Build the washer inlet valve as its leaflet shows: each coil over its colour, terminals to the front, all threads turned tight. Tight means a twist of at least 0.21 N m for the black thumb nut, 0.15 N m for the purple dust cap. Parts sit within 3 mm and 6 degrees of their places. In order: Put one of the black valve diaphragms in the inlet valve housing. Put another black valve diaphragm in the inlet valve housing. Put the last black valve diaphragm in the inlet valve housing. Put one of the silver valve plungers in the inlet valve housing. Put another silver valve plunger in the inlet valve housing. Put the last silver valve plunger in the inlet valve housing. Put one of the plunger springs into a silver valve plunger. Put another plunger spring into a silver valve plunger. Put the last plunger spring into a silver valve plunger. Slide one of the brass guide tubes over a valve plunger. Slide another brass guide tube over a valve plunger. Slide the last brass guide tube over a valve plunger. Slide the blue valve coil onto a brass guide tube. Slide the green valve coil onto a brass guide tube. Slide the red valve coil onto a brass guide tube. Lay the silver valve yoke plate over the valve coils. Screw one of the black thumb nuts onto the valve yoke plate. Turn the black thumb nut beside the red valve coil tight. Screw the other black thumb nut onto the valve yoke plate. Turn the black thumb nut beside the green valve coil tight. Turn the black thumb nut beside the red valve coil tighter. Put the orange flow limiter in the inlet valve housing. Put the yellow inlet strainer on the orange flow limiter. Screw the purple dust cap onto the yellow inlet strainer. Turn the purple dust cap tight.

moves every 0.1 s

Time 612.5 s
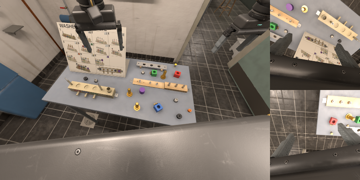C559 R605567341500600500401500489110e625483282 L474558330500600500401500489110e436464276

hold
R500498500 L500498500
R500494500e500494500 L500494500e500494500
R500488500e500488500 L500488500e500488500
R500482499e500482500 L500482500e500482501
R500477499e500478500 L500478499e500479499
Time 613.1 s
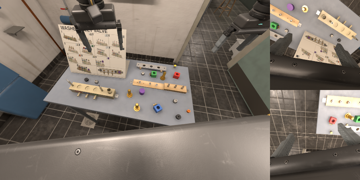C559 R605567341500600500401500489110e625482282 L474557330500600500401500489110e436464276

R500473500e498475499 L500473499e500476497
R499473500e498475499 L499473499e500476497
R499475500e499477500 L499475500e500477499
R500478499e501478500 L499478500e500478501
R500478500e501478500 L500478501e500478501
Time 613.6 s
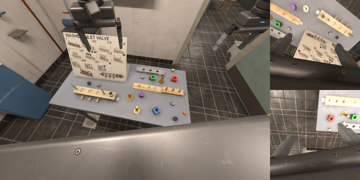C559 R605565341500600500401500489110e624482282 L474556330500600500401500489110e436464275

R500477500e500477500 L501477500e500477500
R500478500e500478501 L500478500e500478501
R500478500e500478500 L500478499e500477500
R500478500e500478500 L499478500e500478500
R500479500e500478500 L500479500e500478500
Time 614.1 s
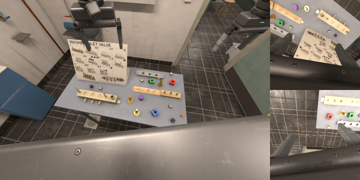C559 R605565341500600500401500489110e624481282 L474556330500600500401500489110e436463275

R500477500e500477500 L500477500e500478500
R500477500e500478500 L500478500e500477500
R500477499e500478500 L500477500e500478500
R499478499e500478500 L500478499e500478500
R499479500e500478500 L500479499e500478500
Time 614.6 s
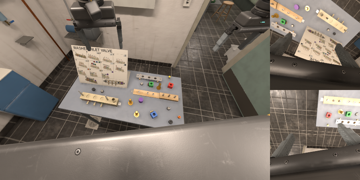C559 R605565341500600500401500489110e624482282 L474556330500600500401500489110e436464275

R500479500e500478501 L500479500e500478501
R500481500e501479501 L499481500e500478502
R500485500e503482502 L500485500e500480503
R500491500e502489502 L500491500e500488503
hold
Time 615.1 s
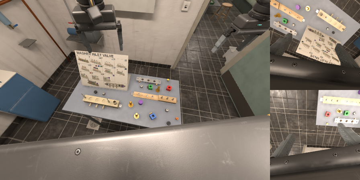C559 R605567341500600500401500489110e625483282 L474558330500600500401500489110e436464276

hold
hold
hold
hold
B500500502
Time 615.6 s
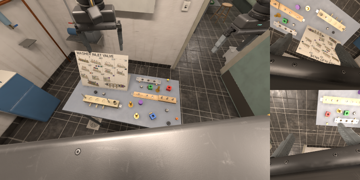C559 R605567341500600500401500489110e625483282 L474558330500600500401500489110e436464276

B500500508
B500500518
R499500500 B500500529
R497500501 L497500500 B500500539
B500500547
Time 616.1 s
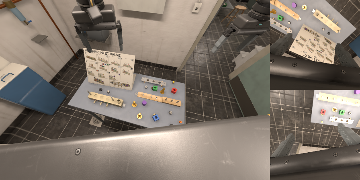C559 R605567341500600500401500489110e624483282 L474558330500600500401500489110e436464276

B500500556
B500500563
R499499500 L499500499 B500500569
B500500573
B500500579
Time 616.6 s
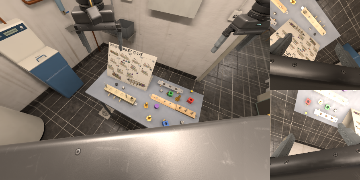C559 R605567342500600500401500489110e626483279 L473558330500600500401500489110e437464278

R498499500 B500500581
B500500584
B500500583
L499499499 B500500583
B500500579
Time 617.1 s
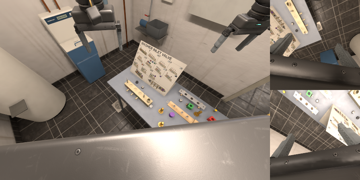C559 R605567342500600500401500489110e626483279 L473558329500600500401500489110e438464277

B500500575
B500500571
B500500566
R501500499 L501500500 B500500558
B500500550
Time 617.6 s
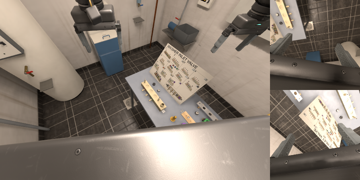C559 R605567342500600500401500489110e626483280 L473558330500600500401500489110e437464277

B500500541
B500500532
B500500522
R501500499 B500500512
R502500498 L502500500 B496500504
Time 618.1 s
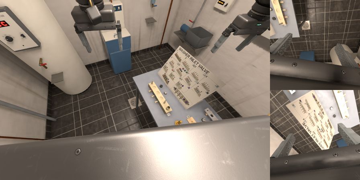C559 R605567341500600500401500489110e625483282 L473558330500600500401500489110e436464276

B484500500
L502499498 B467500499
B454500499
B447500500
B449500500
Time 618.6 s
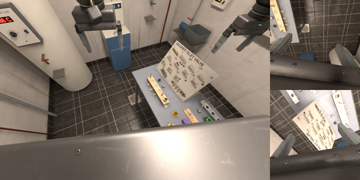C559 R605567341500600500401500489110e624483285 L474558330500600500401500489110e436465279

B457500500
B471500500
hold
B499500496
B502500490
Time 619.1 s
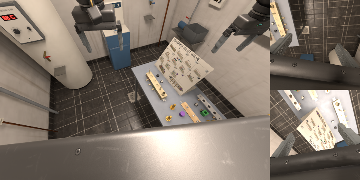C559 R605567341500600500401500489110e625483282 L474558330500600500401500489110e436464275

B501500482
B500500474
R502497493 L502497493 B499500466
B499500461
B500500455
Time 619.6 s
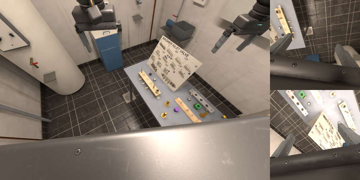C559 R605567341500600500401500489110e624483285 L474558330500600500401500489110e435465276

R500501503 L500501504 B500500448
R500501502 L500501503 B500500442
B500500437
R502499496 B500500433
B500500429
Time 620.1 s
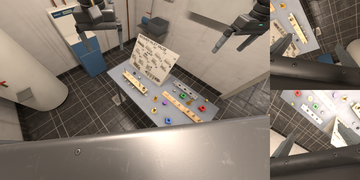C559 R606567341500600500401500489110e623483285 L474558330500600500401500489110e435465274

B500500425
B500500420
B500500418
B500500416
R501500498 B500500415
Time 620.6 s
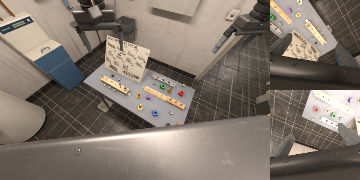C559 R606567341500600500401500489110e623483285 L474558330500600500401500489110e435464273

B500500413
B500500412
B500500413
L500500500 B500500414
R499499500 B500500414
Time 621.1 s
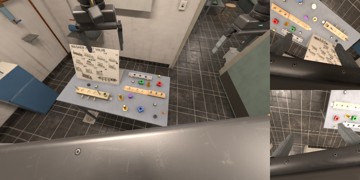C559 R606567341500600500401500489110e623483285 L474558330500600500401500489110e435465274

B500500417
B500500420
B500500424
B500500426
L498500499 B500500431
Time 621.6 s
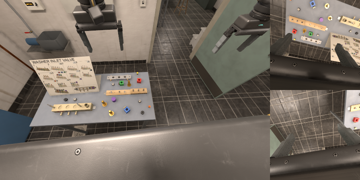C559 R606567341500600500401500489110e623483285 L474558330500600500401500489110e435465274

B500500436
B500500441
R499500500 B500500447
B500500453
B500500459
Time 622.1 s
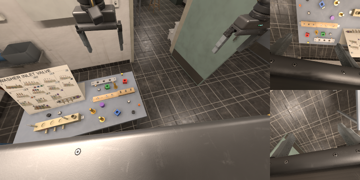C559 R606567341500600500401500489110e624483283 L474558330500600500401500489110e435465275

R498499500 B500500466
B500500473
L498500500 B500500481
R498500501 B500500487
L498500500
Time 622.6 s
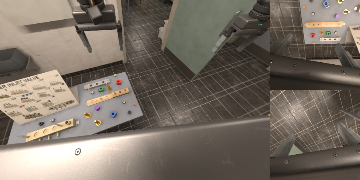C559 R605567341500600500401500489110e625483282 L474558330500600500401500489110e436465276

hold
hold
hold
hold
hold
L501513499500495500493e493507512
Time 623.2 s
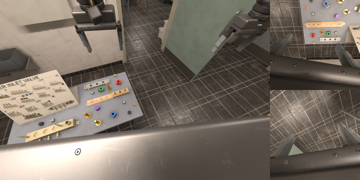C559 R605567341500600500401500489110e625483282 L474558330500600500401500489110e436464276

L501528499500490500482e487516525
L501546499500482500500
L501555500500475500482e492528538
L502559498500469500500e491536544
L504560497500466500489e490542546
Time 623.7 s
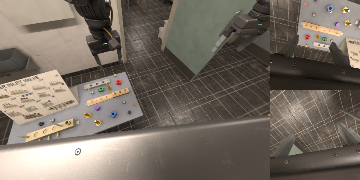C559 R605567341500600500401500489110e625483282 L475580329500600500410499457080e431476292

L504560497500463500500e496543541
L503560497500460500489e502542536
L502560497500458500500e505542532
L503558497501458500489e504546531
L503557498501458500500e498555531
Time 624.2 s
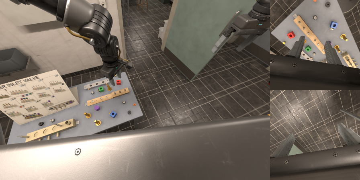C559 R605567341500600500401500489110e625483282 L476610328500600499458499409046e432499311

L503557498501458500489
L502559498500457499500
L502559497500458500497
L502558497500459500500
L503559498501461500500e502561512
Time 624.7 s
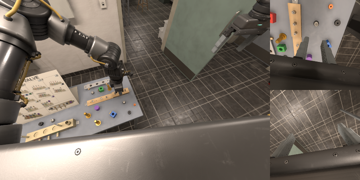C559 R605567341500600500401500489110e625483282 L478639327500600499529499404032e433527322

L503559498501464500500e498568508
L503558497501468500500e493571503
L501552498500474500500e495561499
L501545498500480500500
L502532499501487500500
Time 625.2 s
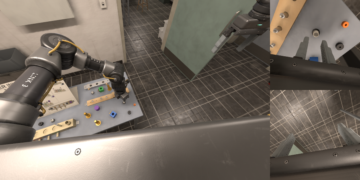C559 R605567341500600500401500489110e625483282 L479666326500600499573499431032e432558324

L502522498501492500500
L501510499
L500503500
hold
hold
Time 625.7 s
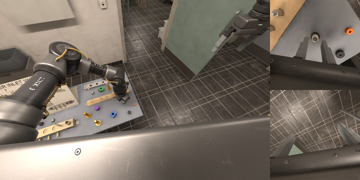C559 R605567341500600500401500489110e625483282 L479672326500600500577500437032e432563323

L500507500e498510498
L501513500e496519496
L501515500e498518496
L501511501e500512497
L500507500e500507498
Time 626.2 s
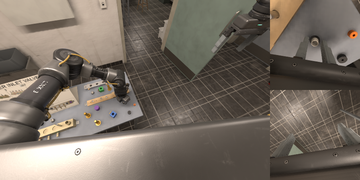C559 R605567341500600500401500489110e625483282 L480678326500600500577500436032e432570322

Le499503499
L500500500
L500499500500500500483
hold
hold
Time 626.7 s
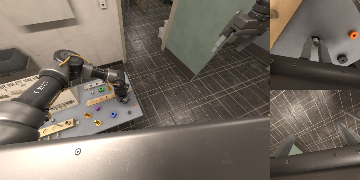C559 R605567341500600500401500489110e625483282 L480678326500600500577500436017e432571322

hold
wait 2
L498487500500499500500
L494474498500497500500
L483463493500492500500
L472461486500486500500
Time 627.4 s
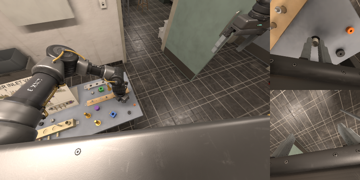C559 R605567341500600500401500489110e625483282 L477670324500600500580500440017e427565322

L460465483500478500500e455476496
L453474480500471500500e449482491
L449483478499465500500e446490486
L449489477499462500500e447492483
L450492478500460500500
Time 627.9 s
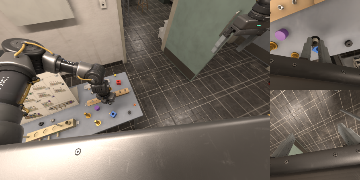C559 R605567341500600500401500489110e625483282 L454657315500600500599500487017e402556317

L452493479500459500500
L455494480500459500500
L456494480499459500500
L458494481499459500500
L459494482500459500500e461493468
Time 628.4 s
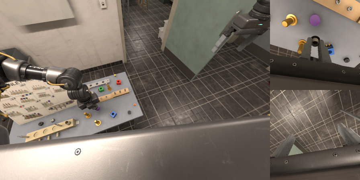C559 R605567341500600500401500489110e625483282 L432653305501600500583499555017e378555303

L460494483500459501500e464492468
L461494483500459501500e465492466
L461495482499458500500e465493461
L461495482500459500500
L461495483500459500500
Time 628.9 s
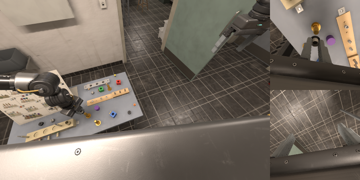C559 R605567341500600500401500489110e625483282 L412651296500600500526500597017e360551285

L461495483500459500500
L461494483500459500500
L460494483500459500500
L461494483500459500500
L460495482499459500500
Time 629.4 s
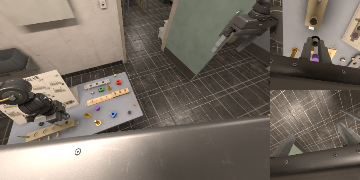C559 R605567341500600500401500489110e625483282 L392648287500600500456500590017e347550258

L459494482500460500500
L457494481500459500500
L456494480500459501500
L454494480499459501500
L452494479500459500500
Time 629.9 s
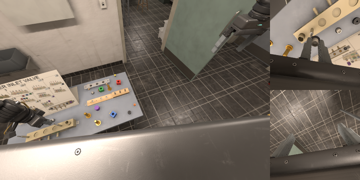C559 R605567341500600500401500489110e625483282 L373646279500600500411500545017e343550231

L451496479500460500500
L448502477500462500500
L449509477500465501500
L454522479500472501500
L463533484500479501500
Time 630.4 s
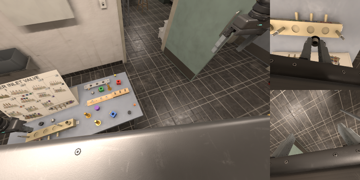C559 R605567341500600500401500489110e625483282 L346648267500600500403500477017e344551213

L474540489500487501500
L486538495500494500500
L495530498500498500500
L499521500
L501511500
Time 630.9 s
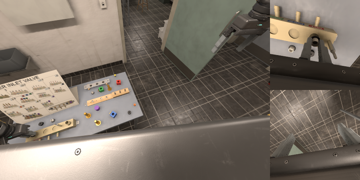C559 R605567341500600500401500489110e625483282 L339665263500600500407500464017e343552219

hold
hold
hold
hold
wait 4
L500500501
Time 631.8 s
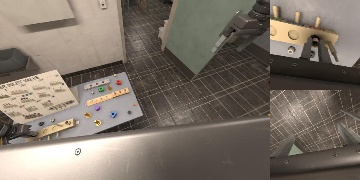C559 R605567341500600500401500489110e625483282 L339666264500600500406500465017e343552220

L500500502
L501502503
L501504502
L500505500
L500506499
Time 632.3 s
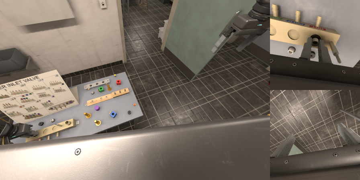C559 R605567341500600500401500489110e625483282 L339667264500600500406500465017e343553222

L500506499
L500505500
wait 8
L500500500500500500509
hold
hold
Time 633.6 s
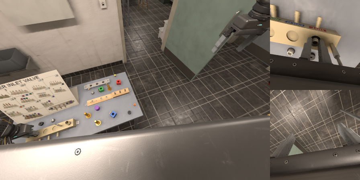C559 R605567341500600500401500489110e625483282 L339669264500600500406500465017e343553224

hold
hold
hold
L501496501
L501486501
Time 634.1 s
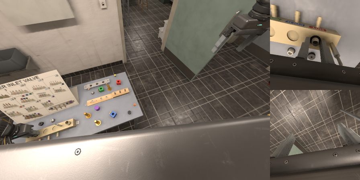C559 R605567341500600500401500489110e625483282 L339668265500600500406500465026e343553223

L503480507
L509485522
L514497537500500500504
L517509544
L516516541499500500503
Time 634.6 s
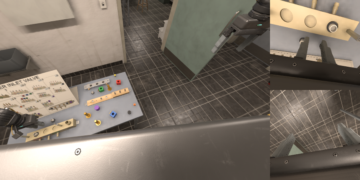C559 R605567341500600500401500489110e625483282 L344665279500600500406500465031e343553232

L513518534
L510516525
L507513515
L504510508
hold
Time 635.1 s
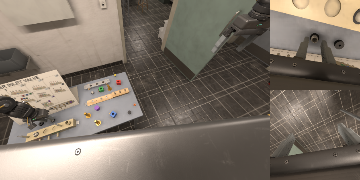C559 R605567341500600500401500489110e625483282 L348672289500600499406500465031e345557248

hold
hold
hold
hold
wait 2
L499500499
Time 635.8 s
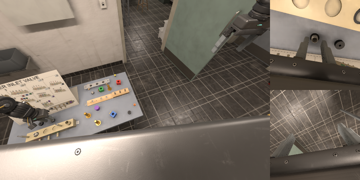C559 R605567341500600500401500489110e625483282 L348672289500600499406500465031e345557248

hold
hold
hold
L501506501
L501513501
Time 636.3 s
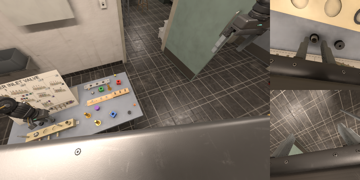C559 R605567341500600500401500489110e625483282 L348673288500600499406500465031e345557248

L501515501
L500512501
hold
L500502500
hold
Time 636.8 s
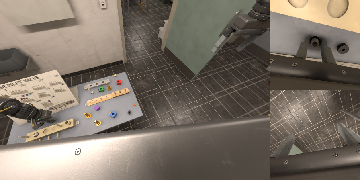C559 R605567341500600500401500489110e625483282 L348678289500600499406500465031e346560251

L500500500501500500483
L500500500
hold
hold
hold
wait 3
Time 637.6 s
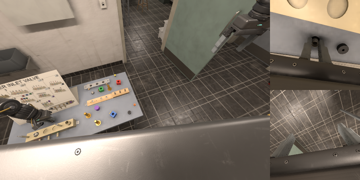C559 R605567341500600500401500489110e625483282 L348678289500600500406500465017e346560250

L501490499
L503479498
L509468492
L516465485
L525472478
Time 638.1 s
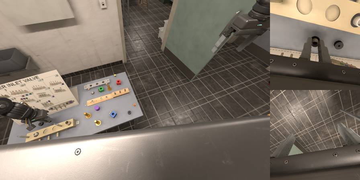C559 R605567341500600500401500489110e625483282 L351667286500600501406500465017e344555241

L530485473
L529495474
L524501479
L517506486
L511508491
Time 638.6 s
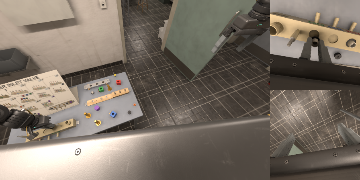C559 R605567341500600500401500489110e625483282 L364664275500600500406500465017e343554234

L505505496
hold
hold
L500500500
L500502500
L500504499
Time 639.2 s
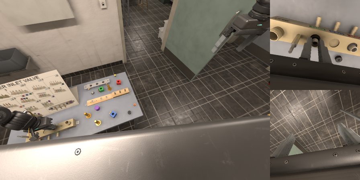C559 R605567341500600500401500489110e625483282 L365666274500600500406500465017e343554234

L500506499
L500506499
L500506500
L500505500
L500504500
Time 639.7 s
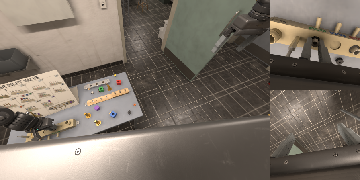C559 R605567341500600500401500489110e625483282 L365669274500600500406500465017e343555236

hold
L500500500
hold
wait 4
L500500500500500500510
L500500500500500500509
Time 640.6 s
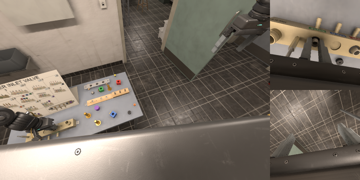C559 R605567341500600500401500489110e625483282 L365669274500600500406500465019e343555236

hold
hold
L500496500
L500484500
L500469500
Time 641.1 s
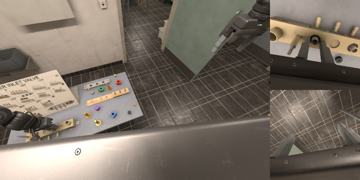C559 R605567341500600500401500489110e625483282 L365665274500600500406500465026e343555234

L502454501
L508448505499501500506
L521454515
L532470526499502500500
L539490535500503500500
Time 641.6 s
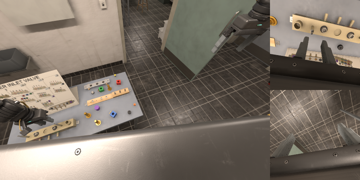C559 R605567341500600500401500489110e625483283 L374645281500600500406500466032e343551234

L542506541500503500500e509502568
L540515543500503500500
L538516545500504500500
L535517546500504500500
L532517548500504500500
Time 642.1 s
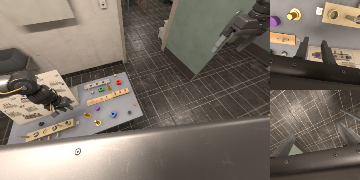C559 R605567341500600500401500489110e625483282 L393652303500600500404499472032e350554267

L529517551500504500500
L527517552500504500500
L524517553501504500500e533510545
L521517553501504499500e534509541
L517518553501504500500
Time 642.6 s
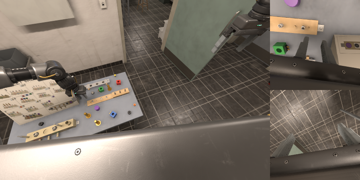C559 R605567341500600500401500489110e625483282 L405661329500600499402500479032e366560291

L513520551500503500500
L509522545500502500500
L506521535
L502519522501501500500
L500515511
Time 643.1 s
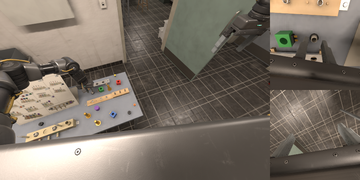C559 R605567341500600500401500489110e625483282 L409671347500600499402500482032e382567304

L499508504
hold
hold
hold
L500507501
L501513501
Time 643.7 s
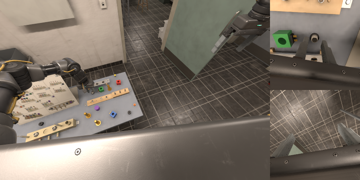C559 R605567341500600500401500489110e625483282 L409673348500600500402500482032e383569305

L501515500
L500512500
hold
L500502500
hold
L500500500500500500482
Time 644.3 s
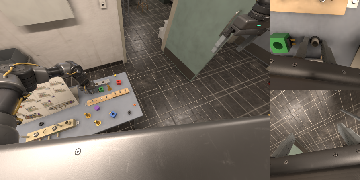C559 R605567341500600500401500489110e625483282 L409678349500600500402500482032e385573305

hold
hold
hold
hold
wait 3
L500488499e496489501
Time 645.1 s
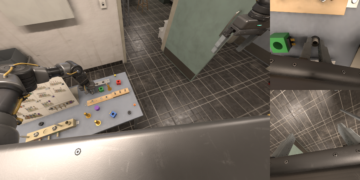C559 R605567341500600500401500489110e625483282 L409678348500600500402500482017e385573305

L499475497
L497460491
L495455482
L491457471
L486466461e465476472
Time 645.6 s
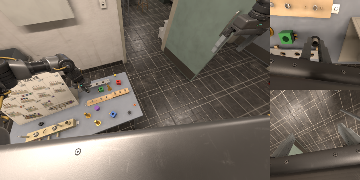C559 R605567341500600500401500489110e625483282 L407660342500600500402500482017e375561300

L479477454e465482468
L474487452
L471495452
L468500453
L466502455
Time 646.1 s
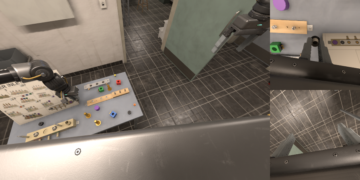C559 R605567341500600500401500489110e625483282 L394654319500600500402500482017e358555281

L464502455
L463501456
L463501457
L463501458
L462502458
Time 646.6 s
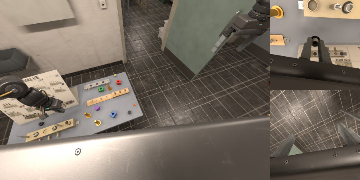C559 R605567341500600500401500489110e625483282 L376655297500600500402500482017e346554254

L462503459
L462504458
L464507459
L466511460
L472516467500499501500
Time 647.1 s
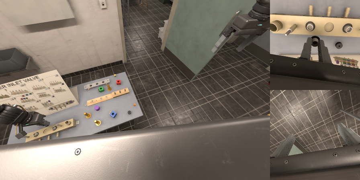C559 R605567341500600500401500489110e625483282 L358658276500600500402500482017e343552229

L480519475
L488519485500500500500
L495515493
L499509498
hold
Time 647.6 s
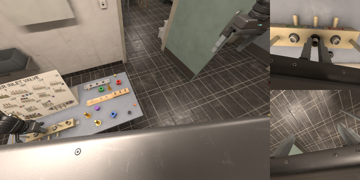C559 R605567341500600500401500489110e625483282 L352666269500600500402500482017e343553226

hold
hold
L500501500
L500503500
L500505500
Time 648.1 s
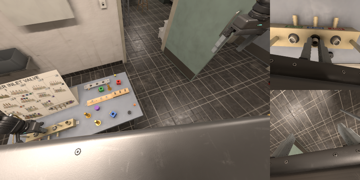C559 R605567341500600500401500489110e625483282 L352666269500600500402500482017e343553226

L500506500
L500506500
L500506500
hold
hold
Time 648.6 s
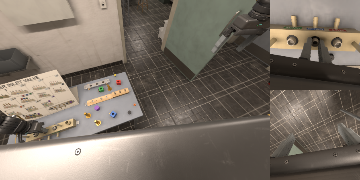C559 R605567341500600500401500489110e625483282 L352669269500600500402500482017e343554228

L500500500
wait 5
L500500500500500500510
L500500500500500500509
hold
hold
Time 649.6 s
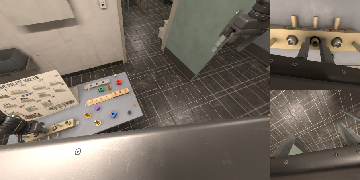C559 R605567341500600500401500489110e625483282 L352669269500600500402500482026e343554228

L501495500
L502483501
L505470504
L512459508
L521456514500501500500
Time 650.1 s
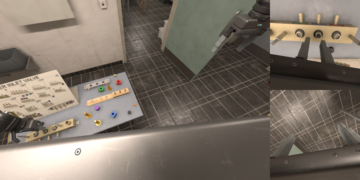C559 R605567341500600500401500489110e625483282 L355656271500600500402500482026e343551224

L532463522500502500500
L541477529499503500500
L546491533499504500500
L548500534499504500500
L548506533500505500500e508509560
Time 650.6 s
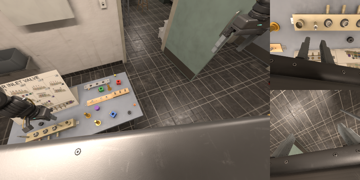C559 R605567341500600500401500489110e625483282 L376649286499600500401499488026e343553239

L549508533500505500500e512508563
L548509533500505500500
L548509532500505499500
L548510533500505499500
L548509533500505500500
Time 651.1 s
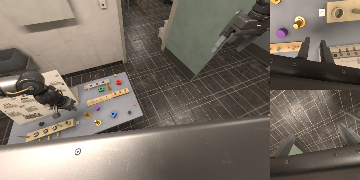C559 R605567341500600500401500489110e625483282 L400654302500600499400500496026e352559270

L547509532500506500500e533511554
L548509533501506500500e537509552
L548508533501505500500
L547508532500505500500
L547509532500505499500
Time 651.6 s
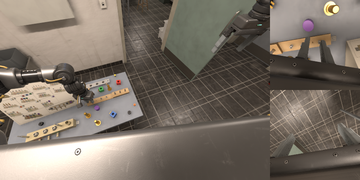C559 R605567341500600500401500489110e625483282 L421657317499600500400499505026e371564295

L547509533500505499500
L548509533500505500500
L547509532501505500500e549506531
L547509531501504500500e549505527
L544508530501503500500e548505523
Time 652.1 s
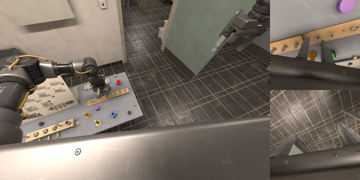C559 R605567341500600500401500489110e625483282 L447663335500600500401500514026e395568312

L539507526500503500500
L530505521
L522504516
L514503510
hold
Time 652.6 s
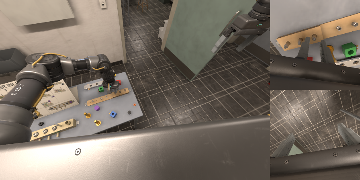C559 R605567341500600500401500489110e625483282 L460665344500600499401500516026e411570318

hold
hold
hold
L500510501
L500520501500501500500
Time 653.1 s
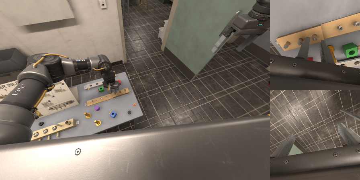C559 R605567341500600500401500489110e625483282 L460667344500600500401500516026e412571318

L500524501
L500519500
L500511500
hold
hold
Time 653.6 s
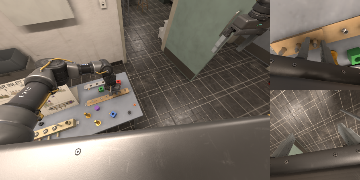C559 R605567341500600500401500489110e625483282 L460674344500600500401500517026e414576317

L500499500500500500482
hold
hold
hold
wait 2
L500493500
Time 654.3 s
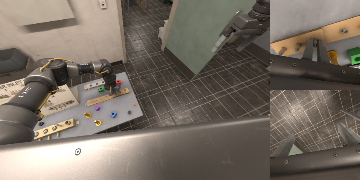C559 R605567341500600500401500489110e625483282 L460674344500600499401500517011e414576317

L499484499
L497471498e489479503
L492463495
L478464486
L464473476e457481488
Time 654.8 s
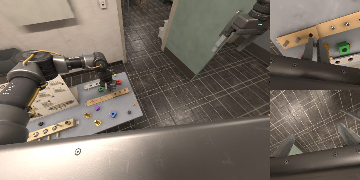C559 R605567341500600500401500489110e624483282 L454659340500600500401500517011e406567317

L453485469e449479482
L449494467e450483478
L448499466e450490473
L449500466e451497468
L450500467500500500500e452497464
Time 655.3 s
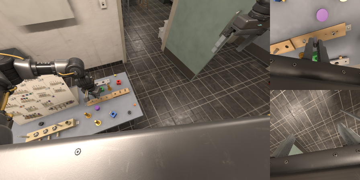C559 R605567341500600500401500489110e625483282 L429656324500600500401500517011e382561305

L449501466e453497460
L449500466e457495458
L449500466e458494454
L449500467
L449501466
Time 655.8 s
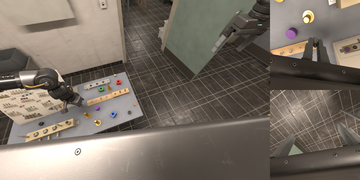C559 R605567341500600500401500489110e625483282 L404657307500600500401500517011e360558283

L449500466
L449500467
L450500467
L449500466
L449500466
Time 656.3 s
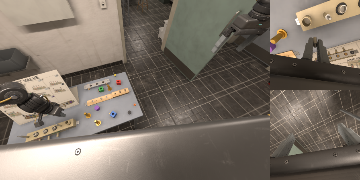C559 R605567341500600500401500489110e625483282 L379657290500600500401500517011e346556254

L449500467
L450500467
L450500467
L450500466
L452501468
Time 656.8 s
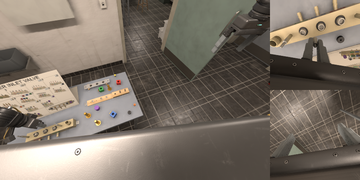C559 R605567341500600500401500489110e625483282 L353657274500600500401500517011e343552227

L456503471
L463504476
L474506483
L483507490
L492505495
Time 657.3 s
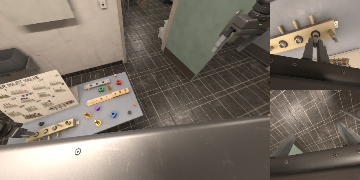C559 R605567341500600500401500489110e625483282 L339660264500600500401500517011e343550218

hold
hold
hold
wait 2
L500502500
L501504500
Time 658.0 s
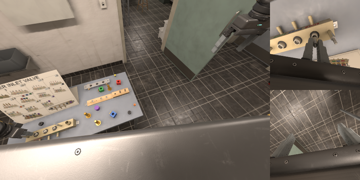C559 R605567341500600500401500489110e625483282 L339660264500600500401500517011e343550218

L501506499
L500506499
L500506500
L500506500
L500506500
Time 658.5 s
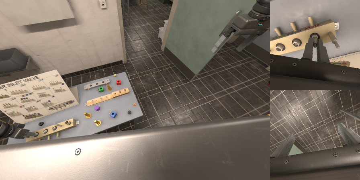C559 R605567341500600500401500489110e625483282 L339663264500600500401500516011e343551220

L500505500
hold
L500500500
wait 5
L500500500500500500509
hold
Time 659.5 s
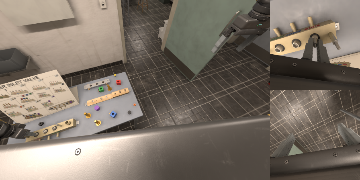C559 R605567341500600500401500489110e625483282 L339664264500600500401500517011e343551220

hold
hold
L501499500
L501490500
L500478500500500500504
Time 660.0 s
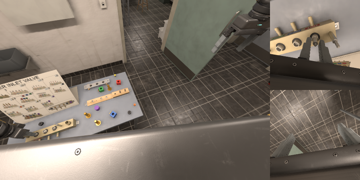C559 R605567341500600500401500489110e625483282 L339662264500600500401500516024e343551220

L504464502
L511454507
L525460515
L538476524
L547493531
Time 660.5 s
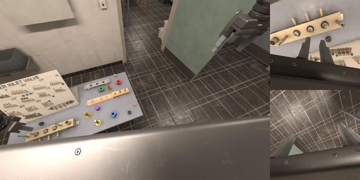C559 R605567341500600500401500489110e625483283 L350645271500600500401500516024e343548216

L549503533
L549508532
L550509532
L551508532
L551508531e508511558
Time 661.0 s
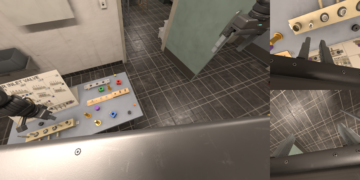C559 R605567341500600500401500489110e625483282 L375649287500600500401500516024e343554240

L550508531e512511559
L550508532e517511561
L550508532e522513561
L550508532e526511560
L549508531
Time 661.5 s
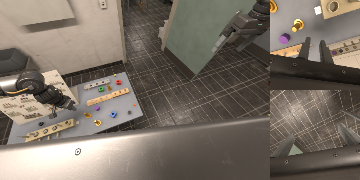C559 R605567341500600500401500489110e625483282 L400653303500600500401500517024e352560270

L550508531e534507556
L551508531e538504555
L550508532e541504551
L549508532
L549508531
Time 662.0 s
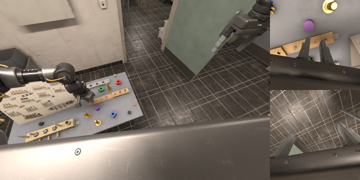C559 R605567341500600500401500489110e625483282 L424658319500600500401500516024e372563296

L549508530
L549508530
L549507532
L550508532e552505528
L549508531
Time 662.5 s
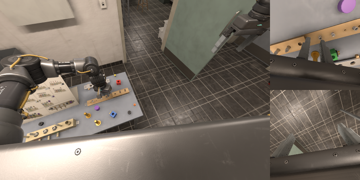C559 R605567341500600500401500489110e625483282 L449662335500600499401500517024e396568313

L549508531
L545507528
L538506523
L529504518
L520503513
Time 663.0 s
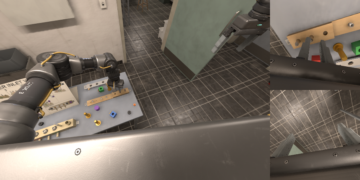C559 R605567341500600500401500489110e625483282 L468665347500600499401500516024e419571320

L511502508
hold
hold
hold
hold
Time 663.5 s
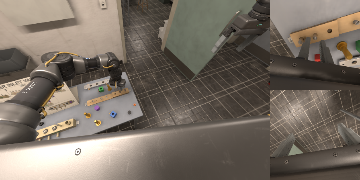C559 R605567341500600500401500489110e625483282 L470665348500600500401500517024e423571321

L499510499
L500520499
L500524499
L500519501
L499511500
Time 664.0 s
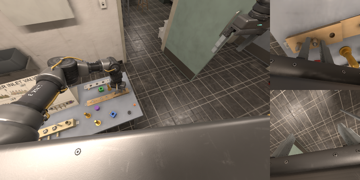C559 R605567341500600500401500489110e625483282 L470674348500600499401500517024e425576319

hold
hold
L500499500500500500484
hold
hold
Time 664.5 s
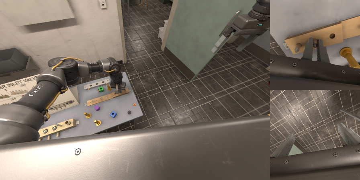C559 R605567341500600500401500489110e625483282 L470674348500600500401500517011e425577319

hold
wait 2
L500493500e499493502
L499485500e496488503
L495474497e489483504
L489468492e479480502
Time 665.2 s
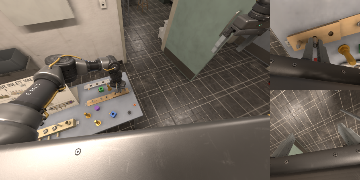C559 R605567341500600500401500489110e625483282 L470669348500600500401500517011e423573320

L476469484e464480498
L463475476
L454484470e448484488
L451488469e449481485
L452493467e450485481
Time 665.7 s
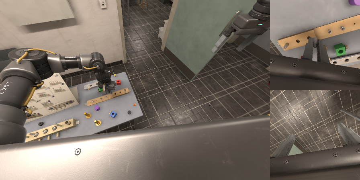C559 R605567341500600500401500489110e625483282 L452657336500600500401500517011e401563316

L452493467e449490476
L452493467e452494473
L452492469e453492470
L452493468e453491466
L452493468
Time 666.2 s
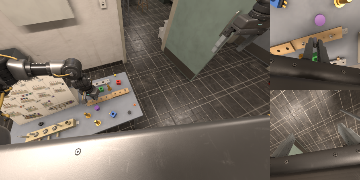C559 R605567341500600500401500489110e625483282 L428654320500600500401500517011e377559302

L452493467
L453493468
L453493469
L452493469
L452493469
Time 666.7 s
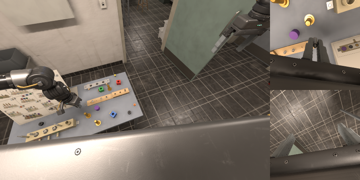C559 R605567341500600500401500489110e625483282 L404650304500600500401500517011e356556278

L452493468
L452492468
L452492468
L452493468
L452494467
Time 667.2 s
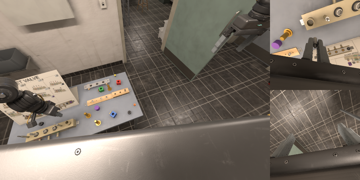C559 R605567341500600500401500489110e625483282 L380647288500600500401500517011e344552247

L453496468
L453499469
L455508470
L458517472
L468525479
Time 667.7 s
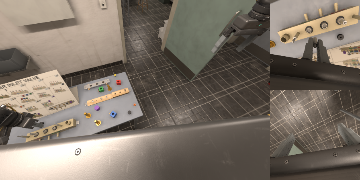C559 R605567341500600500401500489110e625483282 L358649273500600500401500517011e343550222

L480529487
L490526494
L496519498
L499510499
hold
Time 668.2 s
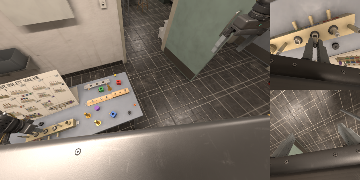C559 R605567341500600500401500489110e625483282 L352660269500600500401500517011e343551222

hold
hold
hold
L500501500
L500503500
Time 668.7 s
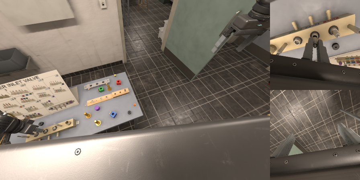C559 R605567341500600500401500489110e625483282 L352660269500600500401500517011e343551223

L500505499
L500506500
L500506500
L500506500
L500505500
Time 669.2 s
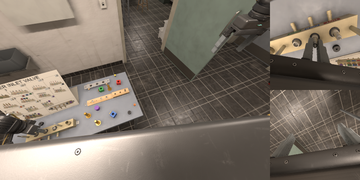C559 R605567341500600500401500489110e625483282 L352663269500600500401500517011e343552224

L500505500
L500504500
hold
hold
L500501500500500500509
hold
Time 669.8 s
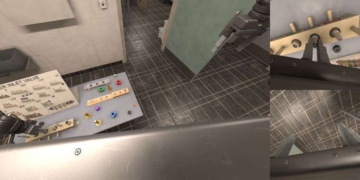C559 R605567341500600500401500489110e625483282 L352664269500600500401500517011e343553225

hold
hold
L501496500
L501484500
L502470501500500500504
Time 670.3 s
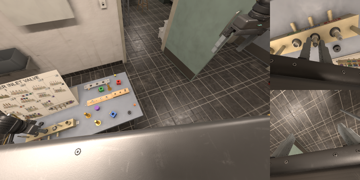C559 R605567341500600500401500489110e625483282 L352662269500600500401500517020e343552224

L507458504
L516456510
L530467519
L542484527
L548498532
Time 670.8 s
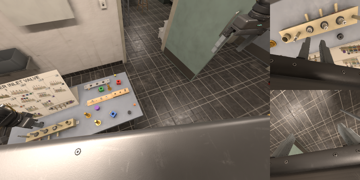C559 R605567341500600500401500489110e625483283 L363646276500600500401500517024e343550226

L549505533500500500500e501505558
L549508532
L548507531
L550509530
L550508531
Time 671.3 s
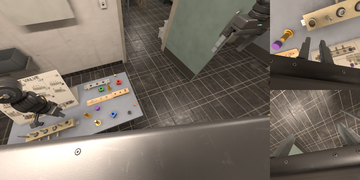C559 R605567341500600500401500489110e625483282 L387649292499600500401499516024e346554256

L549508532
L549508532
L549508531e533509557
L549508530e537506555
L548507530
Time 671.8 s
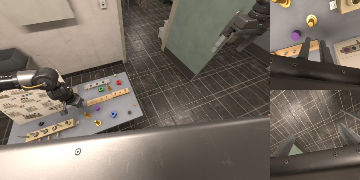C559 R605567341500600500401500489110e625483282 L412653307500600500401500516024e362559286

L548508531
L549508532
L549508531
L549508530
L549508531
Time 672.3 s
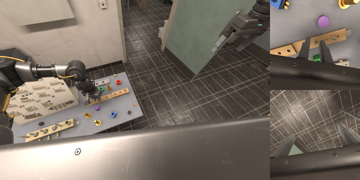C559 R605567341500600500401500489110e625483282 L436658323500600499401500516024e384564306

L549508531e550506528
L549507531e551504525
L549508531e551505521
L548508531e552507517
L548508531e555505515
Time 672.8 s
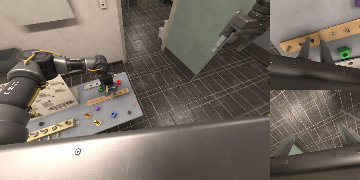C559 R605567341500600500401500489110e625483282 L458661337500600500401500516024e410567318

L545507529
L540506525
L533505521
L524503515
L515502510
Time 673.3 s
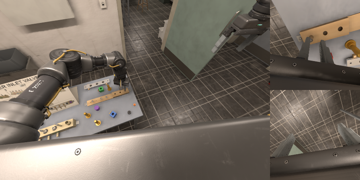C559 R605567341500600500401500489110e625483282 L479665351500600499401500517024e433569322

L507501505
hold
hold
hold
L499511500
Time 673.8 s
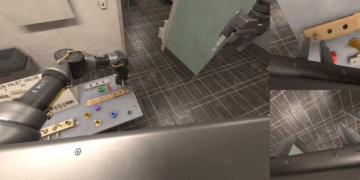C559 R605567341500600500401500489110e625483282 L481665352500600500401500517024e436569322

L499521500
L499524499
L500518500
L500511500
hold
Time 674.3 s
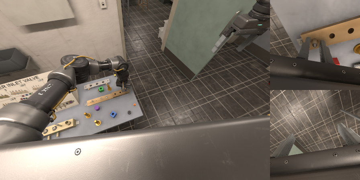C559 R605567341500600500401500489110e625483282 L481674352500600500401500517024e438575320

hold
L500500499500500500484
hold
hold
hold
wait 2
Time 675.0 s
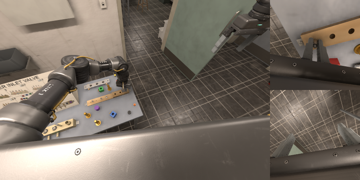C559 R605567341500600500401500489110e625483282 L481674352500600500401500517011e438576320

L499492500
L498483499
L494470497
L487462492e473473505
L476459485e460470503
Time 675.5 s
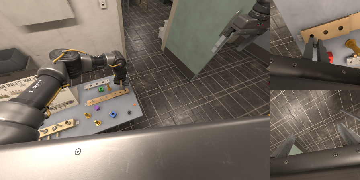C559 R605567341500600500401500489110e625483282 L477662350500600500401500517011e431569322

L467463479
L459472474e449477495
L454480473e447476491
L451489471e448483487
L449493471e447491482
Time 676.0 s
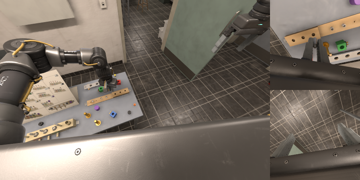C559 R605567341500600500401500489110e625483282 L456650337500600501401500517011e407557319

L450496471e449494479
L449496471
L450496471
L449496472
L450496472
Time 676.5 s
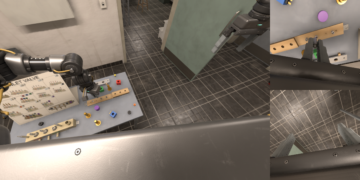C559 R605567341500600500401500489110e625483282 L431648323500600500401500517011e382555306

L450496471
L450496471e457492459
L450496470e458490455
L451495470
L452495469
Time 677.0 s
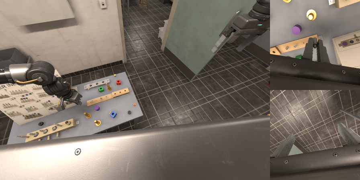C559 R605567341500600500401500489110e625483282 L406646308500600500401500517011e360552284

L452496469
L452496468
L454496467
L455496465
L455499464
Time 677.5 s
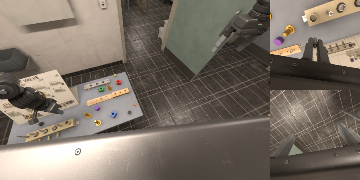C559 R605567341500600500401500489110e625483282 L383644291500600500401500517011e346551254

L457503463
L461511463
L466519465
L475527473
L484530483
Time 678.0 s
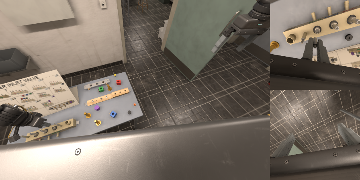C559 R605567341500600500401500489110e625483282 L366653275500600500401500517011e343552230

L493526492
L497519497
L500510500
hold
hold
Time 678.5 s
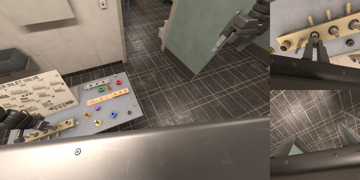C559 R605567341500600500401500489110e625483282 L365660274500600500401500517011e343553230

L500500499
hold
L500501500
L500503500
L501505500
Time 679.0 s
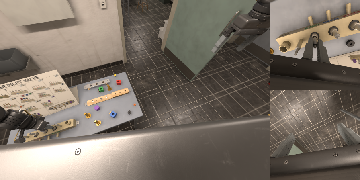C559 R605567341500600500401500489110e625483282 L365661274500600500401500517011e343553231

L501506499
L500506500
L499506500
L500506501
L500506500
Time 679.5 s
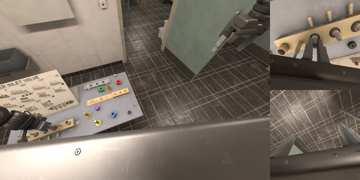C559 R605567341500600500401500489110e625483282 L365664274500600500401500517011e343554232

hold
hold
L500500500
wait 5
L500500500500500500509
hold
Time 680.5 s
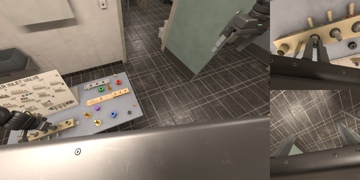C559 R605567341500600500401500489110e625483282 L365664274500600500401500517011e343554233

hold
hold
L500495500
L500484500
L501471501
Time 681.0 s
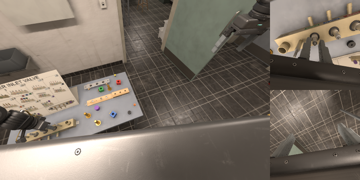C559 R605567341500600500401500489110e625483282 L365660274500600500401500517020e343554231

L503458502
L509456509500500500505
L521467521
L531486532499500500506
L535504539
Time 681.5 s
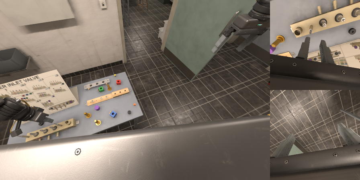C559 R605567341500600500401500489110e625483283 L372646281500600500401500516026e343551235

L536517540
L536522539e513509563
L536523537
L535521537
L536523536
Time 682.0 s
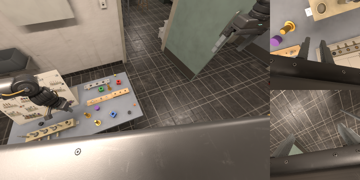C559 R605567341500600500401500489110e625483282 L391657302500600499401500516026e350557266

L536522538
L535522538
L535522538
L532520534
L529518529
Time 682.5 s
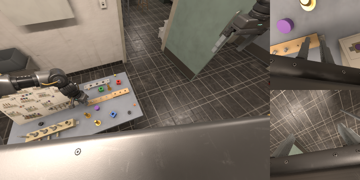C559 R605567341500600500401500489110e625483282 L408667320500600499401500516026e365566288

L523514523e524509524
L516510517
L509506512
L504503505
hold
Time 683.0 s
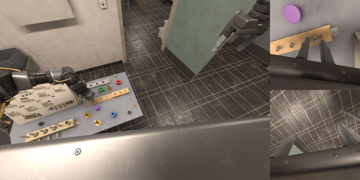C559 R605567341500600500401500489110e625483282 L415672327500600499401500516026e373569296

hold
L501505500
L501511501
L501513501
L500511501
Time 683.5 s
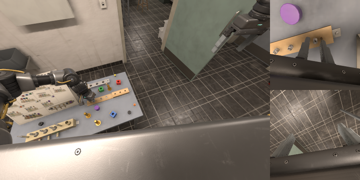C559 R605567341500600500401500489110e625483282 L415675327500600499401500516026e374572297

hold
L500502500
hold
L500500500500500500482
L500500500
hold
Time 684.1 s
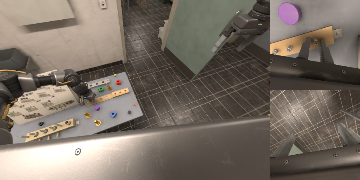C559 R605567341500600500401500489110e625483282 L415676327500600500401500516016e375573297

hold
hold
hold
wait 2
L498488498
L494476494
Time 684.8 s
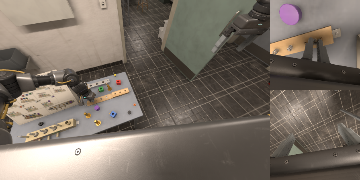C559 R605567341500600500401500489110e625483282 L415674327500600500401500516011e374572296

L483467487
L472468477
L463473470e465478465
L460481466e466479461
L457487464
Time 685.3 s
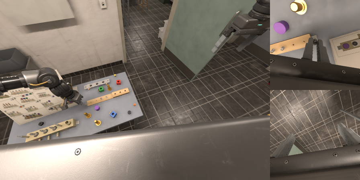C559 R605567341500600500401500489110e625483282 L399661314500600500401500516011e360562283

L457491464
L457493464
L457493464
L456493463
L457493464
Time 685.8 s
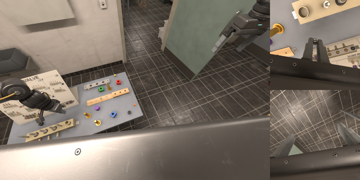C559 R605567341500600500401500489110e625483282 L377657296500600500401500516011e347556257

L457494464
L457494464
L456494464
L457493464
L457494464
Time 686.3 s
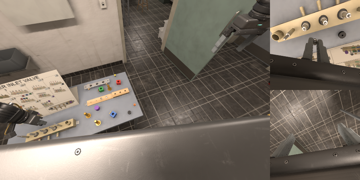C559 R605567341500600500401500489110e625483282 L358654279500600500401500516011e343552230

L459496465
L463498470
L470500475
L478502483
L485504488e503502491
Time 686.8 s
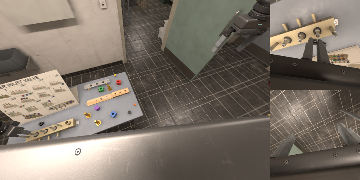C559 R605567341500600500401500489110e625483282 L340653265500600500401500516011e344549215

L493503494
hold
L500500500
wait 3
L501500500
hold
L501500501
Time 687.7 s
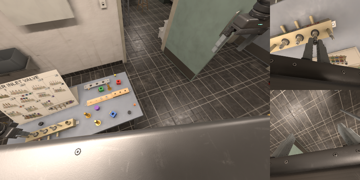C559 R605567341500600500401500489110e625483282 L339654264500600500401500516011e344549214

hold
hold
hold
L500501500
L500503501
L500504501
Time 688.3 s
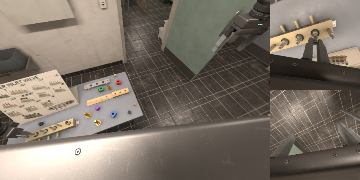C559 R605567341500600500401500489110e625483282 L339655264500600500401500516011e344550215

L500505501
L500506500
L500506499
L500506499
L500506500
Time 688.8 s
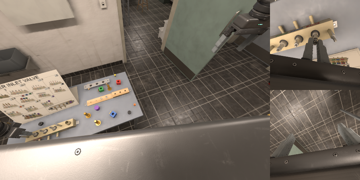C559 R605567341500600500401500489110e625483282 L339658264500600500401500516011e344550216

hold
hold
L500500500
hold
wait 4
L500500500500500500510
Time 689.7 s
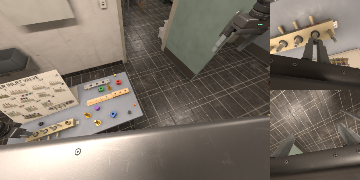C559 R605567341500600500401500489110e625483282 L339658264500600500401500516011e343550217

L500500500500500500509
hold
hold
L501495501
L502484502
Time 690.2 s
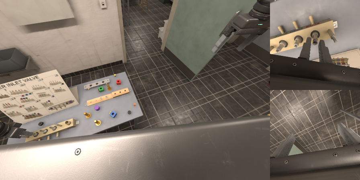C559 R605567341500600500401500489110e625483282 L339657264500600500401500516020e344550217

L510476507500500500503
L525480518
L539490529500500500506
L546500536
L547506536
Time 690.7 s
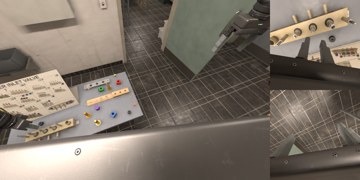C559 R605566341500600500401500489110e625483282 L352650275500600500401500516026e343550223

L548509536
L548509535
L548508535
L548508535e510509557
L548508535e515510559
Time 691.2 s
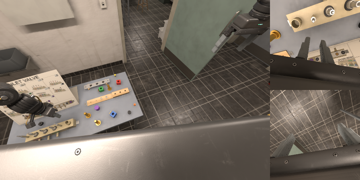C559 R605566341500600500401500489110e625483282 L376655292500600500401500516026e345556250

L547508536e519509559
L547509535
L547509535
L547508534
L547508534
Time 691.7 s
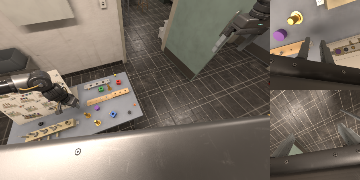C559 R605567341500600500401500489110e625483282 L400659310500600499401500516026e357562278

L548508535
L547509535e539509545
L547511535e542510542
L544513533e541511536
L538515527e537513528
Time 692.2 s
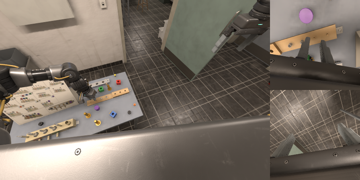C559 R605567341500600500401500489110e625483282 L423665327500600499401500516026e377568300

L527516520
L517516513
L508513506
L503507502
hold
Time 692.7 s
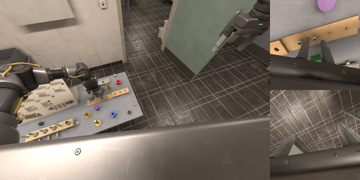C559 R605566341500600500401500489110e625483282 L431671333500600499401500516026e386572306

hold
hold
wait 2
L499500500
hold
hold
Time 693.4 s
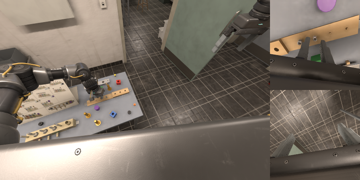C559 R605566341500600500401500489110e625483282 L431671333500600500401500516026e386572306

hold
L500505500
L500511499
L500513499
L500510500
L500505501
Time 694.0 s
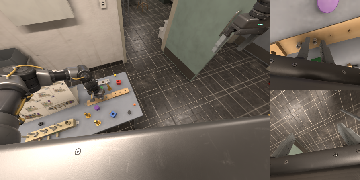C559 R605566341500600500401500489110e625483282 L431675333500600500401500516026e387575305

L500502500
hold
L500500499500500500482
hold
hold
hold
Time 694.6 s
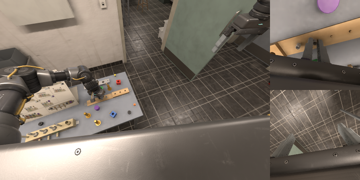C559 R605567341500600500401500489110e625483282 L431676333500600500401500516011e387576305

hold
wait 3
L500487500
L498474498
L487464490
L474465479e468473484
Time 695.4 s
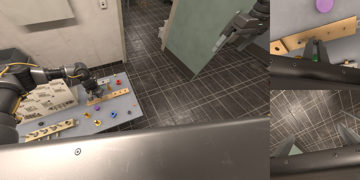C559 R605567341500600500401500489110e625483282 L430668332500600500401500516011e383571304

L462473470
L457484465
L453491462
L453493463
L454494463
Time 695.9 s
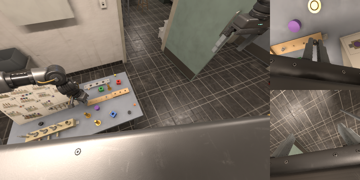C559 R605567341500600500401500489110e625483282 L411659317500600500401500516011e363563286

L455494463
L455493463
L454493463e472486445
L454493462
L454494463
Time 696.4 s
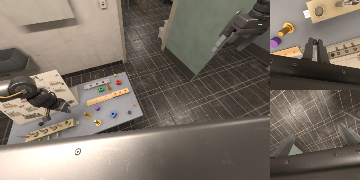C559 R605567341500600500401500489110e625483282 L386656297500600500401500516011e348557259

L454494463
L454494463
L454494463
L456495464
L461497468
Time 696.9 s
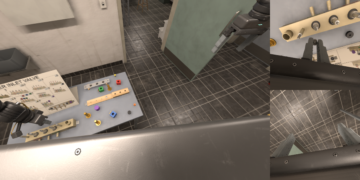C559 R605567341500600500401500489110e625483282 L365653280500600500401500516011e343552230

L466499473
L476502481
L484504488
L493504494
hold
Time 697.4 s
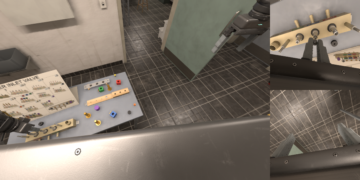C559 R605567341500600500401500489110e625483282 L352654269500600500401500516011e343550220

hold
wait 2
L500500500
L500502500
L499504499
L500505499
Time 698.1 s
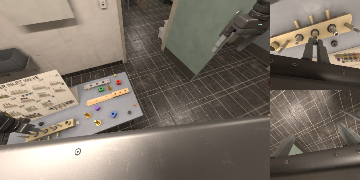C559 R605567341500600500401500489110e625483282 L352655269500600500401500516011e343550220

L500505500
L500506500
L500506500
L500506499
L500504500
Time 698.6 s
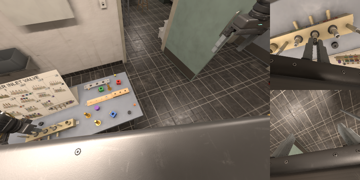C559 R605567341500600500401500489110e625483282 L352658269500600500401500516011e343551221

L500502500
L500500500
hold
hold
hold
hold
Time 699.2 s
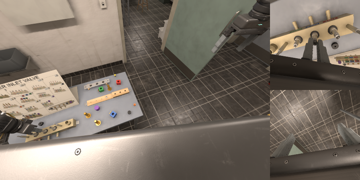C559 R605567341500600500401500489110e625483282 L352658269500600500401500516011e343551222

hold
L500500500500500500510
L500500500500500500509
hold
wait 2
L502491501
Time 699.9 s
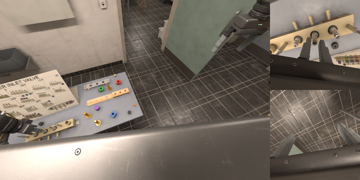C559 R605567341500600500401500489110e625483282 L352658269500600500401500516020e343551222

L504478503500500500503
L514469511
L527469520500500500506
L539478530
L545491535
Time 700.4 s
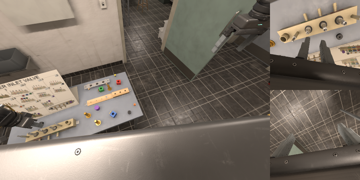C559 R605567341500600500401500489110e625483283 L359646275500600500401500516026e343550225

L548503536
L548509536
L547512535
L547512535e514512562
L547513535
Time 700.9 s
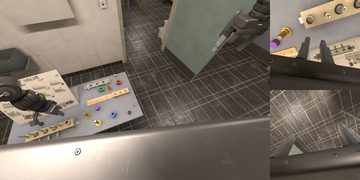C559 R605567341500600500401500489110e625483282 L385650294500600499401500516026e346557255

L546512535
L547513535
L547512535
L548512535e536507555
L547512535e539502553
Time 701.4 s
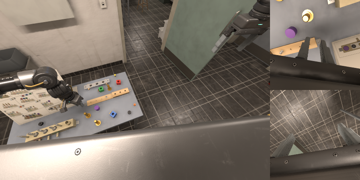C559 R605567341500600500401500489110e625483282 L409656311500600499401500516026e361563284

L546512535e541506547
L546513534e542511541
L547514534e544513537
L545516534e547513534
L540518530
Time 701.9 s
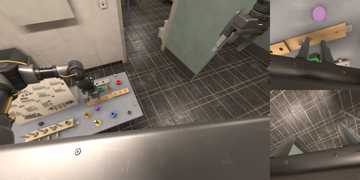C559 R605567341500600500401500489110e625483282 L431663329500600499401500516026e383568305

L533519525
L523517517
L514516510
L505511504
L501505501
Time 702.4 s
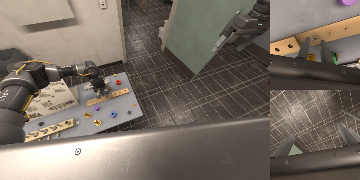C559 R605567341500600500401500489110e625483282 L442671337500600499401500516026e395574311

hold
hold
hold
L500506500
L499512500
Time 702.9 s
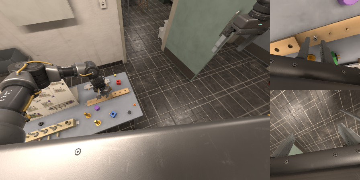C559 R605567341500600500401500489110e625483282 L442671337500600500401500516026e396575311

L499513500
L499509500
L500506500
hold
L500500500
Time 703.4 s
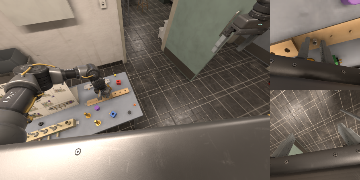C559 R605567341500600500401500489110e625483282 L442676337500600500401500516026e397578310

L500499500500500500482
hold
hold
hold
hold
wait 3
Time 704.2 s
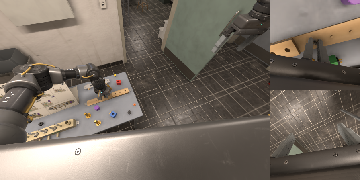C559 R605567341500600500401500489110e625483282 L442676337500600500401500516011e397577310

L497487497
L493474494
L482465486e473475493
L472465476
L462468468
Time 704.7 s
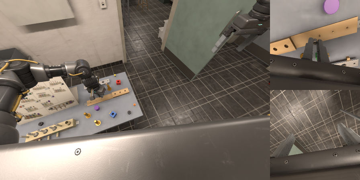C559 R605567341500600500401500489110e625483282 L434663330500600500401500516011e387569307

L458475465500500500500
L454481463
L455485463
L454486463e458485457
L455487463e461485454
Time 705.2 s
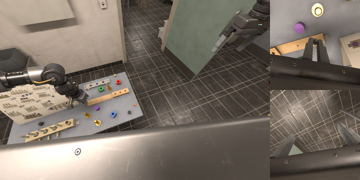C559 R605567341500600500401500489110e625483282 L411654312500600500401500516011e364562289

L455487462e464486450
L455487462e466487445
L455487463
L454488462
L454488462
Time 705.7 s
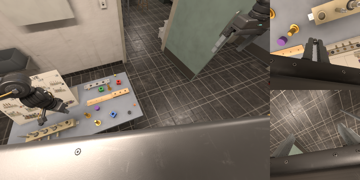C559 R605567341500600500401500489110e625483282 L389647293500600500401500516011e348555260

L454489462
L455494463
L456501464
L463511470
L472519478
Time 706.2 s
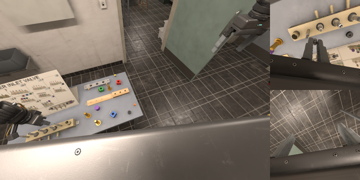C559 R605567341500600500401500489110e625483283 L368648277500600500401500516011e343551230

L484522488
L493519495
L499511499
L500504500
hold
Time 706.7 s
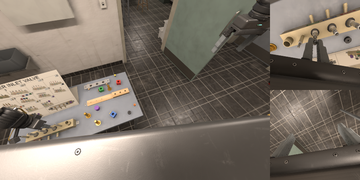C559 R605567341500600500401500489110e625483282 L365654274500600500401500516011e343552228

hold
hold
L500501500
L500502500
L500504499
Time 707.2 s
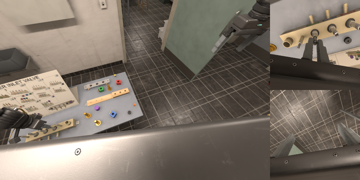C559 R605567341500600500401500489110e625483282 L365655274500600500401500516011e343552228

L500505500
L500506500
L500506500
L500507500
L500505500
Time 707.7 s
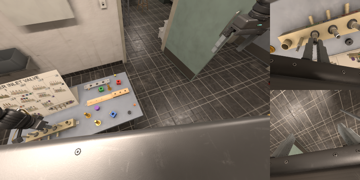C559 R605567341500600500401500489110e625483282 L365658274500600500401500516011e343553229

hold
hold
hold
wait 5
L500500500500500500509
hold
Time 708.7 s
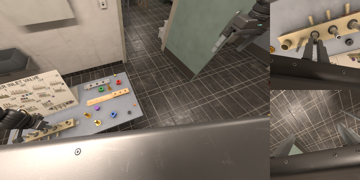C559 R605567341500600500401500489110e625483282 L365658274500600500401500516013e343553229

hold
hold
L500499500
L501490501
L503478502500500500507
L514468507
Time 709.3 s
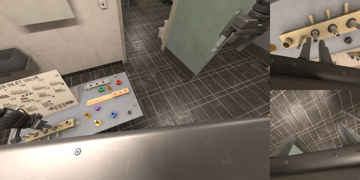C559 R605567341500600500401500489110e625483282 L365654274500600500401500516020e343552228

L527465513500500500512
L540475520
L549492525
L553508527
L552517527
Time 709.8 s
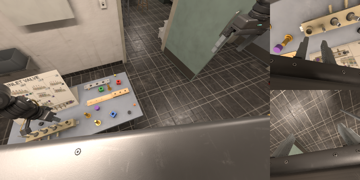C559 R605567341500600500401500489110e625483282 L384646284499600500401499516032e344554246

L551522526e520518568
L549523524
L545521522
L539520518
L528517514
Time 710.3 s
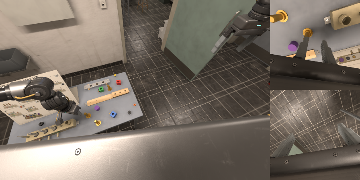C559 R605567341500600500401500489110e625483282 L408657295499600500401500516032e356565275

L518514509
L508509504
hold
hold
L500499500
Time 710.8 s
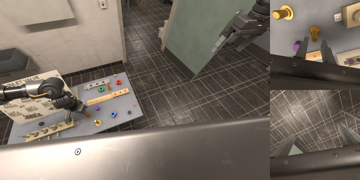C559 R605567341500600500401500489110e625483282 L413661298500600500401500516032e360569280

hold
hold
L500510501
L500519501
L500526500
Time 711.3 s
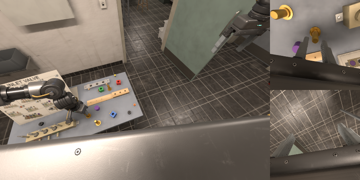C559 R605567341500600500401500489110e625483282 L413665298500600500401500516032e360571280

L500526500
L500522499
L500516500
L500509500e501502501
hold
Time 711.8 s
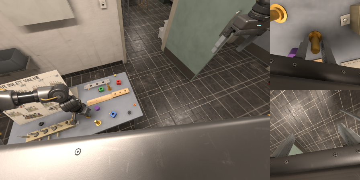C559 R605567341500600500401500489110e625483282 L413674298500600500401500516032e362576280

hold
L500499500500500500477
hold
hold
hold
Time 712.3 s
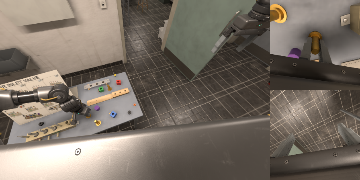C559 R605567341500600500401500489110e625483282 L413674298500600500401500516018e362576280

hold
hold
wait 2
L499486500
L497471499
L493456497
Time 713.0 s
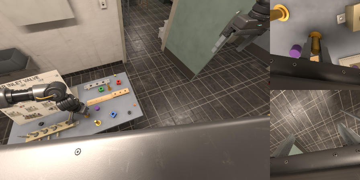C559 R605567341500600500401500489110e625483282 L412667298500600500401500516018e361573279

L486449493
L475448488e478457478
L465455483e475458465
L456466479
L450477476
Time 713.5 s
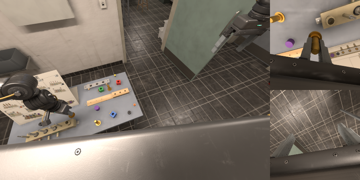C559 R605567341500600500401500489110e625483282 L399646292500600500401500516018e349555265

L446486475
L445491475
L445494474
L445495475
L445495475
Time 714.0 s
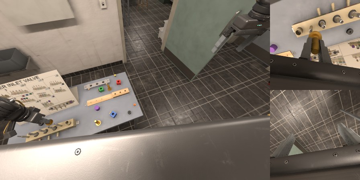C559 R605567341500600500401500489110e625483282 L369641278500600500401500516018e343550231

L445496475
L445499474
L446503475
L453509479e505500478
L464514484e502502489
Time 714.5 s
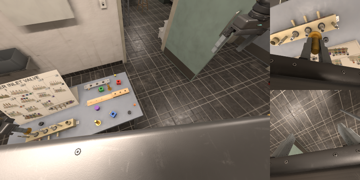C559 R605567341500600500401500489110e625483282 L345642267500600500401500516018e344548212

L478517490e501503497
L489516495
L497510499
hold
hold
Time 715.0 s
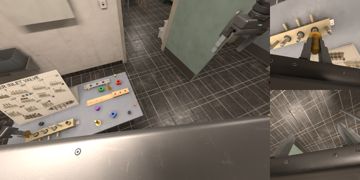C559 R605567341500600500401500489110e625483282 L339648264500600500401500516018e344549211

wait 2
L500500500
hold
L501501500
L501503501
L501505501
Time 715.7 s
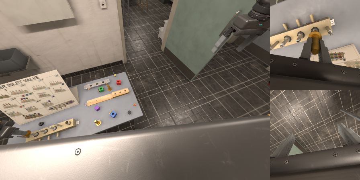C559 R605567341500600500401500489110e625483282 L339649264500600500401500516018e344549212

L500505500
L500505499
L500506499
L500506500
L500505500
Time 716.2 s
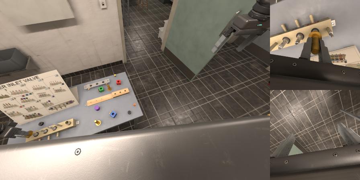C559 R605567341500600500401500489110e625483282 L339652264500600500401500516018e344549213

L500505500
L500506500
L501506500
L501506500
L500505500
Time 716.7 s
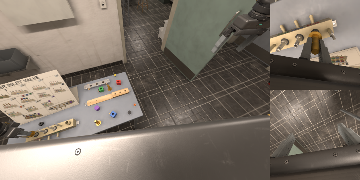C559 R605567341500600500401500489110e625483282 L339656264500600500401500516018e344550215

L500505500
L500505500
L500506500
L500506500
L500506500
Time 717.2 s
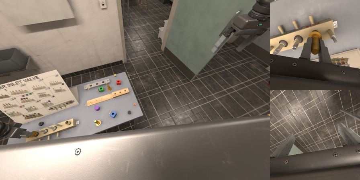C559 R605567341500600500401500489110e625483282 L339659264500600500401500516018e344550217

L500505500
L500505500
L501506500
L501506500
L500506499
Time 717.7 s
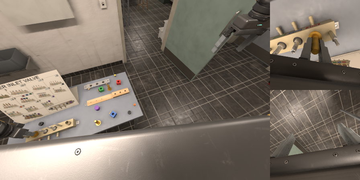C559 R605567341500600500401500489110e625483282 L339662264500600500401500516018e343551219

L500505500
L500505500
L500503500
hold
hold
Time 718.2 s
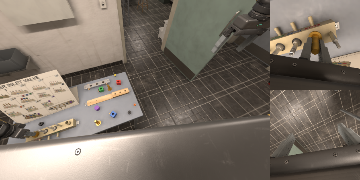C559 R605567341500600500401500489110e625483282 L339664264500600500401500516018e343551220

hold
hold
hold
hold
hold
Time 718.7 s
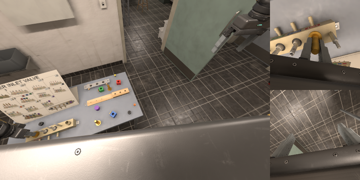C559 R605567341500600500401500489110e625483282 L339664264500600500401500516018e343551220

hold
hold
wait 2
L500500500500500500510
L500500500500500500508
hold
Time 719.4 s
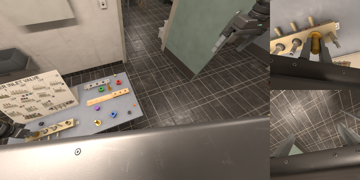C559 R605567341500600500401500489110e625483282 L339664264500600500401500516026e343551220

hold
L501498500
L501488500
L500474500
L501459500
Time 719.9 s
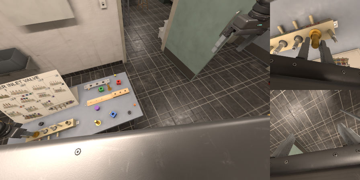C559 R605567341500600500401500489110e625483282 L339657264500600500401500516026e344550217

L505451500500501500506
L518452503
L531461507499502500500e501499493
L544480510499504500500e499502507
L551497512499505500500e498503518
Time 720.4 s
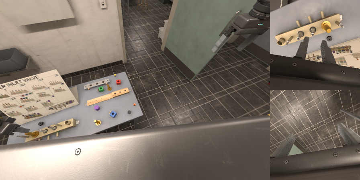C559 R605566341500600500401500489110e625483282 L352639267499600500402499520032e344548211

L555509512500505500500e496503529
L556514512500506499500e495505537
L556515511500507499500
L555515511500507499500
L555515511500507499500
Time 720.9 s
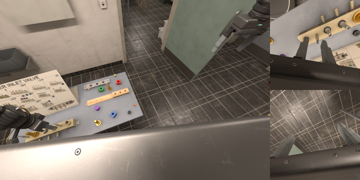C559 R605567341500600500401500489110e625483282 L380646273500600500405499531032e343551230

L556515512500507500500e507515567
L555514511500507500500e513516571
L555514512500507500500e520519575
L555515511500507499500e529522574
L555515511500506499500e538520576
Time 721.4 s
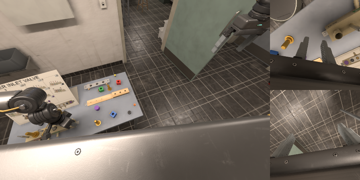C559 R605567341500600500401500489110e625483282 L408654279499600500409499542032e351561266

L554514511500506499500e546517574
L552513511500505500500e551518569
L547512509500504500500e549517556
L540510508500503500500e545511545
L529507506e536501534
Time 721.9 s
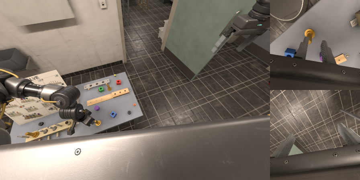C559 R605567341500600500401500489110e625483282 L431660283499600500413499549032e374569297

L519505504500502500500e525499523
L509502502
L503501500
hold
L500500499
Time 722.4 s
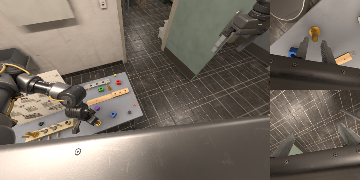C559 R605567341500600500401500489110e625483282 L434661284499600500413499550032e381569303

hold
hold
L500509500
L500519501
L499526500
L499526500
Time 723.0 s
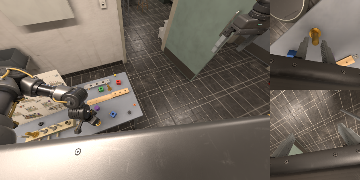C559 R605567341500600500401500489110e625483282 L434667285499600500413499550032e381574301

L500522500
L500516500
L500509500
hold
hold
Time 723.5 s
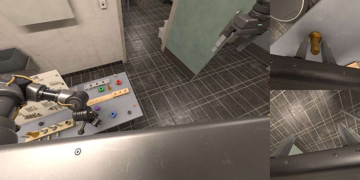C559 R605567341500600500401500489110e625483282 L434674284499600500413499550032e380579298

L500499500500500500478
hold
hold
hold
hold
hold
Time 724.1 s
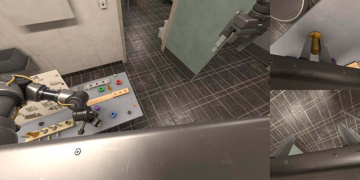C559 R605567341500600500401500489110e625483282 L434674284499600500413499550018e380579298

L498487499
L494473499
L483461497500499500500e481465499
L471457494500498500500
L459460492500498500500
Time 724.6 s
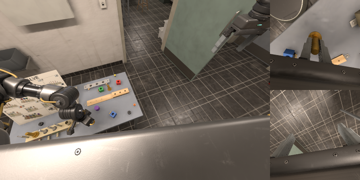C559 R605567341500600500401500489110e625483282 L428661283500600500413499549018e373568297

L452467491500497500500
L446475489499497500500
L444480489499496500500
L443484489500496500500
L444485489500496501500
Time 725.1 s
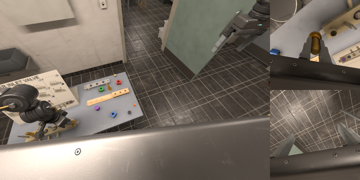C559 R605567341500600500401500489110e625483282 L399647278500600500410500543018e349554263

L443484489500496501500
L443484490500495500500
L442485489500495500500
L442488489500496501500
L442493489500497501500
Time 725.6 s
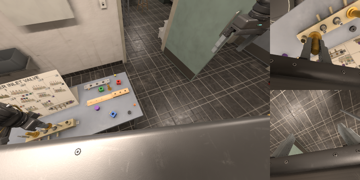C559 R605567341500600500401500489110e625483282 L371640273500600500407500536018e343550226

L444498490500497501500
L454509492e504504475
L465518494500498501500e502504489
L480521497e501504498
L490518499
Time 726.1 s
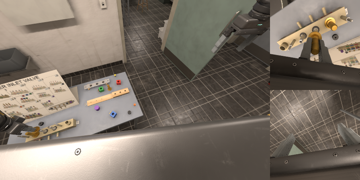C559 R605567341500600500401500489110e625483282 L352646269500600500406500533018e344552215

L498510500
L500504500
hold
hold
hold
L500501500
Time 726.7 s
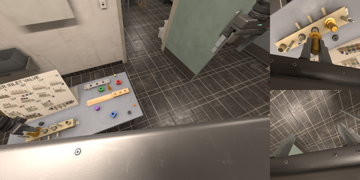C559 R605567341500600500401500489110e625483282 L352648269500600500406500533018e344552216

L500502499
L500504499
L500505499
L500506499
L500506500
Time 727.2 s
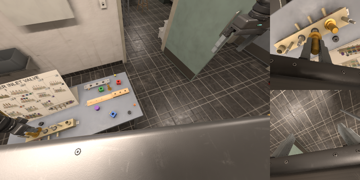C559 R605567341500600500401500489110e625483282 L352651269500600500406500533018e344552217

L500506500
L500505500
L501505500
L501506500
L500506500
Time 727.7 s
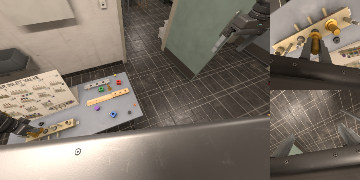C559 R605567341500600500401500489110e625483282 L352654269500600500406500533018e343552218

L500505500
L500505500
L500506500
L500506500
L500506500
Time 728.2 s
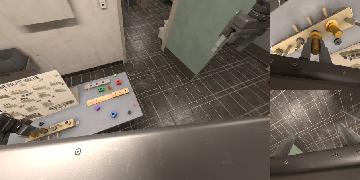C559 R605567341500600500401500489110e625483282 L352657269500600500406500533018e343552220

L500505500
L500505500
L500506500
L501506500
L500506499
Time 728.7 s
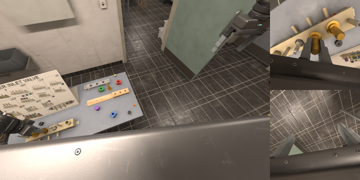C559 R605567341500600500401500489110e625483282 L352660269500600500406500533018e343552222

L500505500
L500505500
L500505500
L500506500
hold
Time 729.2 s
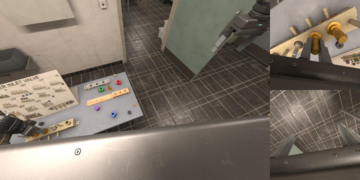C559 R605567341500600500401500489110e625483282 L352663269500600500406500533018e343552224

hold
L500500500
hold
hold
L500500499500500500510
L500500500500500500508
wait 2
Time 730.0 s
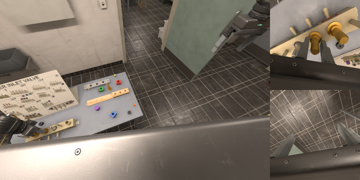C559 R605567341500600500401500489110e625483282 L352664269500600500406500533026e343552224

L501495500
L501483500
L501468500
L502455501
L508454507500500500505
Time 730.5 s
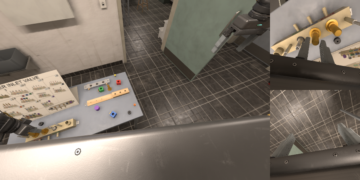C559 R605567341500600500401500489110e625483282 L352653269500600500406500533026e343551218

L522468521
L535487534499500500506
L542501542
L543507543
L543508542
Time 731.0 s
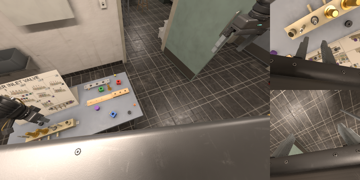C559 R605567341500600500401500489110e625483282 L368646284499600499406500533032e343550236

L543508541
L542507540
L542508540
L542508540
L543508542
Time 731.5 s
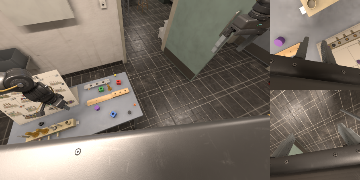C559 R605567341500600500401500489110e625483282 L389650305499600499406500533032e351553268

L543508541
L543508541e533507551
L542508540e535506547
L542508540e538505545
L542508540
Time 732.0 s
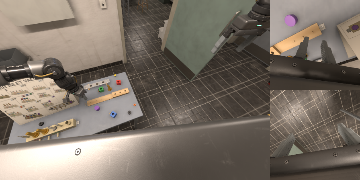C559 R605567341500600500401500489110e625483282 L410654325500600499406500533032e368557294

L543507542501500500500
L543508541
L542508540
L541508540
L540507538
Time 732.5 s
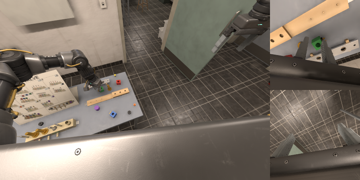C559 R605567341500600500401500489110e625483282 L431658346500600499406500533032e391561311

L535507533e545504521
L528505527
L519503520
L513502512
L505501505
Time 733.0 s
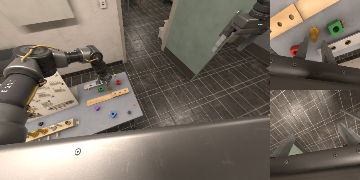C559 R605567341500600500401500489110e624483282 L444660358500600500406500533032e408563319

hold
L499500500
hold
hold
L499508500
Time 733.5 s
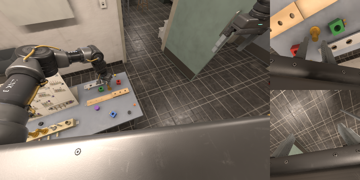C559 R605567341500600500401500489110e625483282 L445660359500600500406500533032e409563319

L499517500
L499525499
L500526500
L500523500
L501518500
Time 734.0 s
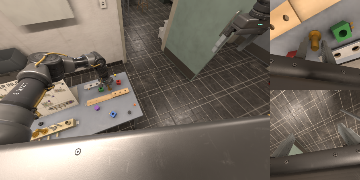C559 R605567341500600500401500489110e625483282 L445672359500600500406500533032e412570318

L500510500
L500504500
hold
L500500499500500500478
hold
hold
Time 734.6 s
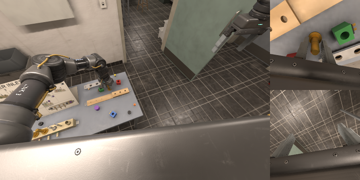C559 R605567341500600500401500489110e625483282 L445674359500600500406500533024e413572318

hold
hold
hold
L498488498
L494476495
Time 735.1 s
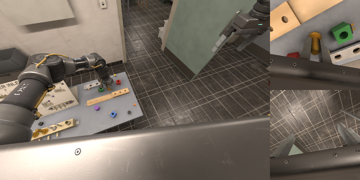C559 R605567341500600500401500489110e625483282 L444671358500600500406500533018e412572318

L485466486e468474495
L477465475e459474490
L469469467e449476482
L464476462e448482477
L462483460e452487475
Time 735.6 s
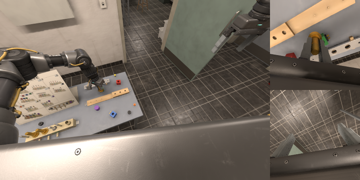C559 R605567341500600500401500489110e625483282 L431657345500600501406500533018e392561312

L462485459e453488471
L462489459e455491468
L462489459e458491466
L462489459e459490463
L461489458
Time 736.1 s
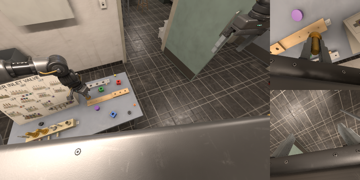C559 R605567341500600500401500489110e625483282 L414652326500600500406500533018e369556295

L461490458
L461489459
L462490459
L462489460
L462489460
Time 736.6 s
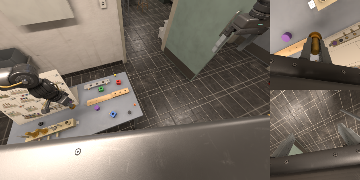C559 R605566341500600500401500489110e625483282 L393645304500600500406500533018e352552271

L462489459
L462490459
L462491460
L462495460
L464499462
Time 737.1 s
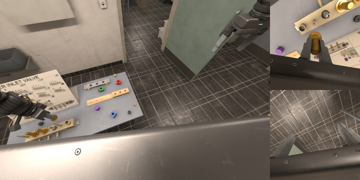C559 R605566341500600500401500489110e625483282 L374642283500600500406500533018e343550240

L469506467
L476511474
L485515484
L493514492
L498509498
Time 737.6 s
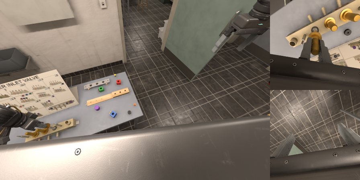C559 R605566341500600500401500489110e625483282 L365647274500600500406500533018e343551225

hold
hold
L500499500
hold
L500501500
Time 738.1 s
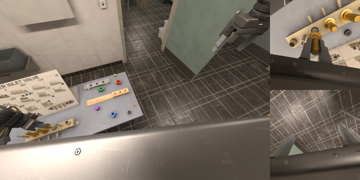C559 R605566341500600500401500489110e625483282 L365648274500600500406500533018e343551225

L500502500
L500504499
L500505499
L500506499
L500506500
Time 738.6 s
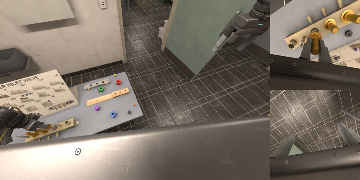C559 R605566341500600500401500489110e625483282 L365650274500600500406500533018e343551226

L500506500
L501505500
L501505500
L500506500
L500506500
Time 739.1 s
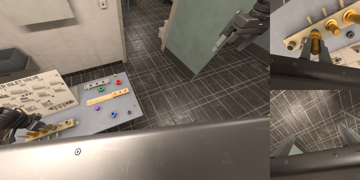C559 R605566341500600500401500489110e625483282 L365654274500600500406500533018e343552227

L500506500
L500505500
L500506500
L500506500
L500506499
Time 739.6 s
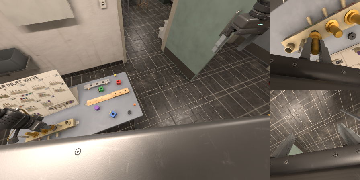C559 R605566341500600500401500489110e625483282 L365657274500600500406500533018e343552229

L500505500
L500505500
L500506500
L500506499
L501506500
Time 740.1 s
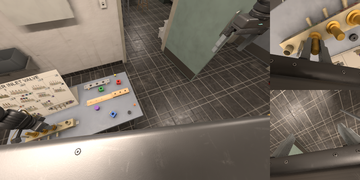C559 R605566341500600500401500489110e625483282 L365660274500600500406500533018e343553230

L501505500
L500505500
L500506500e499499505
L500506500e500499506
L500504501
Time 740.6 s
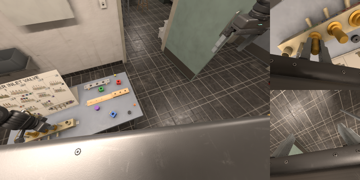C559 R605567341500600500401500489110e625483282 L365663274500600500406500533018e343553233

hold
hold
hold
hold
hold
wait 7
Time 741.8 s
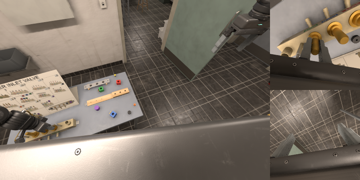C559 R605567341500600500401500489110e625483282 L365663274500600500406500533018e343554233

L500500500500500500510
L500500500500500500508
hold
hold
hold
L500492500
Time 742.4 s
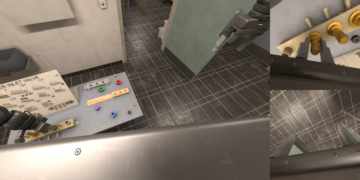C559 R605567341500600500401500489110e625483282 L365663274500600500406500533026e343554233

L500480500500500500503
L501464500
L503453500500501500522
L515459503500505500500
L533477508500512500509
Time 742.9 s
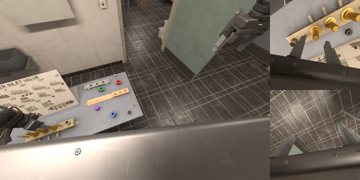C559 R605567341500600500401500489110e625483282 L367647274500600501406500535048e343551226

L549496513499519500500
L554507515499523500500
L555513516499527500500e509506568
L555514515500530500500e515509571
L555513514500532500500e521512573
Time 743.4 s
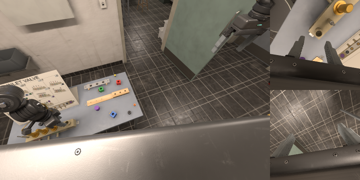C559 R605567341500600500401500489110e625483282 L393650281499600500429499570052e346553254

L555513513500533499500e529515571
L555513513500534499500e536517569
L554513514500535500500
L555513515500535500500
L555513515500535500500
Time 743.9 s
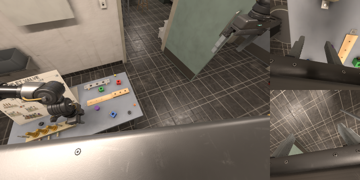C559 R605567341500600500401500489110e625483282 L420656288499600500480500598052e365562289

L555513514500533500500
L554513514500532500500
L554514514500529499500e557515537
L552514514500526499500
L548514513500522500500
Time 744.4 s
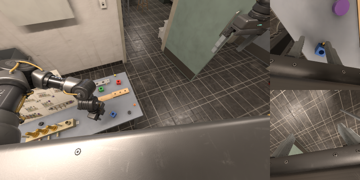C559 R605567341500600500401500489110e625483282 L447663295500600500533500594052e393571310

L540513510500516500500
L531513507500511500500
L519512505501506499500
L510508503501503499500
hold
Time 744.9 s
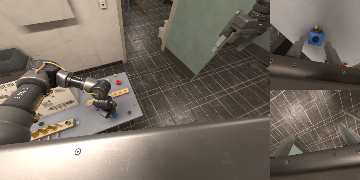C559 R605567341500600500401500489110e625483282 L461669299500600500550500587052e407577315

L500500500500500500500
hold
L500500500
L500502500
L500509501500501500500
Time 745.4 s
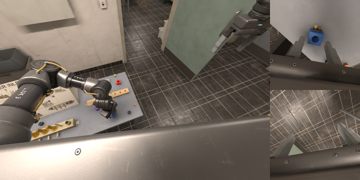C559 R605567341500600500401500489110e625483282 L461670299500600500550500587052e407577315

L499516501
L499518500
L500514500
L500508500
hold
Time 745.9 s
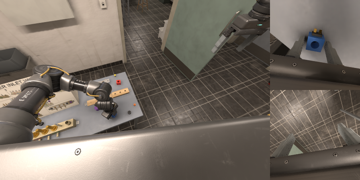C559 R605567341500600500401500489110e625483282 L461676300500600500551500586052e407582313

hold
L500499500500500500478
hold
hold
hold
hold
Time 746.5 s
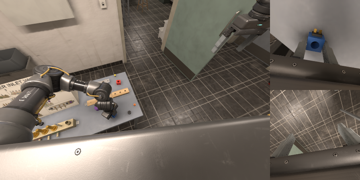C559 R605567341500600500401500489110e625483282 L461676299500600500551500586037e407582313

hold
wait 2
L497488499500499500500
L492476498500498500500
L481467495500493500500e482473503
L469465491500487500500e473465500
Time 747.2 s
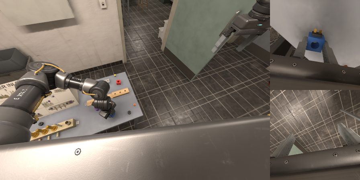C559 R605567341500600500401500489110e625483282 L458669299500600500547500588037e404576314

L457468488500480500500e463461494
L451474486500475500500e454468484
L448481485499470500500e447476474
L447485485499466500500
L447487485499463500500
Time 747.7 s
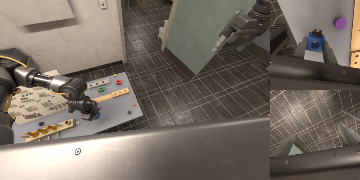C559 R605567341500600500401500489110e625483282 L437657293500600500510500599037e380562304

L447487485500462500500
L448488485500461500500
L449489486500461501500
L450489486500460501500
L451489486500461500500
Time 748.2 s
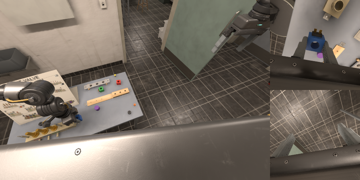C559 R605567341500600500401500489110e625483282 L409651285500600500440500580037e355554276

L451488486500461500500
L450488486500461500500
L449488485500461501500
L448488486500461501500
L447488486500463500500
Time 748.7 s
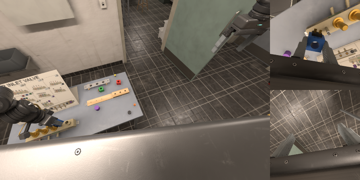C559 R605567341500600500401500489110e625483282 L383645278500600500403500524037e343550240

L447490485500465500500
L447493485500468500500
L448497486499472501500
L456504488500479501500
L465510491500485501500
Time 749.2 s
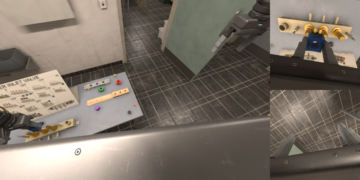C559 R605567341500600500401500489110e625483282 L358642271500600500404500473037e344551217

L479514494500492501500
L489514497500496500500
L497509499
hold
hold
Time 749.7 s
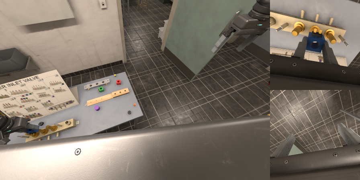C559 R605567341500600500401500489110e625483282 L352648269500600500406500465037e344551215

hold
hold
hold
L501499501
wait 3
L500500500
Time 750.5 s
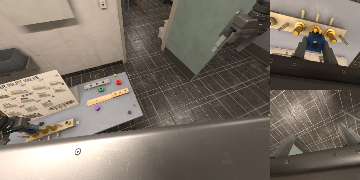C559 R605567341500600500401500489110e625483282 L352647269500600500406500465037e344551216

L500503500
L500505500
L500506500
L500505500
L500505500
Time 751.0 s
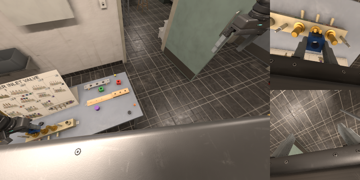C559 R605567341500600500401500489110e625483282 L352650269500600500406500465037e344551217

L500506499
L500506499
L500506500
L500505500
L501506500
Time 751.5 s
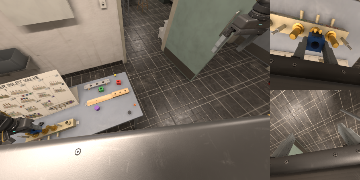C559 R605567341500600500401500489110e625483282 L352653269500600500406500465037e343551218

L501506500
L500506500
L500505500
L500505500
L500505500
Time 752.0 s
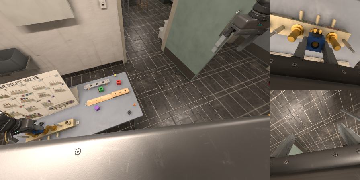C559 R605567341500600500401500489110e625483282 L352656269500600500406500465037e343551220

L500506500
L500506500
L500506499
L501506500
L501505500
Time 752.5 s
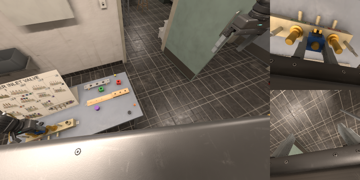C559 R605567341500600500401500489110e625483282 L352660269500600500406500465037e343552222

L500505500
L500505500
L500504499
hold
L500500500
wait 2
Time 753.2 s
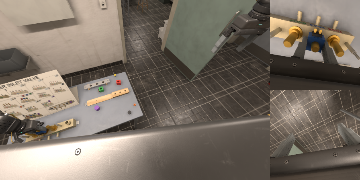C559 R605567341500600500401500489110e625483282 L352661269500600500406500465037e343552223

L500500500500500500510
L500500500500500500507
hold
hold
L500495500
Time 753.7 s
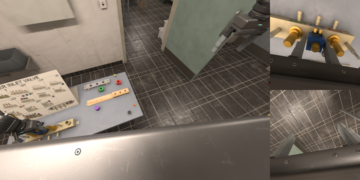C559 R605567341500600500401500489110e625483282 L352661269500600500406500465044e343552223

L500483500
L502469502500501500505
L508457508500502500500
L516458517500505500507
L526473530499510500500
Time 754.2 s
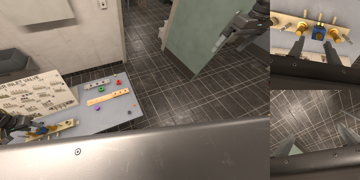C559 R605567341500600500401500489110e625483282 L354648271500600501406500467051e343550219

L534492541499515500500
L538505546499518500500
L538511544500520500500e504500564
L535512540500521500500e508499560
L533511537501521500500
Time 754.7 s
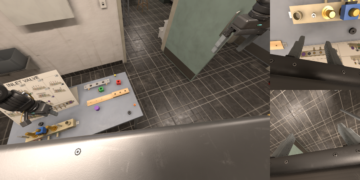C559 R605567341500600500401500489110e625483282 L372647292500600499400500498051e344550246

L533511535500521500500
L531510534500520500500
L531510535500520500500
L529510534500520500500
L529510534500521500500
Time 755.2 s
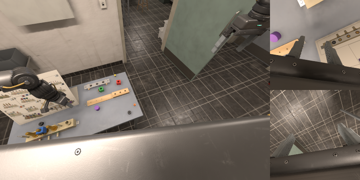C559 R605567341500600500401500489110e625483282 L388653310499600499406500533051e353553272

L529509533501521499500e523504539
L530509532501521499500e525504538
L530509534501520500500e528505538
L530511534500520500500e531506538
L532511536500520500500
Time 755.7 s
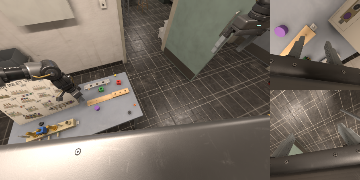C559 R605567341500600500401500489110e625483282 L403658327500600500423500564051e366556292

L533511538500521500500
L535511540500520500500
L536513541501519500500
L536514540501517500500
L531514535501514500500
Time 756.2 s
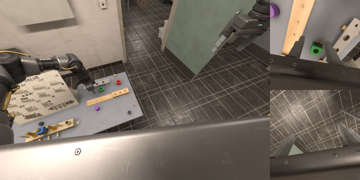C559 R605567341500600500401500489110e625483282 L420664347500600500449500586051e387561309

L524513528500510500500
L516512519500506500500
L509509511
L504505504
hold
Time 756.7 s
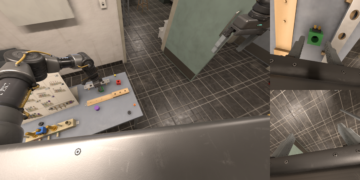C559 R605567341500600500401500489110e625483282 L428669356500600500458500591051e399565315

L500500500
hold
hold
L500507500
L500515499
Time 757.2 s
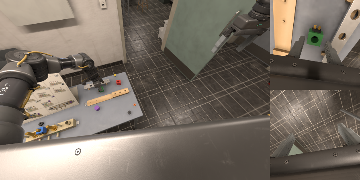C559 R605567341500600500401500489110e625483282 L428671356500600500458500591051e399566315

L500518499
L499515500
L499509500e504503501
L500504500
hold
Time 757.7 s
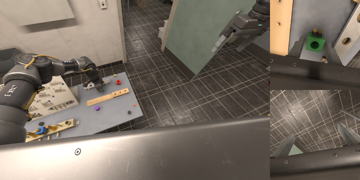C559 R605567341500600500401500489110e625483282 L428677356500600500458500591051e402569315

L500500500500500500478
hold
hold
hold
hold
hold
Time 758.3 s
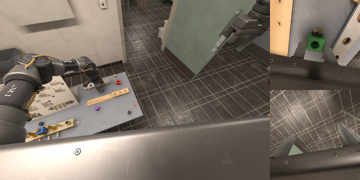C559 R605567341500600500401500489110e625483282 L428677356500600500458500591037e402569315

L498487497
L495474492501498500500
L486464482501494500500
L477464470500489500500
L470468461499484500500
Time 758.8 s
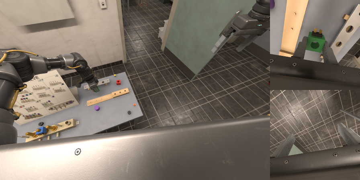C559 R605567341500600500401500489110e625483282 L421663348500600501449499586037e389561310

L467475457499481500500e452483469
L464482454499477500500e453488464
L464486454499475499500e455489461
L464488453500472500500
L464488452500471500500
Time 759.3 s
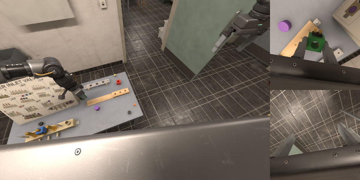C559 R605567341500600500401500489110e625483282 L404654325499600501418499557037e366554292

L464487452499470500500
L464488453499470499500
L464488453500470500500
L464488453500470500500
L465488453500472500500
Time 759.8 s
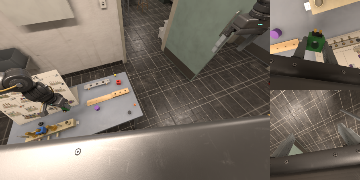C559 R605567341500600500401500489110e625483282 L386648301500600500400500509037e349552265

L465488454499473500500
L464490453499475500500
L465492455499478500500
L469497459500483500500
L474501466500487500500
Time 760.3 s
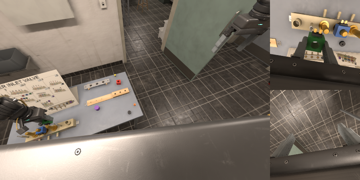C559 R605567341500600500401500489110e625483282 L369645279500600500404500471037e343550234

L482506476500492501500
L490509487500495501500
L496507495
hold
hold
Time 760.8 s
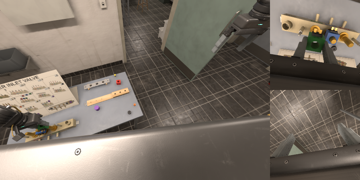C559 R605567341500600500401500489110e625483282 L365647274500600500406500465037e343551225

L500500500
hold
L500501500
L500503500
L500505500
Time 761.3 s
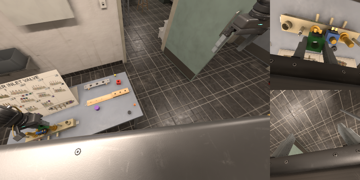C559 R605567341500600500401500489110e625483282 L365648274500600500406500465037e343551225

L500506499
L501506499
L501506500
L500506500
L500505500
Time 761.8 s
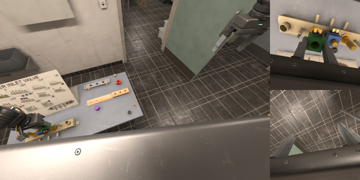C559 R605567341500600500401500489110e625483282 L365652274500600500406500465037e343551227

L500505500
L500505500500499500500
L500506500
L500506500
L500506499
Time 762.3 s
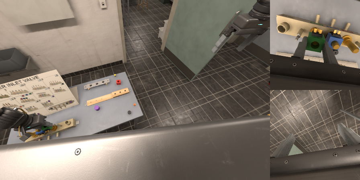C559 R605567341500600500401500489110e625483282 L365655274500600500407500464037e343552228

L500506499
L501506500
L501505500
L500505500
L500506500
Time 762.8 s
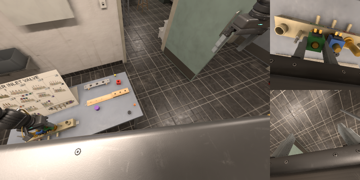C559 R605567341500600500401500489110e625483282 L365658274500600500407500464037e343552229

L500506500
L500506500
L500505500
L500505500
L500505500
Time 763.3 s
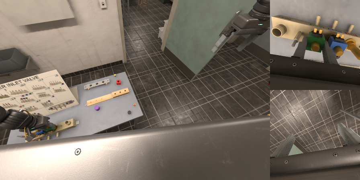C559 R605567341500600500401500489110e625483282 L365661274500600500407500464037e343553231

hold
hold
L500500500500500500510
L500500500500500500507
hold
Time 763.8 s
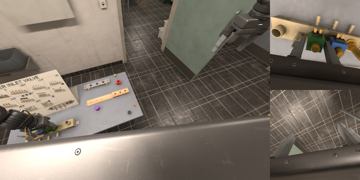C559 R605567341500600500401500489110e625483282 L365661274500600500407500464045e343553231

hold
L500499500
L500489500
L501476500500500500503
L502460503
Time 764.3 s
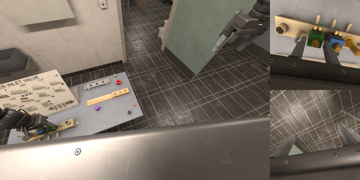C559 R605567341500600500401500489110e625483282 L365655274500600500407500464044e343552229

L505451507500501500508
L512456521
L522470535499501500500e500493539
L530489547499502500500e503494562
L534503550e508496569
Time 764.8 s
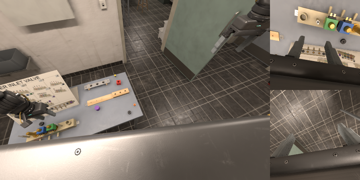C559 R605568341500600500401500489110e625483283 L374641289500600500406500466052e343550239

L537511548500503500500e513499569
L539512545500503500500e518502566
L539511543500503500500
L541512542500503499500
L542512542501504499500
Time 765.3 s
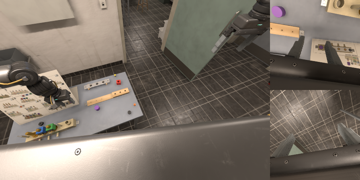C559 R605567341500600500401500489110e625483282 L394647311500600499404500471052e352551272

L543513542501504500500
L543512541500504500500
L544512540500503500500e539506548
L545512539500504500500
L545512538501504500500
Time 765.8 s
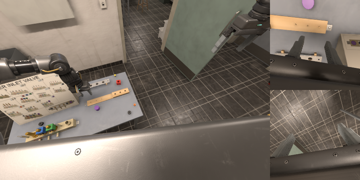C559 R605567341500600500401500489110e625483282 L416653331500600499403499478052e371555297

L545512538501504500500
L545512539501503500500
L544512538500503500500
L544512538500503500500e553508528
L544512538500503500500
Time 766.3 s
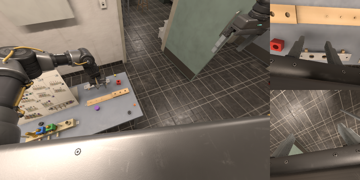C559 R605567341500600500401500489110e625483282 L438659351500600499401500483052e396561314

L544512538501503500500
L544512538501503500500
L542513539501503500500
L538514535
L531514530500501500500
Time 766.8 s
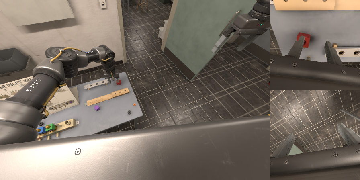C559 R605567341500600500401500489110e625483282 L457665368500600499401500487052e429567322

L523513522501501500500
L514511515501501500500
L506507508
hold
hold
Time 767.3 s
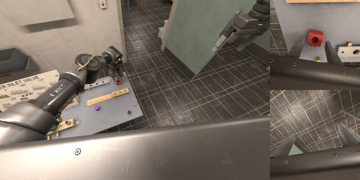C559 R605567341500600500401500489110e625483282 L464669375500600500401500488052e451574320

hold
hold
hold
L500509500500499500500e510508496
L500517501500498500500
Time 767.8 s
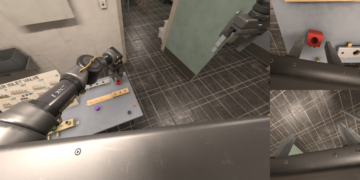C559 R605567341500600500401500489110e625483282 L464672375500600499401500487052e452575319

L501519501
L501513501
L500508501
hold
hold
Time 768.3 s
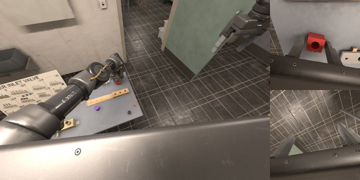C559 R605567341500600500401500489110e625483282 L464677375500600499401500487052e457582316

L500499500500500500477
hold
hold
hold
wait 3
L499500500
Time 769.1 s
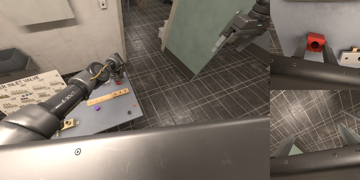C559 R605567341500600500401500489110e625483282 L464677375500600499401500487037e457582316

L499500499
hold
L499500499
hold
hold
hold
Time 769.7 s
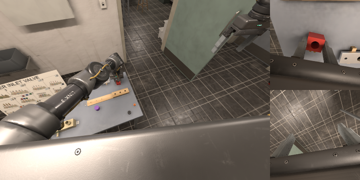C559 R605567341500600500401500489110e625483282 L464677375500600499401500487037e457582316

L498489498e485485509
L495477495500501500500e463470517
L488466490500505500500e436462519
L481462483500508500500e426464513
L471464476500512499500
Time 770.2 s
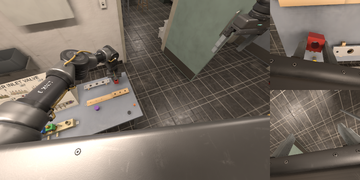C559 R605567341500600500401500489110e625483282 L460666371499600500400499492037e435569322

L464471469500516499500
L460482464499521500500
L458488461499524500500
L456492461499526500500
L455495460499528500500e447485480
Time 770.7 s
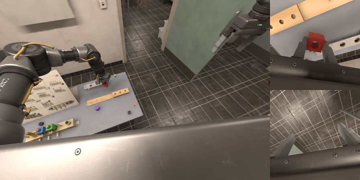C559 R605567341500600500401500489110e625483282 L441656354500600501404500528037e401559317

L455496461499530500500
L456496461499531500500
L456495460499532500500
L458494461500533500500
L457495461500534500500
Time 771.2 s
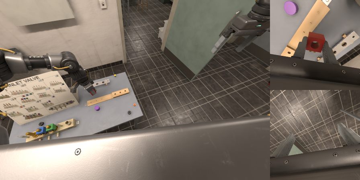C559 R605568341500600500401500489110e625483282 L419654335500600500432500574037e377553303

L457495462500535500500e463487467
L456495461499536501500
L456495462499536500500
L457495462500535500500e463498452
Re500500500 L457495462500535500500e466502448
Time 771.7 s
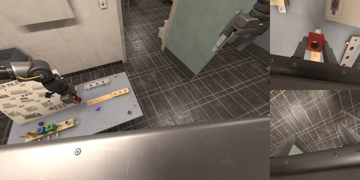C559 R605566341500600500401500489110e625483282 L397651316500600500487500599037e359547283

L457495462500536501500
Re500498500 L457495462500536500500e473503443
L457495462500534500500e477503440
L457494462500533500500e481502439
L457495462500532501500
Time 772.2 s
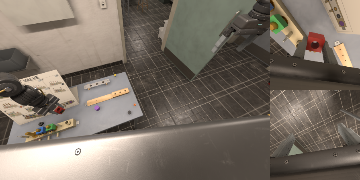C559 R605567341500600500401500489110e625483282 L376649297501600501545499589037e346549253

L457495462500531501500
L457495462500529500500
L457495462499528500500
L457495463500526501500
L458496463500524501500
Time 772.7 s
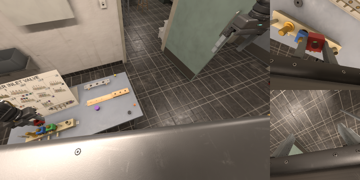C559 R605567341500600500401500489110e625483282 L354647278500600500582499557037e343551224

L463498466500519500500
L468500471499515500500
L476503479500510501500
L483505486500507501500
L491504493
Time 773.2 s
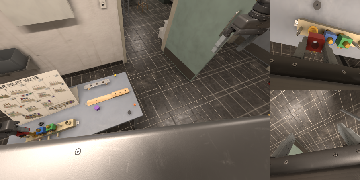C559 R605567341500600500401500489110e625483282 L339647265500600501593500536037e345552210

hold
L500500499
hold
hold
hold
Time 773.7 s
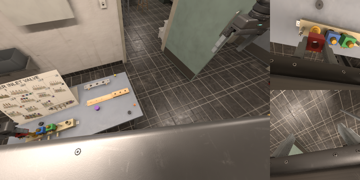C559 R605567341500600500401500489110e625483282 L339648264500600500594500535037e345552210

hold
L501500501
L501500502
hold
L500499500
hold
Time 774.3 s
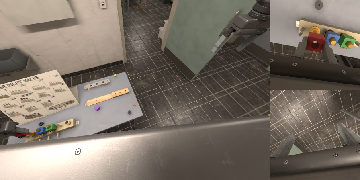C559 R605567341500600500401500489110e625483282 L339648264500600500594500535037e345552210

hold
hold
L501501500
L501503500
L501505499
L500506499
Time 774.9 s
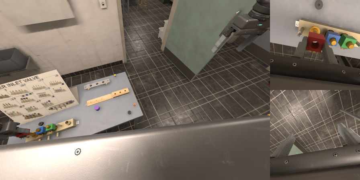C559 R605567341500600500401500489110e625483282 L339649264500600500594500535037e345552210

L500506500e500503502
L500506500e500504502
L500505500
L501505500
L501506500
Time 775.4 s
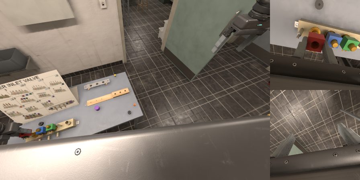C559 R605567341500600500401500489110e625483282 L339653264500600500594500535037e345553211

L500506500
L500505500
L500505500
L500506500
L500506500
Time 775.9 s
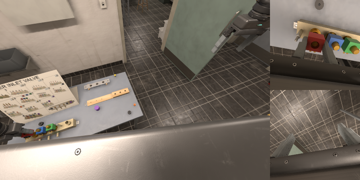C559 R605567341500600500401500489110e625483282 L339656264500600500594500535037e344553213

L500506500
L500505500
L501505499
L501505500
L500506500
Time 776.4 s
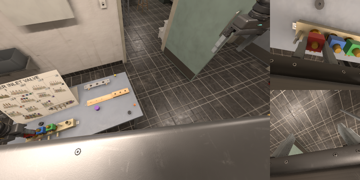C559 R605567341500600500401500489110e625483282 L339658264500600500594500535037e344553215

L500506500
L500506500
L500505500
L500504500
hold
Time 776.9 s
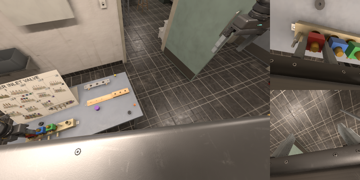C559 R605567341500600500401500489110e625483282 L339661264500600500594500535037e344553217

hold
L500500500500500500510
L500499500500500500507
hold
hold
hold
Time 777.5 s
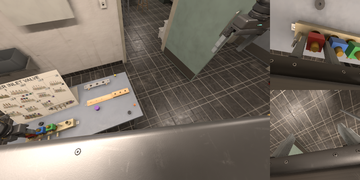C559 R605567341500600500401500489110e625483282 L339661264500600500594500535044e344553217

L500490500
L501477500500500500506e501496487
L509465503500498500500
L521460506500496500507
L536468515500492500500
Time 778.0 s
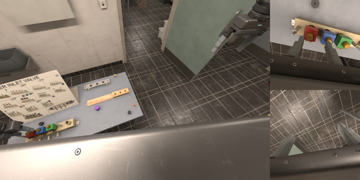C559 R605567341500600500401500489110e625483282 L344648266500600501592500539053e345551212

L546482522499488500500
L551495528499485500500
L551501532500483499500
L549503535500482499500
L547503536500480499500
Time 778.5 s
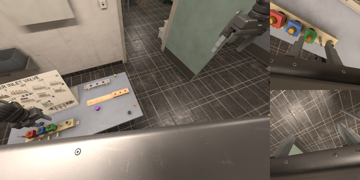C559 R605567341500600500401500489110e625483282 L368646281500600500578500562053e343550229

L543502537500480500500
L540502537500479500500e509499562
L537502538500479500500e512499559
L534502538500479499500e516500555
L533503539500480499500e518502552
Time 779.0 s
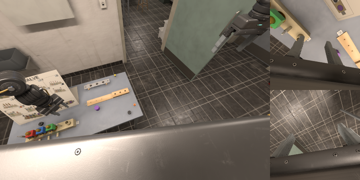C559 R605567341500600500401500489110e625483282 L387647299500600500552500586053e347551259

L531502540501480500500e521502550
L529502540501480500500e524502548
L528502542500479500500
L526503543500479500500
L526502545500479500500
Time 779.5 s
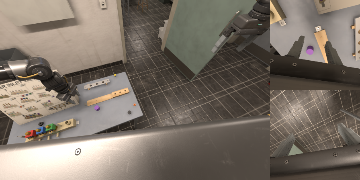C559 R605567341500600500401500489110e625483282 L400648318500600500522500598053e359552283

L524502547501480500500
L522502549501480500500
L521503552501480500500
L519504554500481500500e538504534
L517508556500482500500e542507533
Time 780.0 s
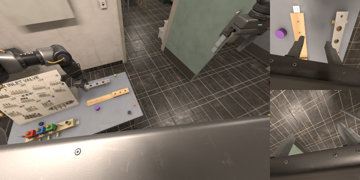C559 R605567341500600500401500489110e625483282 L412650346500600500484500599053e376554302

L513512556500484500500e546510532
L508522551501487500500e547517529
L504531545501490500500
L501538532501493500500
L500538520
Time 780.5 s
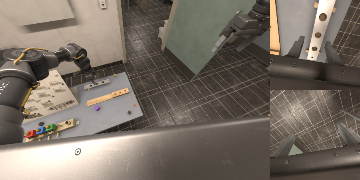C559 R605567341500600500401500489110e625483282 L415664368501600499465501594053e400564315

L498532509501499501500
L498524503
L499513501
hold
L499501500
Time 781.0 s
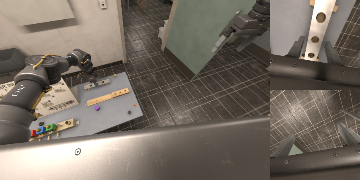C559 R605567341500600500401500489110e625483282 L415672370500600500465500594053e408572317

hold
hold
hold
L501506501
L501512502
L501515501
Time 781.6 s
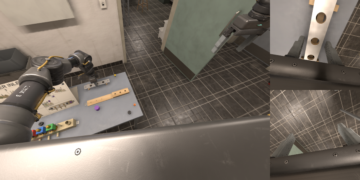C559 R605567341500600500401500489110e625483282 L415675370500600500465500594053e411574317

L500512501
hold
hold
hold
L500500500500500500475
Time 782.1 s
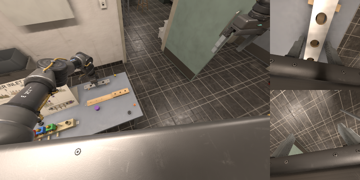C559 R605567341500600500401500489110e625483282 L415678370500600500465500594053e413577317

hold
hold
hold
hold
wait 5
L499500499
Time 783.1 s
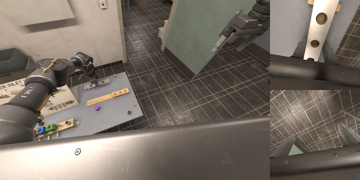C559 R605567341500600500401500489110e625483282 L415678370500600500465500594039e414577317

hold
hold
hold
L500486499
L500471498
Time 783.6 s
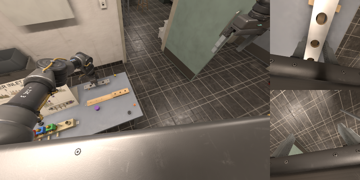C559 R605567341500600500401500489110e625483282 L415677370500600500465500594039e412576317

L500454495
L501445490
L501441482e458458489
L501446473e459461485
L499455462e458465480
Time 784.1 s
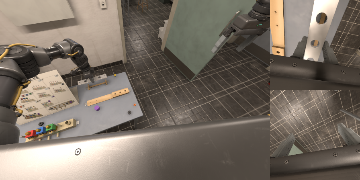C559 R605567341500600500401500489110e625483282 L416651363499600501465499594039e392557313

L497466452e458470475
L493480443e457482471
L489492439e459493469
L485499440e461500466
L481503441e463502464
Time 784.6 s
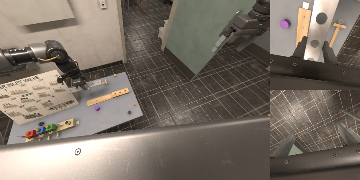C559 R605567341500600500401500489110e625483282 L412642337499600501465499594039e372549298

L478504442e465501462
L475505442e466503458
L473504444e467503454
L470504446e468501450
L466503448
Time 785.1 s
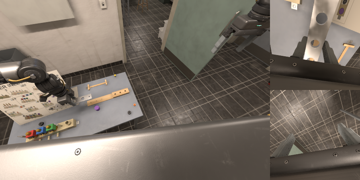C559 R605567341500600500401500489110e625483282 L399644309500600500465500594039e355551276

L464503450
L462503453
L459504454
L457503457
L455503460
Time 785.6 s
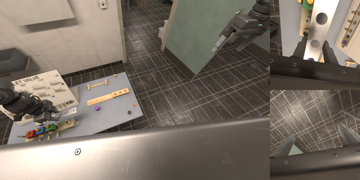C559 R605567341500600500401500489110e625483282 L380646286500600500465500594039e344551244

L453504464
L451505467
L454505473
L461506480
L471507488
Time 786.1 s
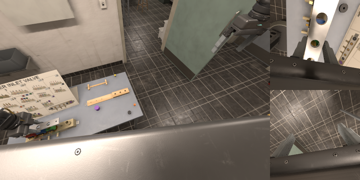C559 R605567341500600500401500489110e625483282 L357649271500600500465500594039e343550219

L482507493
L491505497
hold
hold
hold
hold
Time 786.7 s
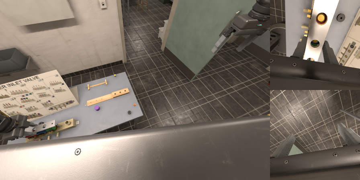C559 R605567341500600500401500489110e625483282 L352651269500600500465500594039e343550217

hold
L501499501
hold
L501499500
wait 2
L500500500
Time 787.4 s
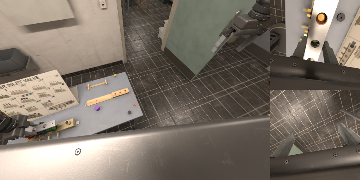C559 R605567341500600500401500489110e625483282 L352651269500600500465500594039e343550217

L501502500
L501504501
L501505500
L500505500
L500505499
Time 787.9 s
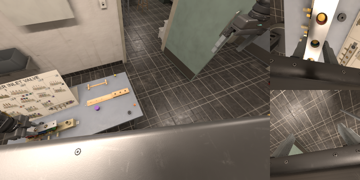C559 R605567341500600500401500489110e625483282 L352653269500600500465500594039e343550219

L500506500
L500506500
L500505500
L500505500
L501505500
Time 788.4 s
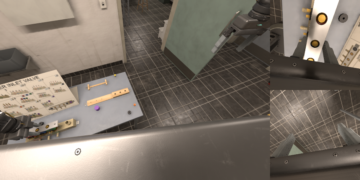C559 R605567341500600500401500489110e625483282 L352657269500600500465500594039e343551220

L500506500
L500505500
L500503500
hold
L500499500
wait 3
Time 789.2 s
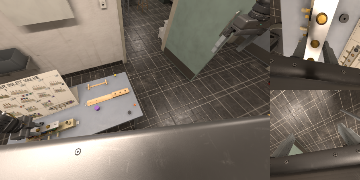C559 R605567341500600500401500489110e625483282 L352658269500600500465500594039e343551221

hold
hold
L501500500500500500510
L501500499500500500509
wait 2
L500495500
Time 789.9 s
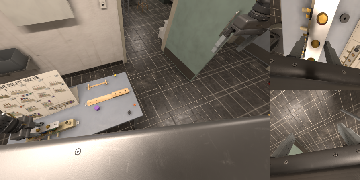C559 R605567341500600500401500489110e625483282 L352658269500600500465500594048e343551221

L500483500
L496475503500494500500
L487477509500481500497
L480487513500469500500
L477496514498462502500
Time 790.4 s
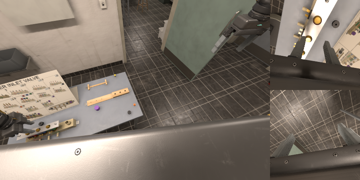C559 R605567341500600500401500489110e625483282 L347649273500600500439500580045e343550220

L478501513496459503500
L480503512495458504500
L482504510494459504500
L482507510494459503500
L482515510495459502496
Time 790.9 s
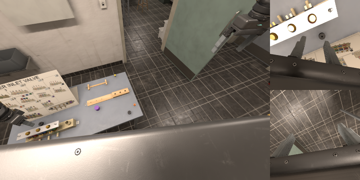C559 R605567341500600500401500489110e625483282 L337652278498599489402500520045e343552232

L481528512498463501500
L482538511499469501500e504513534
L487541508500481500500
L493536505501491500500
L498528501
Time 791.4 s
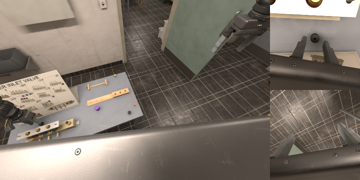C559 R605567341500600500401500489110e625483282 L331668282503599487402500482041e345559247

L500518500
L500508500500500501500
hold
hold
L500507500
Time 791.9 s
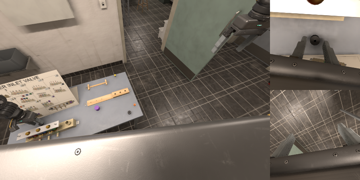C559 R605567341500600500401500489110e625483282 L331673282502599488402500482041e346561249

L500513499
L500514499
L500511500
hold
L500502500
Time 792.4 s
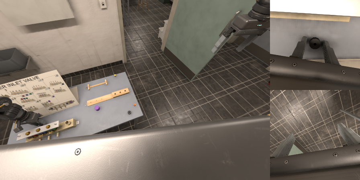C559 R605567341500600500401500489110e625483282 L330678282502599488402500482041e347564252

hold
L500500500500500500474
hold
hold
hold
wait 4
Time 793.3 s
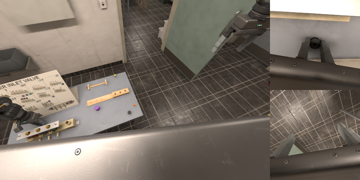C559 R605567341500600500401500489110e625483282 L330678282502599488402500482026e347564252

L500487499
L500473497500498500500
L500458492500494500500
L499451486500488500500
L499451478500477499500
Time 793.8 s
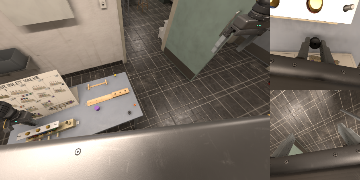C559 R605567341500600500401500489110e625483282 L331667280502599488403499477026e344557242

L499457472500468499500
L498466470500462500500
L498474471500461500500
L498482473500465499500
L499488475500471499500
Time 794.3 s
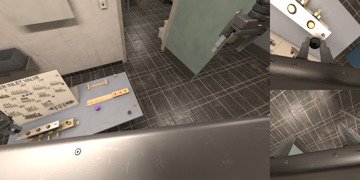C559 R605567341500600500401500489110e625483282 L330649267508599492431500428026e343550222

L499498481500481500500
L499506488500489500500
L499507495
Le500503500
hold
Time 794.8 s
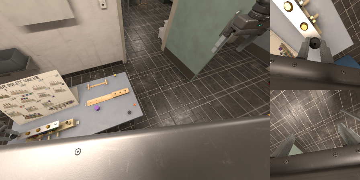C559 R605567341500600500401500489110e625483282 L329649260511599494451500413026e344549216

hold
L501500499
L501501500
L501503501
L501504501
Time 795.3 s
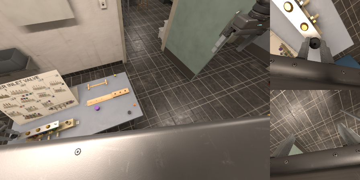C559 R605567341500600500401500489110e625483282 L329649260511599494451500413026e343549217

L500505501
L500506500
L500506500
L500506500
L500509500
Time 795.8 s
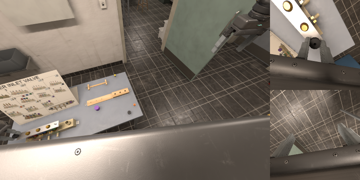C559 R605567341500600500401500489110e624483282 L329651261510599494451500413026e343549218

L500500500
hold
hold
hold
hold
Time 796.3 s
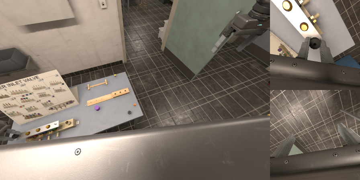C559 R605567341500600500401500489110e625483282 L329651260511599494451500413026e344549217

hold
L501501500
L500504500
L500506500
L500508500
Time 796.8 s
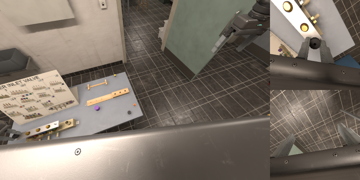C559 R605567341500600500401500489110e624483282 L329651260510599494451500413026e343549218

L499500500
hold
hold
L500501500
hold
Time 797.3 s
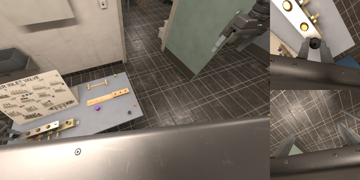C559 R605567341500600500401500489110e625483282 L329651260511599494451500413026e344549217

hold
hold
L501501500
L501502500
hold
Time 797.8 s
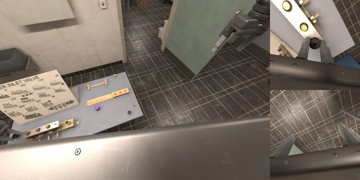C559 R605567341500600500401500489110e625483282 L329651260510599494451500413026e343549217

hold
hold
L501503500
L500503500
L500503501
L501502501
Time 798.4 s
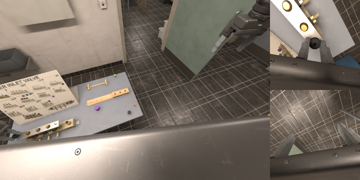C559 R605567341500600500401500489110e624483282 L329651260510599494451500413026e343549218

L502502501
L502503500
hold
hold
L502502499
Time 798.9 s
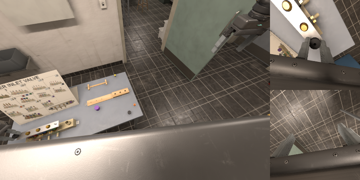C559 R605567341500600500401500489110e625483282 L329651260510599494451500413026e343549217

L501502499
hold
L500503499
L500503500
hold
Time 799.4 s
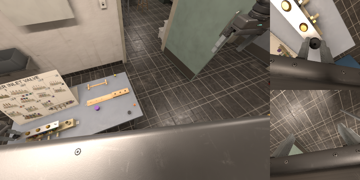C559 R605567341500600500401500489110e625483282 L329652260511599494451500413026e343549218

L501500500
L501501500
hold
L500502500
L500503500
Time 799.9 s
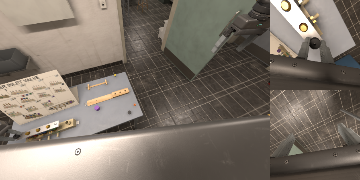C559 R605567341500600500401500489110e625483282 L329652260511599494451500413026e343550218

L500503500
L501503500
L501502500
L500503500
hold
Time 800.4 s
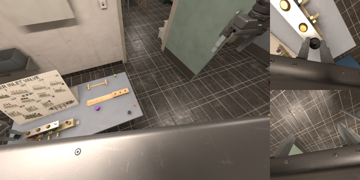C559 R605567341500600500401500489110e625483282 L329653260511599494451500413025e343550219

L500504500
hold
hold
L499503499
hold
L499501500
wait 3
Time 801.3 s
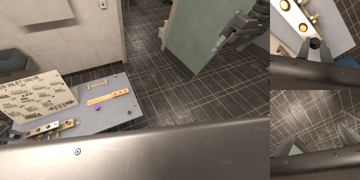C559 R605567341500600500401500489110e625483282 L329653260511599494451500413025e343550219

hold
L499501501500500500510
hold
hold
hold
L500500499501500501500
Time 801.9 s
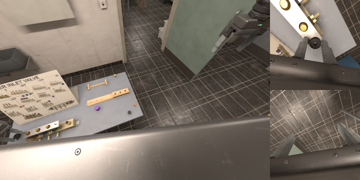C559 R605567341500600500401500489110e625483282 L329653260511599494451500413035e343550219

L501499499502500503500
L500499500503500505500
L500500501503500505500
L499500500503500505500
L499500500503500505500
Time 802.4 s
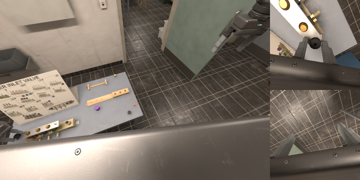C559 R605567341500600500401500489110e625483282 L329653260505600498451500413035e344549215

L500500500502500504500
hold
hold
hold
L499500500500500500480
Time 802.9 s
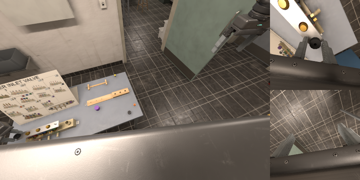C559 R605567341500600500401500489110e625483282 L329653260500600500451500413035e344548213

hold
L500500500
hold
hold
hold
L500500500500523500500
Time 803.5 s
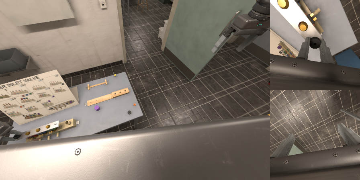C559 R605567341500600500401500489110e625483282 L328653260500600500449500414025e344548213

L500500500500547500500
L500500500500560500500
L500500500500560500500
L500500500500561500500
L500500500500561500500
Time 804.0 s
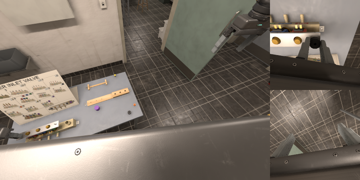C559 R605567341500600500401500489110e625483282 L328653260500600500400500498025e344547213

L500500500500561500500e499501501
L500500500500561500500
L500501500500562500500
L500501500499561500500
L500501500499561500500
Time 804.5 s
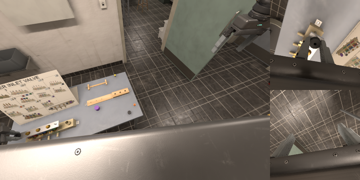C559 R605567341500600500401500489110e625483282 L328654260500600500449500586025e344547214

L500501500499561500500
Re500500500 L500501500499561500500e500502500
L499501500499561500500
L499501500499562500500
L499501500499561500500
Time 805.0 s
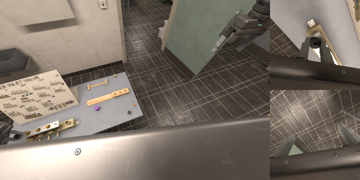C559 R605567341500600500401500489110e625483282 L328654260500600500540500592025e344547214

L499501500500562500500
L499501500500562500500
L500501500500561500500
L500501500500561500500
L500501500500561500500e500501500
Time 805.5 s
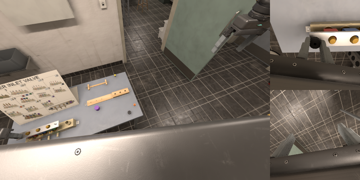C559 R605567341500600500401500489110e625483282 L328654260500600500599500510025e344546215

L500501501500562500500
L500501501500562500500
L500501500500554500510
L500501500500513500500
L500501500500468500500
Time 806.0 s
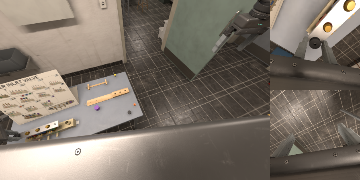C559 R605566341500600500401500489110e625482282 L328653260500600500579500439035e344545215

L500500500500441500500
Re500499500 L500499500500435500500e500503498
L500499500500435500500
L500499500500435500500
L500500499500435500500
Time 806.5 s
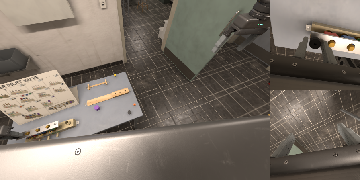C559 R605567341500600500401500489110e625482282 L328653260500600500590500543035e344546215

L500500500500435500500
L500500500500435500500
L500500500500435500500
Re500499500 L500500500500434500500e500504498
L500500500500435500500
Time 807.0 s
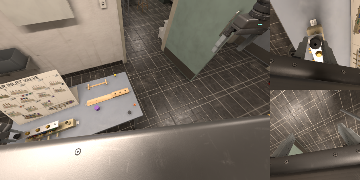C559 R605567341500600500401500489110e625482282 L328654260500600500500500600035e344546214

L500499501500434500500
L500500499499436500500
L501500500500435500500
L501500500500435500500
L500499500500435500500
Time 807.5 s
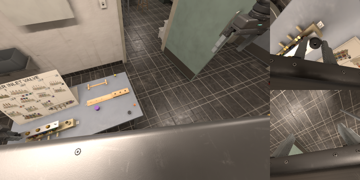C559 R605567341500600500401500489110e625482282 L329654260500600500410500543035e344547214

L500499500500436500500e500503499
L500500500500436500500
L500500500500435500500
L500500500500435500500
L500500500500435500500
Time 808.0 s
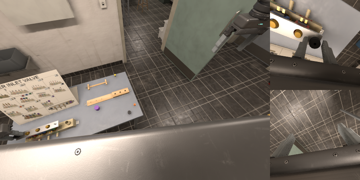C559 R605566341500600500401500489110e624482282 L328653260500600500415500447035e344547213

Re500499500 L500500500500435500500e500503498
L500499500500439500500
L500499500501460500500
L500500499500483500500
hold
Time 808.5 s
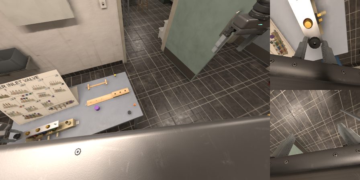C559 R605567341500600500401500489110e624482282 L328653260500600500480500402035e344548213

hold
hold
L500500500500525500480
L500500500500550500500
L500500500500563500500
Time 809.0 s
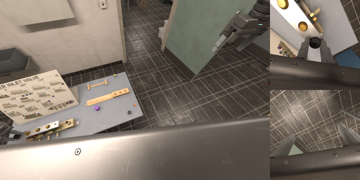C559 R605567341500600500401500489110e624482282 L328653260500600500450500413027e344548213

L500500500500565500500
L500500500500565500500
Re500499500 L500500500500565500500e500501499
L500500500500565500500
L500500499500565500500
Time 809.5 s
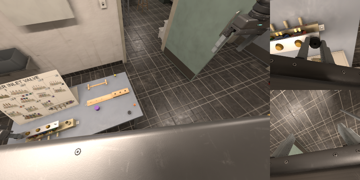C559 R605567341500600500401500489110e624482282 L329654260500600500402500518027e344548213

L500500499500565500500
L500500499500565500500
L500500500500565500500
L500500500500564500500
L499500500500565500500e499501501
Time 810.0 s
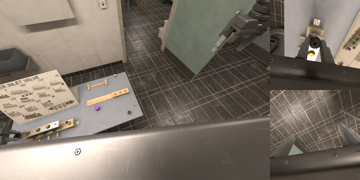C559 R605567341500600500401500489110e624482282 L329654260500600500462500593027e344546214

L499500500500565500500
L499500500500566500500
L499500500500565501500
L499500500499566501500
L499500500499564501500
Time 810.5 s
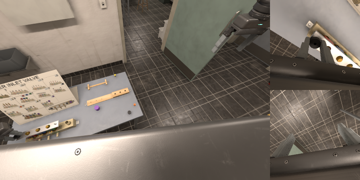C559 R605567341500600500401500489110e624482282 L329653260500600500575500566027e344546214

L499500500500565501500e499501500
L499500500500565500500
L500500500500565501500
L500500500500565501500
L500500501500566500500
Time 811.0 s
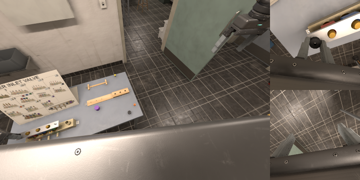C559 R605567341500600500401500489110e624482282 L329654260500600500592500461027e344545215

L500500501500557500510
L500500501500516500508
L500500500500469500500e500503499
L500500500500442500500
L500500500500436500500
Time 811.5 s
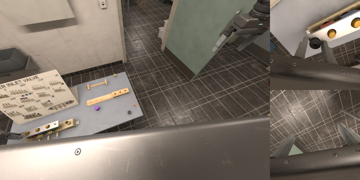C559 R605566341500600500401500489110e624482282 L328653260500600500597500478035e344545215

L500500499500435500500
L500500500500434500500
L500500500500435500500
Re500499500 L501500500500435500500e500504498
L501500500500435500500
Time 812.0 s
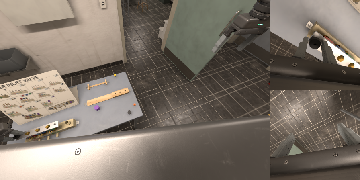C559 R605567341500600500401500489110e624482282 L329653260500600500562500578035e344546214

L500499500500435500500
L500500499499435500500
L500500500500435500500
L500500500500435500500
L500500500500435500500
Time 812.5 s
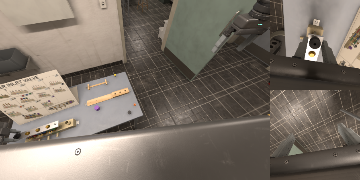C559 R605567341500600500401500489110e624482282 L328653260500600500457500590035e344546214

L500500500500435500500
Re500499500 L500500500500434500500e500504498
Re503502501 L500500500500434500500
L500499501500435500500
L500500499500436500500
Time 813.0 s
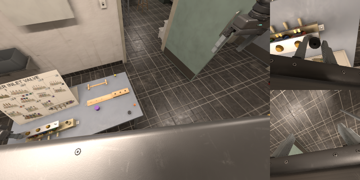C559 R605567341500600500401500489110e625483282 L328654260500600500400500500035e344548214

L501500500500436500500
L500500500500435500500
L500500500500434500500
L500500500500435500500e501502498
L500500500501439500500
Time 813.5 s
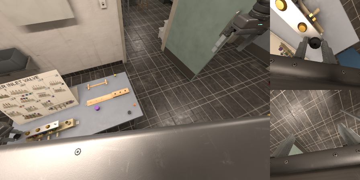C559 R605566341500600500401500489110e625482282 L329653260500600500456500410035e344547214

L500499500500460500500
L500499500500483500500
hold
hold
hold
L500500499500525500481
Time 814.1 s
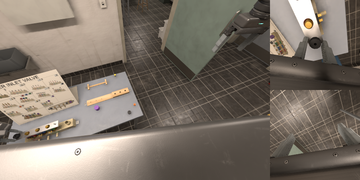C559 R605566341500600500401500489110e625482282 L328653260500600500480500402035e344547213

L500500499500550500500
L500500500500564500500
L501500500500565500500
L500500500500565500500
L500500500500565500500
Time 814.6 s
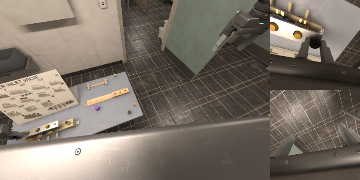C559 R605566341500600500401500489110e625482282 L329653260500600500407500463027e344546214

L500500500500565500500
L500500500500564500500e499501500
L500500500500565500500
L500500500500566500500
L500500500500566500500
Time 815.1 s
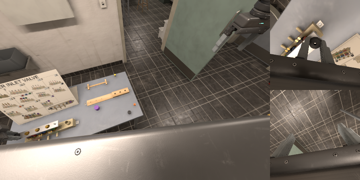C559 R605566341500600500401500489110e624482282 L329653260500600500427500568027e344546214

L500500500500564500500
L500500500500564500500
Re501500500 L499500500500565500500e500501500
L499500500500566500500
L499500500500565501500
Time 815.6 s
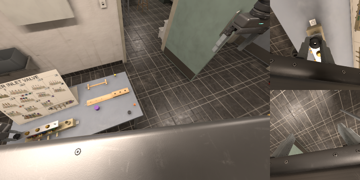C559 R605566341500600500401500489110e624482282 L329653260501600500529500596027e344546215

L499500500500565501500
L499500500500565500500
L499500500500565500500
L500500500500564500500
L500500500500565500500e499501498
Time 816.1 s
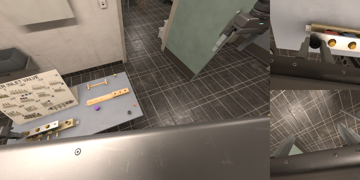C559 R605566341500600500401500489110e624482282 L328653260500600500599500516027e344544215

L500500501500565500500
L500500501500565500500
L500500500500557500510
L500500500500516500508
L500500500500469500500
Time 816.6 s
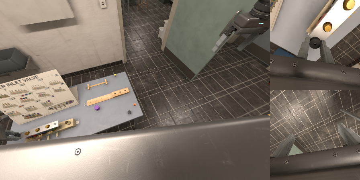C559 R605566341500600500401500489110e625482282 L328653260500600500575500434029e344544215

L500500500500441500500
L500500500500435500500
L500500500500435500500
L500500500500435500500
L501500500500434500500e500503498
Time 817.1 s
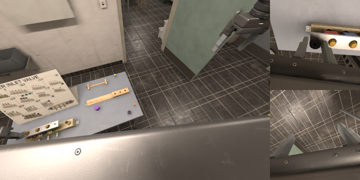C559 R605566341500600500401500489110e625482282 L328653260500600500594500533035e344544215

L501499500500435501500
L500499500500436501500
L500499499500435500500
L500500500500435500500
L500500500500435500500
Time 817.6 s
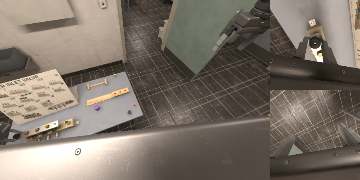C559 R605565341500600500401500489110e624482282 L329652260500600500511500599035e344545215

Re500499500 L500500500500435500500e500504498
L500500500500434500500
L500500500500434500500
L500500499500435500500
L500500500500435500500
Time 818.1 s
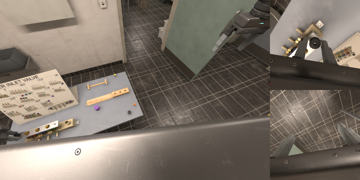C559 R605566341500600500401500489110e624482282 L328653260500600500415500553035e344546214

L500499500500435500500
L500500500500435500500
L500500500500436500500
Re500499500 L500500500500436500500e500503497
L500499500500435500500
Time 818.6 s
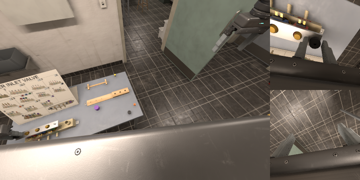C559 R605566341500600500401500489110e624482282 L328653260500600500415500447035e344546214

L500499500501435500500
L501500499500438500500
L501500500500459500500
hold
hold
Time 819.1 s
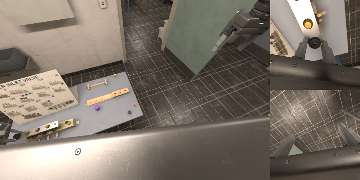C559 R605566341500600500401500489110e624482282 L329653260500600500480500402035e344547213

hold
L500500500500500500500
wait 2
L500500500500525500481
L500500500500550500500
L500500499500564500500
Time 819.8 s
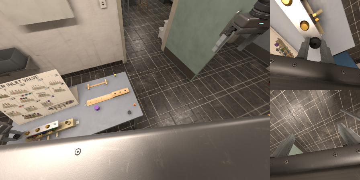C559 R605566341500600500401500489110e624482282 L329653260500600500450500414026e344547214

L500500500500564500500
L500500500500565500500e500501499
L500500500500565500500
L500500500500565500500
L500500500500565500500
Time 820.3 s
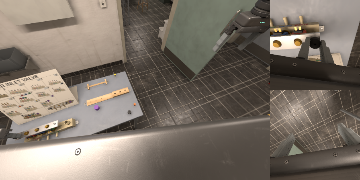C559 R605565341500600500401500489110e624482281 L329652260500600500400500507025e344545214

L500500500500565500500
L500500500500565500500
L500500500500565500500
L500500500500565500500e499501501
L500500500500565500500
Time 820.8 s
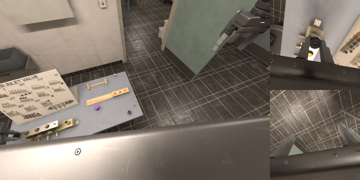C559 R605565341500600500401500489110e624482282 L329652260500600500462500593025e344545214

L500500500500565500500
L500500500500565500500
L500500500500565500500
L500500500500566500500
L500500500500565501500e499502500
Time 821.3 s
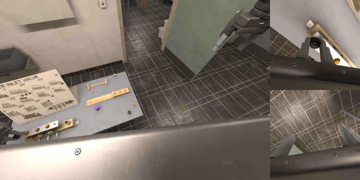C559 R605566341500600500401500489110e624482282 L329653260501600500559500581025e344544215

L500500500500565501500
L500500500500565501500
L500500500500565501500
L500500500500565501500
L500500500500565501500
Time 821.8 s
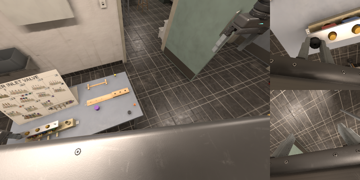C559 R605566341500600500401500489110e624482282 L329653260500600500598500482025e344544215

L500500500500557501510
L500500500500516501500
L500500500500469501500e499503497
L500500500500442500500
L500499501500435500500
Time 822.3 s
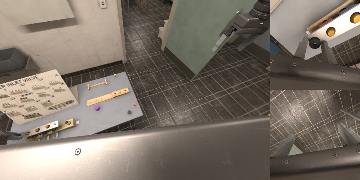C559 R605566341500600500401500489110e624482282 L329653260500600500595500468035e344545215

L500500499500435500500
L500500500500435501500
L500500500500435501500
L500500500500436500500
L500500500500435500500
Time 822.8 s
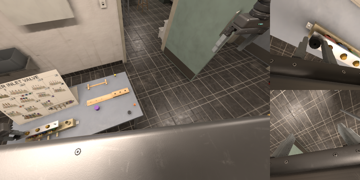C559 R605566341500600500401500489110e624482282 L329653260500600500571500571035e344545215

L500500500500435500500
L500500500500435500500e499503498
L500500500500435500500
L500499500500435500500
L500499500500435500500
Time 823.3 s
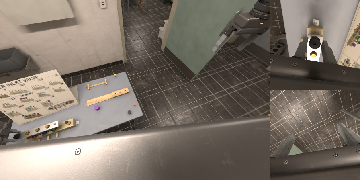C559 R605566341500600500401500489110e624482282 L329653260500600500466500594035e344546215

L500500500500436500500
L500500500500436500500
L500500500500435500500e499503498
L500500500500435500500
L500500500500435500500
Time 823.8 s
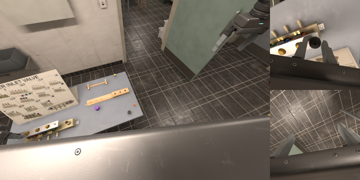C559 R605566341500600500401500489110e624482282 L328653261500600500401500511035e344546214

L500500499500435500500
L500500499500435500500
L500500499500435500500
L500500500500435500500e500503498
L500500500500439500500
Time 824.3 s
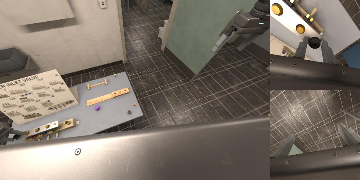C559 R605566341500600500401500489110e624482282 L328653260500600500446500416035e344546214

L501499500500459500500
L500499500
hold
hold
hold
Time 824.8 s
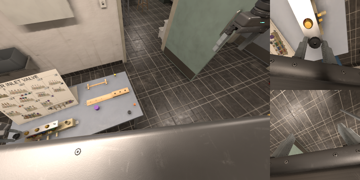C559 R605565341500600500401500489110e624482281 L328652260500600500480500402035e344546213

L501500500500524500481
L501500500500548500500
L500500500500562500500
L500500500500563500500
L500500500500563500500
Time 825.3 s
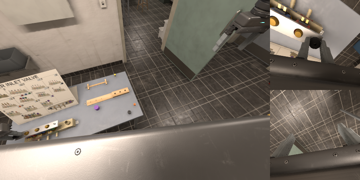C559 R605565341500600500401500489110e624482282 L328652260500600500413500451026e344545214

Re500499500 L500500500500564500500e500501499
L500500500500563500500
L500500500500563500500
L500500500500563500500
L500500500500564500500
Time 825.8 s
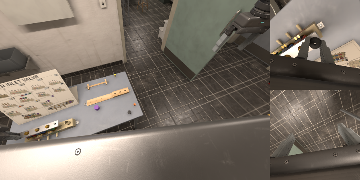C559 R605565341500600500401500489110e624482282 L329653260500600500416500554026e344545214

L500500500500563500500
L500500500500563500500
L500500500500563500500
L500500500500563500500e499501500
L500500500500563500500
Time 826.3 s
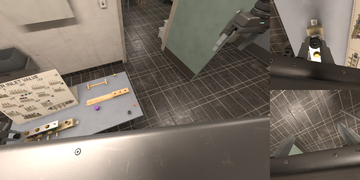C559 R605566341500600500401500489110e624482282 L329653260500600500509500600026e344545215

L500500500500563500500
L500500500500563500500
L500500500500563500500
L500500500500563500500
Re500499500 L500500500500563500500e500501499
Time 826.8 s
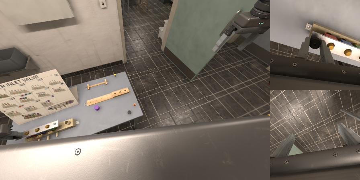C559 R605566341500600500401500489110e624482282 L329653260500600500593500538026e344544215

L500500500500563500500
L500500500500559500500
L500500500500539500500
L500500500500516500500
hold
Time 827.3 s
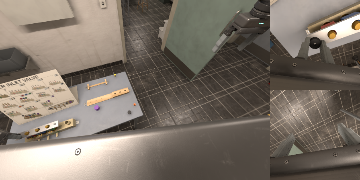C559 R605566341500600500401500489110e624482282 L329653260500600500596500472026e344545215

hold
L500500500500500500510
L500500500500500500509
hold
hold
L500498500
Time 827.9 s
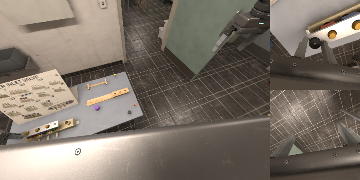C559 R605566341500600500401500489110e624482282 L329653260500600500596500472035e344545215

L500487500
L503475501500500500503
L518470504
L535474509500498500506
L549485512500497500500
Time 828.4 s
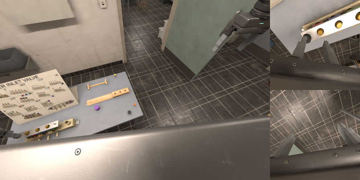C559 R605566341500600500401500489110e624482282 L335643262500600500596500473041e345541211

L555497515500497500500
L557506516500497500500
L557509516500496500500
L556509515500495499500
L556508515500495499500
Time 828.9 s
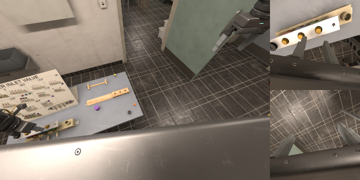C559 R605566341500600500401500489110e624482282 L366645270500600500598500480041e343546220

L557508515500495500500
L558508515500495500500e501528549
L556508516500494500500
L556507516500494499500
L558509515499494499500e517525570
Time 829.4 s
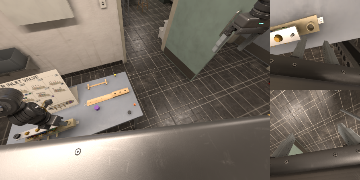C559 R605566341500600500401500489110e624482282 L394649278500600500599500489041e345561244

L558508515500494499500e525515578
L557507516500494500500e534507585
L557507515500494500500e543503585
L558508515499494500500e553498585
L557508514499494500500e560493579
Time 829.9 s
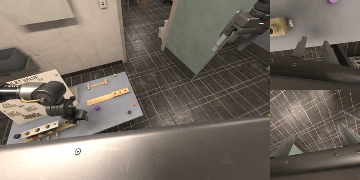C559 R605566341500600500401500489110e624482282 L423653285500600500600500499041e363565286

L556508514500494500500e567493570
L557507515500494500500e569498558
L558507515500494500500e572498549
L558508515500495499500e570499538
L556508514500495499500
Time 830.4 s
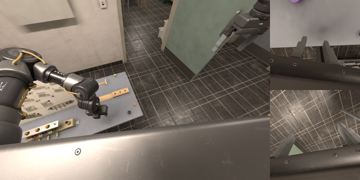C559 R605566341500600500401500489110e624482282 L451657293500600500600500509041e397563314

L557507515500495499500
L556508514500496500500
L556509514500496500500
L555513514500496500500
L553516514
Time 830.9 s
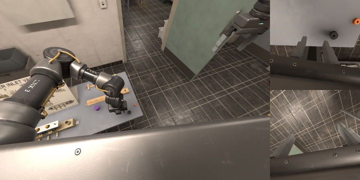C559 R605566341500600500401500489110e624482282 L479662301499600499599501516041e426568322

L543520511501498499500e540515499
L533522509501498499500
L519522505
L509518502
L502511501
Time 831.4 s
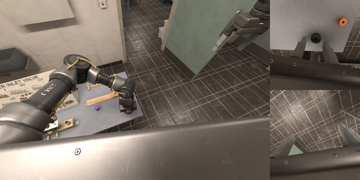C559 R605566341500600500401500489110e624482282 L491672304500600500598500518041e439575321

hold
hold
hold
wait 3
L499500499
hold
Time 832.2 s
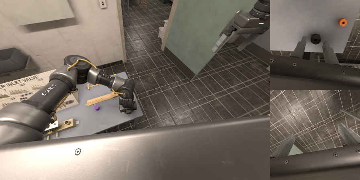C559 R605566341500600500401500489110e624482282 L491672304500600500598500518041e439576320

hold
hold
L500506501
L501512501
L501514500
L501511500
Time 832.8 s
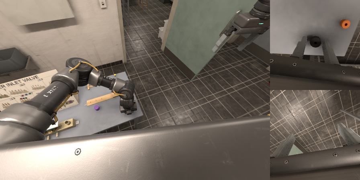C559 R605566341500600500401500489110e624482282 L491677304500600500598500518041e440579319

L500506500
hold
hold
L500500500500500500475
hold
hold
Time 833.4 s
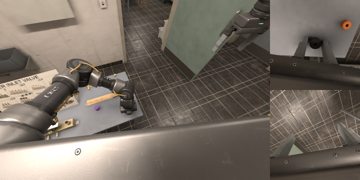C559 R605566341500600500401500489110e624482282 L491678304500600500598500518029e440580319

hold
hold
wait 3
L496488499500499500500
L491475498500496500500
L478466495500489500500
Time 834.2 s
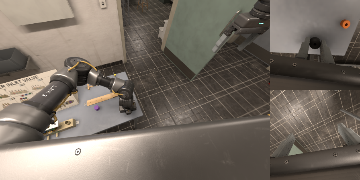C559 R605566341500600500401500489110e624482282 L490673304500600500598500520027e438577320

L464465492500482500500
L453470490499474500500e457475503
L447477489499467500500e455471501
L446484488499462500500e453475497
L448487487500460500500
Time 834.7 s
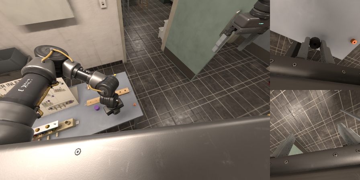C559 R605566341500600500401500489110e624482282 L468660299500600500578499562027e418564321

L450490488499459500500
L452491489499459501500
L454492490499459501500
L456492490500458500500
L457492491500458500500
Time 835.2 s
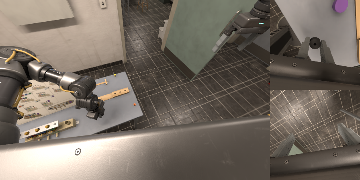C559 R605566341500600500401500489110e624482282 L444655293500600500518500598027e392560312

L457492491500459500500
L457492490500459500500
L458492490500459500500
L457491490500459500500
L456491490500459501500
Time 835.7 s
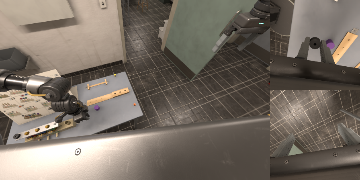C559 R605566341500600500401500489110e624482282 L423651289501600500449500586027e367555293

L455492489499459501500
L454492490500459500500
L451491489500458500500
L449490489500459500500e470488432
L447492488500461500500e475489431
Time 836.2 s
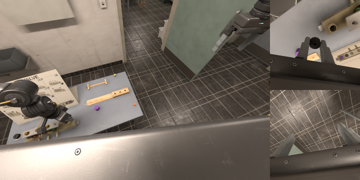C559 R605566341500600500401500489110e624482282 L399646283501600500405501531027e349550263

L446494488500464500500e481494431
L452498489500471501500e488502441
L460502491500478501500
L472507494500486501500
L483510497500492500500
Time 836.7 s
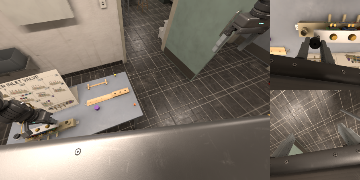C559 R605566341500600500401500489110e624482282 L377646278500600500401500484027e343550236

L493507499
L498503500
hold
hold
hold
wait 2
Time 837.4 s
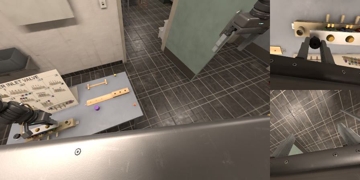C559 R605566341500600500401500489110e624482282 L375648278500600500402500482027e343550235

L501500500
hold
L501500500
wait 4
L499501498
L499502498
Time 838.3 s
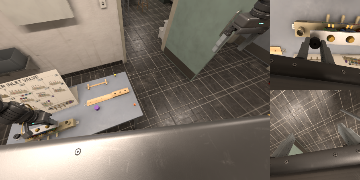C559 R605566341500600500401500489110e624482282 L376648278500600500402500482027e343550235

L499504499
L500506500
L500506500
L500506500
L500506499
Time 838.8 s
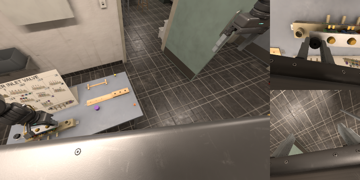C559 R605566341500600500401500489110e624482282 L375651278500600500402501482027e343551236

L500506499
L500505500
hold
L500500500
hold
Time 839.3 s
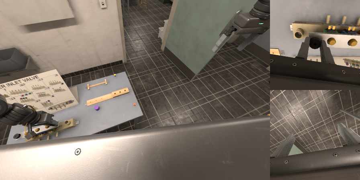C559 R605566341500600500401500489110e624482282 L375652278500600500402500482027e343551237

hold
hold
hold
hold
L500500500500525500500
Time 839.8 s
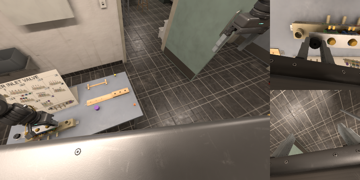C559 R605566341500600500401500489110e624482282 L375652278500600500401500483027e343551236

L500500500500550500500
L500500500500564500500
L500500500500564500500
L500500500500564501500
L500500500500565501500
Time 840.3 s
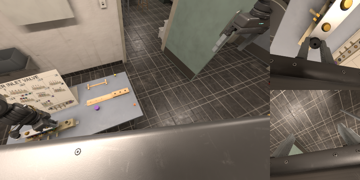C559 R605566341500600500401500489110e624482282 L375652278500600500438500579027e343552236

L500500500500565500500
L500500500500565500500
L500500500500564501500
L500500499500564500500
L500500499500565500500
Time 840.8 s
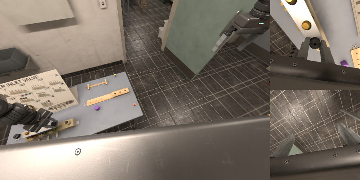C559 R605566341500600500401500489110e624482282 L375652278500600500543500590027e343552236

L500500499500565500500
L500500499500565500500e499497502
L500500499500565500500
L500500499500565500500
L500500499500565500500
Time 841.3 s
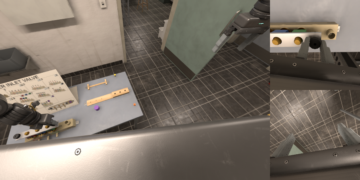C559 R605566341500600500401500489110e624482281 L375652278500600500600500501027e343552236

L500500499500565500500
L500500499500565500500
L500500499500565500500
L500500499500566501500
L500500499500565501500
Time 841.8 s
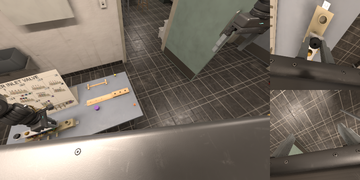C559 R605566341500600500401500489110e624482281 L375652278500600500543500410027e343552236

L500500499500556500510e500498502
L500500499500515500508
L500500500500469500500
L500500500500442500500
L500500501500435500500
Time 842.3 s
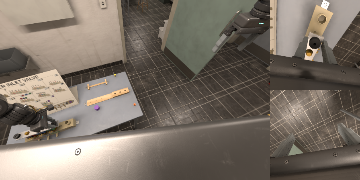C559 R605566341500600500401500489110e624482282 L375652278500600500559500419035e343552237

L500500500500435500500
L500500500500435500500
L500500500500435500500
L500500500500435500500e500499502
L500500500500435500500
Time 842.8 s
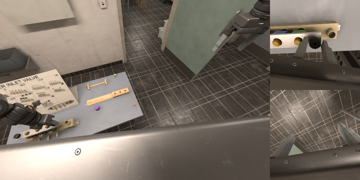C559 R605566341500600500401500489110e624482282 L375653278500600500598500518035e343552237

L500499500500435500500
L500500500500435500500
L500500499500435500500
L500500500500436500500
L500500500500435500500e500499502
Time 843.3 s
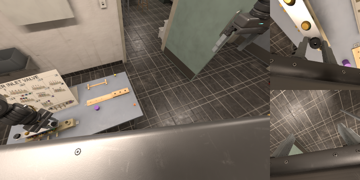C559 R605566341500600500401500489110e624482282 L375653278501600500526500596035e343552236

L500500500500435500500
L500499500500435500500
L500500499500435500500
L500500500500436500500
L500500500500435500500
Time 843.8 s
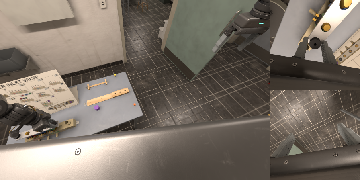C559 R605566341500600500401500489110e624482282 L375653278500600500425500566035e343552236

L500500500500436500500e500499503
L500500500500435500500
L500500501500435500500
L501500499500434499500
L500500500500439500500
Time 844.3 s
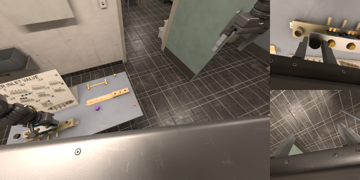C559 R605566341500600500401500489110e624482282 L375653278500600500408500461035e343552236

L500499500500461500500
L500500500500483500500
hold
hold
hold
L500500500500525500481
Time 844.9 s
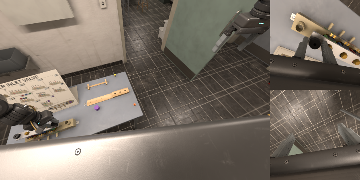C559 R605566341500600500401500489110e624482282 L375653278500600500420500440035e343552236

L500500500500550500500e499497502
L500500500500564500500
L500499500500565500500
L500499500500565500500
L500499500500565500500
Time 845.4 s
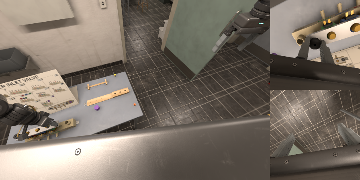C559 R605566341500600500401500489110e624482282 L375653277500600500406500534026e343552236

L501499500500564500500
L501499500500565500500
L501499500500565500500
L501499500500566500500e500498503
L501499500500565500500
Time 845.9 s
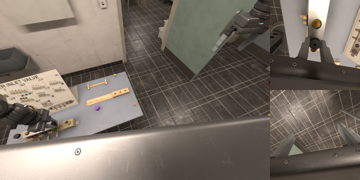C559 R605566341500600500401500489110e624482282 L375653278500600500489500599026e343552236

L501499500500564500500
L501499499500565500500
L501499499500565500500
L501499499500566501500
L501499499500565501500
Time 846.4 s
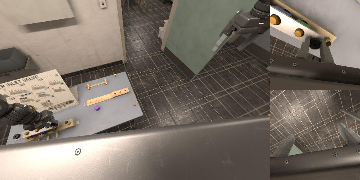C559 R605566341500600500401500489110e624482281 L375653278500600500584500554026e343552236

L501499499500565501500
L501499499499565500500e500498504
L500500499499566500500
L500500499500565500500
L500500499500564500500
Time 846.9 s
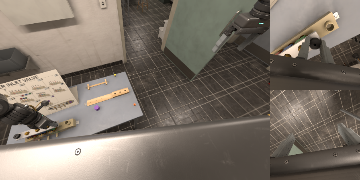C559 R605566341500600500401500489110e624482282 L375653278500600500585500447026e343552237

L500500499500564500500
L500500499500566500500
L499500499500557500510
L499500499500516500500e500498502
L499500499500469500500
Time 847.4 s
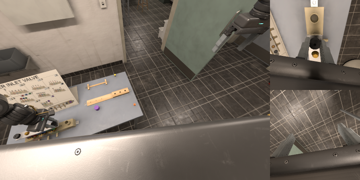C559 R605566341500600500401500489110e624482282 L375653277500600500513500401031e343552237

L500499501501442500500
L500500500500435500500
L500500500500435500500
L500500500500435500500
L500499500500435500500
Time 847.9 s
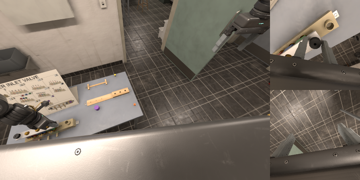C559 R605566341500600500401500489110e624482282 L375653278500600500593500463036e343552236

L500500500500435500500e499498502
L500500500500435500500
L500500501500435500500
L500500500500436500500
L500500500500435500500
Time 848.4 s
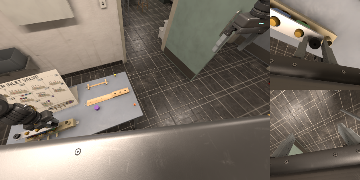C559 R605566341500600500401500489110e624482282 L375653278500600500574500568036e343552237

L500499499500435500500
L500499499500435500500
L500500500500435500500
L500500500500435500500e500498503
L500500500500435500500
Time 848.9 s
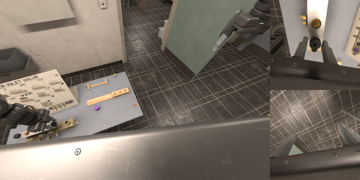C559 R605566341500600500401500489110e624482282 L375653278500600500472500596036e343552236

L500500500500435500500
L501500500500435500500
L500500500500435500500
L500500500500435500500
L500500500500435500500
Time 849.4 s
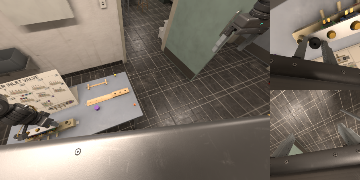C559 R605566341500600500401500489110e624482282 L375653278500600500401500516036e343553237

L500500500500435500500
L500500500500438500500e499499500
L500500500500459500500
hold
hold
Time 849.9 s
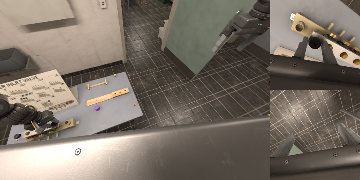C559 R605566341500600500401500489110e624482282 L375653278500600500420500440036e343553237

hold
L500500499500525500480
L500500499500550500500
L500500500500563500500
L500500500500565500500e499498501
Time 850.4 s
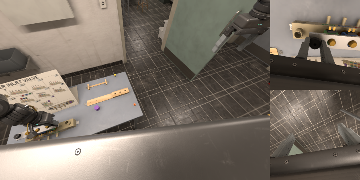C559 R605566341500600500401500489110e624482282 L375653278500600500401500489027e343553236

L500500500500565499500
L500500500500565500500
L500500500500565500500
L500500500500565500500
L500500500500565500500
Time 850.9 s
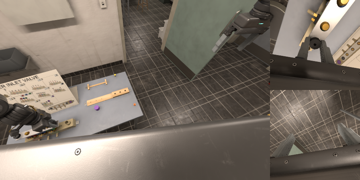C559 R605566341500600500401500489110e624482282 L375653278500600500446500584027e343552236

L500500500500565500500
L500500499500566500500e500497503
L500500499500565500500
L500500499500565500500
L500500499500565500500
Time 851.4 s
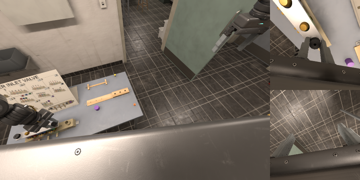C559 R605566341500600500401500489110e624482282 L375653278500600500543500590027e343552236

L500500499500564501500
L500500499500565501500
L500500499500565500500
L500500499499566500500
L500500499499565500500
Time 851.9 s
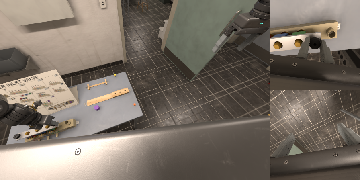C559 R605566341500600500401500489110e624482282 L375653278500600500599500489027e343552236

L500500499500565500500e500498503
L500500499500565500500
L500500499500565500500
L500500499500565500500
L500500499500556500510
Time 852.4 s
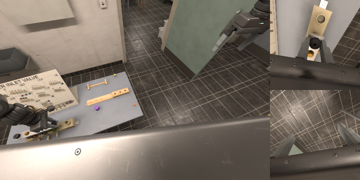C559 R605566341500600500401500489110e624482281 L375653278500600500534500406027e343552237

L500500499500515500508
L500500500500469500500
L500500500500442500500
L500499500500436501500
L500500500500435500500e500498502
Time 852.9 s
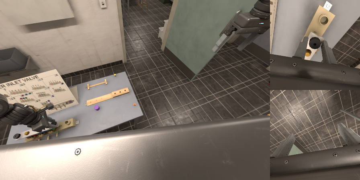C559 R605566341500600500401500489110e624482282 L375653278500600500568500426035e343552237

L500500500500435500500
L500500501501435500500
L500500500500435500500
L500499500500435500500
L500499500500434500500
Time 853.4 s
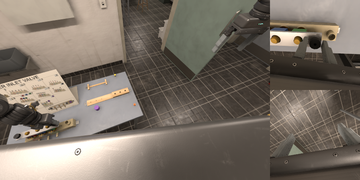C559 R605566341500600500401500489110e624482282 L375653278500600500596500529035e343552237

L501500500500435500500
L500500500500435500500
L500500500500435500500e499498502
L500499500500435500500
L500499500500435500500
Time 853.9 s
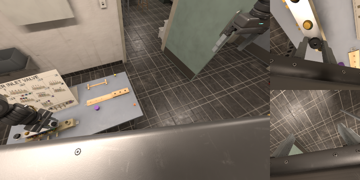C559 R605566341500600500401500489110e624482282 L375653278500600500526500597035e343552237

L500500499500436500500
L500500500500436500500
L500500500500434500500
L500500500500434500500
L500500500500435500500
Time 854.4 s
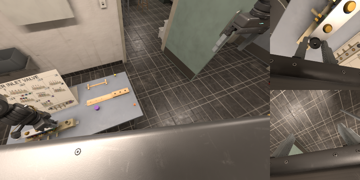C559 R605566341500600500401500489110e624482282 L375653278500600500417500556035e343552236

L500500500500436500500e499498501
L500500500500436500500
L500499500500436500500
L500500499500439500500
L500500500500460500500
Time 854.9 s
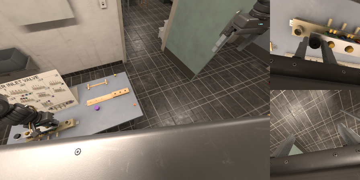C559 R605566341500600500401500489110e624482282 L375653278500600500412500453035e343553237

L500500500500482500500
hold
hold
L500500500500525500481
L500500500500550500500
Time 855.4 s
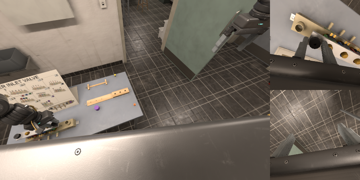C559 R605566341500600500401500489110e624482282 L375653278500600500415500448035e343553237

L500500500500564500500e499498500
L500500499500564500500
L500500499500565500500
L500500499500565500500
L500500499500566500500
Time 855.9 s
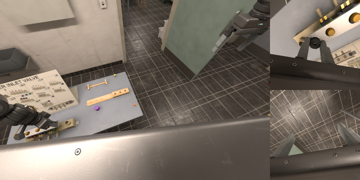C559 R605566341500600500401500489110e624482282 L375653278500600500416500554027e343553236

L500500499499565500500
L500500499499565500500e500499504
L500500499499565500500
L500500500500565500500
L500500499500565500500
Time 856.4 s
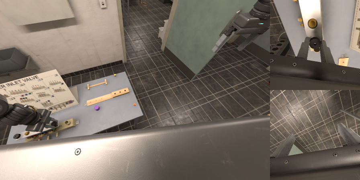C559 R605566341500600500401500489110e624482282 L375653278500600500512500599027e343552236

L500500499499565500500
L500500499500565500500
L500500499500565501500e499497503
L500500500500565501500
L500500500500565500500
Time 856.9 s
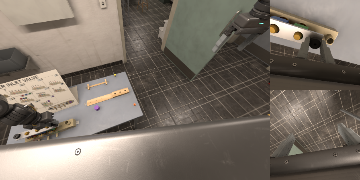C559 R605566341500600500401500489110e624482282 L375653278500600500594500533027e343552237

L500500500500565500500
L500500499500565501500
L500500499500565501500
L500500500500565501500
L500500500500565501500
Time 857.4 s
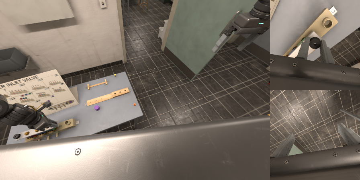C559 R605566341500600500401500489110e624482281 L375653277500600500571500429027e343552236

L500500500500565501500e500499503
L500500500500557500510
L500500500500516500508
L500500499500469500500
L500500499500442500500
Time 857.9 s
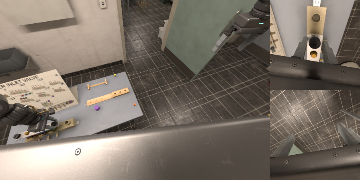C559 R605566341500600500401500489110e624482282 L375653278500600500529500404035e343552237

L500500500500435500500
L500500500500434500500e500498503
L500500501500434500500
L500499501500435500500
L500500499500436500500
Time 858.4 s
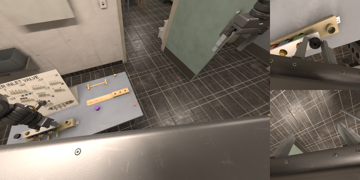C559 R605566341500600500401500489110e624482282 L375653278500600500599500485035e343552237

L500500499500435500500
L500500500500435500500
L500500500500435500500
L500500500500435500500
L501500500500435500500e500499503
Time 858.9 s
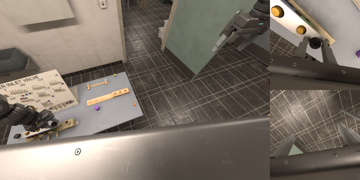C559 R605566341500600500401500489110e624482282 L375653277500600500557500582035e343553236

L501499500500435500500
L500499501500435500500
L500500499500436500500
L500500500500435500500
L500500499500435500500
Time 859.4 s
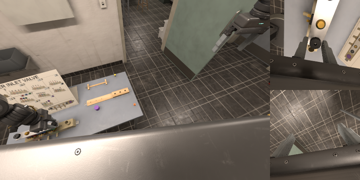C559 R605566341500600500401500489110e624482282 L375653277500600500451500587035e343552236

L500500500500434500500
L500500500500435500500e499498502
L500500501500436500500
L500500501500435500500
L500500500500435500500
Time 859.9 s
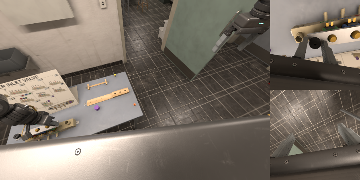C559 R605566341500600500401500489110e624482282 L375653278500600500400500493035e343552237

L500500499500439500500
L500500500500460500500
L500500499500483500500
hold
hold
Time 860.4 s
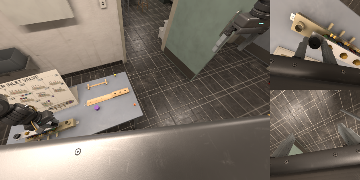C559 R605566341500600500401500489110e624482282 L375653277500600500420500440035e343553237

hold
L500500500500525500481
L500500500500549500500
L500500500500564500500e500498502
L500500500500565500500
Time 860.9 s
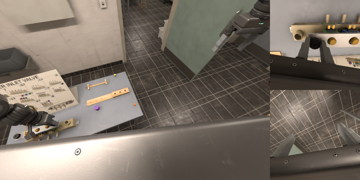C559 R605566341500600500401500489110e624482282 L375653278500600500400500500025e343552237

L500500500500566500500
L500500500500565500500
L500500500500565500500
L501500500499564500500
L501500500499565500500
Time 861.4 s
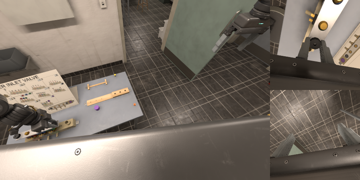C559 R605566341500600500401500489110e624482282 L375653278500600500456500590025e343552236

L501500500499566500500e500499504
L501500500500565500500
L501500499500564500500
L501500499500565500500
L501500499499565500500
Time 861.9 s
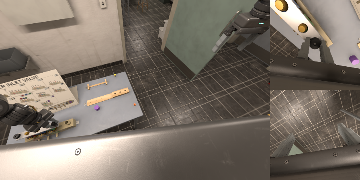C559 R605566341500600500401500489110e624482282 L375653278500600500553500585025e343552236

L501500499499566500500e499498503
L501500499500565500500
L500500499500565501500
L500500499500565501500
L500500499500565501500
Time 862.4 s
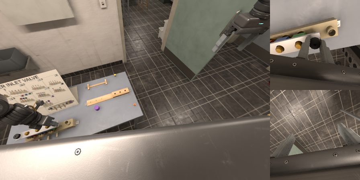C559 R605566341500600500401500489110e624482281 L375653278500600500598500478025e343552237

L500500499500564501500
L500500499500566501500e499498502
L500500499500566500500
L500500499500565500500
L500500499500557500510
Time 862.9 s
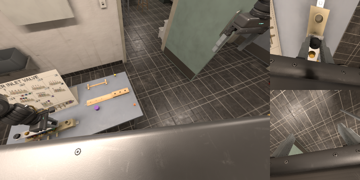C559 R605566341500600500401500489110e624482282 L375653278500600500523500403025e343552237

L500500499500515500500
L500500499500469500500
L500500500501441500500
L500500501501435500500e500498502
L500500501500435500500
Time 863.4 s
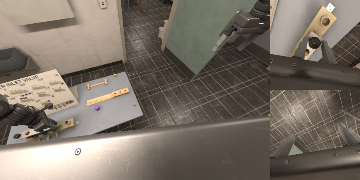C559 R605566341500600500401500489110e624482282 L375654278500600500576500434035e343552237

L500499501500436500500
L500500499500435500500
L500500499500435500500
L500500500500435500500
L500500500500435500500
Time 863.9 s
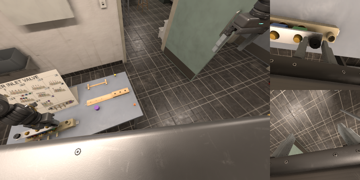C559 R605566341500600500401500489110e624482282 L375653278500600500592500540035e343552237

L500500500500434500500
L500500500500435500500
L500500500500435500500e500498503
L500500500500436500500
L500499501500435500500
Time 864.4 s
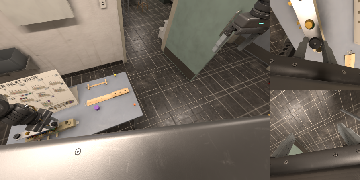C559 R605566341500600500401500489110e624482282 L375654278500600500505500600035e343552237

L500500499500435500500
L500500500500435500500
L500500500500435500500
L500500500500435500500
L500500499500436500500
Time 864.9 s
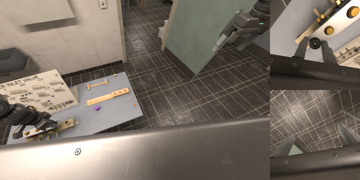C559 R605566341500600500401500489110e624482282 L375654278500600500412500547035e343553237

L500500500500436500500e500499502
L500500500500435500500
L500499501500435500500
L500500500500439500500
L500500500500459500500
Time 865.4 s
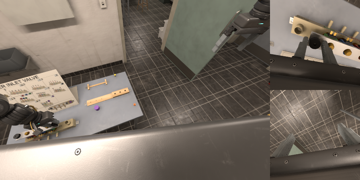C559 R605566341500600500401500489110e624482282 L375654278500600500416500445035e343553237

hold
hold
L501500499
hold
L500500500500513500480
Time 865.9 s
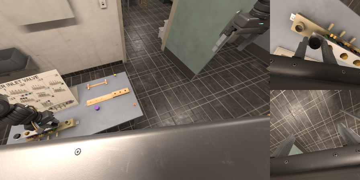C559 R605566341500600500401500489110e624482282 L375654278500600500420500441035e343553237

L500500500500537500500
L500500500500556500500e499498500
L500500500500564500500
L500500500500565500500
L500500500500566500500
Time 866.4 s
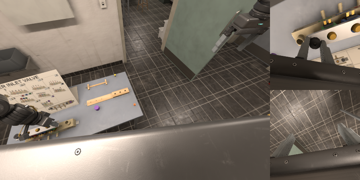C559 R605566341500600500401500489110e624482282 L375654278500600500406500533027e343553237

L500500500500556500500
L500500500500541500500
L500500499500528500500
L500500499500523500500
L500500500500495500500
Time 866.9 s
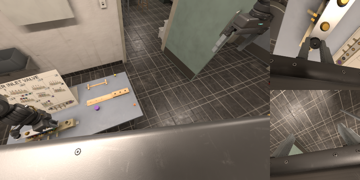C559 R605566341500600500401500489110e624482282 L375654278500600500440500580025e343553236

hold
hold
hold
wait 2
L500500500500502500500
L500500500500515500500
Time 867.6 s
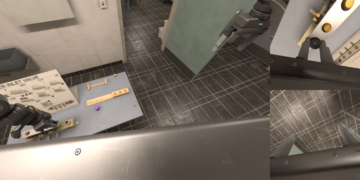C559 R605566341500600500401500489110e624482282 L375654278500600500430500572025e343553236

L500500500500530500500
L500500500500540500500
L500500500500542500500
L500500500500542500500
L500500500500539500500
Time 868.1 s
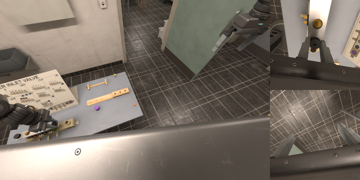C559 R605566341500600500401500489110e624482282 L375654278500600500475500597025e343553236

L500500500500527500500
hold
hold
hold
L500500500500502500510
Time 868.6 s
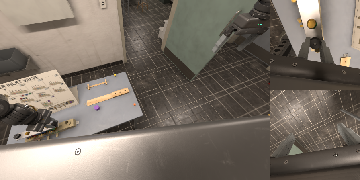C559 R605566341500600500401500489110e624482282 L375654278500600500504500600025e343553236

hold
hold
hold
L500492500
L500480500
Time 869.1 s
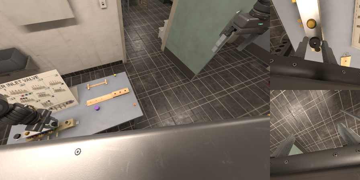C559 R605566341500600500401500489110e624482282 L375652278501600500506500600035e343553236

L491470496500493500500
L476469491500480500500
L465476486500468500500
L462488485500461500500
L464498486500459500503
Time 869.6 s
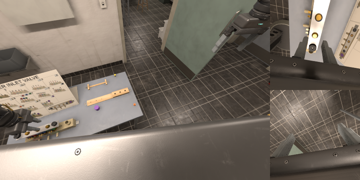C559 R605566341500600500401500489110e624482282 L362641273501600500462500592035e343549222

L467502488500458500500e503502478
L468502489500457500500e503503481
L470501490500458501500e504502484
L469501489500458501500e503501486
L469502488500458500500
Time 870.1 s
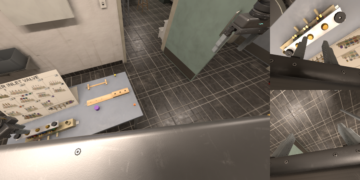C559 R605566341500600500401500489110e624482282 L346642267500600500410500543038e344550212

L467505487500458500500
L464506487500458500500
L465512487500463500500
L469519488500472501500
L479523492500484501500
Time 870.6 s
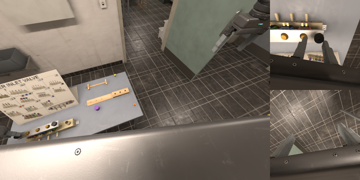C559 R605566341500600500401500489110e624482282 L330648261500600500401500483038e345550209

L489521496500493501500
L497515499
L501507500500500500500
hold
hold
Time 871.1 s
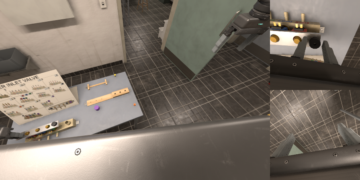C559 R605566341500600500401500489110e624482282 L328653260500600500402500480038e344550211

hold
L500500501500524500478
L500500501500547500500e501501500
L500500500500559500500
L500500500500560500500
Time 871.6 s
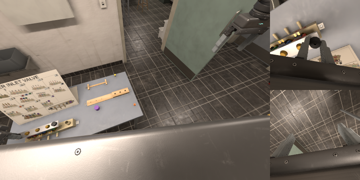C559 R605566341500600500401500489110e624482282 L329653260500600500408500539026e344550211

L500500500500561500500
L500500500500561500500
L500500500500562500500e501500501
L500500500500491500500
L500500500500466500500
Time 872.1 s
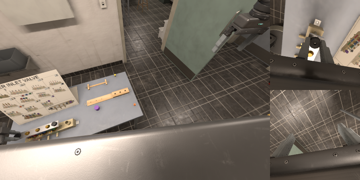C559 R605566341500600500401500489110e624482282 L329653260501600500443500582025e344550212

hold
hold
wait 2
L500500500500502500500
L500500500500515500500
L500500500500530500500
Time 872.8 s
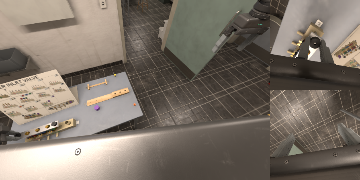C559 R605566341500600500401500489110e624482282 L329653260501600500435500576025e344550212

L500500500500540500500
L500500500500541500500
L500500500500542500500
L500500500500539500500
L500500500500526500500
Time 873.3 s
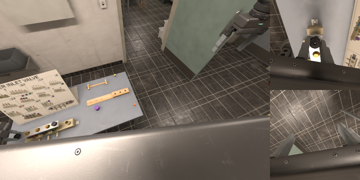C559 R605566341500600500401500489110e624482282 L329653260501600500494500600025e344549213

hold
L500500500500504500500
hold
hold
L500500500500502500510
hold
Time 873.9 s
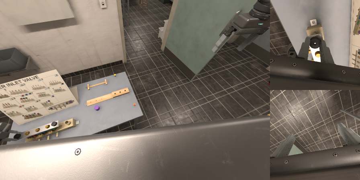C559 R605566341500600500401500489110e624482282 L329653260501600500509500600025e344549213

hold
hold
L500493500
L501480500
L510471503
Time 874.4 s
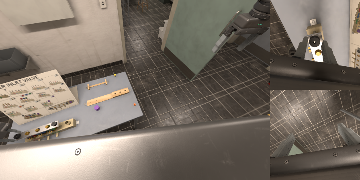C559 R605566341500600500401500489110e624482282 L329650260501600500511500599035e345548211

L527470509
L543479515500499500497e500503500
L552492518
L555503520
L556508519
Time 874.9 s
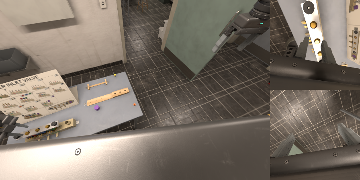C559 R605566341500600500401500489110e624482282 L349642267500600500510500600032e344548212

L556508520500499499500
L557508519
L557507520500499500500
L558507520500499500500
L557507520500498499500
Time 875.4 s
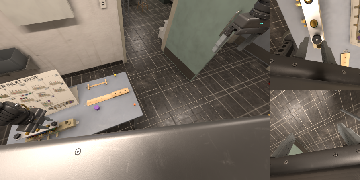C559 R605566341500600500401500489110e624482282 L377646277500600500508500600032e343552234

L556508519e511511565
L556508519e517512570
L556507520500499500500e523513574
L557508519500498500500e530512575
L557507519e538507576
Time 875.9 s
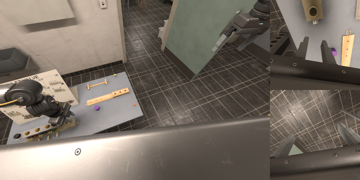C559 R605566341500600500401500489110e624482282 L403650286500600500506500600032e352559270

L557507520500498499500e547500574
L556507520e552502567
L556507520500499500500e555505561
L556507518500499500500
L556507518e560505546
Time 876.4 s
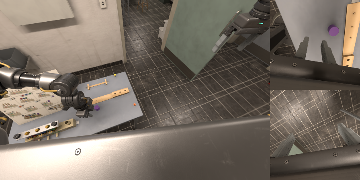C559 R605566341500600500401500489110e624482282 L433654297500600500504500600032e378561302

L557507519500498499500e562498541
L557507520
L557507519
L556508519500499500500
L555507519
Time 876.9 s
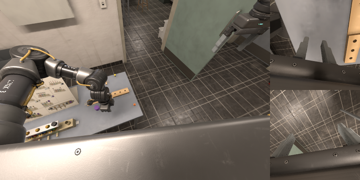C559 R605566341500600500401500489110e624482282 L461658306500600500501500600032e407563318

L556508519e556506513
L556508519501499499500
L556510519
L555513518500499500500
L549518517
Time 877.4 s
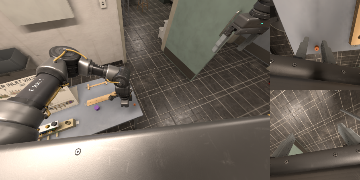C559 R605566341500600500401500489110e624482282 L490663316500600500500500600032e435567323

L538522513
L526523509
L513520505
L504514502
L500507501
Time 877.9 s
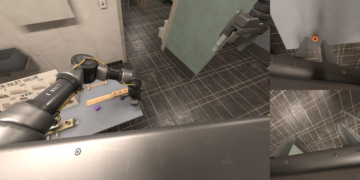C559 R605566341500600500401500489110e624482282 L502672320500600499500501600032e448575320

hold
hold
hold
L500505500
L499510500
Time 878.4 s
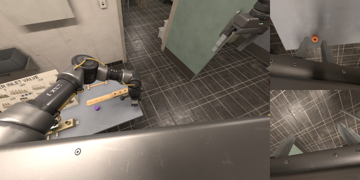C559 R605566341500600500401500489110e624482282 L502673320500600500500500600032e448575320

L499512500
L500509500
L500505500
hold
hold
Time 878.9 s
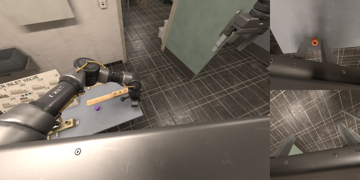C559 R605566341500600500401500489110e624482282 L502677320500600500500500600032e448578319

L500500500500500500482
hold
hold
hold
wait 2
L498487499500499500500
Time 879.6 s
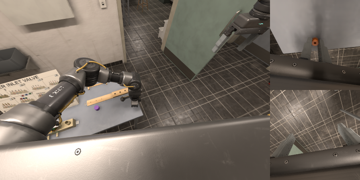C559 R605566341500600500401500489110e624482282 L502677321500600500499500600017e449578319

L494474498
L482464495500497500500
L470463490500494500500e468471510
L458469486500491500500e460470508
L450478484500488500500e453476504
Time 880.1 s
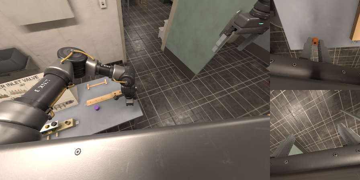C559 R605566341500600500401500489110e624482282 L491662317501600500492500600017e436567323

L446487482499486500500
L445493481499484500500
L446497482500483500500
L445498482500481500500
L446498481499481500500
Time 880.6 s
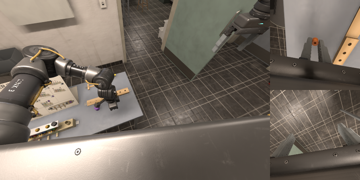C559 R605566341500600500401500489110e624482282 L464658308501600501465500593017e410564319

L446498481499480500500e447494480
L447498482500480501500e449493478
L448497483500480501500
L448498483500481500500
L447498483500481500500
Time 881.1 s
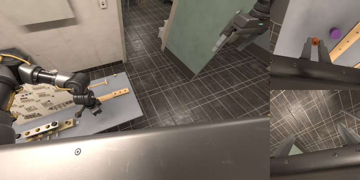C559 R605566341500600500401500489110e624482282 L438657299501600501435500576017e383562306

L446498482499480500500
L446498482499481500500
L445498481500482500500
L446498481500483501500
L446498482500484501500
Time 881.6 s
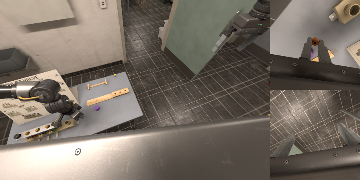C559 R605566341500600500401500489110e624482282 L413656291501600500416500554017e357559279

L447499483500486500500
L453501485500489500500
L462503487500491500500
L473505491500494501500
L482506494
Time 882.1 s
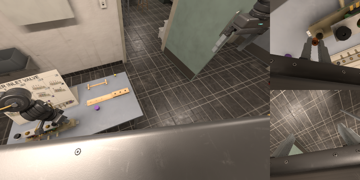C559 R605566341500600500401500489110e625482282 L389657283500600500406500534017e346556253

L491504497
hold
hold
hold
L501501500
L500503501
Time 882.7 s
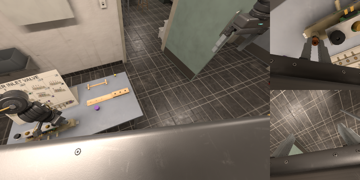C559 R605566341500600500401500489110e624482282 L387658282500600500406500534017e345556251

L500505501
L500506500
L500506499
L500506500
L500505500
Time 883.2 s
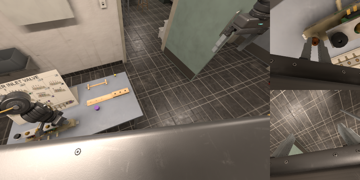C559 R605566341500600500401500489110e624482282 L387661282500600500406500534017e346558252

L500503500
hold
hold
L500500500500499500509
hold
hold
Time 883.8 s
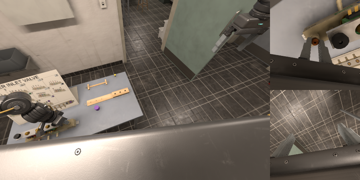C559 R605566341500600500401500489110e624482282 L387662282500600500406500533025e346558252

hold
L501498502
L502493508
L503490517
L505492527500499499500
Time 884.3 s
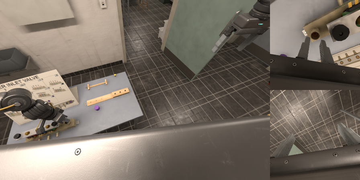C559 R605566341500600500401500489110e624482282 L388659287500600500406500533026e346557254

L505495532500498500503
L505498530e509497528
L504499525500499500500
L503499518
L502499511
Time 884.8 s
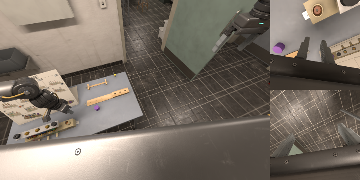C559 R605566341500600500401500489110e624482281 L390658299500600500405500531029e350556265

L501499505
L500500502500500500503
L500500500
hold
hold
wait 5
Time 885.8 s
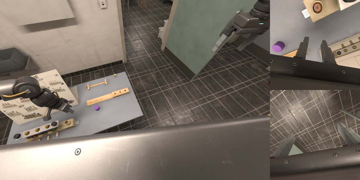C559 R605566341500600500401500489110e624482282 L390658300500600500405500531032e350556266

L500500499 B500500497
B500500486
B500500469
R502500499 L501500501 B500500452
B500500440
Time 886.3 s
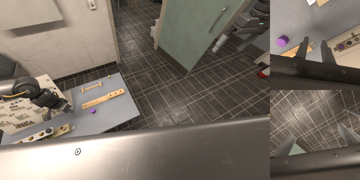C559 R605566341500600500401500489110e623482284 L390658300501600500405501531032e350556262

R504501499 L503499501 B500500434
L502499501 B500500435
B500500441
B500500453
L498500499 B500500470
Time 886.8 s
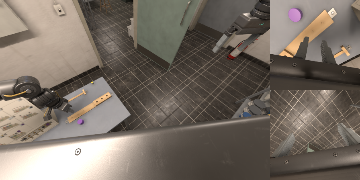C559 R606566341500600500401500489110e623482283 L390658300500600500405500531032e349556265

R497499500 L498500498 B500500488
R497499501
L498501499
hold
hold
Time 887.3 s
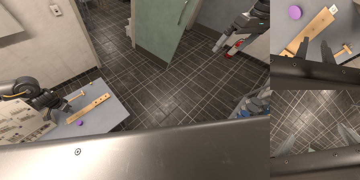C559 R605566341500600500401500489110e625482281 L390658300501600500405500531032e350556266

hold
L503497511
L504495524500499500500
L506497541
L508501552500498500500
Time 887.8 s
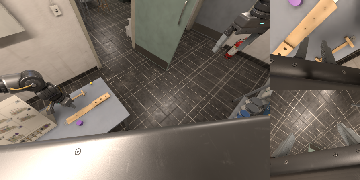C559 R605566341500600500401500489110e624482282 L391657311501600500405501530032e353556272

L510504558500497500500
L510505557500497500500e528502542
L510506557500497500500
L509506556501497501500
L510507556501496500500
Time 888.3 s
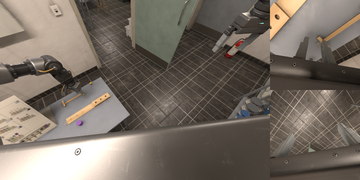C559 R605566341500600500401500489110e624482282 L396660340500600500403500524032e368558293

L510507556501497500500
L509509555500497500500
L509511554
L508514546500498501500
L506516537501498501500
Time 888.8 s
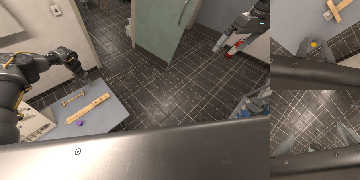C559 R605566341500600500401500489110e624482281 L401665365501600499402501520032e391565311

L503515524
L501513513
L499508506
hold
hold
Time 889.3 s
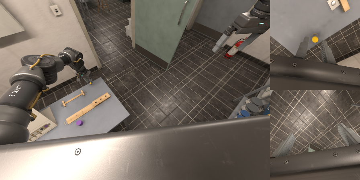C559 R605566341500600500401500489110e624482282 L401670371501600500402500519032e405571316

L500500500
hold
L500504500
L500510500
L500514500
L500513500
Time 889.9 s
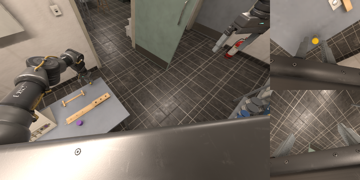C559 R605566341500600500401500489110e624482282 L401673371500600500402500519032e408574316

L500509500
hold
hold
hold
L500500500500500500482
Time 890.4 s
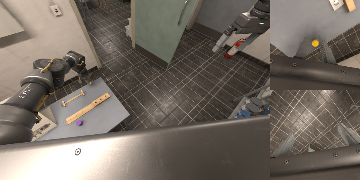C559 R605566341500600500401500489110e624482282 L401675371500600500402500519032e410577316

hold
hold
hold
hold
hold
hold
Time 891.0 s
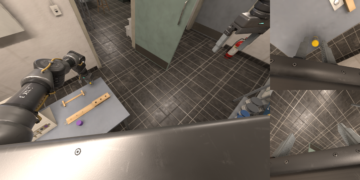C559 R605566341500600500401500489110e624482282 L401675371500600500402500519028e411577316

hold
hold
hold
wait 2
L499488497e481484500
L499475493
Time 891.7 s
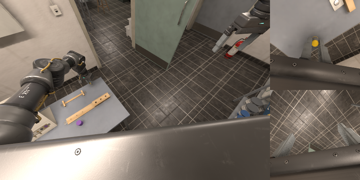C559 R605566341500600500401500489110e624482281 L401675371500600500402500519016e408575316

L495464482
L493462468
L489467456
L488476448
L488488444
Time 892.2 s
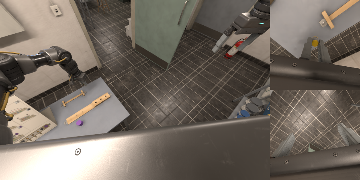C559 R605566341500600500401500489110e624482282 L398658355500600501402500519016e379560304

L488493442
L488497442499499500500
L487498442
L487499442499499499500
L487499441e470495456
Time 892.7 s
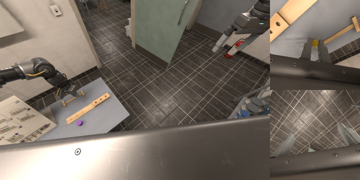C559 R605566341500600500401500489110e624482281 L392656326500600501402500518016e359559282

L488498442e474494457
L488498442500499500500e476496454
L488498442e478500450
L488498442e481499449
L488498444
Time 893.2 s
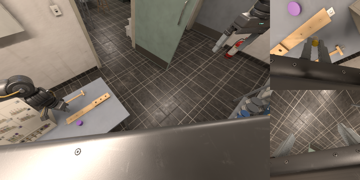C559 R605566341500600500401500489110e624482282 L386655297500600501402500517016e347557258

L488498445
L489498451
L491498459499499500500
L494499471
L496500479
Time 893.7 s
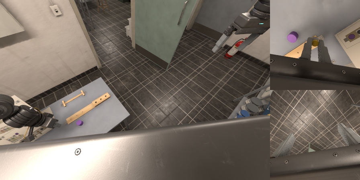C559 R605566341500600500401500489110e624482282 L381654275500600500401500516016e343555237

L498500490
L499500496
hold
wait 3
B500500501
B500500511
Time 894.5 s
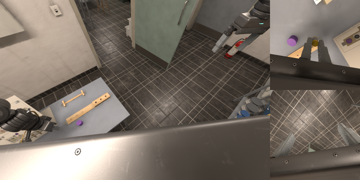C559 R605566341500600500401500489110e624482282 L380654272500600500401500517016e343554234

B500500529
R498500501 L499500499 B500500545
B500500549
B500500539
B500500521
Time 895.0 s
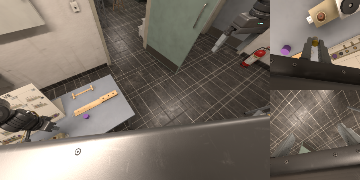C559 R605566341500600500401500489110e625482282 L380654272500600500401500517016e343554234

R503500499
R506501499 L503498501
hold
hold
R497499500
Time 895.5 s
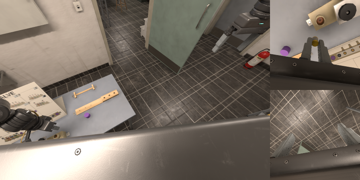C559 R605566341500600500401500489110e623482282 L380654272500600500401500517016e342554234

hold
hold
hold
hold
hold
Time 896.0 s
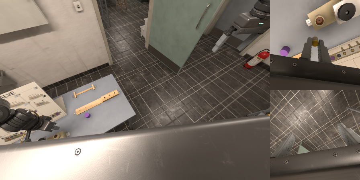C559 R605566341500600500401500489110e624482282 L380654272500600500401500517016e343554234

L498502492
L495503484
L494504477
L495503477
L497502482
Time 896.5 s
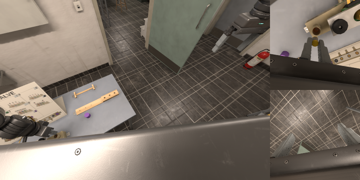C559 R605566341500600500401500489110e624482282 L379655265500600500401500517016e343553227

L497501487
L498501494
hold
hold
hold
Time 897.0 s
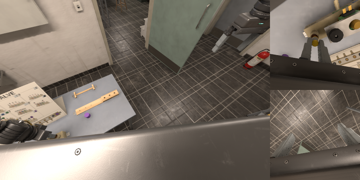C559 R605566341500600500401500489110e624482282 L378656261500600500401500517016e343552223

hold
L501501500
L501503499
L500505499
L500505499
L500506500
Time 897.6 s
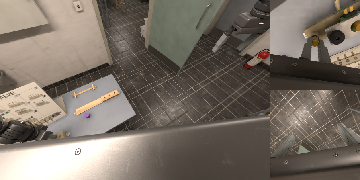C559 R605566341500600500401500489110e624482282 L378658261500600500401500517016e343552224

L500506500
L500506500
L500506500
L500506500
L500505500
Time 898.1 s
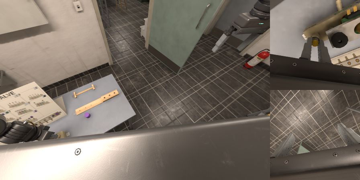C559 R605566341500600500401500489110e624482282 L378661261500600500401500517016e343553226

L500503500
hold
hold
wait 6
L500500500500500500509
hold
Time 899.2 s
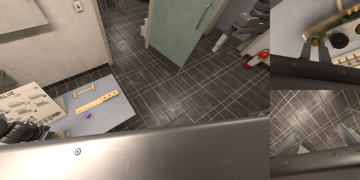C559 R605566341500600500401500489110e624482282 L378661261500600500401500517025e343553226

hold
hold
L501494500
L501483501
L509480509500500500508
L522487522
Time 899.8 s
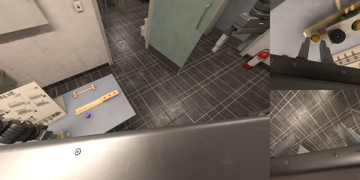C559 R605566341500600500401500489110e624482282 L378657261500600500401500516025e343552225

L532499533500500500519
L535509539
L536515539500500500509
L536517537
L535517536500500500500e522521561
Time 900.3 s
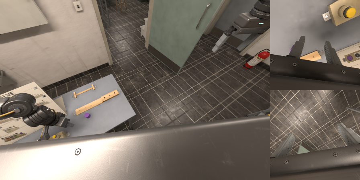C559 R605566341500600500401500489110e624482281 L396660279500600500401500516050e347563254

L535517535e525518558
L532515533
L528513528
L521510522
L514507515
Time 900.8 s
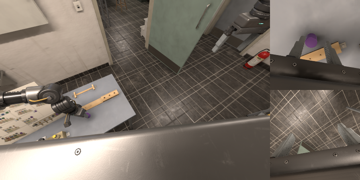C559 R605566341500600500401500489110e624482281 L410668295500600500401500516050e358571277

L508504508
L504502503
hold
hold
hold
L499507501
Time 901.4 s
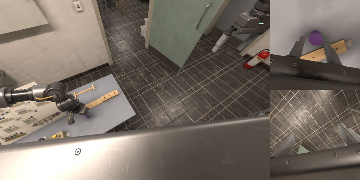C559 R605566341500600500401500489110e624482282 L413669297500600500401500516050e361572280

L499515501
L499517500
L499514500
hold
L500503500
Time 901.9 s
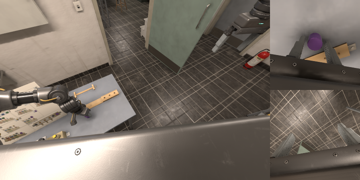C559 R605566341500600500401500489110e624482282 L412675298500600500401500516050e362576279

hold
L500500500500500500477
hold
hold
hold
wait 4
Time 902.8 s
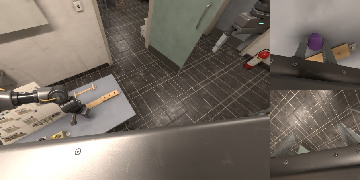C559 R605566341500600500401500489110e624482282 L412675298500600500401500516035e362576279

L497488496
L493477492500499500500
L485468483500498500500
L476466474500497500500
L469468467500496500500
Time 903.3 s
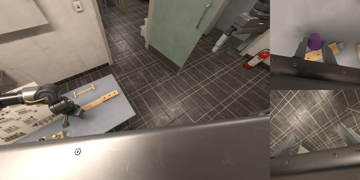C559 R605566341500600500401500489110e624482281 L407664291500600500401500514035e355568272

L465472463500495500500
L464477461499494500500
L463480461499493500500
L463483461500493500500
L465488462500494500500
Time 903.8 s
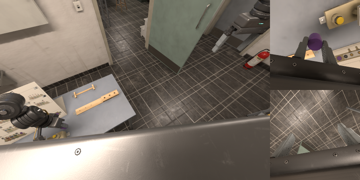C559 R605566341500600500401500489110e624482282 L391653275501600500400501505035e344557241

L469496466500496500500
L474505473500497500500
L483511483
L492513492
L498510498
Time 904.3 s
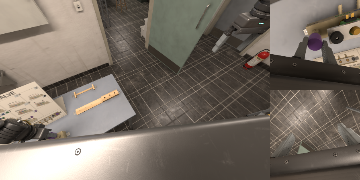C559 R605566341500600500401500489110e624482282 L378655261501600500400501499035e343551223

hold
hold
L500499499
hold
L500501500
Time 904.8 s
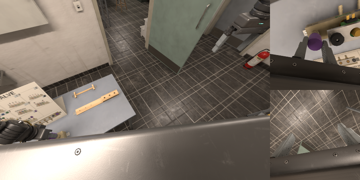C559 R605566341500600500401500489110e624482282 L378656261501600500400501499035e343551223

L500504500
L500506500
L500506499
L500506500
L500506500
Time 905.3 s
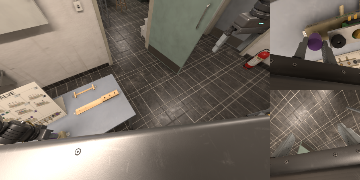C559 R605566341500600500401500489110e624482282 L378658261501600500400501499035e343552224

L500506500
L500506500
L500505500
hold
hold
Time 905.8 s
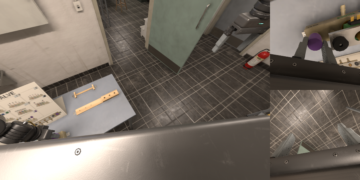C559 R605566341500600500401500489110e624482282 L378660261501600501400501499035e343553225

hold
L500501500500523500500
L500501500500546500500
L500501500500560501500
L500501500500562501500
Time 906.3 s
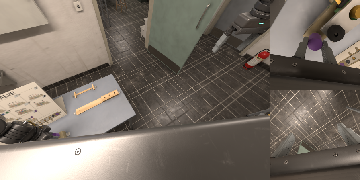C559 R605566341500600500401500489110e624482282 L378660261501600500417500556035e343553226

L500501500500561500500
L500501500500561500500
L500501500500561501500
L500501500500561501500
L500501500500561500500
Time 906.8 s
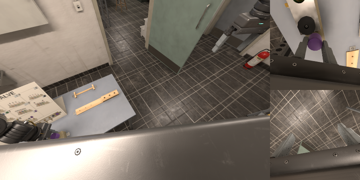C559 R605566341500600500401500489110e624482282 L378661261500600500507500600035e343553226

L500501500500554500510
L500501500500515500508
L500501500500472500500
L500501500500446500500
L499500500500440500500
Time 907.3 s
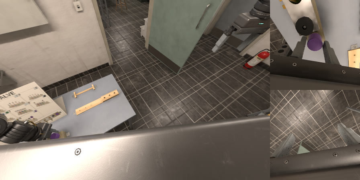C559 R605566341500600500401500489110e624482282 L378661261500600500491500600043e343554226

L500499499500439500500
L500499500500439500500
L500499500500440500500
L500500500500439500500
L500500500500439500500
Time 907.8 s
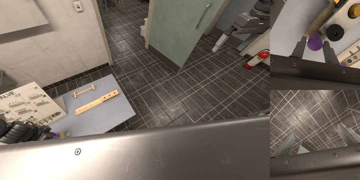C559 R605566341500600500401500489110e624482282 L378661261500600500409500541043e343553226

L500500500500447500484
L500500500500486500500
L500500500500529500500
L500500500500555500500
L500500500500560500500
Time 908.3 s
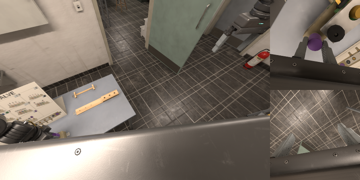C559 R605566341500600500401500489110e624482282 L378661261500600500417500556035e343553226

L500500500500561500500
L500500500500560500491
L500500500500560500500
L500500500500561500500
L500500500500561500500
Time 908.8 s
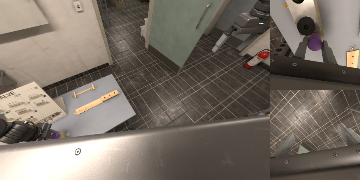C559 R605566341500600500401500489110e624482282 L378661261500600500507500600035e343554226

L500500500500553500510
L500500500500514500508
L500500500500471500500
L500500499500446500500
L500499500500440500500
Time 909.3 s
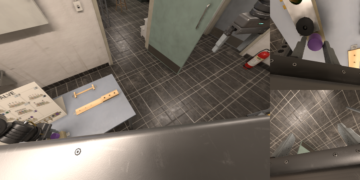C559 R605566341500600500401500489110e624482282 L378661261500600500491500600043e343554226

L500499500500439500500
L500500500500439500500
L500500499500439500500
L500500500500439500500
L500500500500440500500
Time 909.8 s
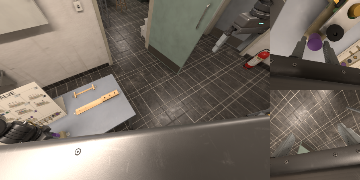C559 R605566341500600500401500489110e624482282 L378661261500600500409500541043e343553226

L500500500500443500500
L500500500500462500500
hold
hold
L500500500500500500500
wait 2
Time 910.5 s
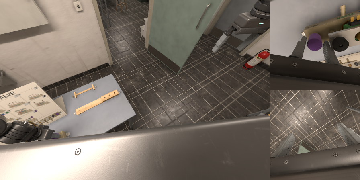C559 R605566341500600500401500489110e624482282 L378661261500600500400500499043e343554226

L500500500500520500483
L500500500500539500500
L500500500500550500500
L500500500500550500500
L500500500500551500500
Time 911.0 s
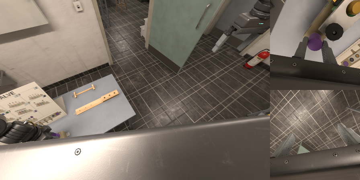C559 R605566341500600500401500489110e624482282 L378661261500600500421500562035e343554226

L500500500500551500500
L500500500500551500500
L500500500500550500500
L500500500500551500500
L500500500500550500500
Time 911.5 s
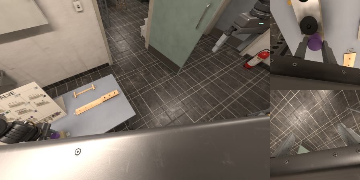C559 R605566341500600500401500489110e624482282 L378661261500600500497500600035e343554226

L500500500500551500500
L500500500500544500510
L500500500500508500508
L500500500500469500500
L500500500500445500500
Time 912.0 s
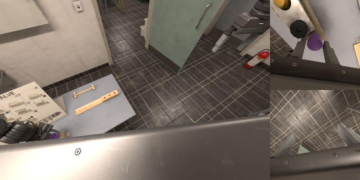C559 R605566341500600500401500489110e624482282 L378661261500600500512500599043e343554226

L500499499500440500500
L500499499500439500500
L500500500500439500500
L500500501500440500500
L500500500500439500500
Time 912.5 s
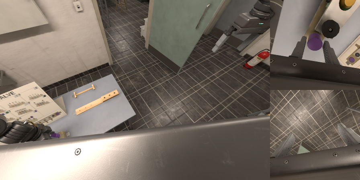C559 R605566341500600500401500489110e624482282 L378661261500600500420500560043e343554226

L500500500500439500500
L500500500500447500483
L500500500500486500500
L500500500500529500500
L500500500500555500500
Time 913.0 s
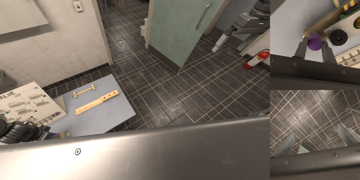C559 R605566341500600500401500489110e624482282 L378661261500600500407500538035e343554226

L500500500500560500500
L500500500499561500500
L500500500499560500500
L500500500500561500500
L500500500500560500500
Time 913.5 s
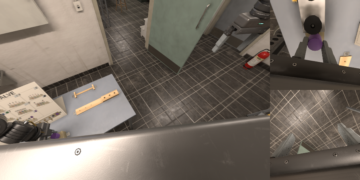C559 R605566341500600500401500489110e624482282 L378661261500600500487500599034e343554226

L500500500499560500500
L500500500499553500510
L500500500500515500508
L500500500500471500500
L500500500499446500500
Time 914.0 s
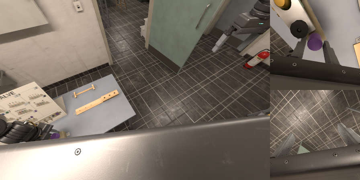C559 R605566341500600500401500489110e624482282 L378661261500600500511500599042e343554226

L500500499499440500500
L500500499500440500500
L500500500500439500500
L500499500500439500500
L500499500500439500500
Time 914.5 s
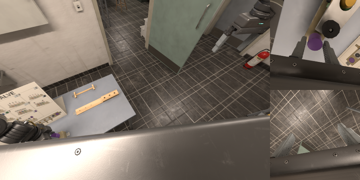C559 R605566341500600500401500489110e624482282 L378661261500600500420500560042e343554226

L500500500500440500500
L500500500500443500500
L500500500500462500500
L500500500500484500500
hold
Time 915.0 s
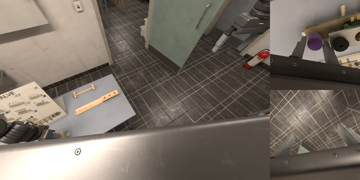C559 R605566341500600500401500489110e624482282 L378661261500600500400500499042e343554226

hold
L500500500500520500484
L500500500500539500500
L500500500500549500500
L500500500500550500500
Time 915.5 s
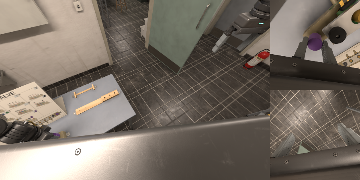C559 R605566341500600500401500489110e624482282 L378661261500600500412500547035e343554226

L500500500500551500500
L500500500500551500500
L500500500500550500500
L500500500500551500500
L500500500500551500500
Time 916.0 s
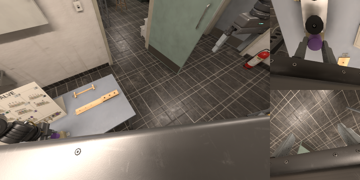C559 R605566341500600500401500489110e624482282 L378661261500600500480500598035e343554226

L500500500500550500500
L500500500500551500500
L500500500500544500510
L500500500500508500508
L500500500500468500500
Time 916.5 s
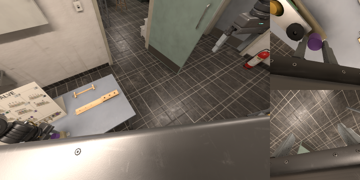C559 R605566341500600500401500489110e624482282 L378661261500600500531500595043e343554226

L500500500500444500500
L500499499500439500500
L500499499500440500500
L500500500500440500500
L500500501500439500500
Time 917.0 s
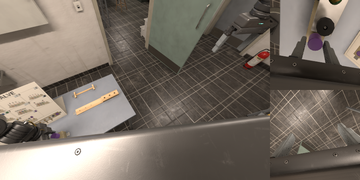C559 R605566341500600500401500489110e624482282 L378661261500600500442500582043e343554225

L500500500500439500500
L500500500500439500500
L500500500500447500483
L500500500500486500500
L500500499500529500500
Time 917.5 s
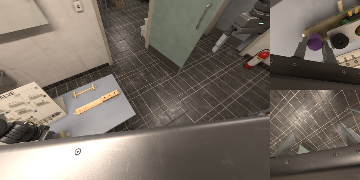C559 R605566341500600500401500489110e624482282 L378661261500600500402500519035e343554226

L500500500500555500500
L500500500500561500500
L500500500500561500500
L500500500499561500500
L500500500499561500500
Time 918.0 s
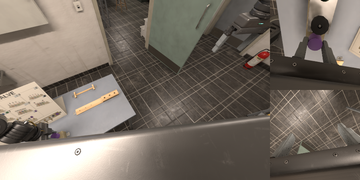C559 R605566341500600500401500489110e624482282 L378661261500600500466500594034e343554226

L500500500499561500500
L500500500499561500500
L500500500499553500510
L500500500499514500508
L500500500499471500500
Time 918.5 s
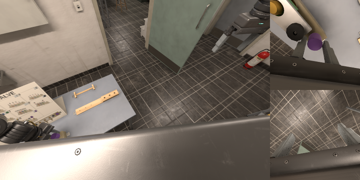C559 R605566341500600500401500489110e624482282 L378661261501600500531500595043e343554226

L500500499500445500500
L500500499500439500500
L500499499500440500500
L500500500500439500500
L500500500500439500500
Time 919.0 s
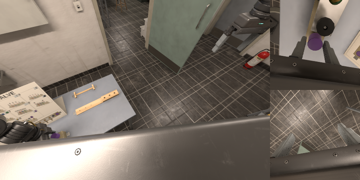C559 R605566341500600500401500489110e624482282 L378661261500600500434500575042e343554225

L500500500500439500500
L500500500500440500500
L500500500500444500500
L500500500500463500500
L500499500500484500500
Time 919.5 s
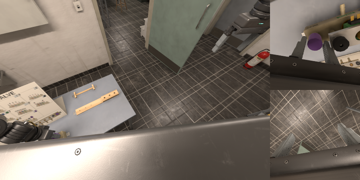C559 R605566341500600500401500489110e624482282 L378661261500600500400500500042e343554225

hold
L500500500
hold
L500500500500510500484
L500500500500529500500
L500500500500544500500
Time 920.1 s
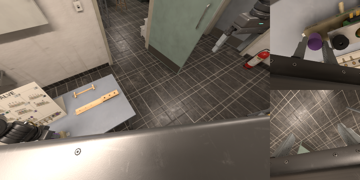C559 R605566341500600500401500489110e624482282 L378661261500600500401500515036e343554225

L500500499499550500500
L500500499499550500500
L500500499499550500500
L500500500500550500500
L500500500500551500500
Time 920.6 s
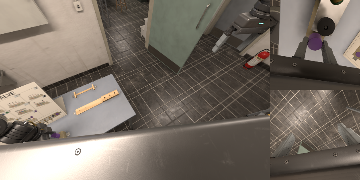C559 R605566341500600500401500489110e624482282 L378661261500600500447500585035e343554225

L500500500499551500500
L500500500499551500500
L500500500499550500500
L500500500499550500500
L500500500499528500510
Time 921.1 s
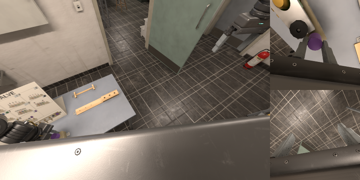C559 R605566341500600500401500489110e624482282 L378661261500600500532500595035e343554226

L500500500499487500508
L500500499499454500500
L500500500500441500500
L500500500500439500500
L500500500500439500500
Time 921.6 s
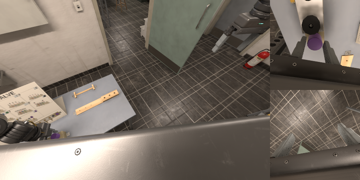C559 R605566341500600500401500489110e624482282 L378661261500600500471500596043e343554225

L500500499500439500500
L500500500500439500500
L500500500500439500500
L500500500500439500500
L500500500500464500483
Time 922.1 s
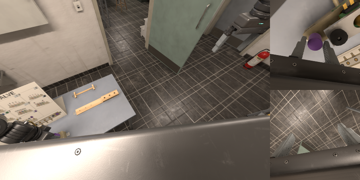C559 R605566341500600500401500489110e624482282 L378661261500600500402500522043e343554225

L500500500500509500500
L500500500500544500500
L500500500500559500500
L500500500500561500500
L500500500500561500500
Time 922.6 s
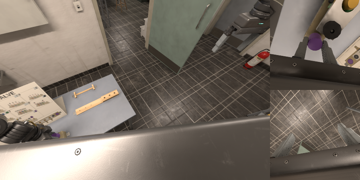C559 R605566341500600500401500489110e624482282 L378661261501600500431500572035e343554225

L500500500500561500500
L500500500500560500500
L500500500500561500500
L500500500500561500500
L500500500500536500510
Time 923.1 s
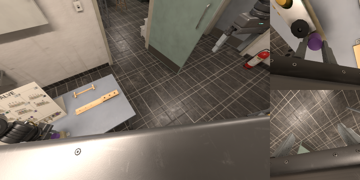C559 R605566341500600500401500489110e624482282 L378661261500600500528500596035e343555226

L500500500500491500508
L500500500500455500500
L500500500500442500500
L500500500500439500500
L500500499500439500500
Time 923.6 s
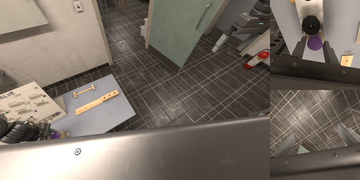C559 R605566341500600500401500489110e624482282 L378661261500600500470500596043e343555225

L500500499500439500500
L500500500500440500500
L500500500500439500500
L500500500500439500500
L500500500500451500500
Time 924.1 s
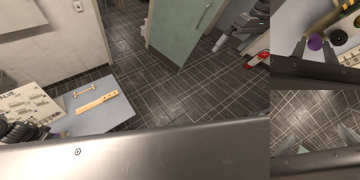C559 R605566341500600500401500489110e624482282 L378661261500600500402500522043e343554225

L500500500500474500500
hold
hold
hold
L500500500500520500484
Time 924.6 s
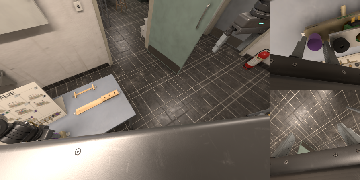C559 R605566341500600500401500489110e624482282 L378662261500600500400500499043e343555225

L500500500500539500500
L500500500500550500500
L500500500500550500500
L500500500500550500500
L500500500500550500500
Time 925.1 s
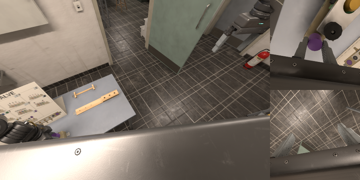C559 R605566341500600500401500489110e624482282 L378662261500600500427500569035e343555225

L500500500500551500500
L500500500499551500500
L500500500499551500500
L500500500500550500500
L500500500499551500500
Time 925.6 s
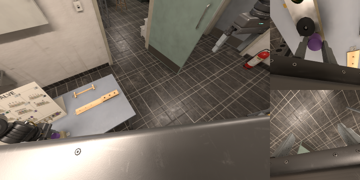C559 R605566341500600500401500489110e624482282 L378662261500600500506500600035e343555226

L500500500499544500510
L500499500500508500508
L500499499500468500500
L500500499499444500500
L500500500499439500500
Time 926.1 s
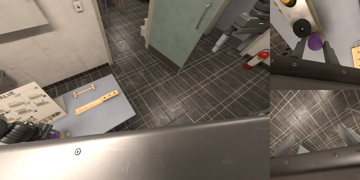C559 R605566341500600500401500489110e624482282 L378662261500600500501500600043e343554225

L500500501500440500500
L500500500500439500500
L500500500500439500500
L500499500500440500500
L500499500500439500500
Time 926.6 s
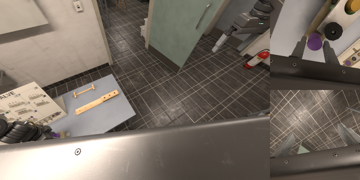C559 R605566341500600500401500489110e624482282 L378661261501600500414500551043e343554225

L500500499500447500483
L500500499500486500500
L500500500500529500500
L500500500500555500500
L500500500500560500500
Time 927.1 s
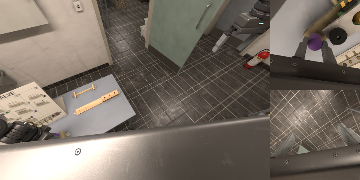C559 R605566341500600500401500489110e624482282 L378661261501600500412500547034e343554225

L500500500500561500500
L500500500500561500500
L500500500500560500500
L500500500500560500500
L500500500500561501500
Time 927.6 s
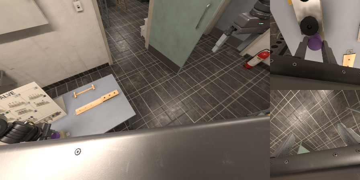C559 R605566341500600500401500489110e624482282 L378662261501600500496500600034e343555225

L500500500500554501510
L500500500500514500508
L500500500500471500500
L500500500500445500500
L500500500500440500500
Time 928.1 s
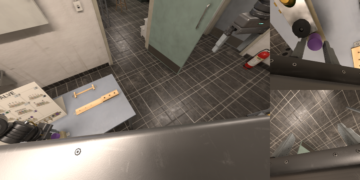C559 R605566341500600500401500489110e624482282 L378662261500600500501500600042e343555225

L500500500500439500500
L500500499500440500500
L500500499500439500500
L500500500500440500500
L500500500500440500500
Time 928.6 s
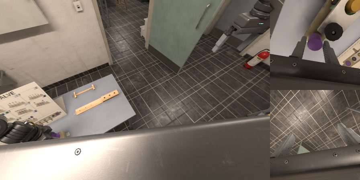C559 R605566341500600500401500489110e624482282 L378662261500600500414500551042e343555225

L500500500500443500500
L500499500500463500500
L500499500500484500500
hold
hold
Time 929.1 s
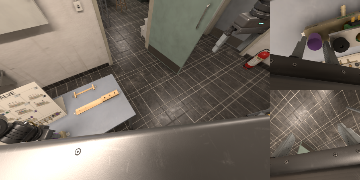C559 R605566341500600500401500489110e624482282 L378661261500600500400500499042e343555225

L500500500500520500484
L500500500500539500500
L500500500500549500500
L500500500500550500500
L500500500500551500500
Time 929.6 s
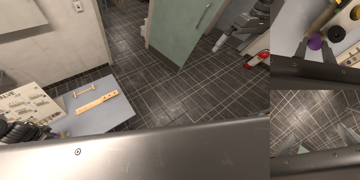C559 R605566341500600500401500489110e624482282 L378662261500600500416500555035e343555225

L500500500500551500500
L500500500500551500500
L500500500500484500500
hold
hold
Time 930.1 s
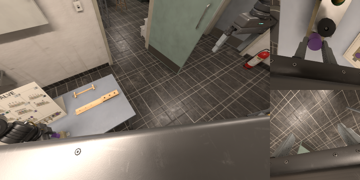C559 R605566341500600500401500489110e624482282 L378662261501600500433500575034e343555225

hold
hold
hold
L500500500500502500500
L500500500500508500500
L500500500500515500500
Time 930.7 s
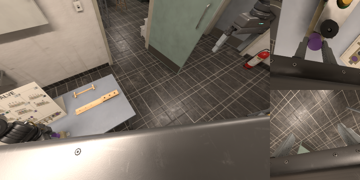C559 R605566341500600500401500489110e624482282 L378662261501600500432500574034e343555225

L500500500500520500500
L500500500500521500500
L500500500500521500500
L500500500500521500500
L500500500500522500500
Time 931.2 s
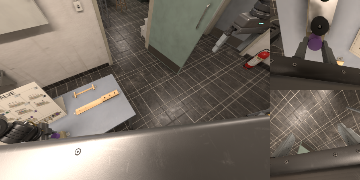C559 R605566341500600500401500489110e624482282 L378662261501600500460500591034e343555225

L500500500500521500500
L500500500500514500500
L500500500500507500500
hold
hold
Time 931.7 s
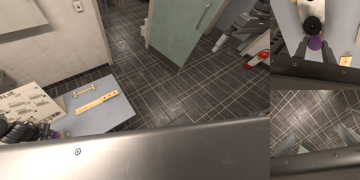C559 R605566341500600500401500489110e624482282 L378662261501600500477500597035e343555225

L500500500500501500510
L500500500500501500509
hold
hold
L500498500
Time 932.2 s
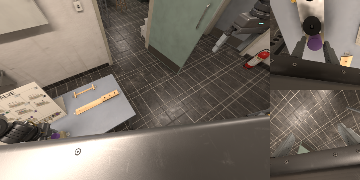C559 R605566341500600500401500489110e624482282 L378662261501600500478500598044e343555225

L501489500
L502478502500500500505
L504466508
L508460515500500500533
L513461524
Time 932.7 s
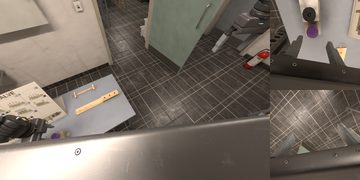C559 R605566341500600500401500489110e624482282 L380649264501600500478500598060e343549225

L516469529500500500535
L513480525e502528521
L508489517e501513518
L506493512e501501518
L506493510e500496516
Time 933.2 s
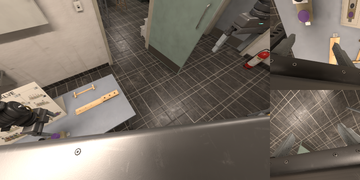C559 R605566341500600500401500489110e624482282 L385639274501600500478500598095e343558233

L506493510500500500515e501495517
L507493511e501493518
L505494510e501493515
Le501495508
hold
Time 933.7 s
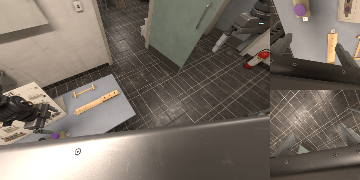C559 R605566341500600500401500489110e624482281 L387637278500600500478500598110e343555240

hold
hold
hold
hold
hold
hold
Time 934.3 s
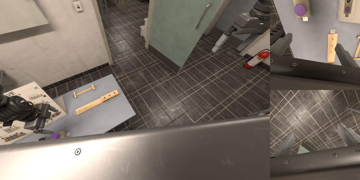C559 R605566341500600500401500489110e624482282 L387637278501600500478500598110e343555240

hold
hold
hold
hold
hold
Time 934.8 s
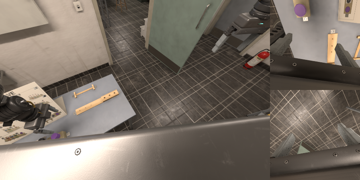C559 R605566341500600500401500489110e624482282 L387637278501600500478500598110e343555240

hold
hold
hold
hold
hold
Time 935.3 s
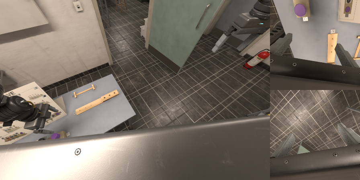C559 R605566341500600500401500489110e624482282 L387637278501600500478500598110e343555240

done
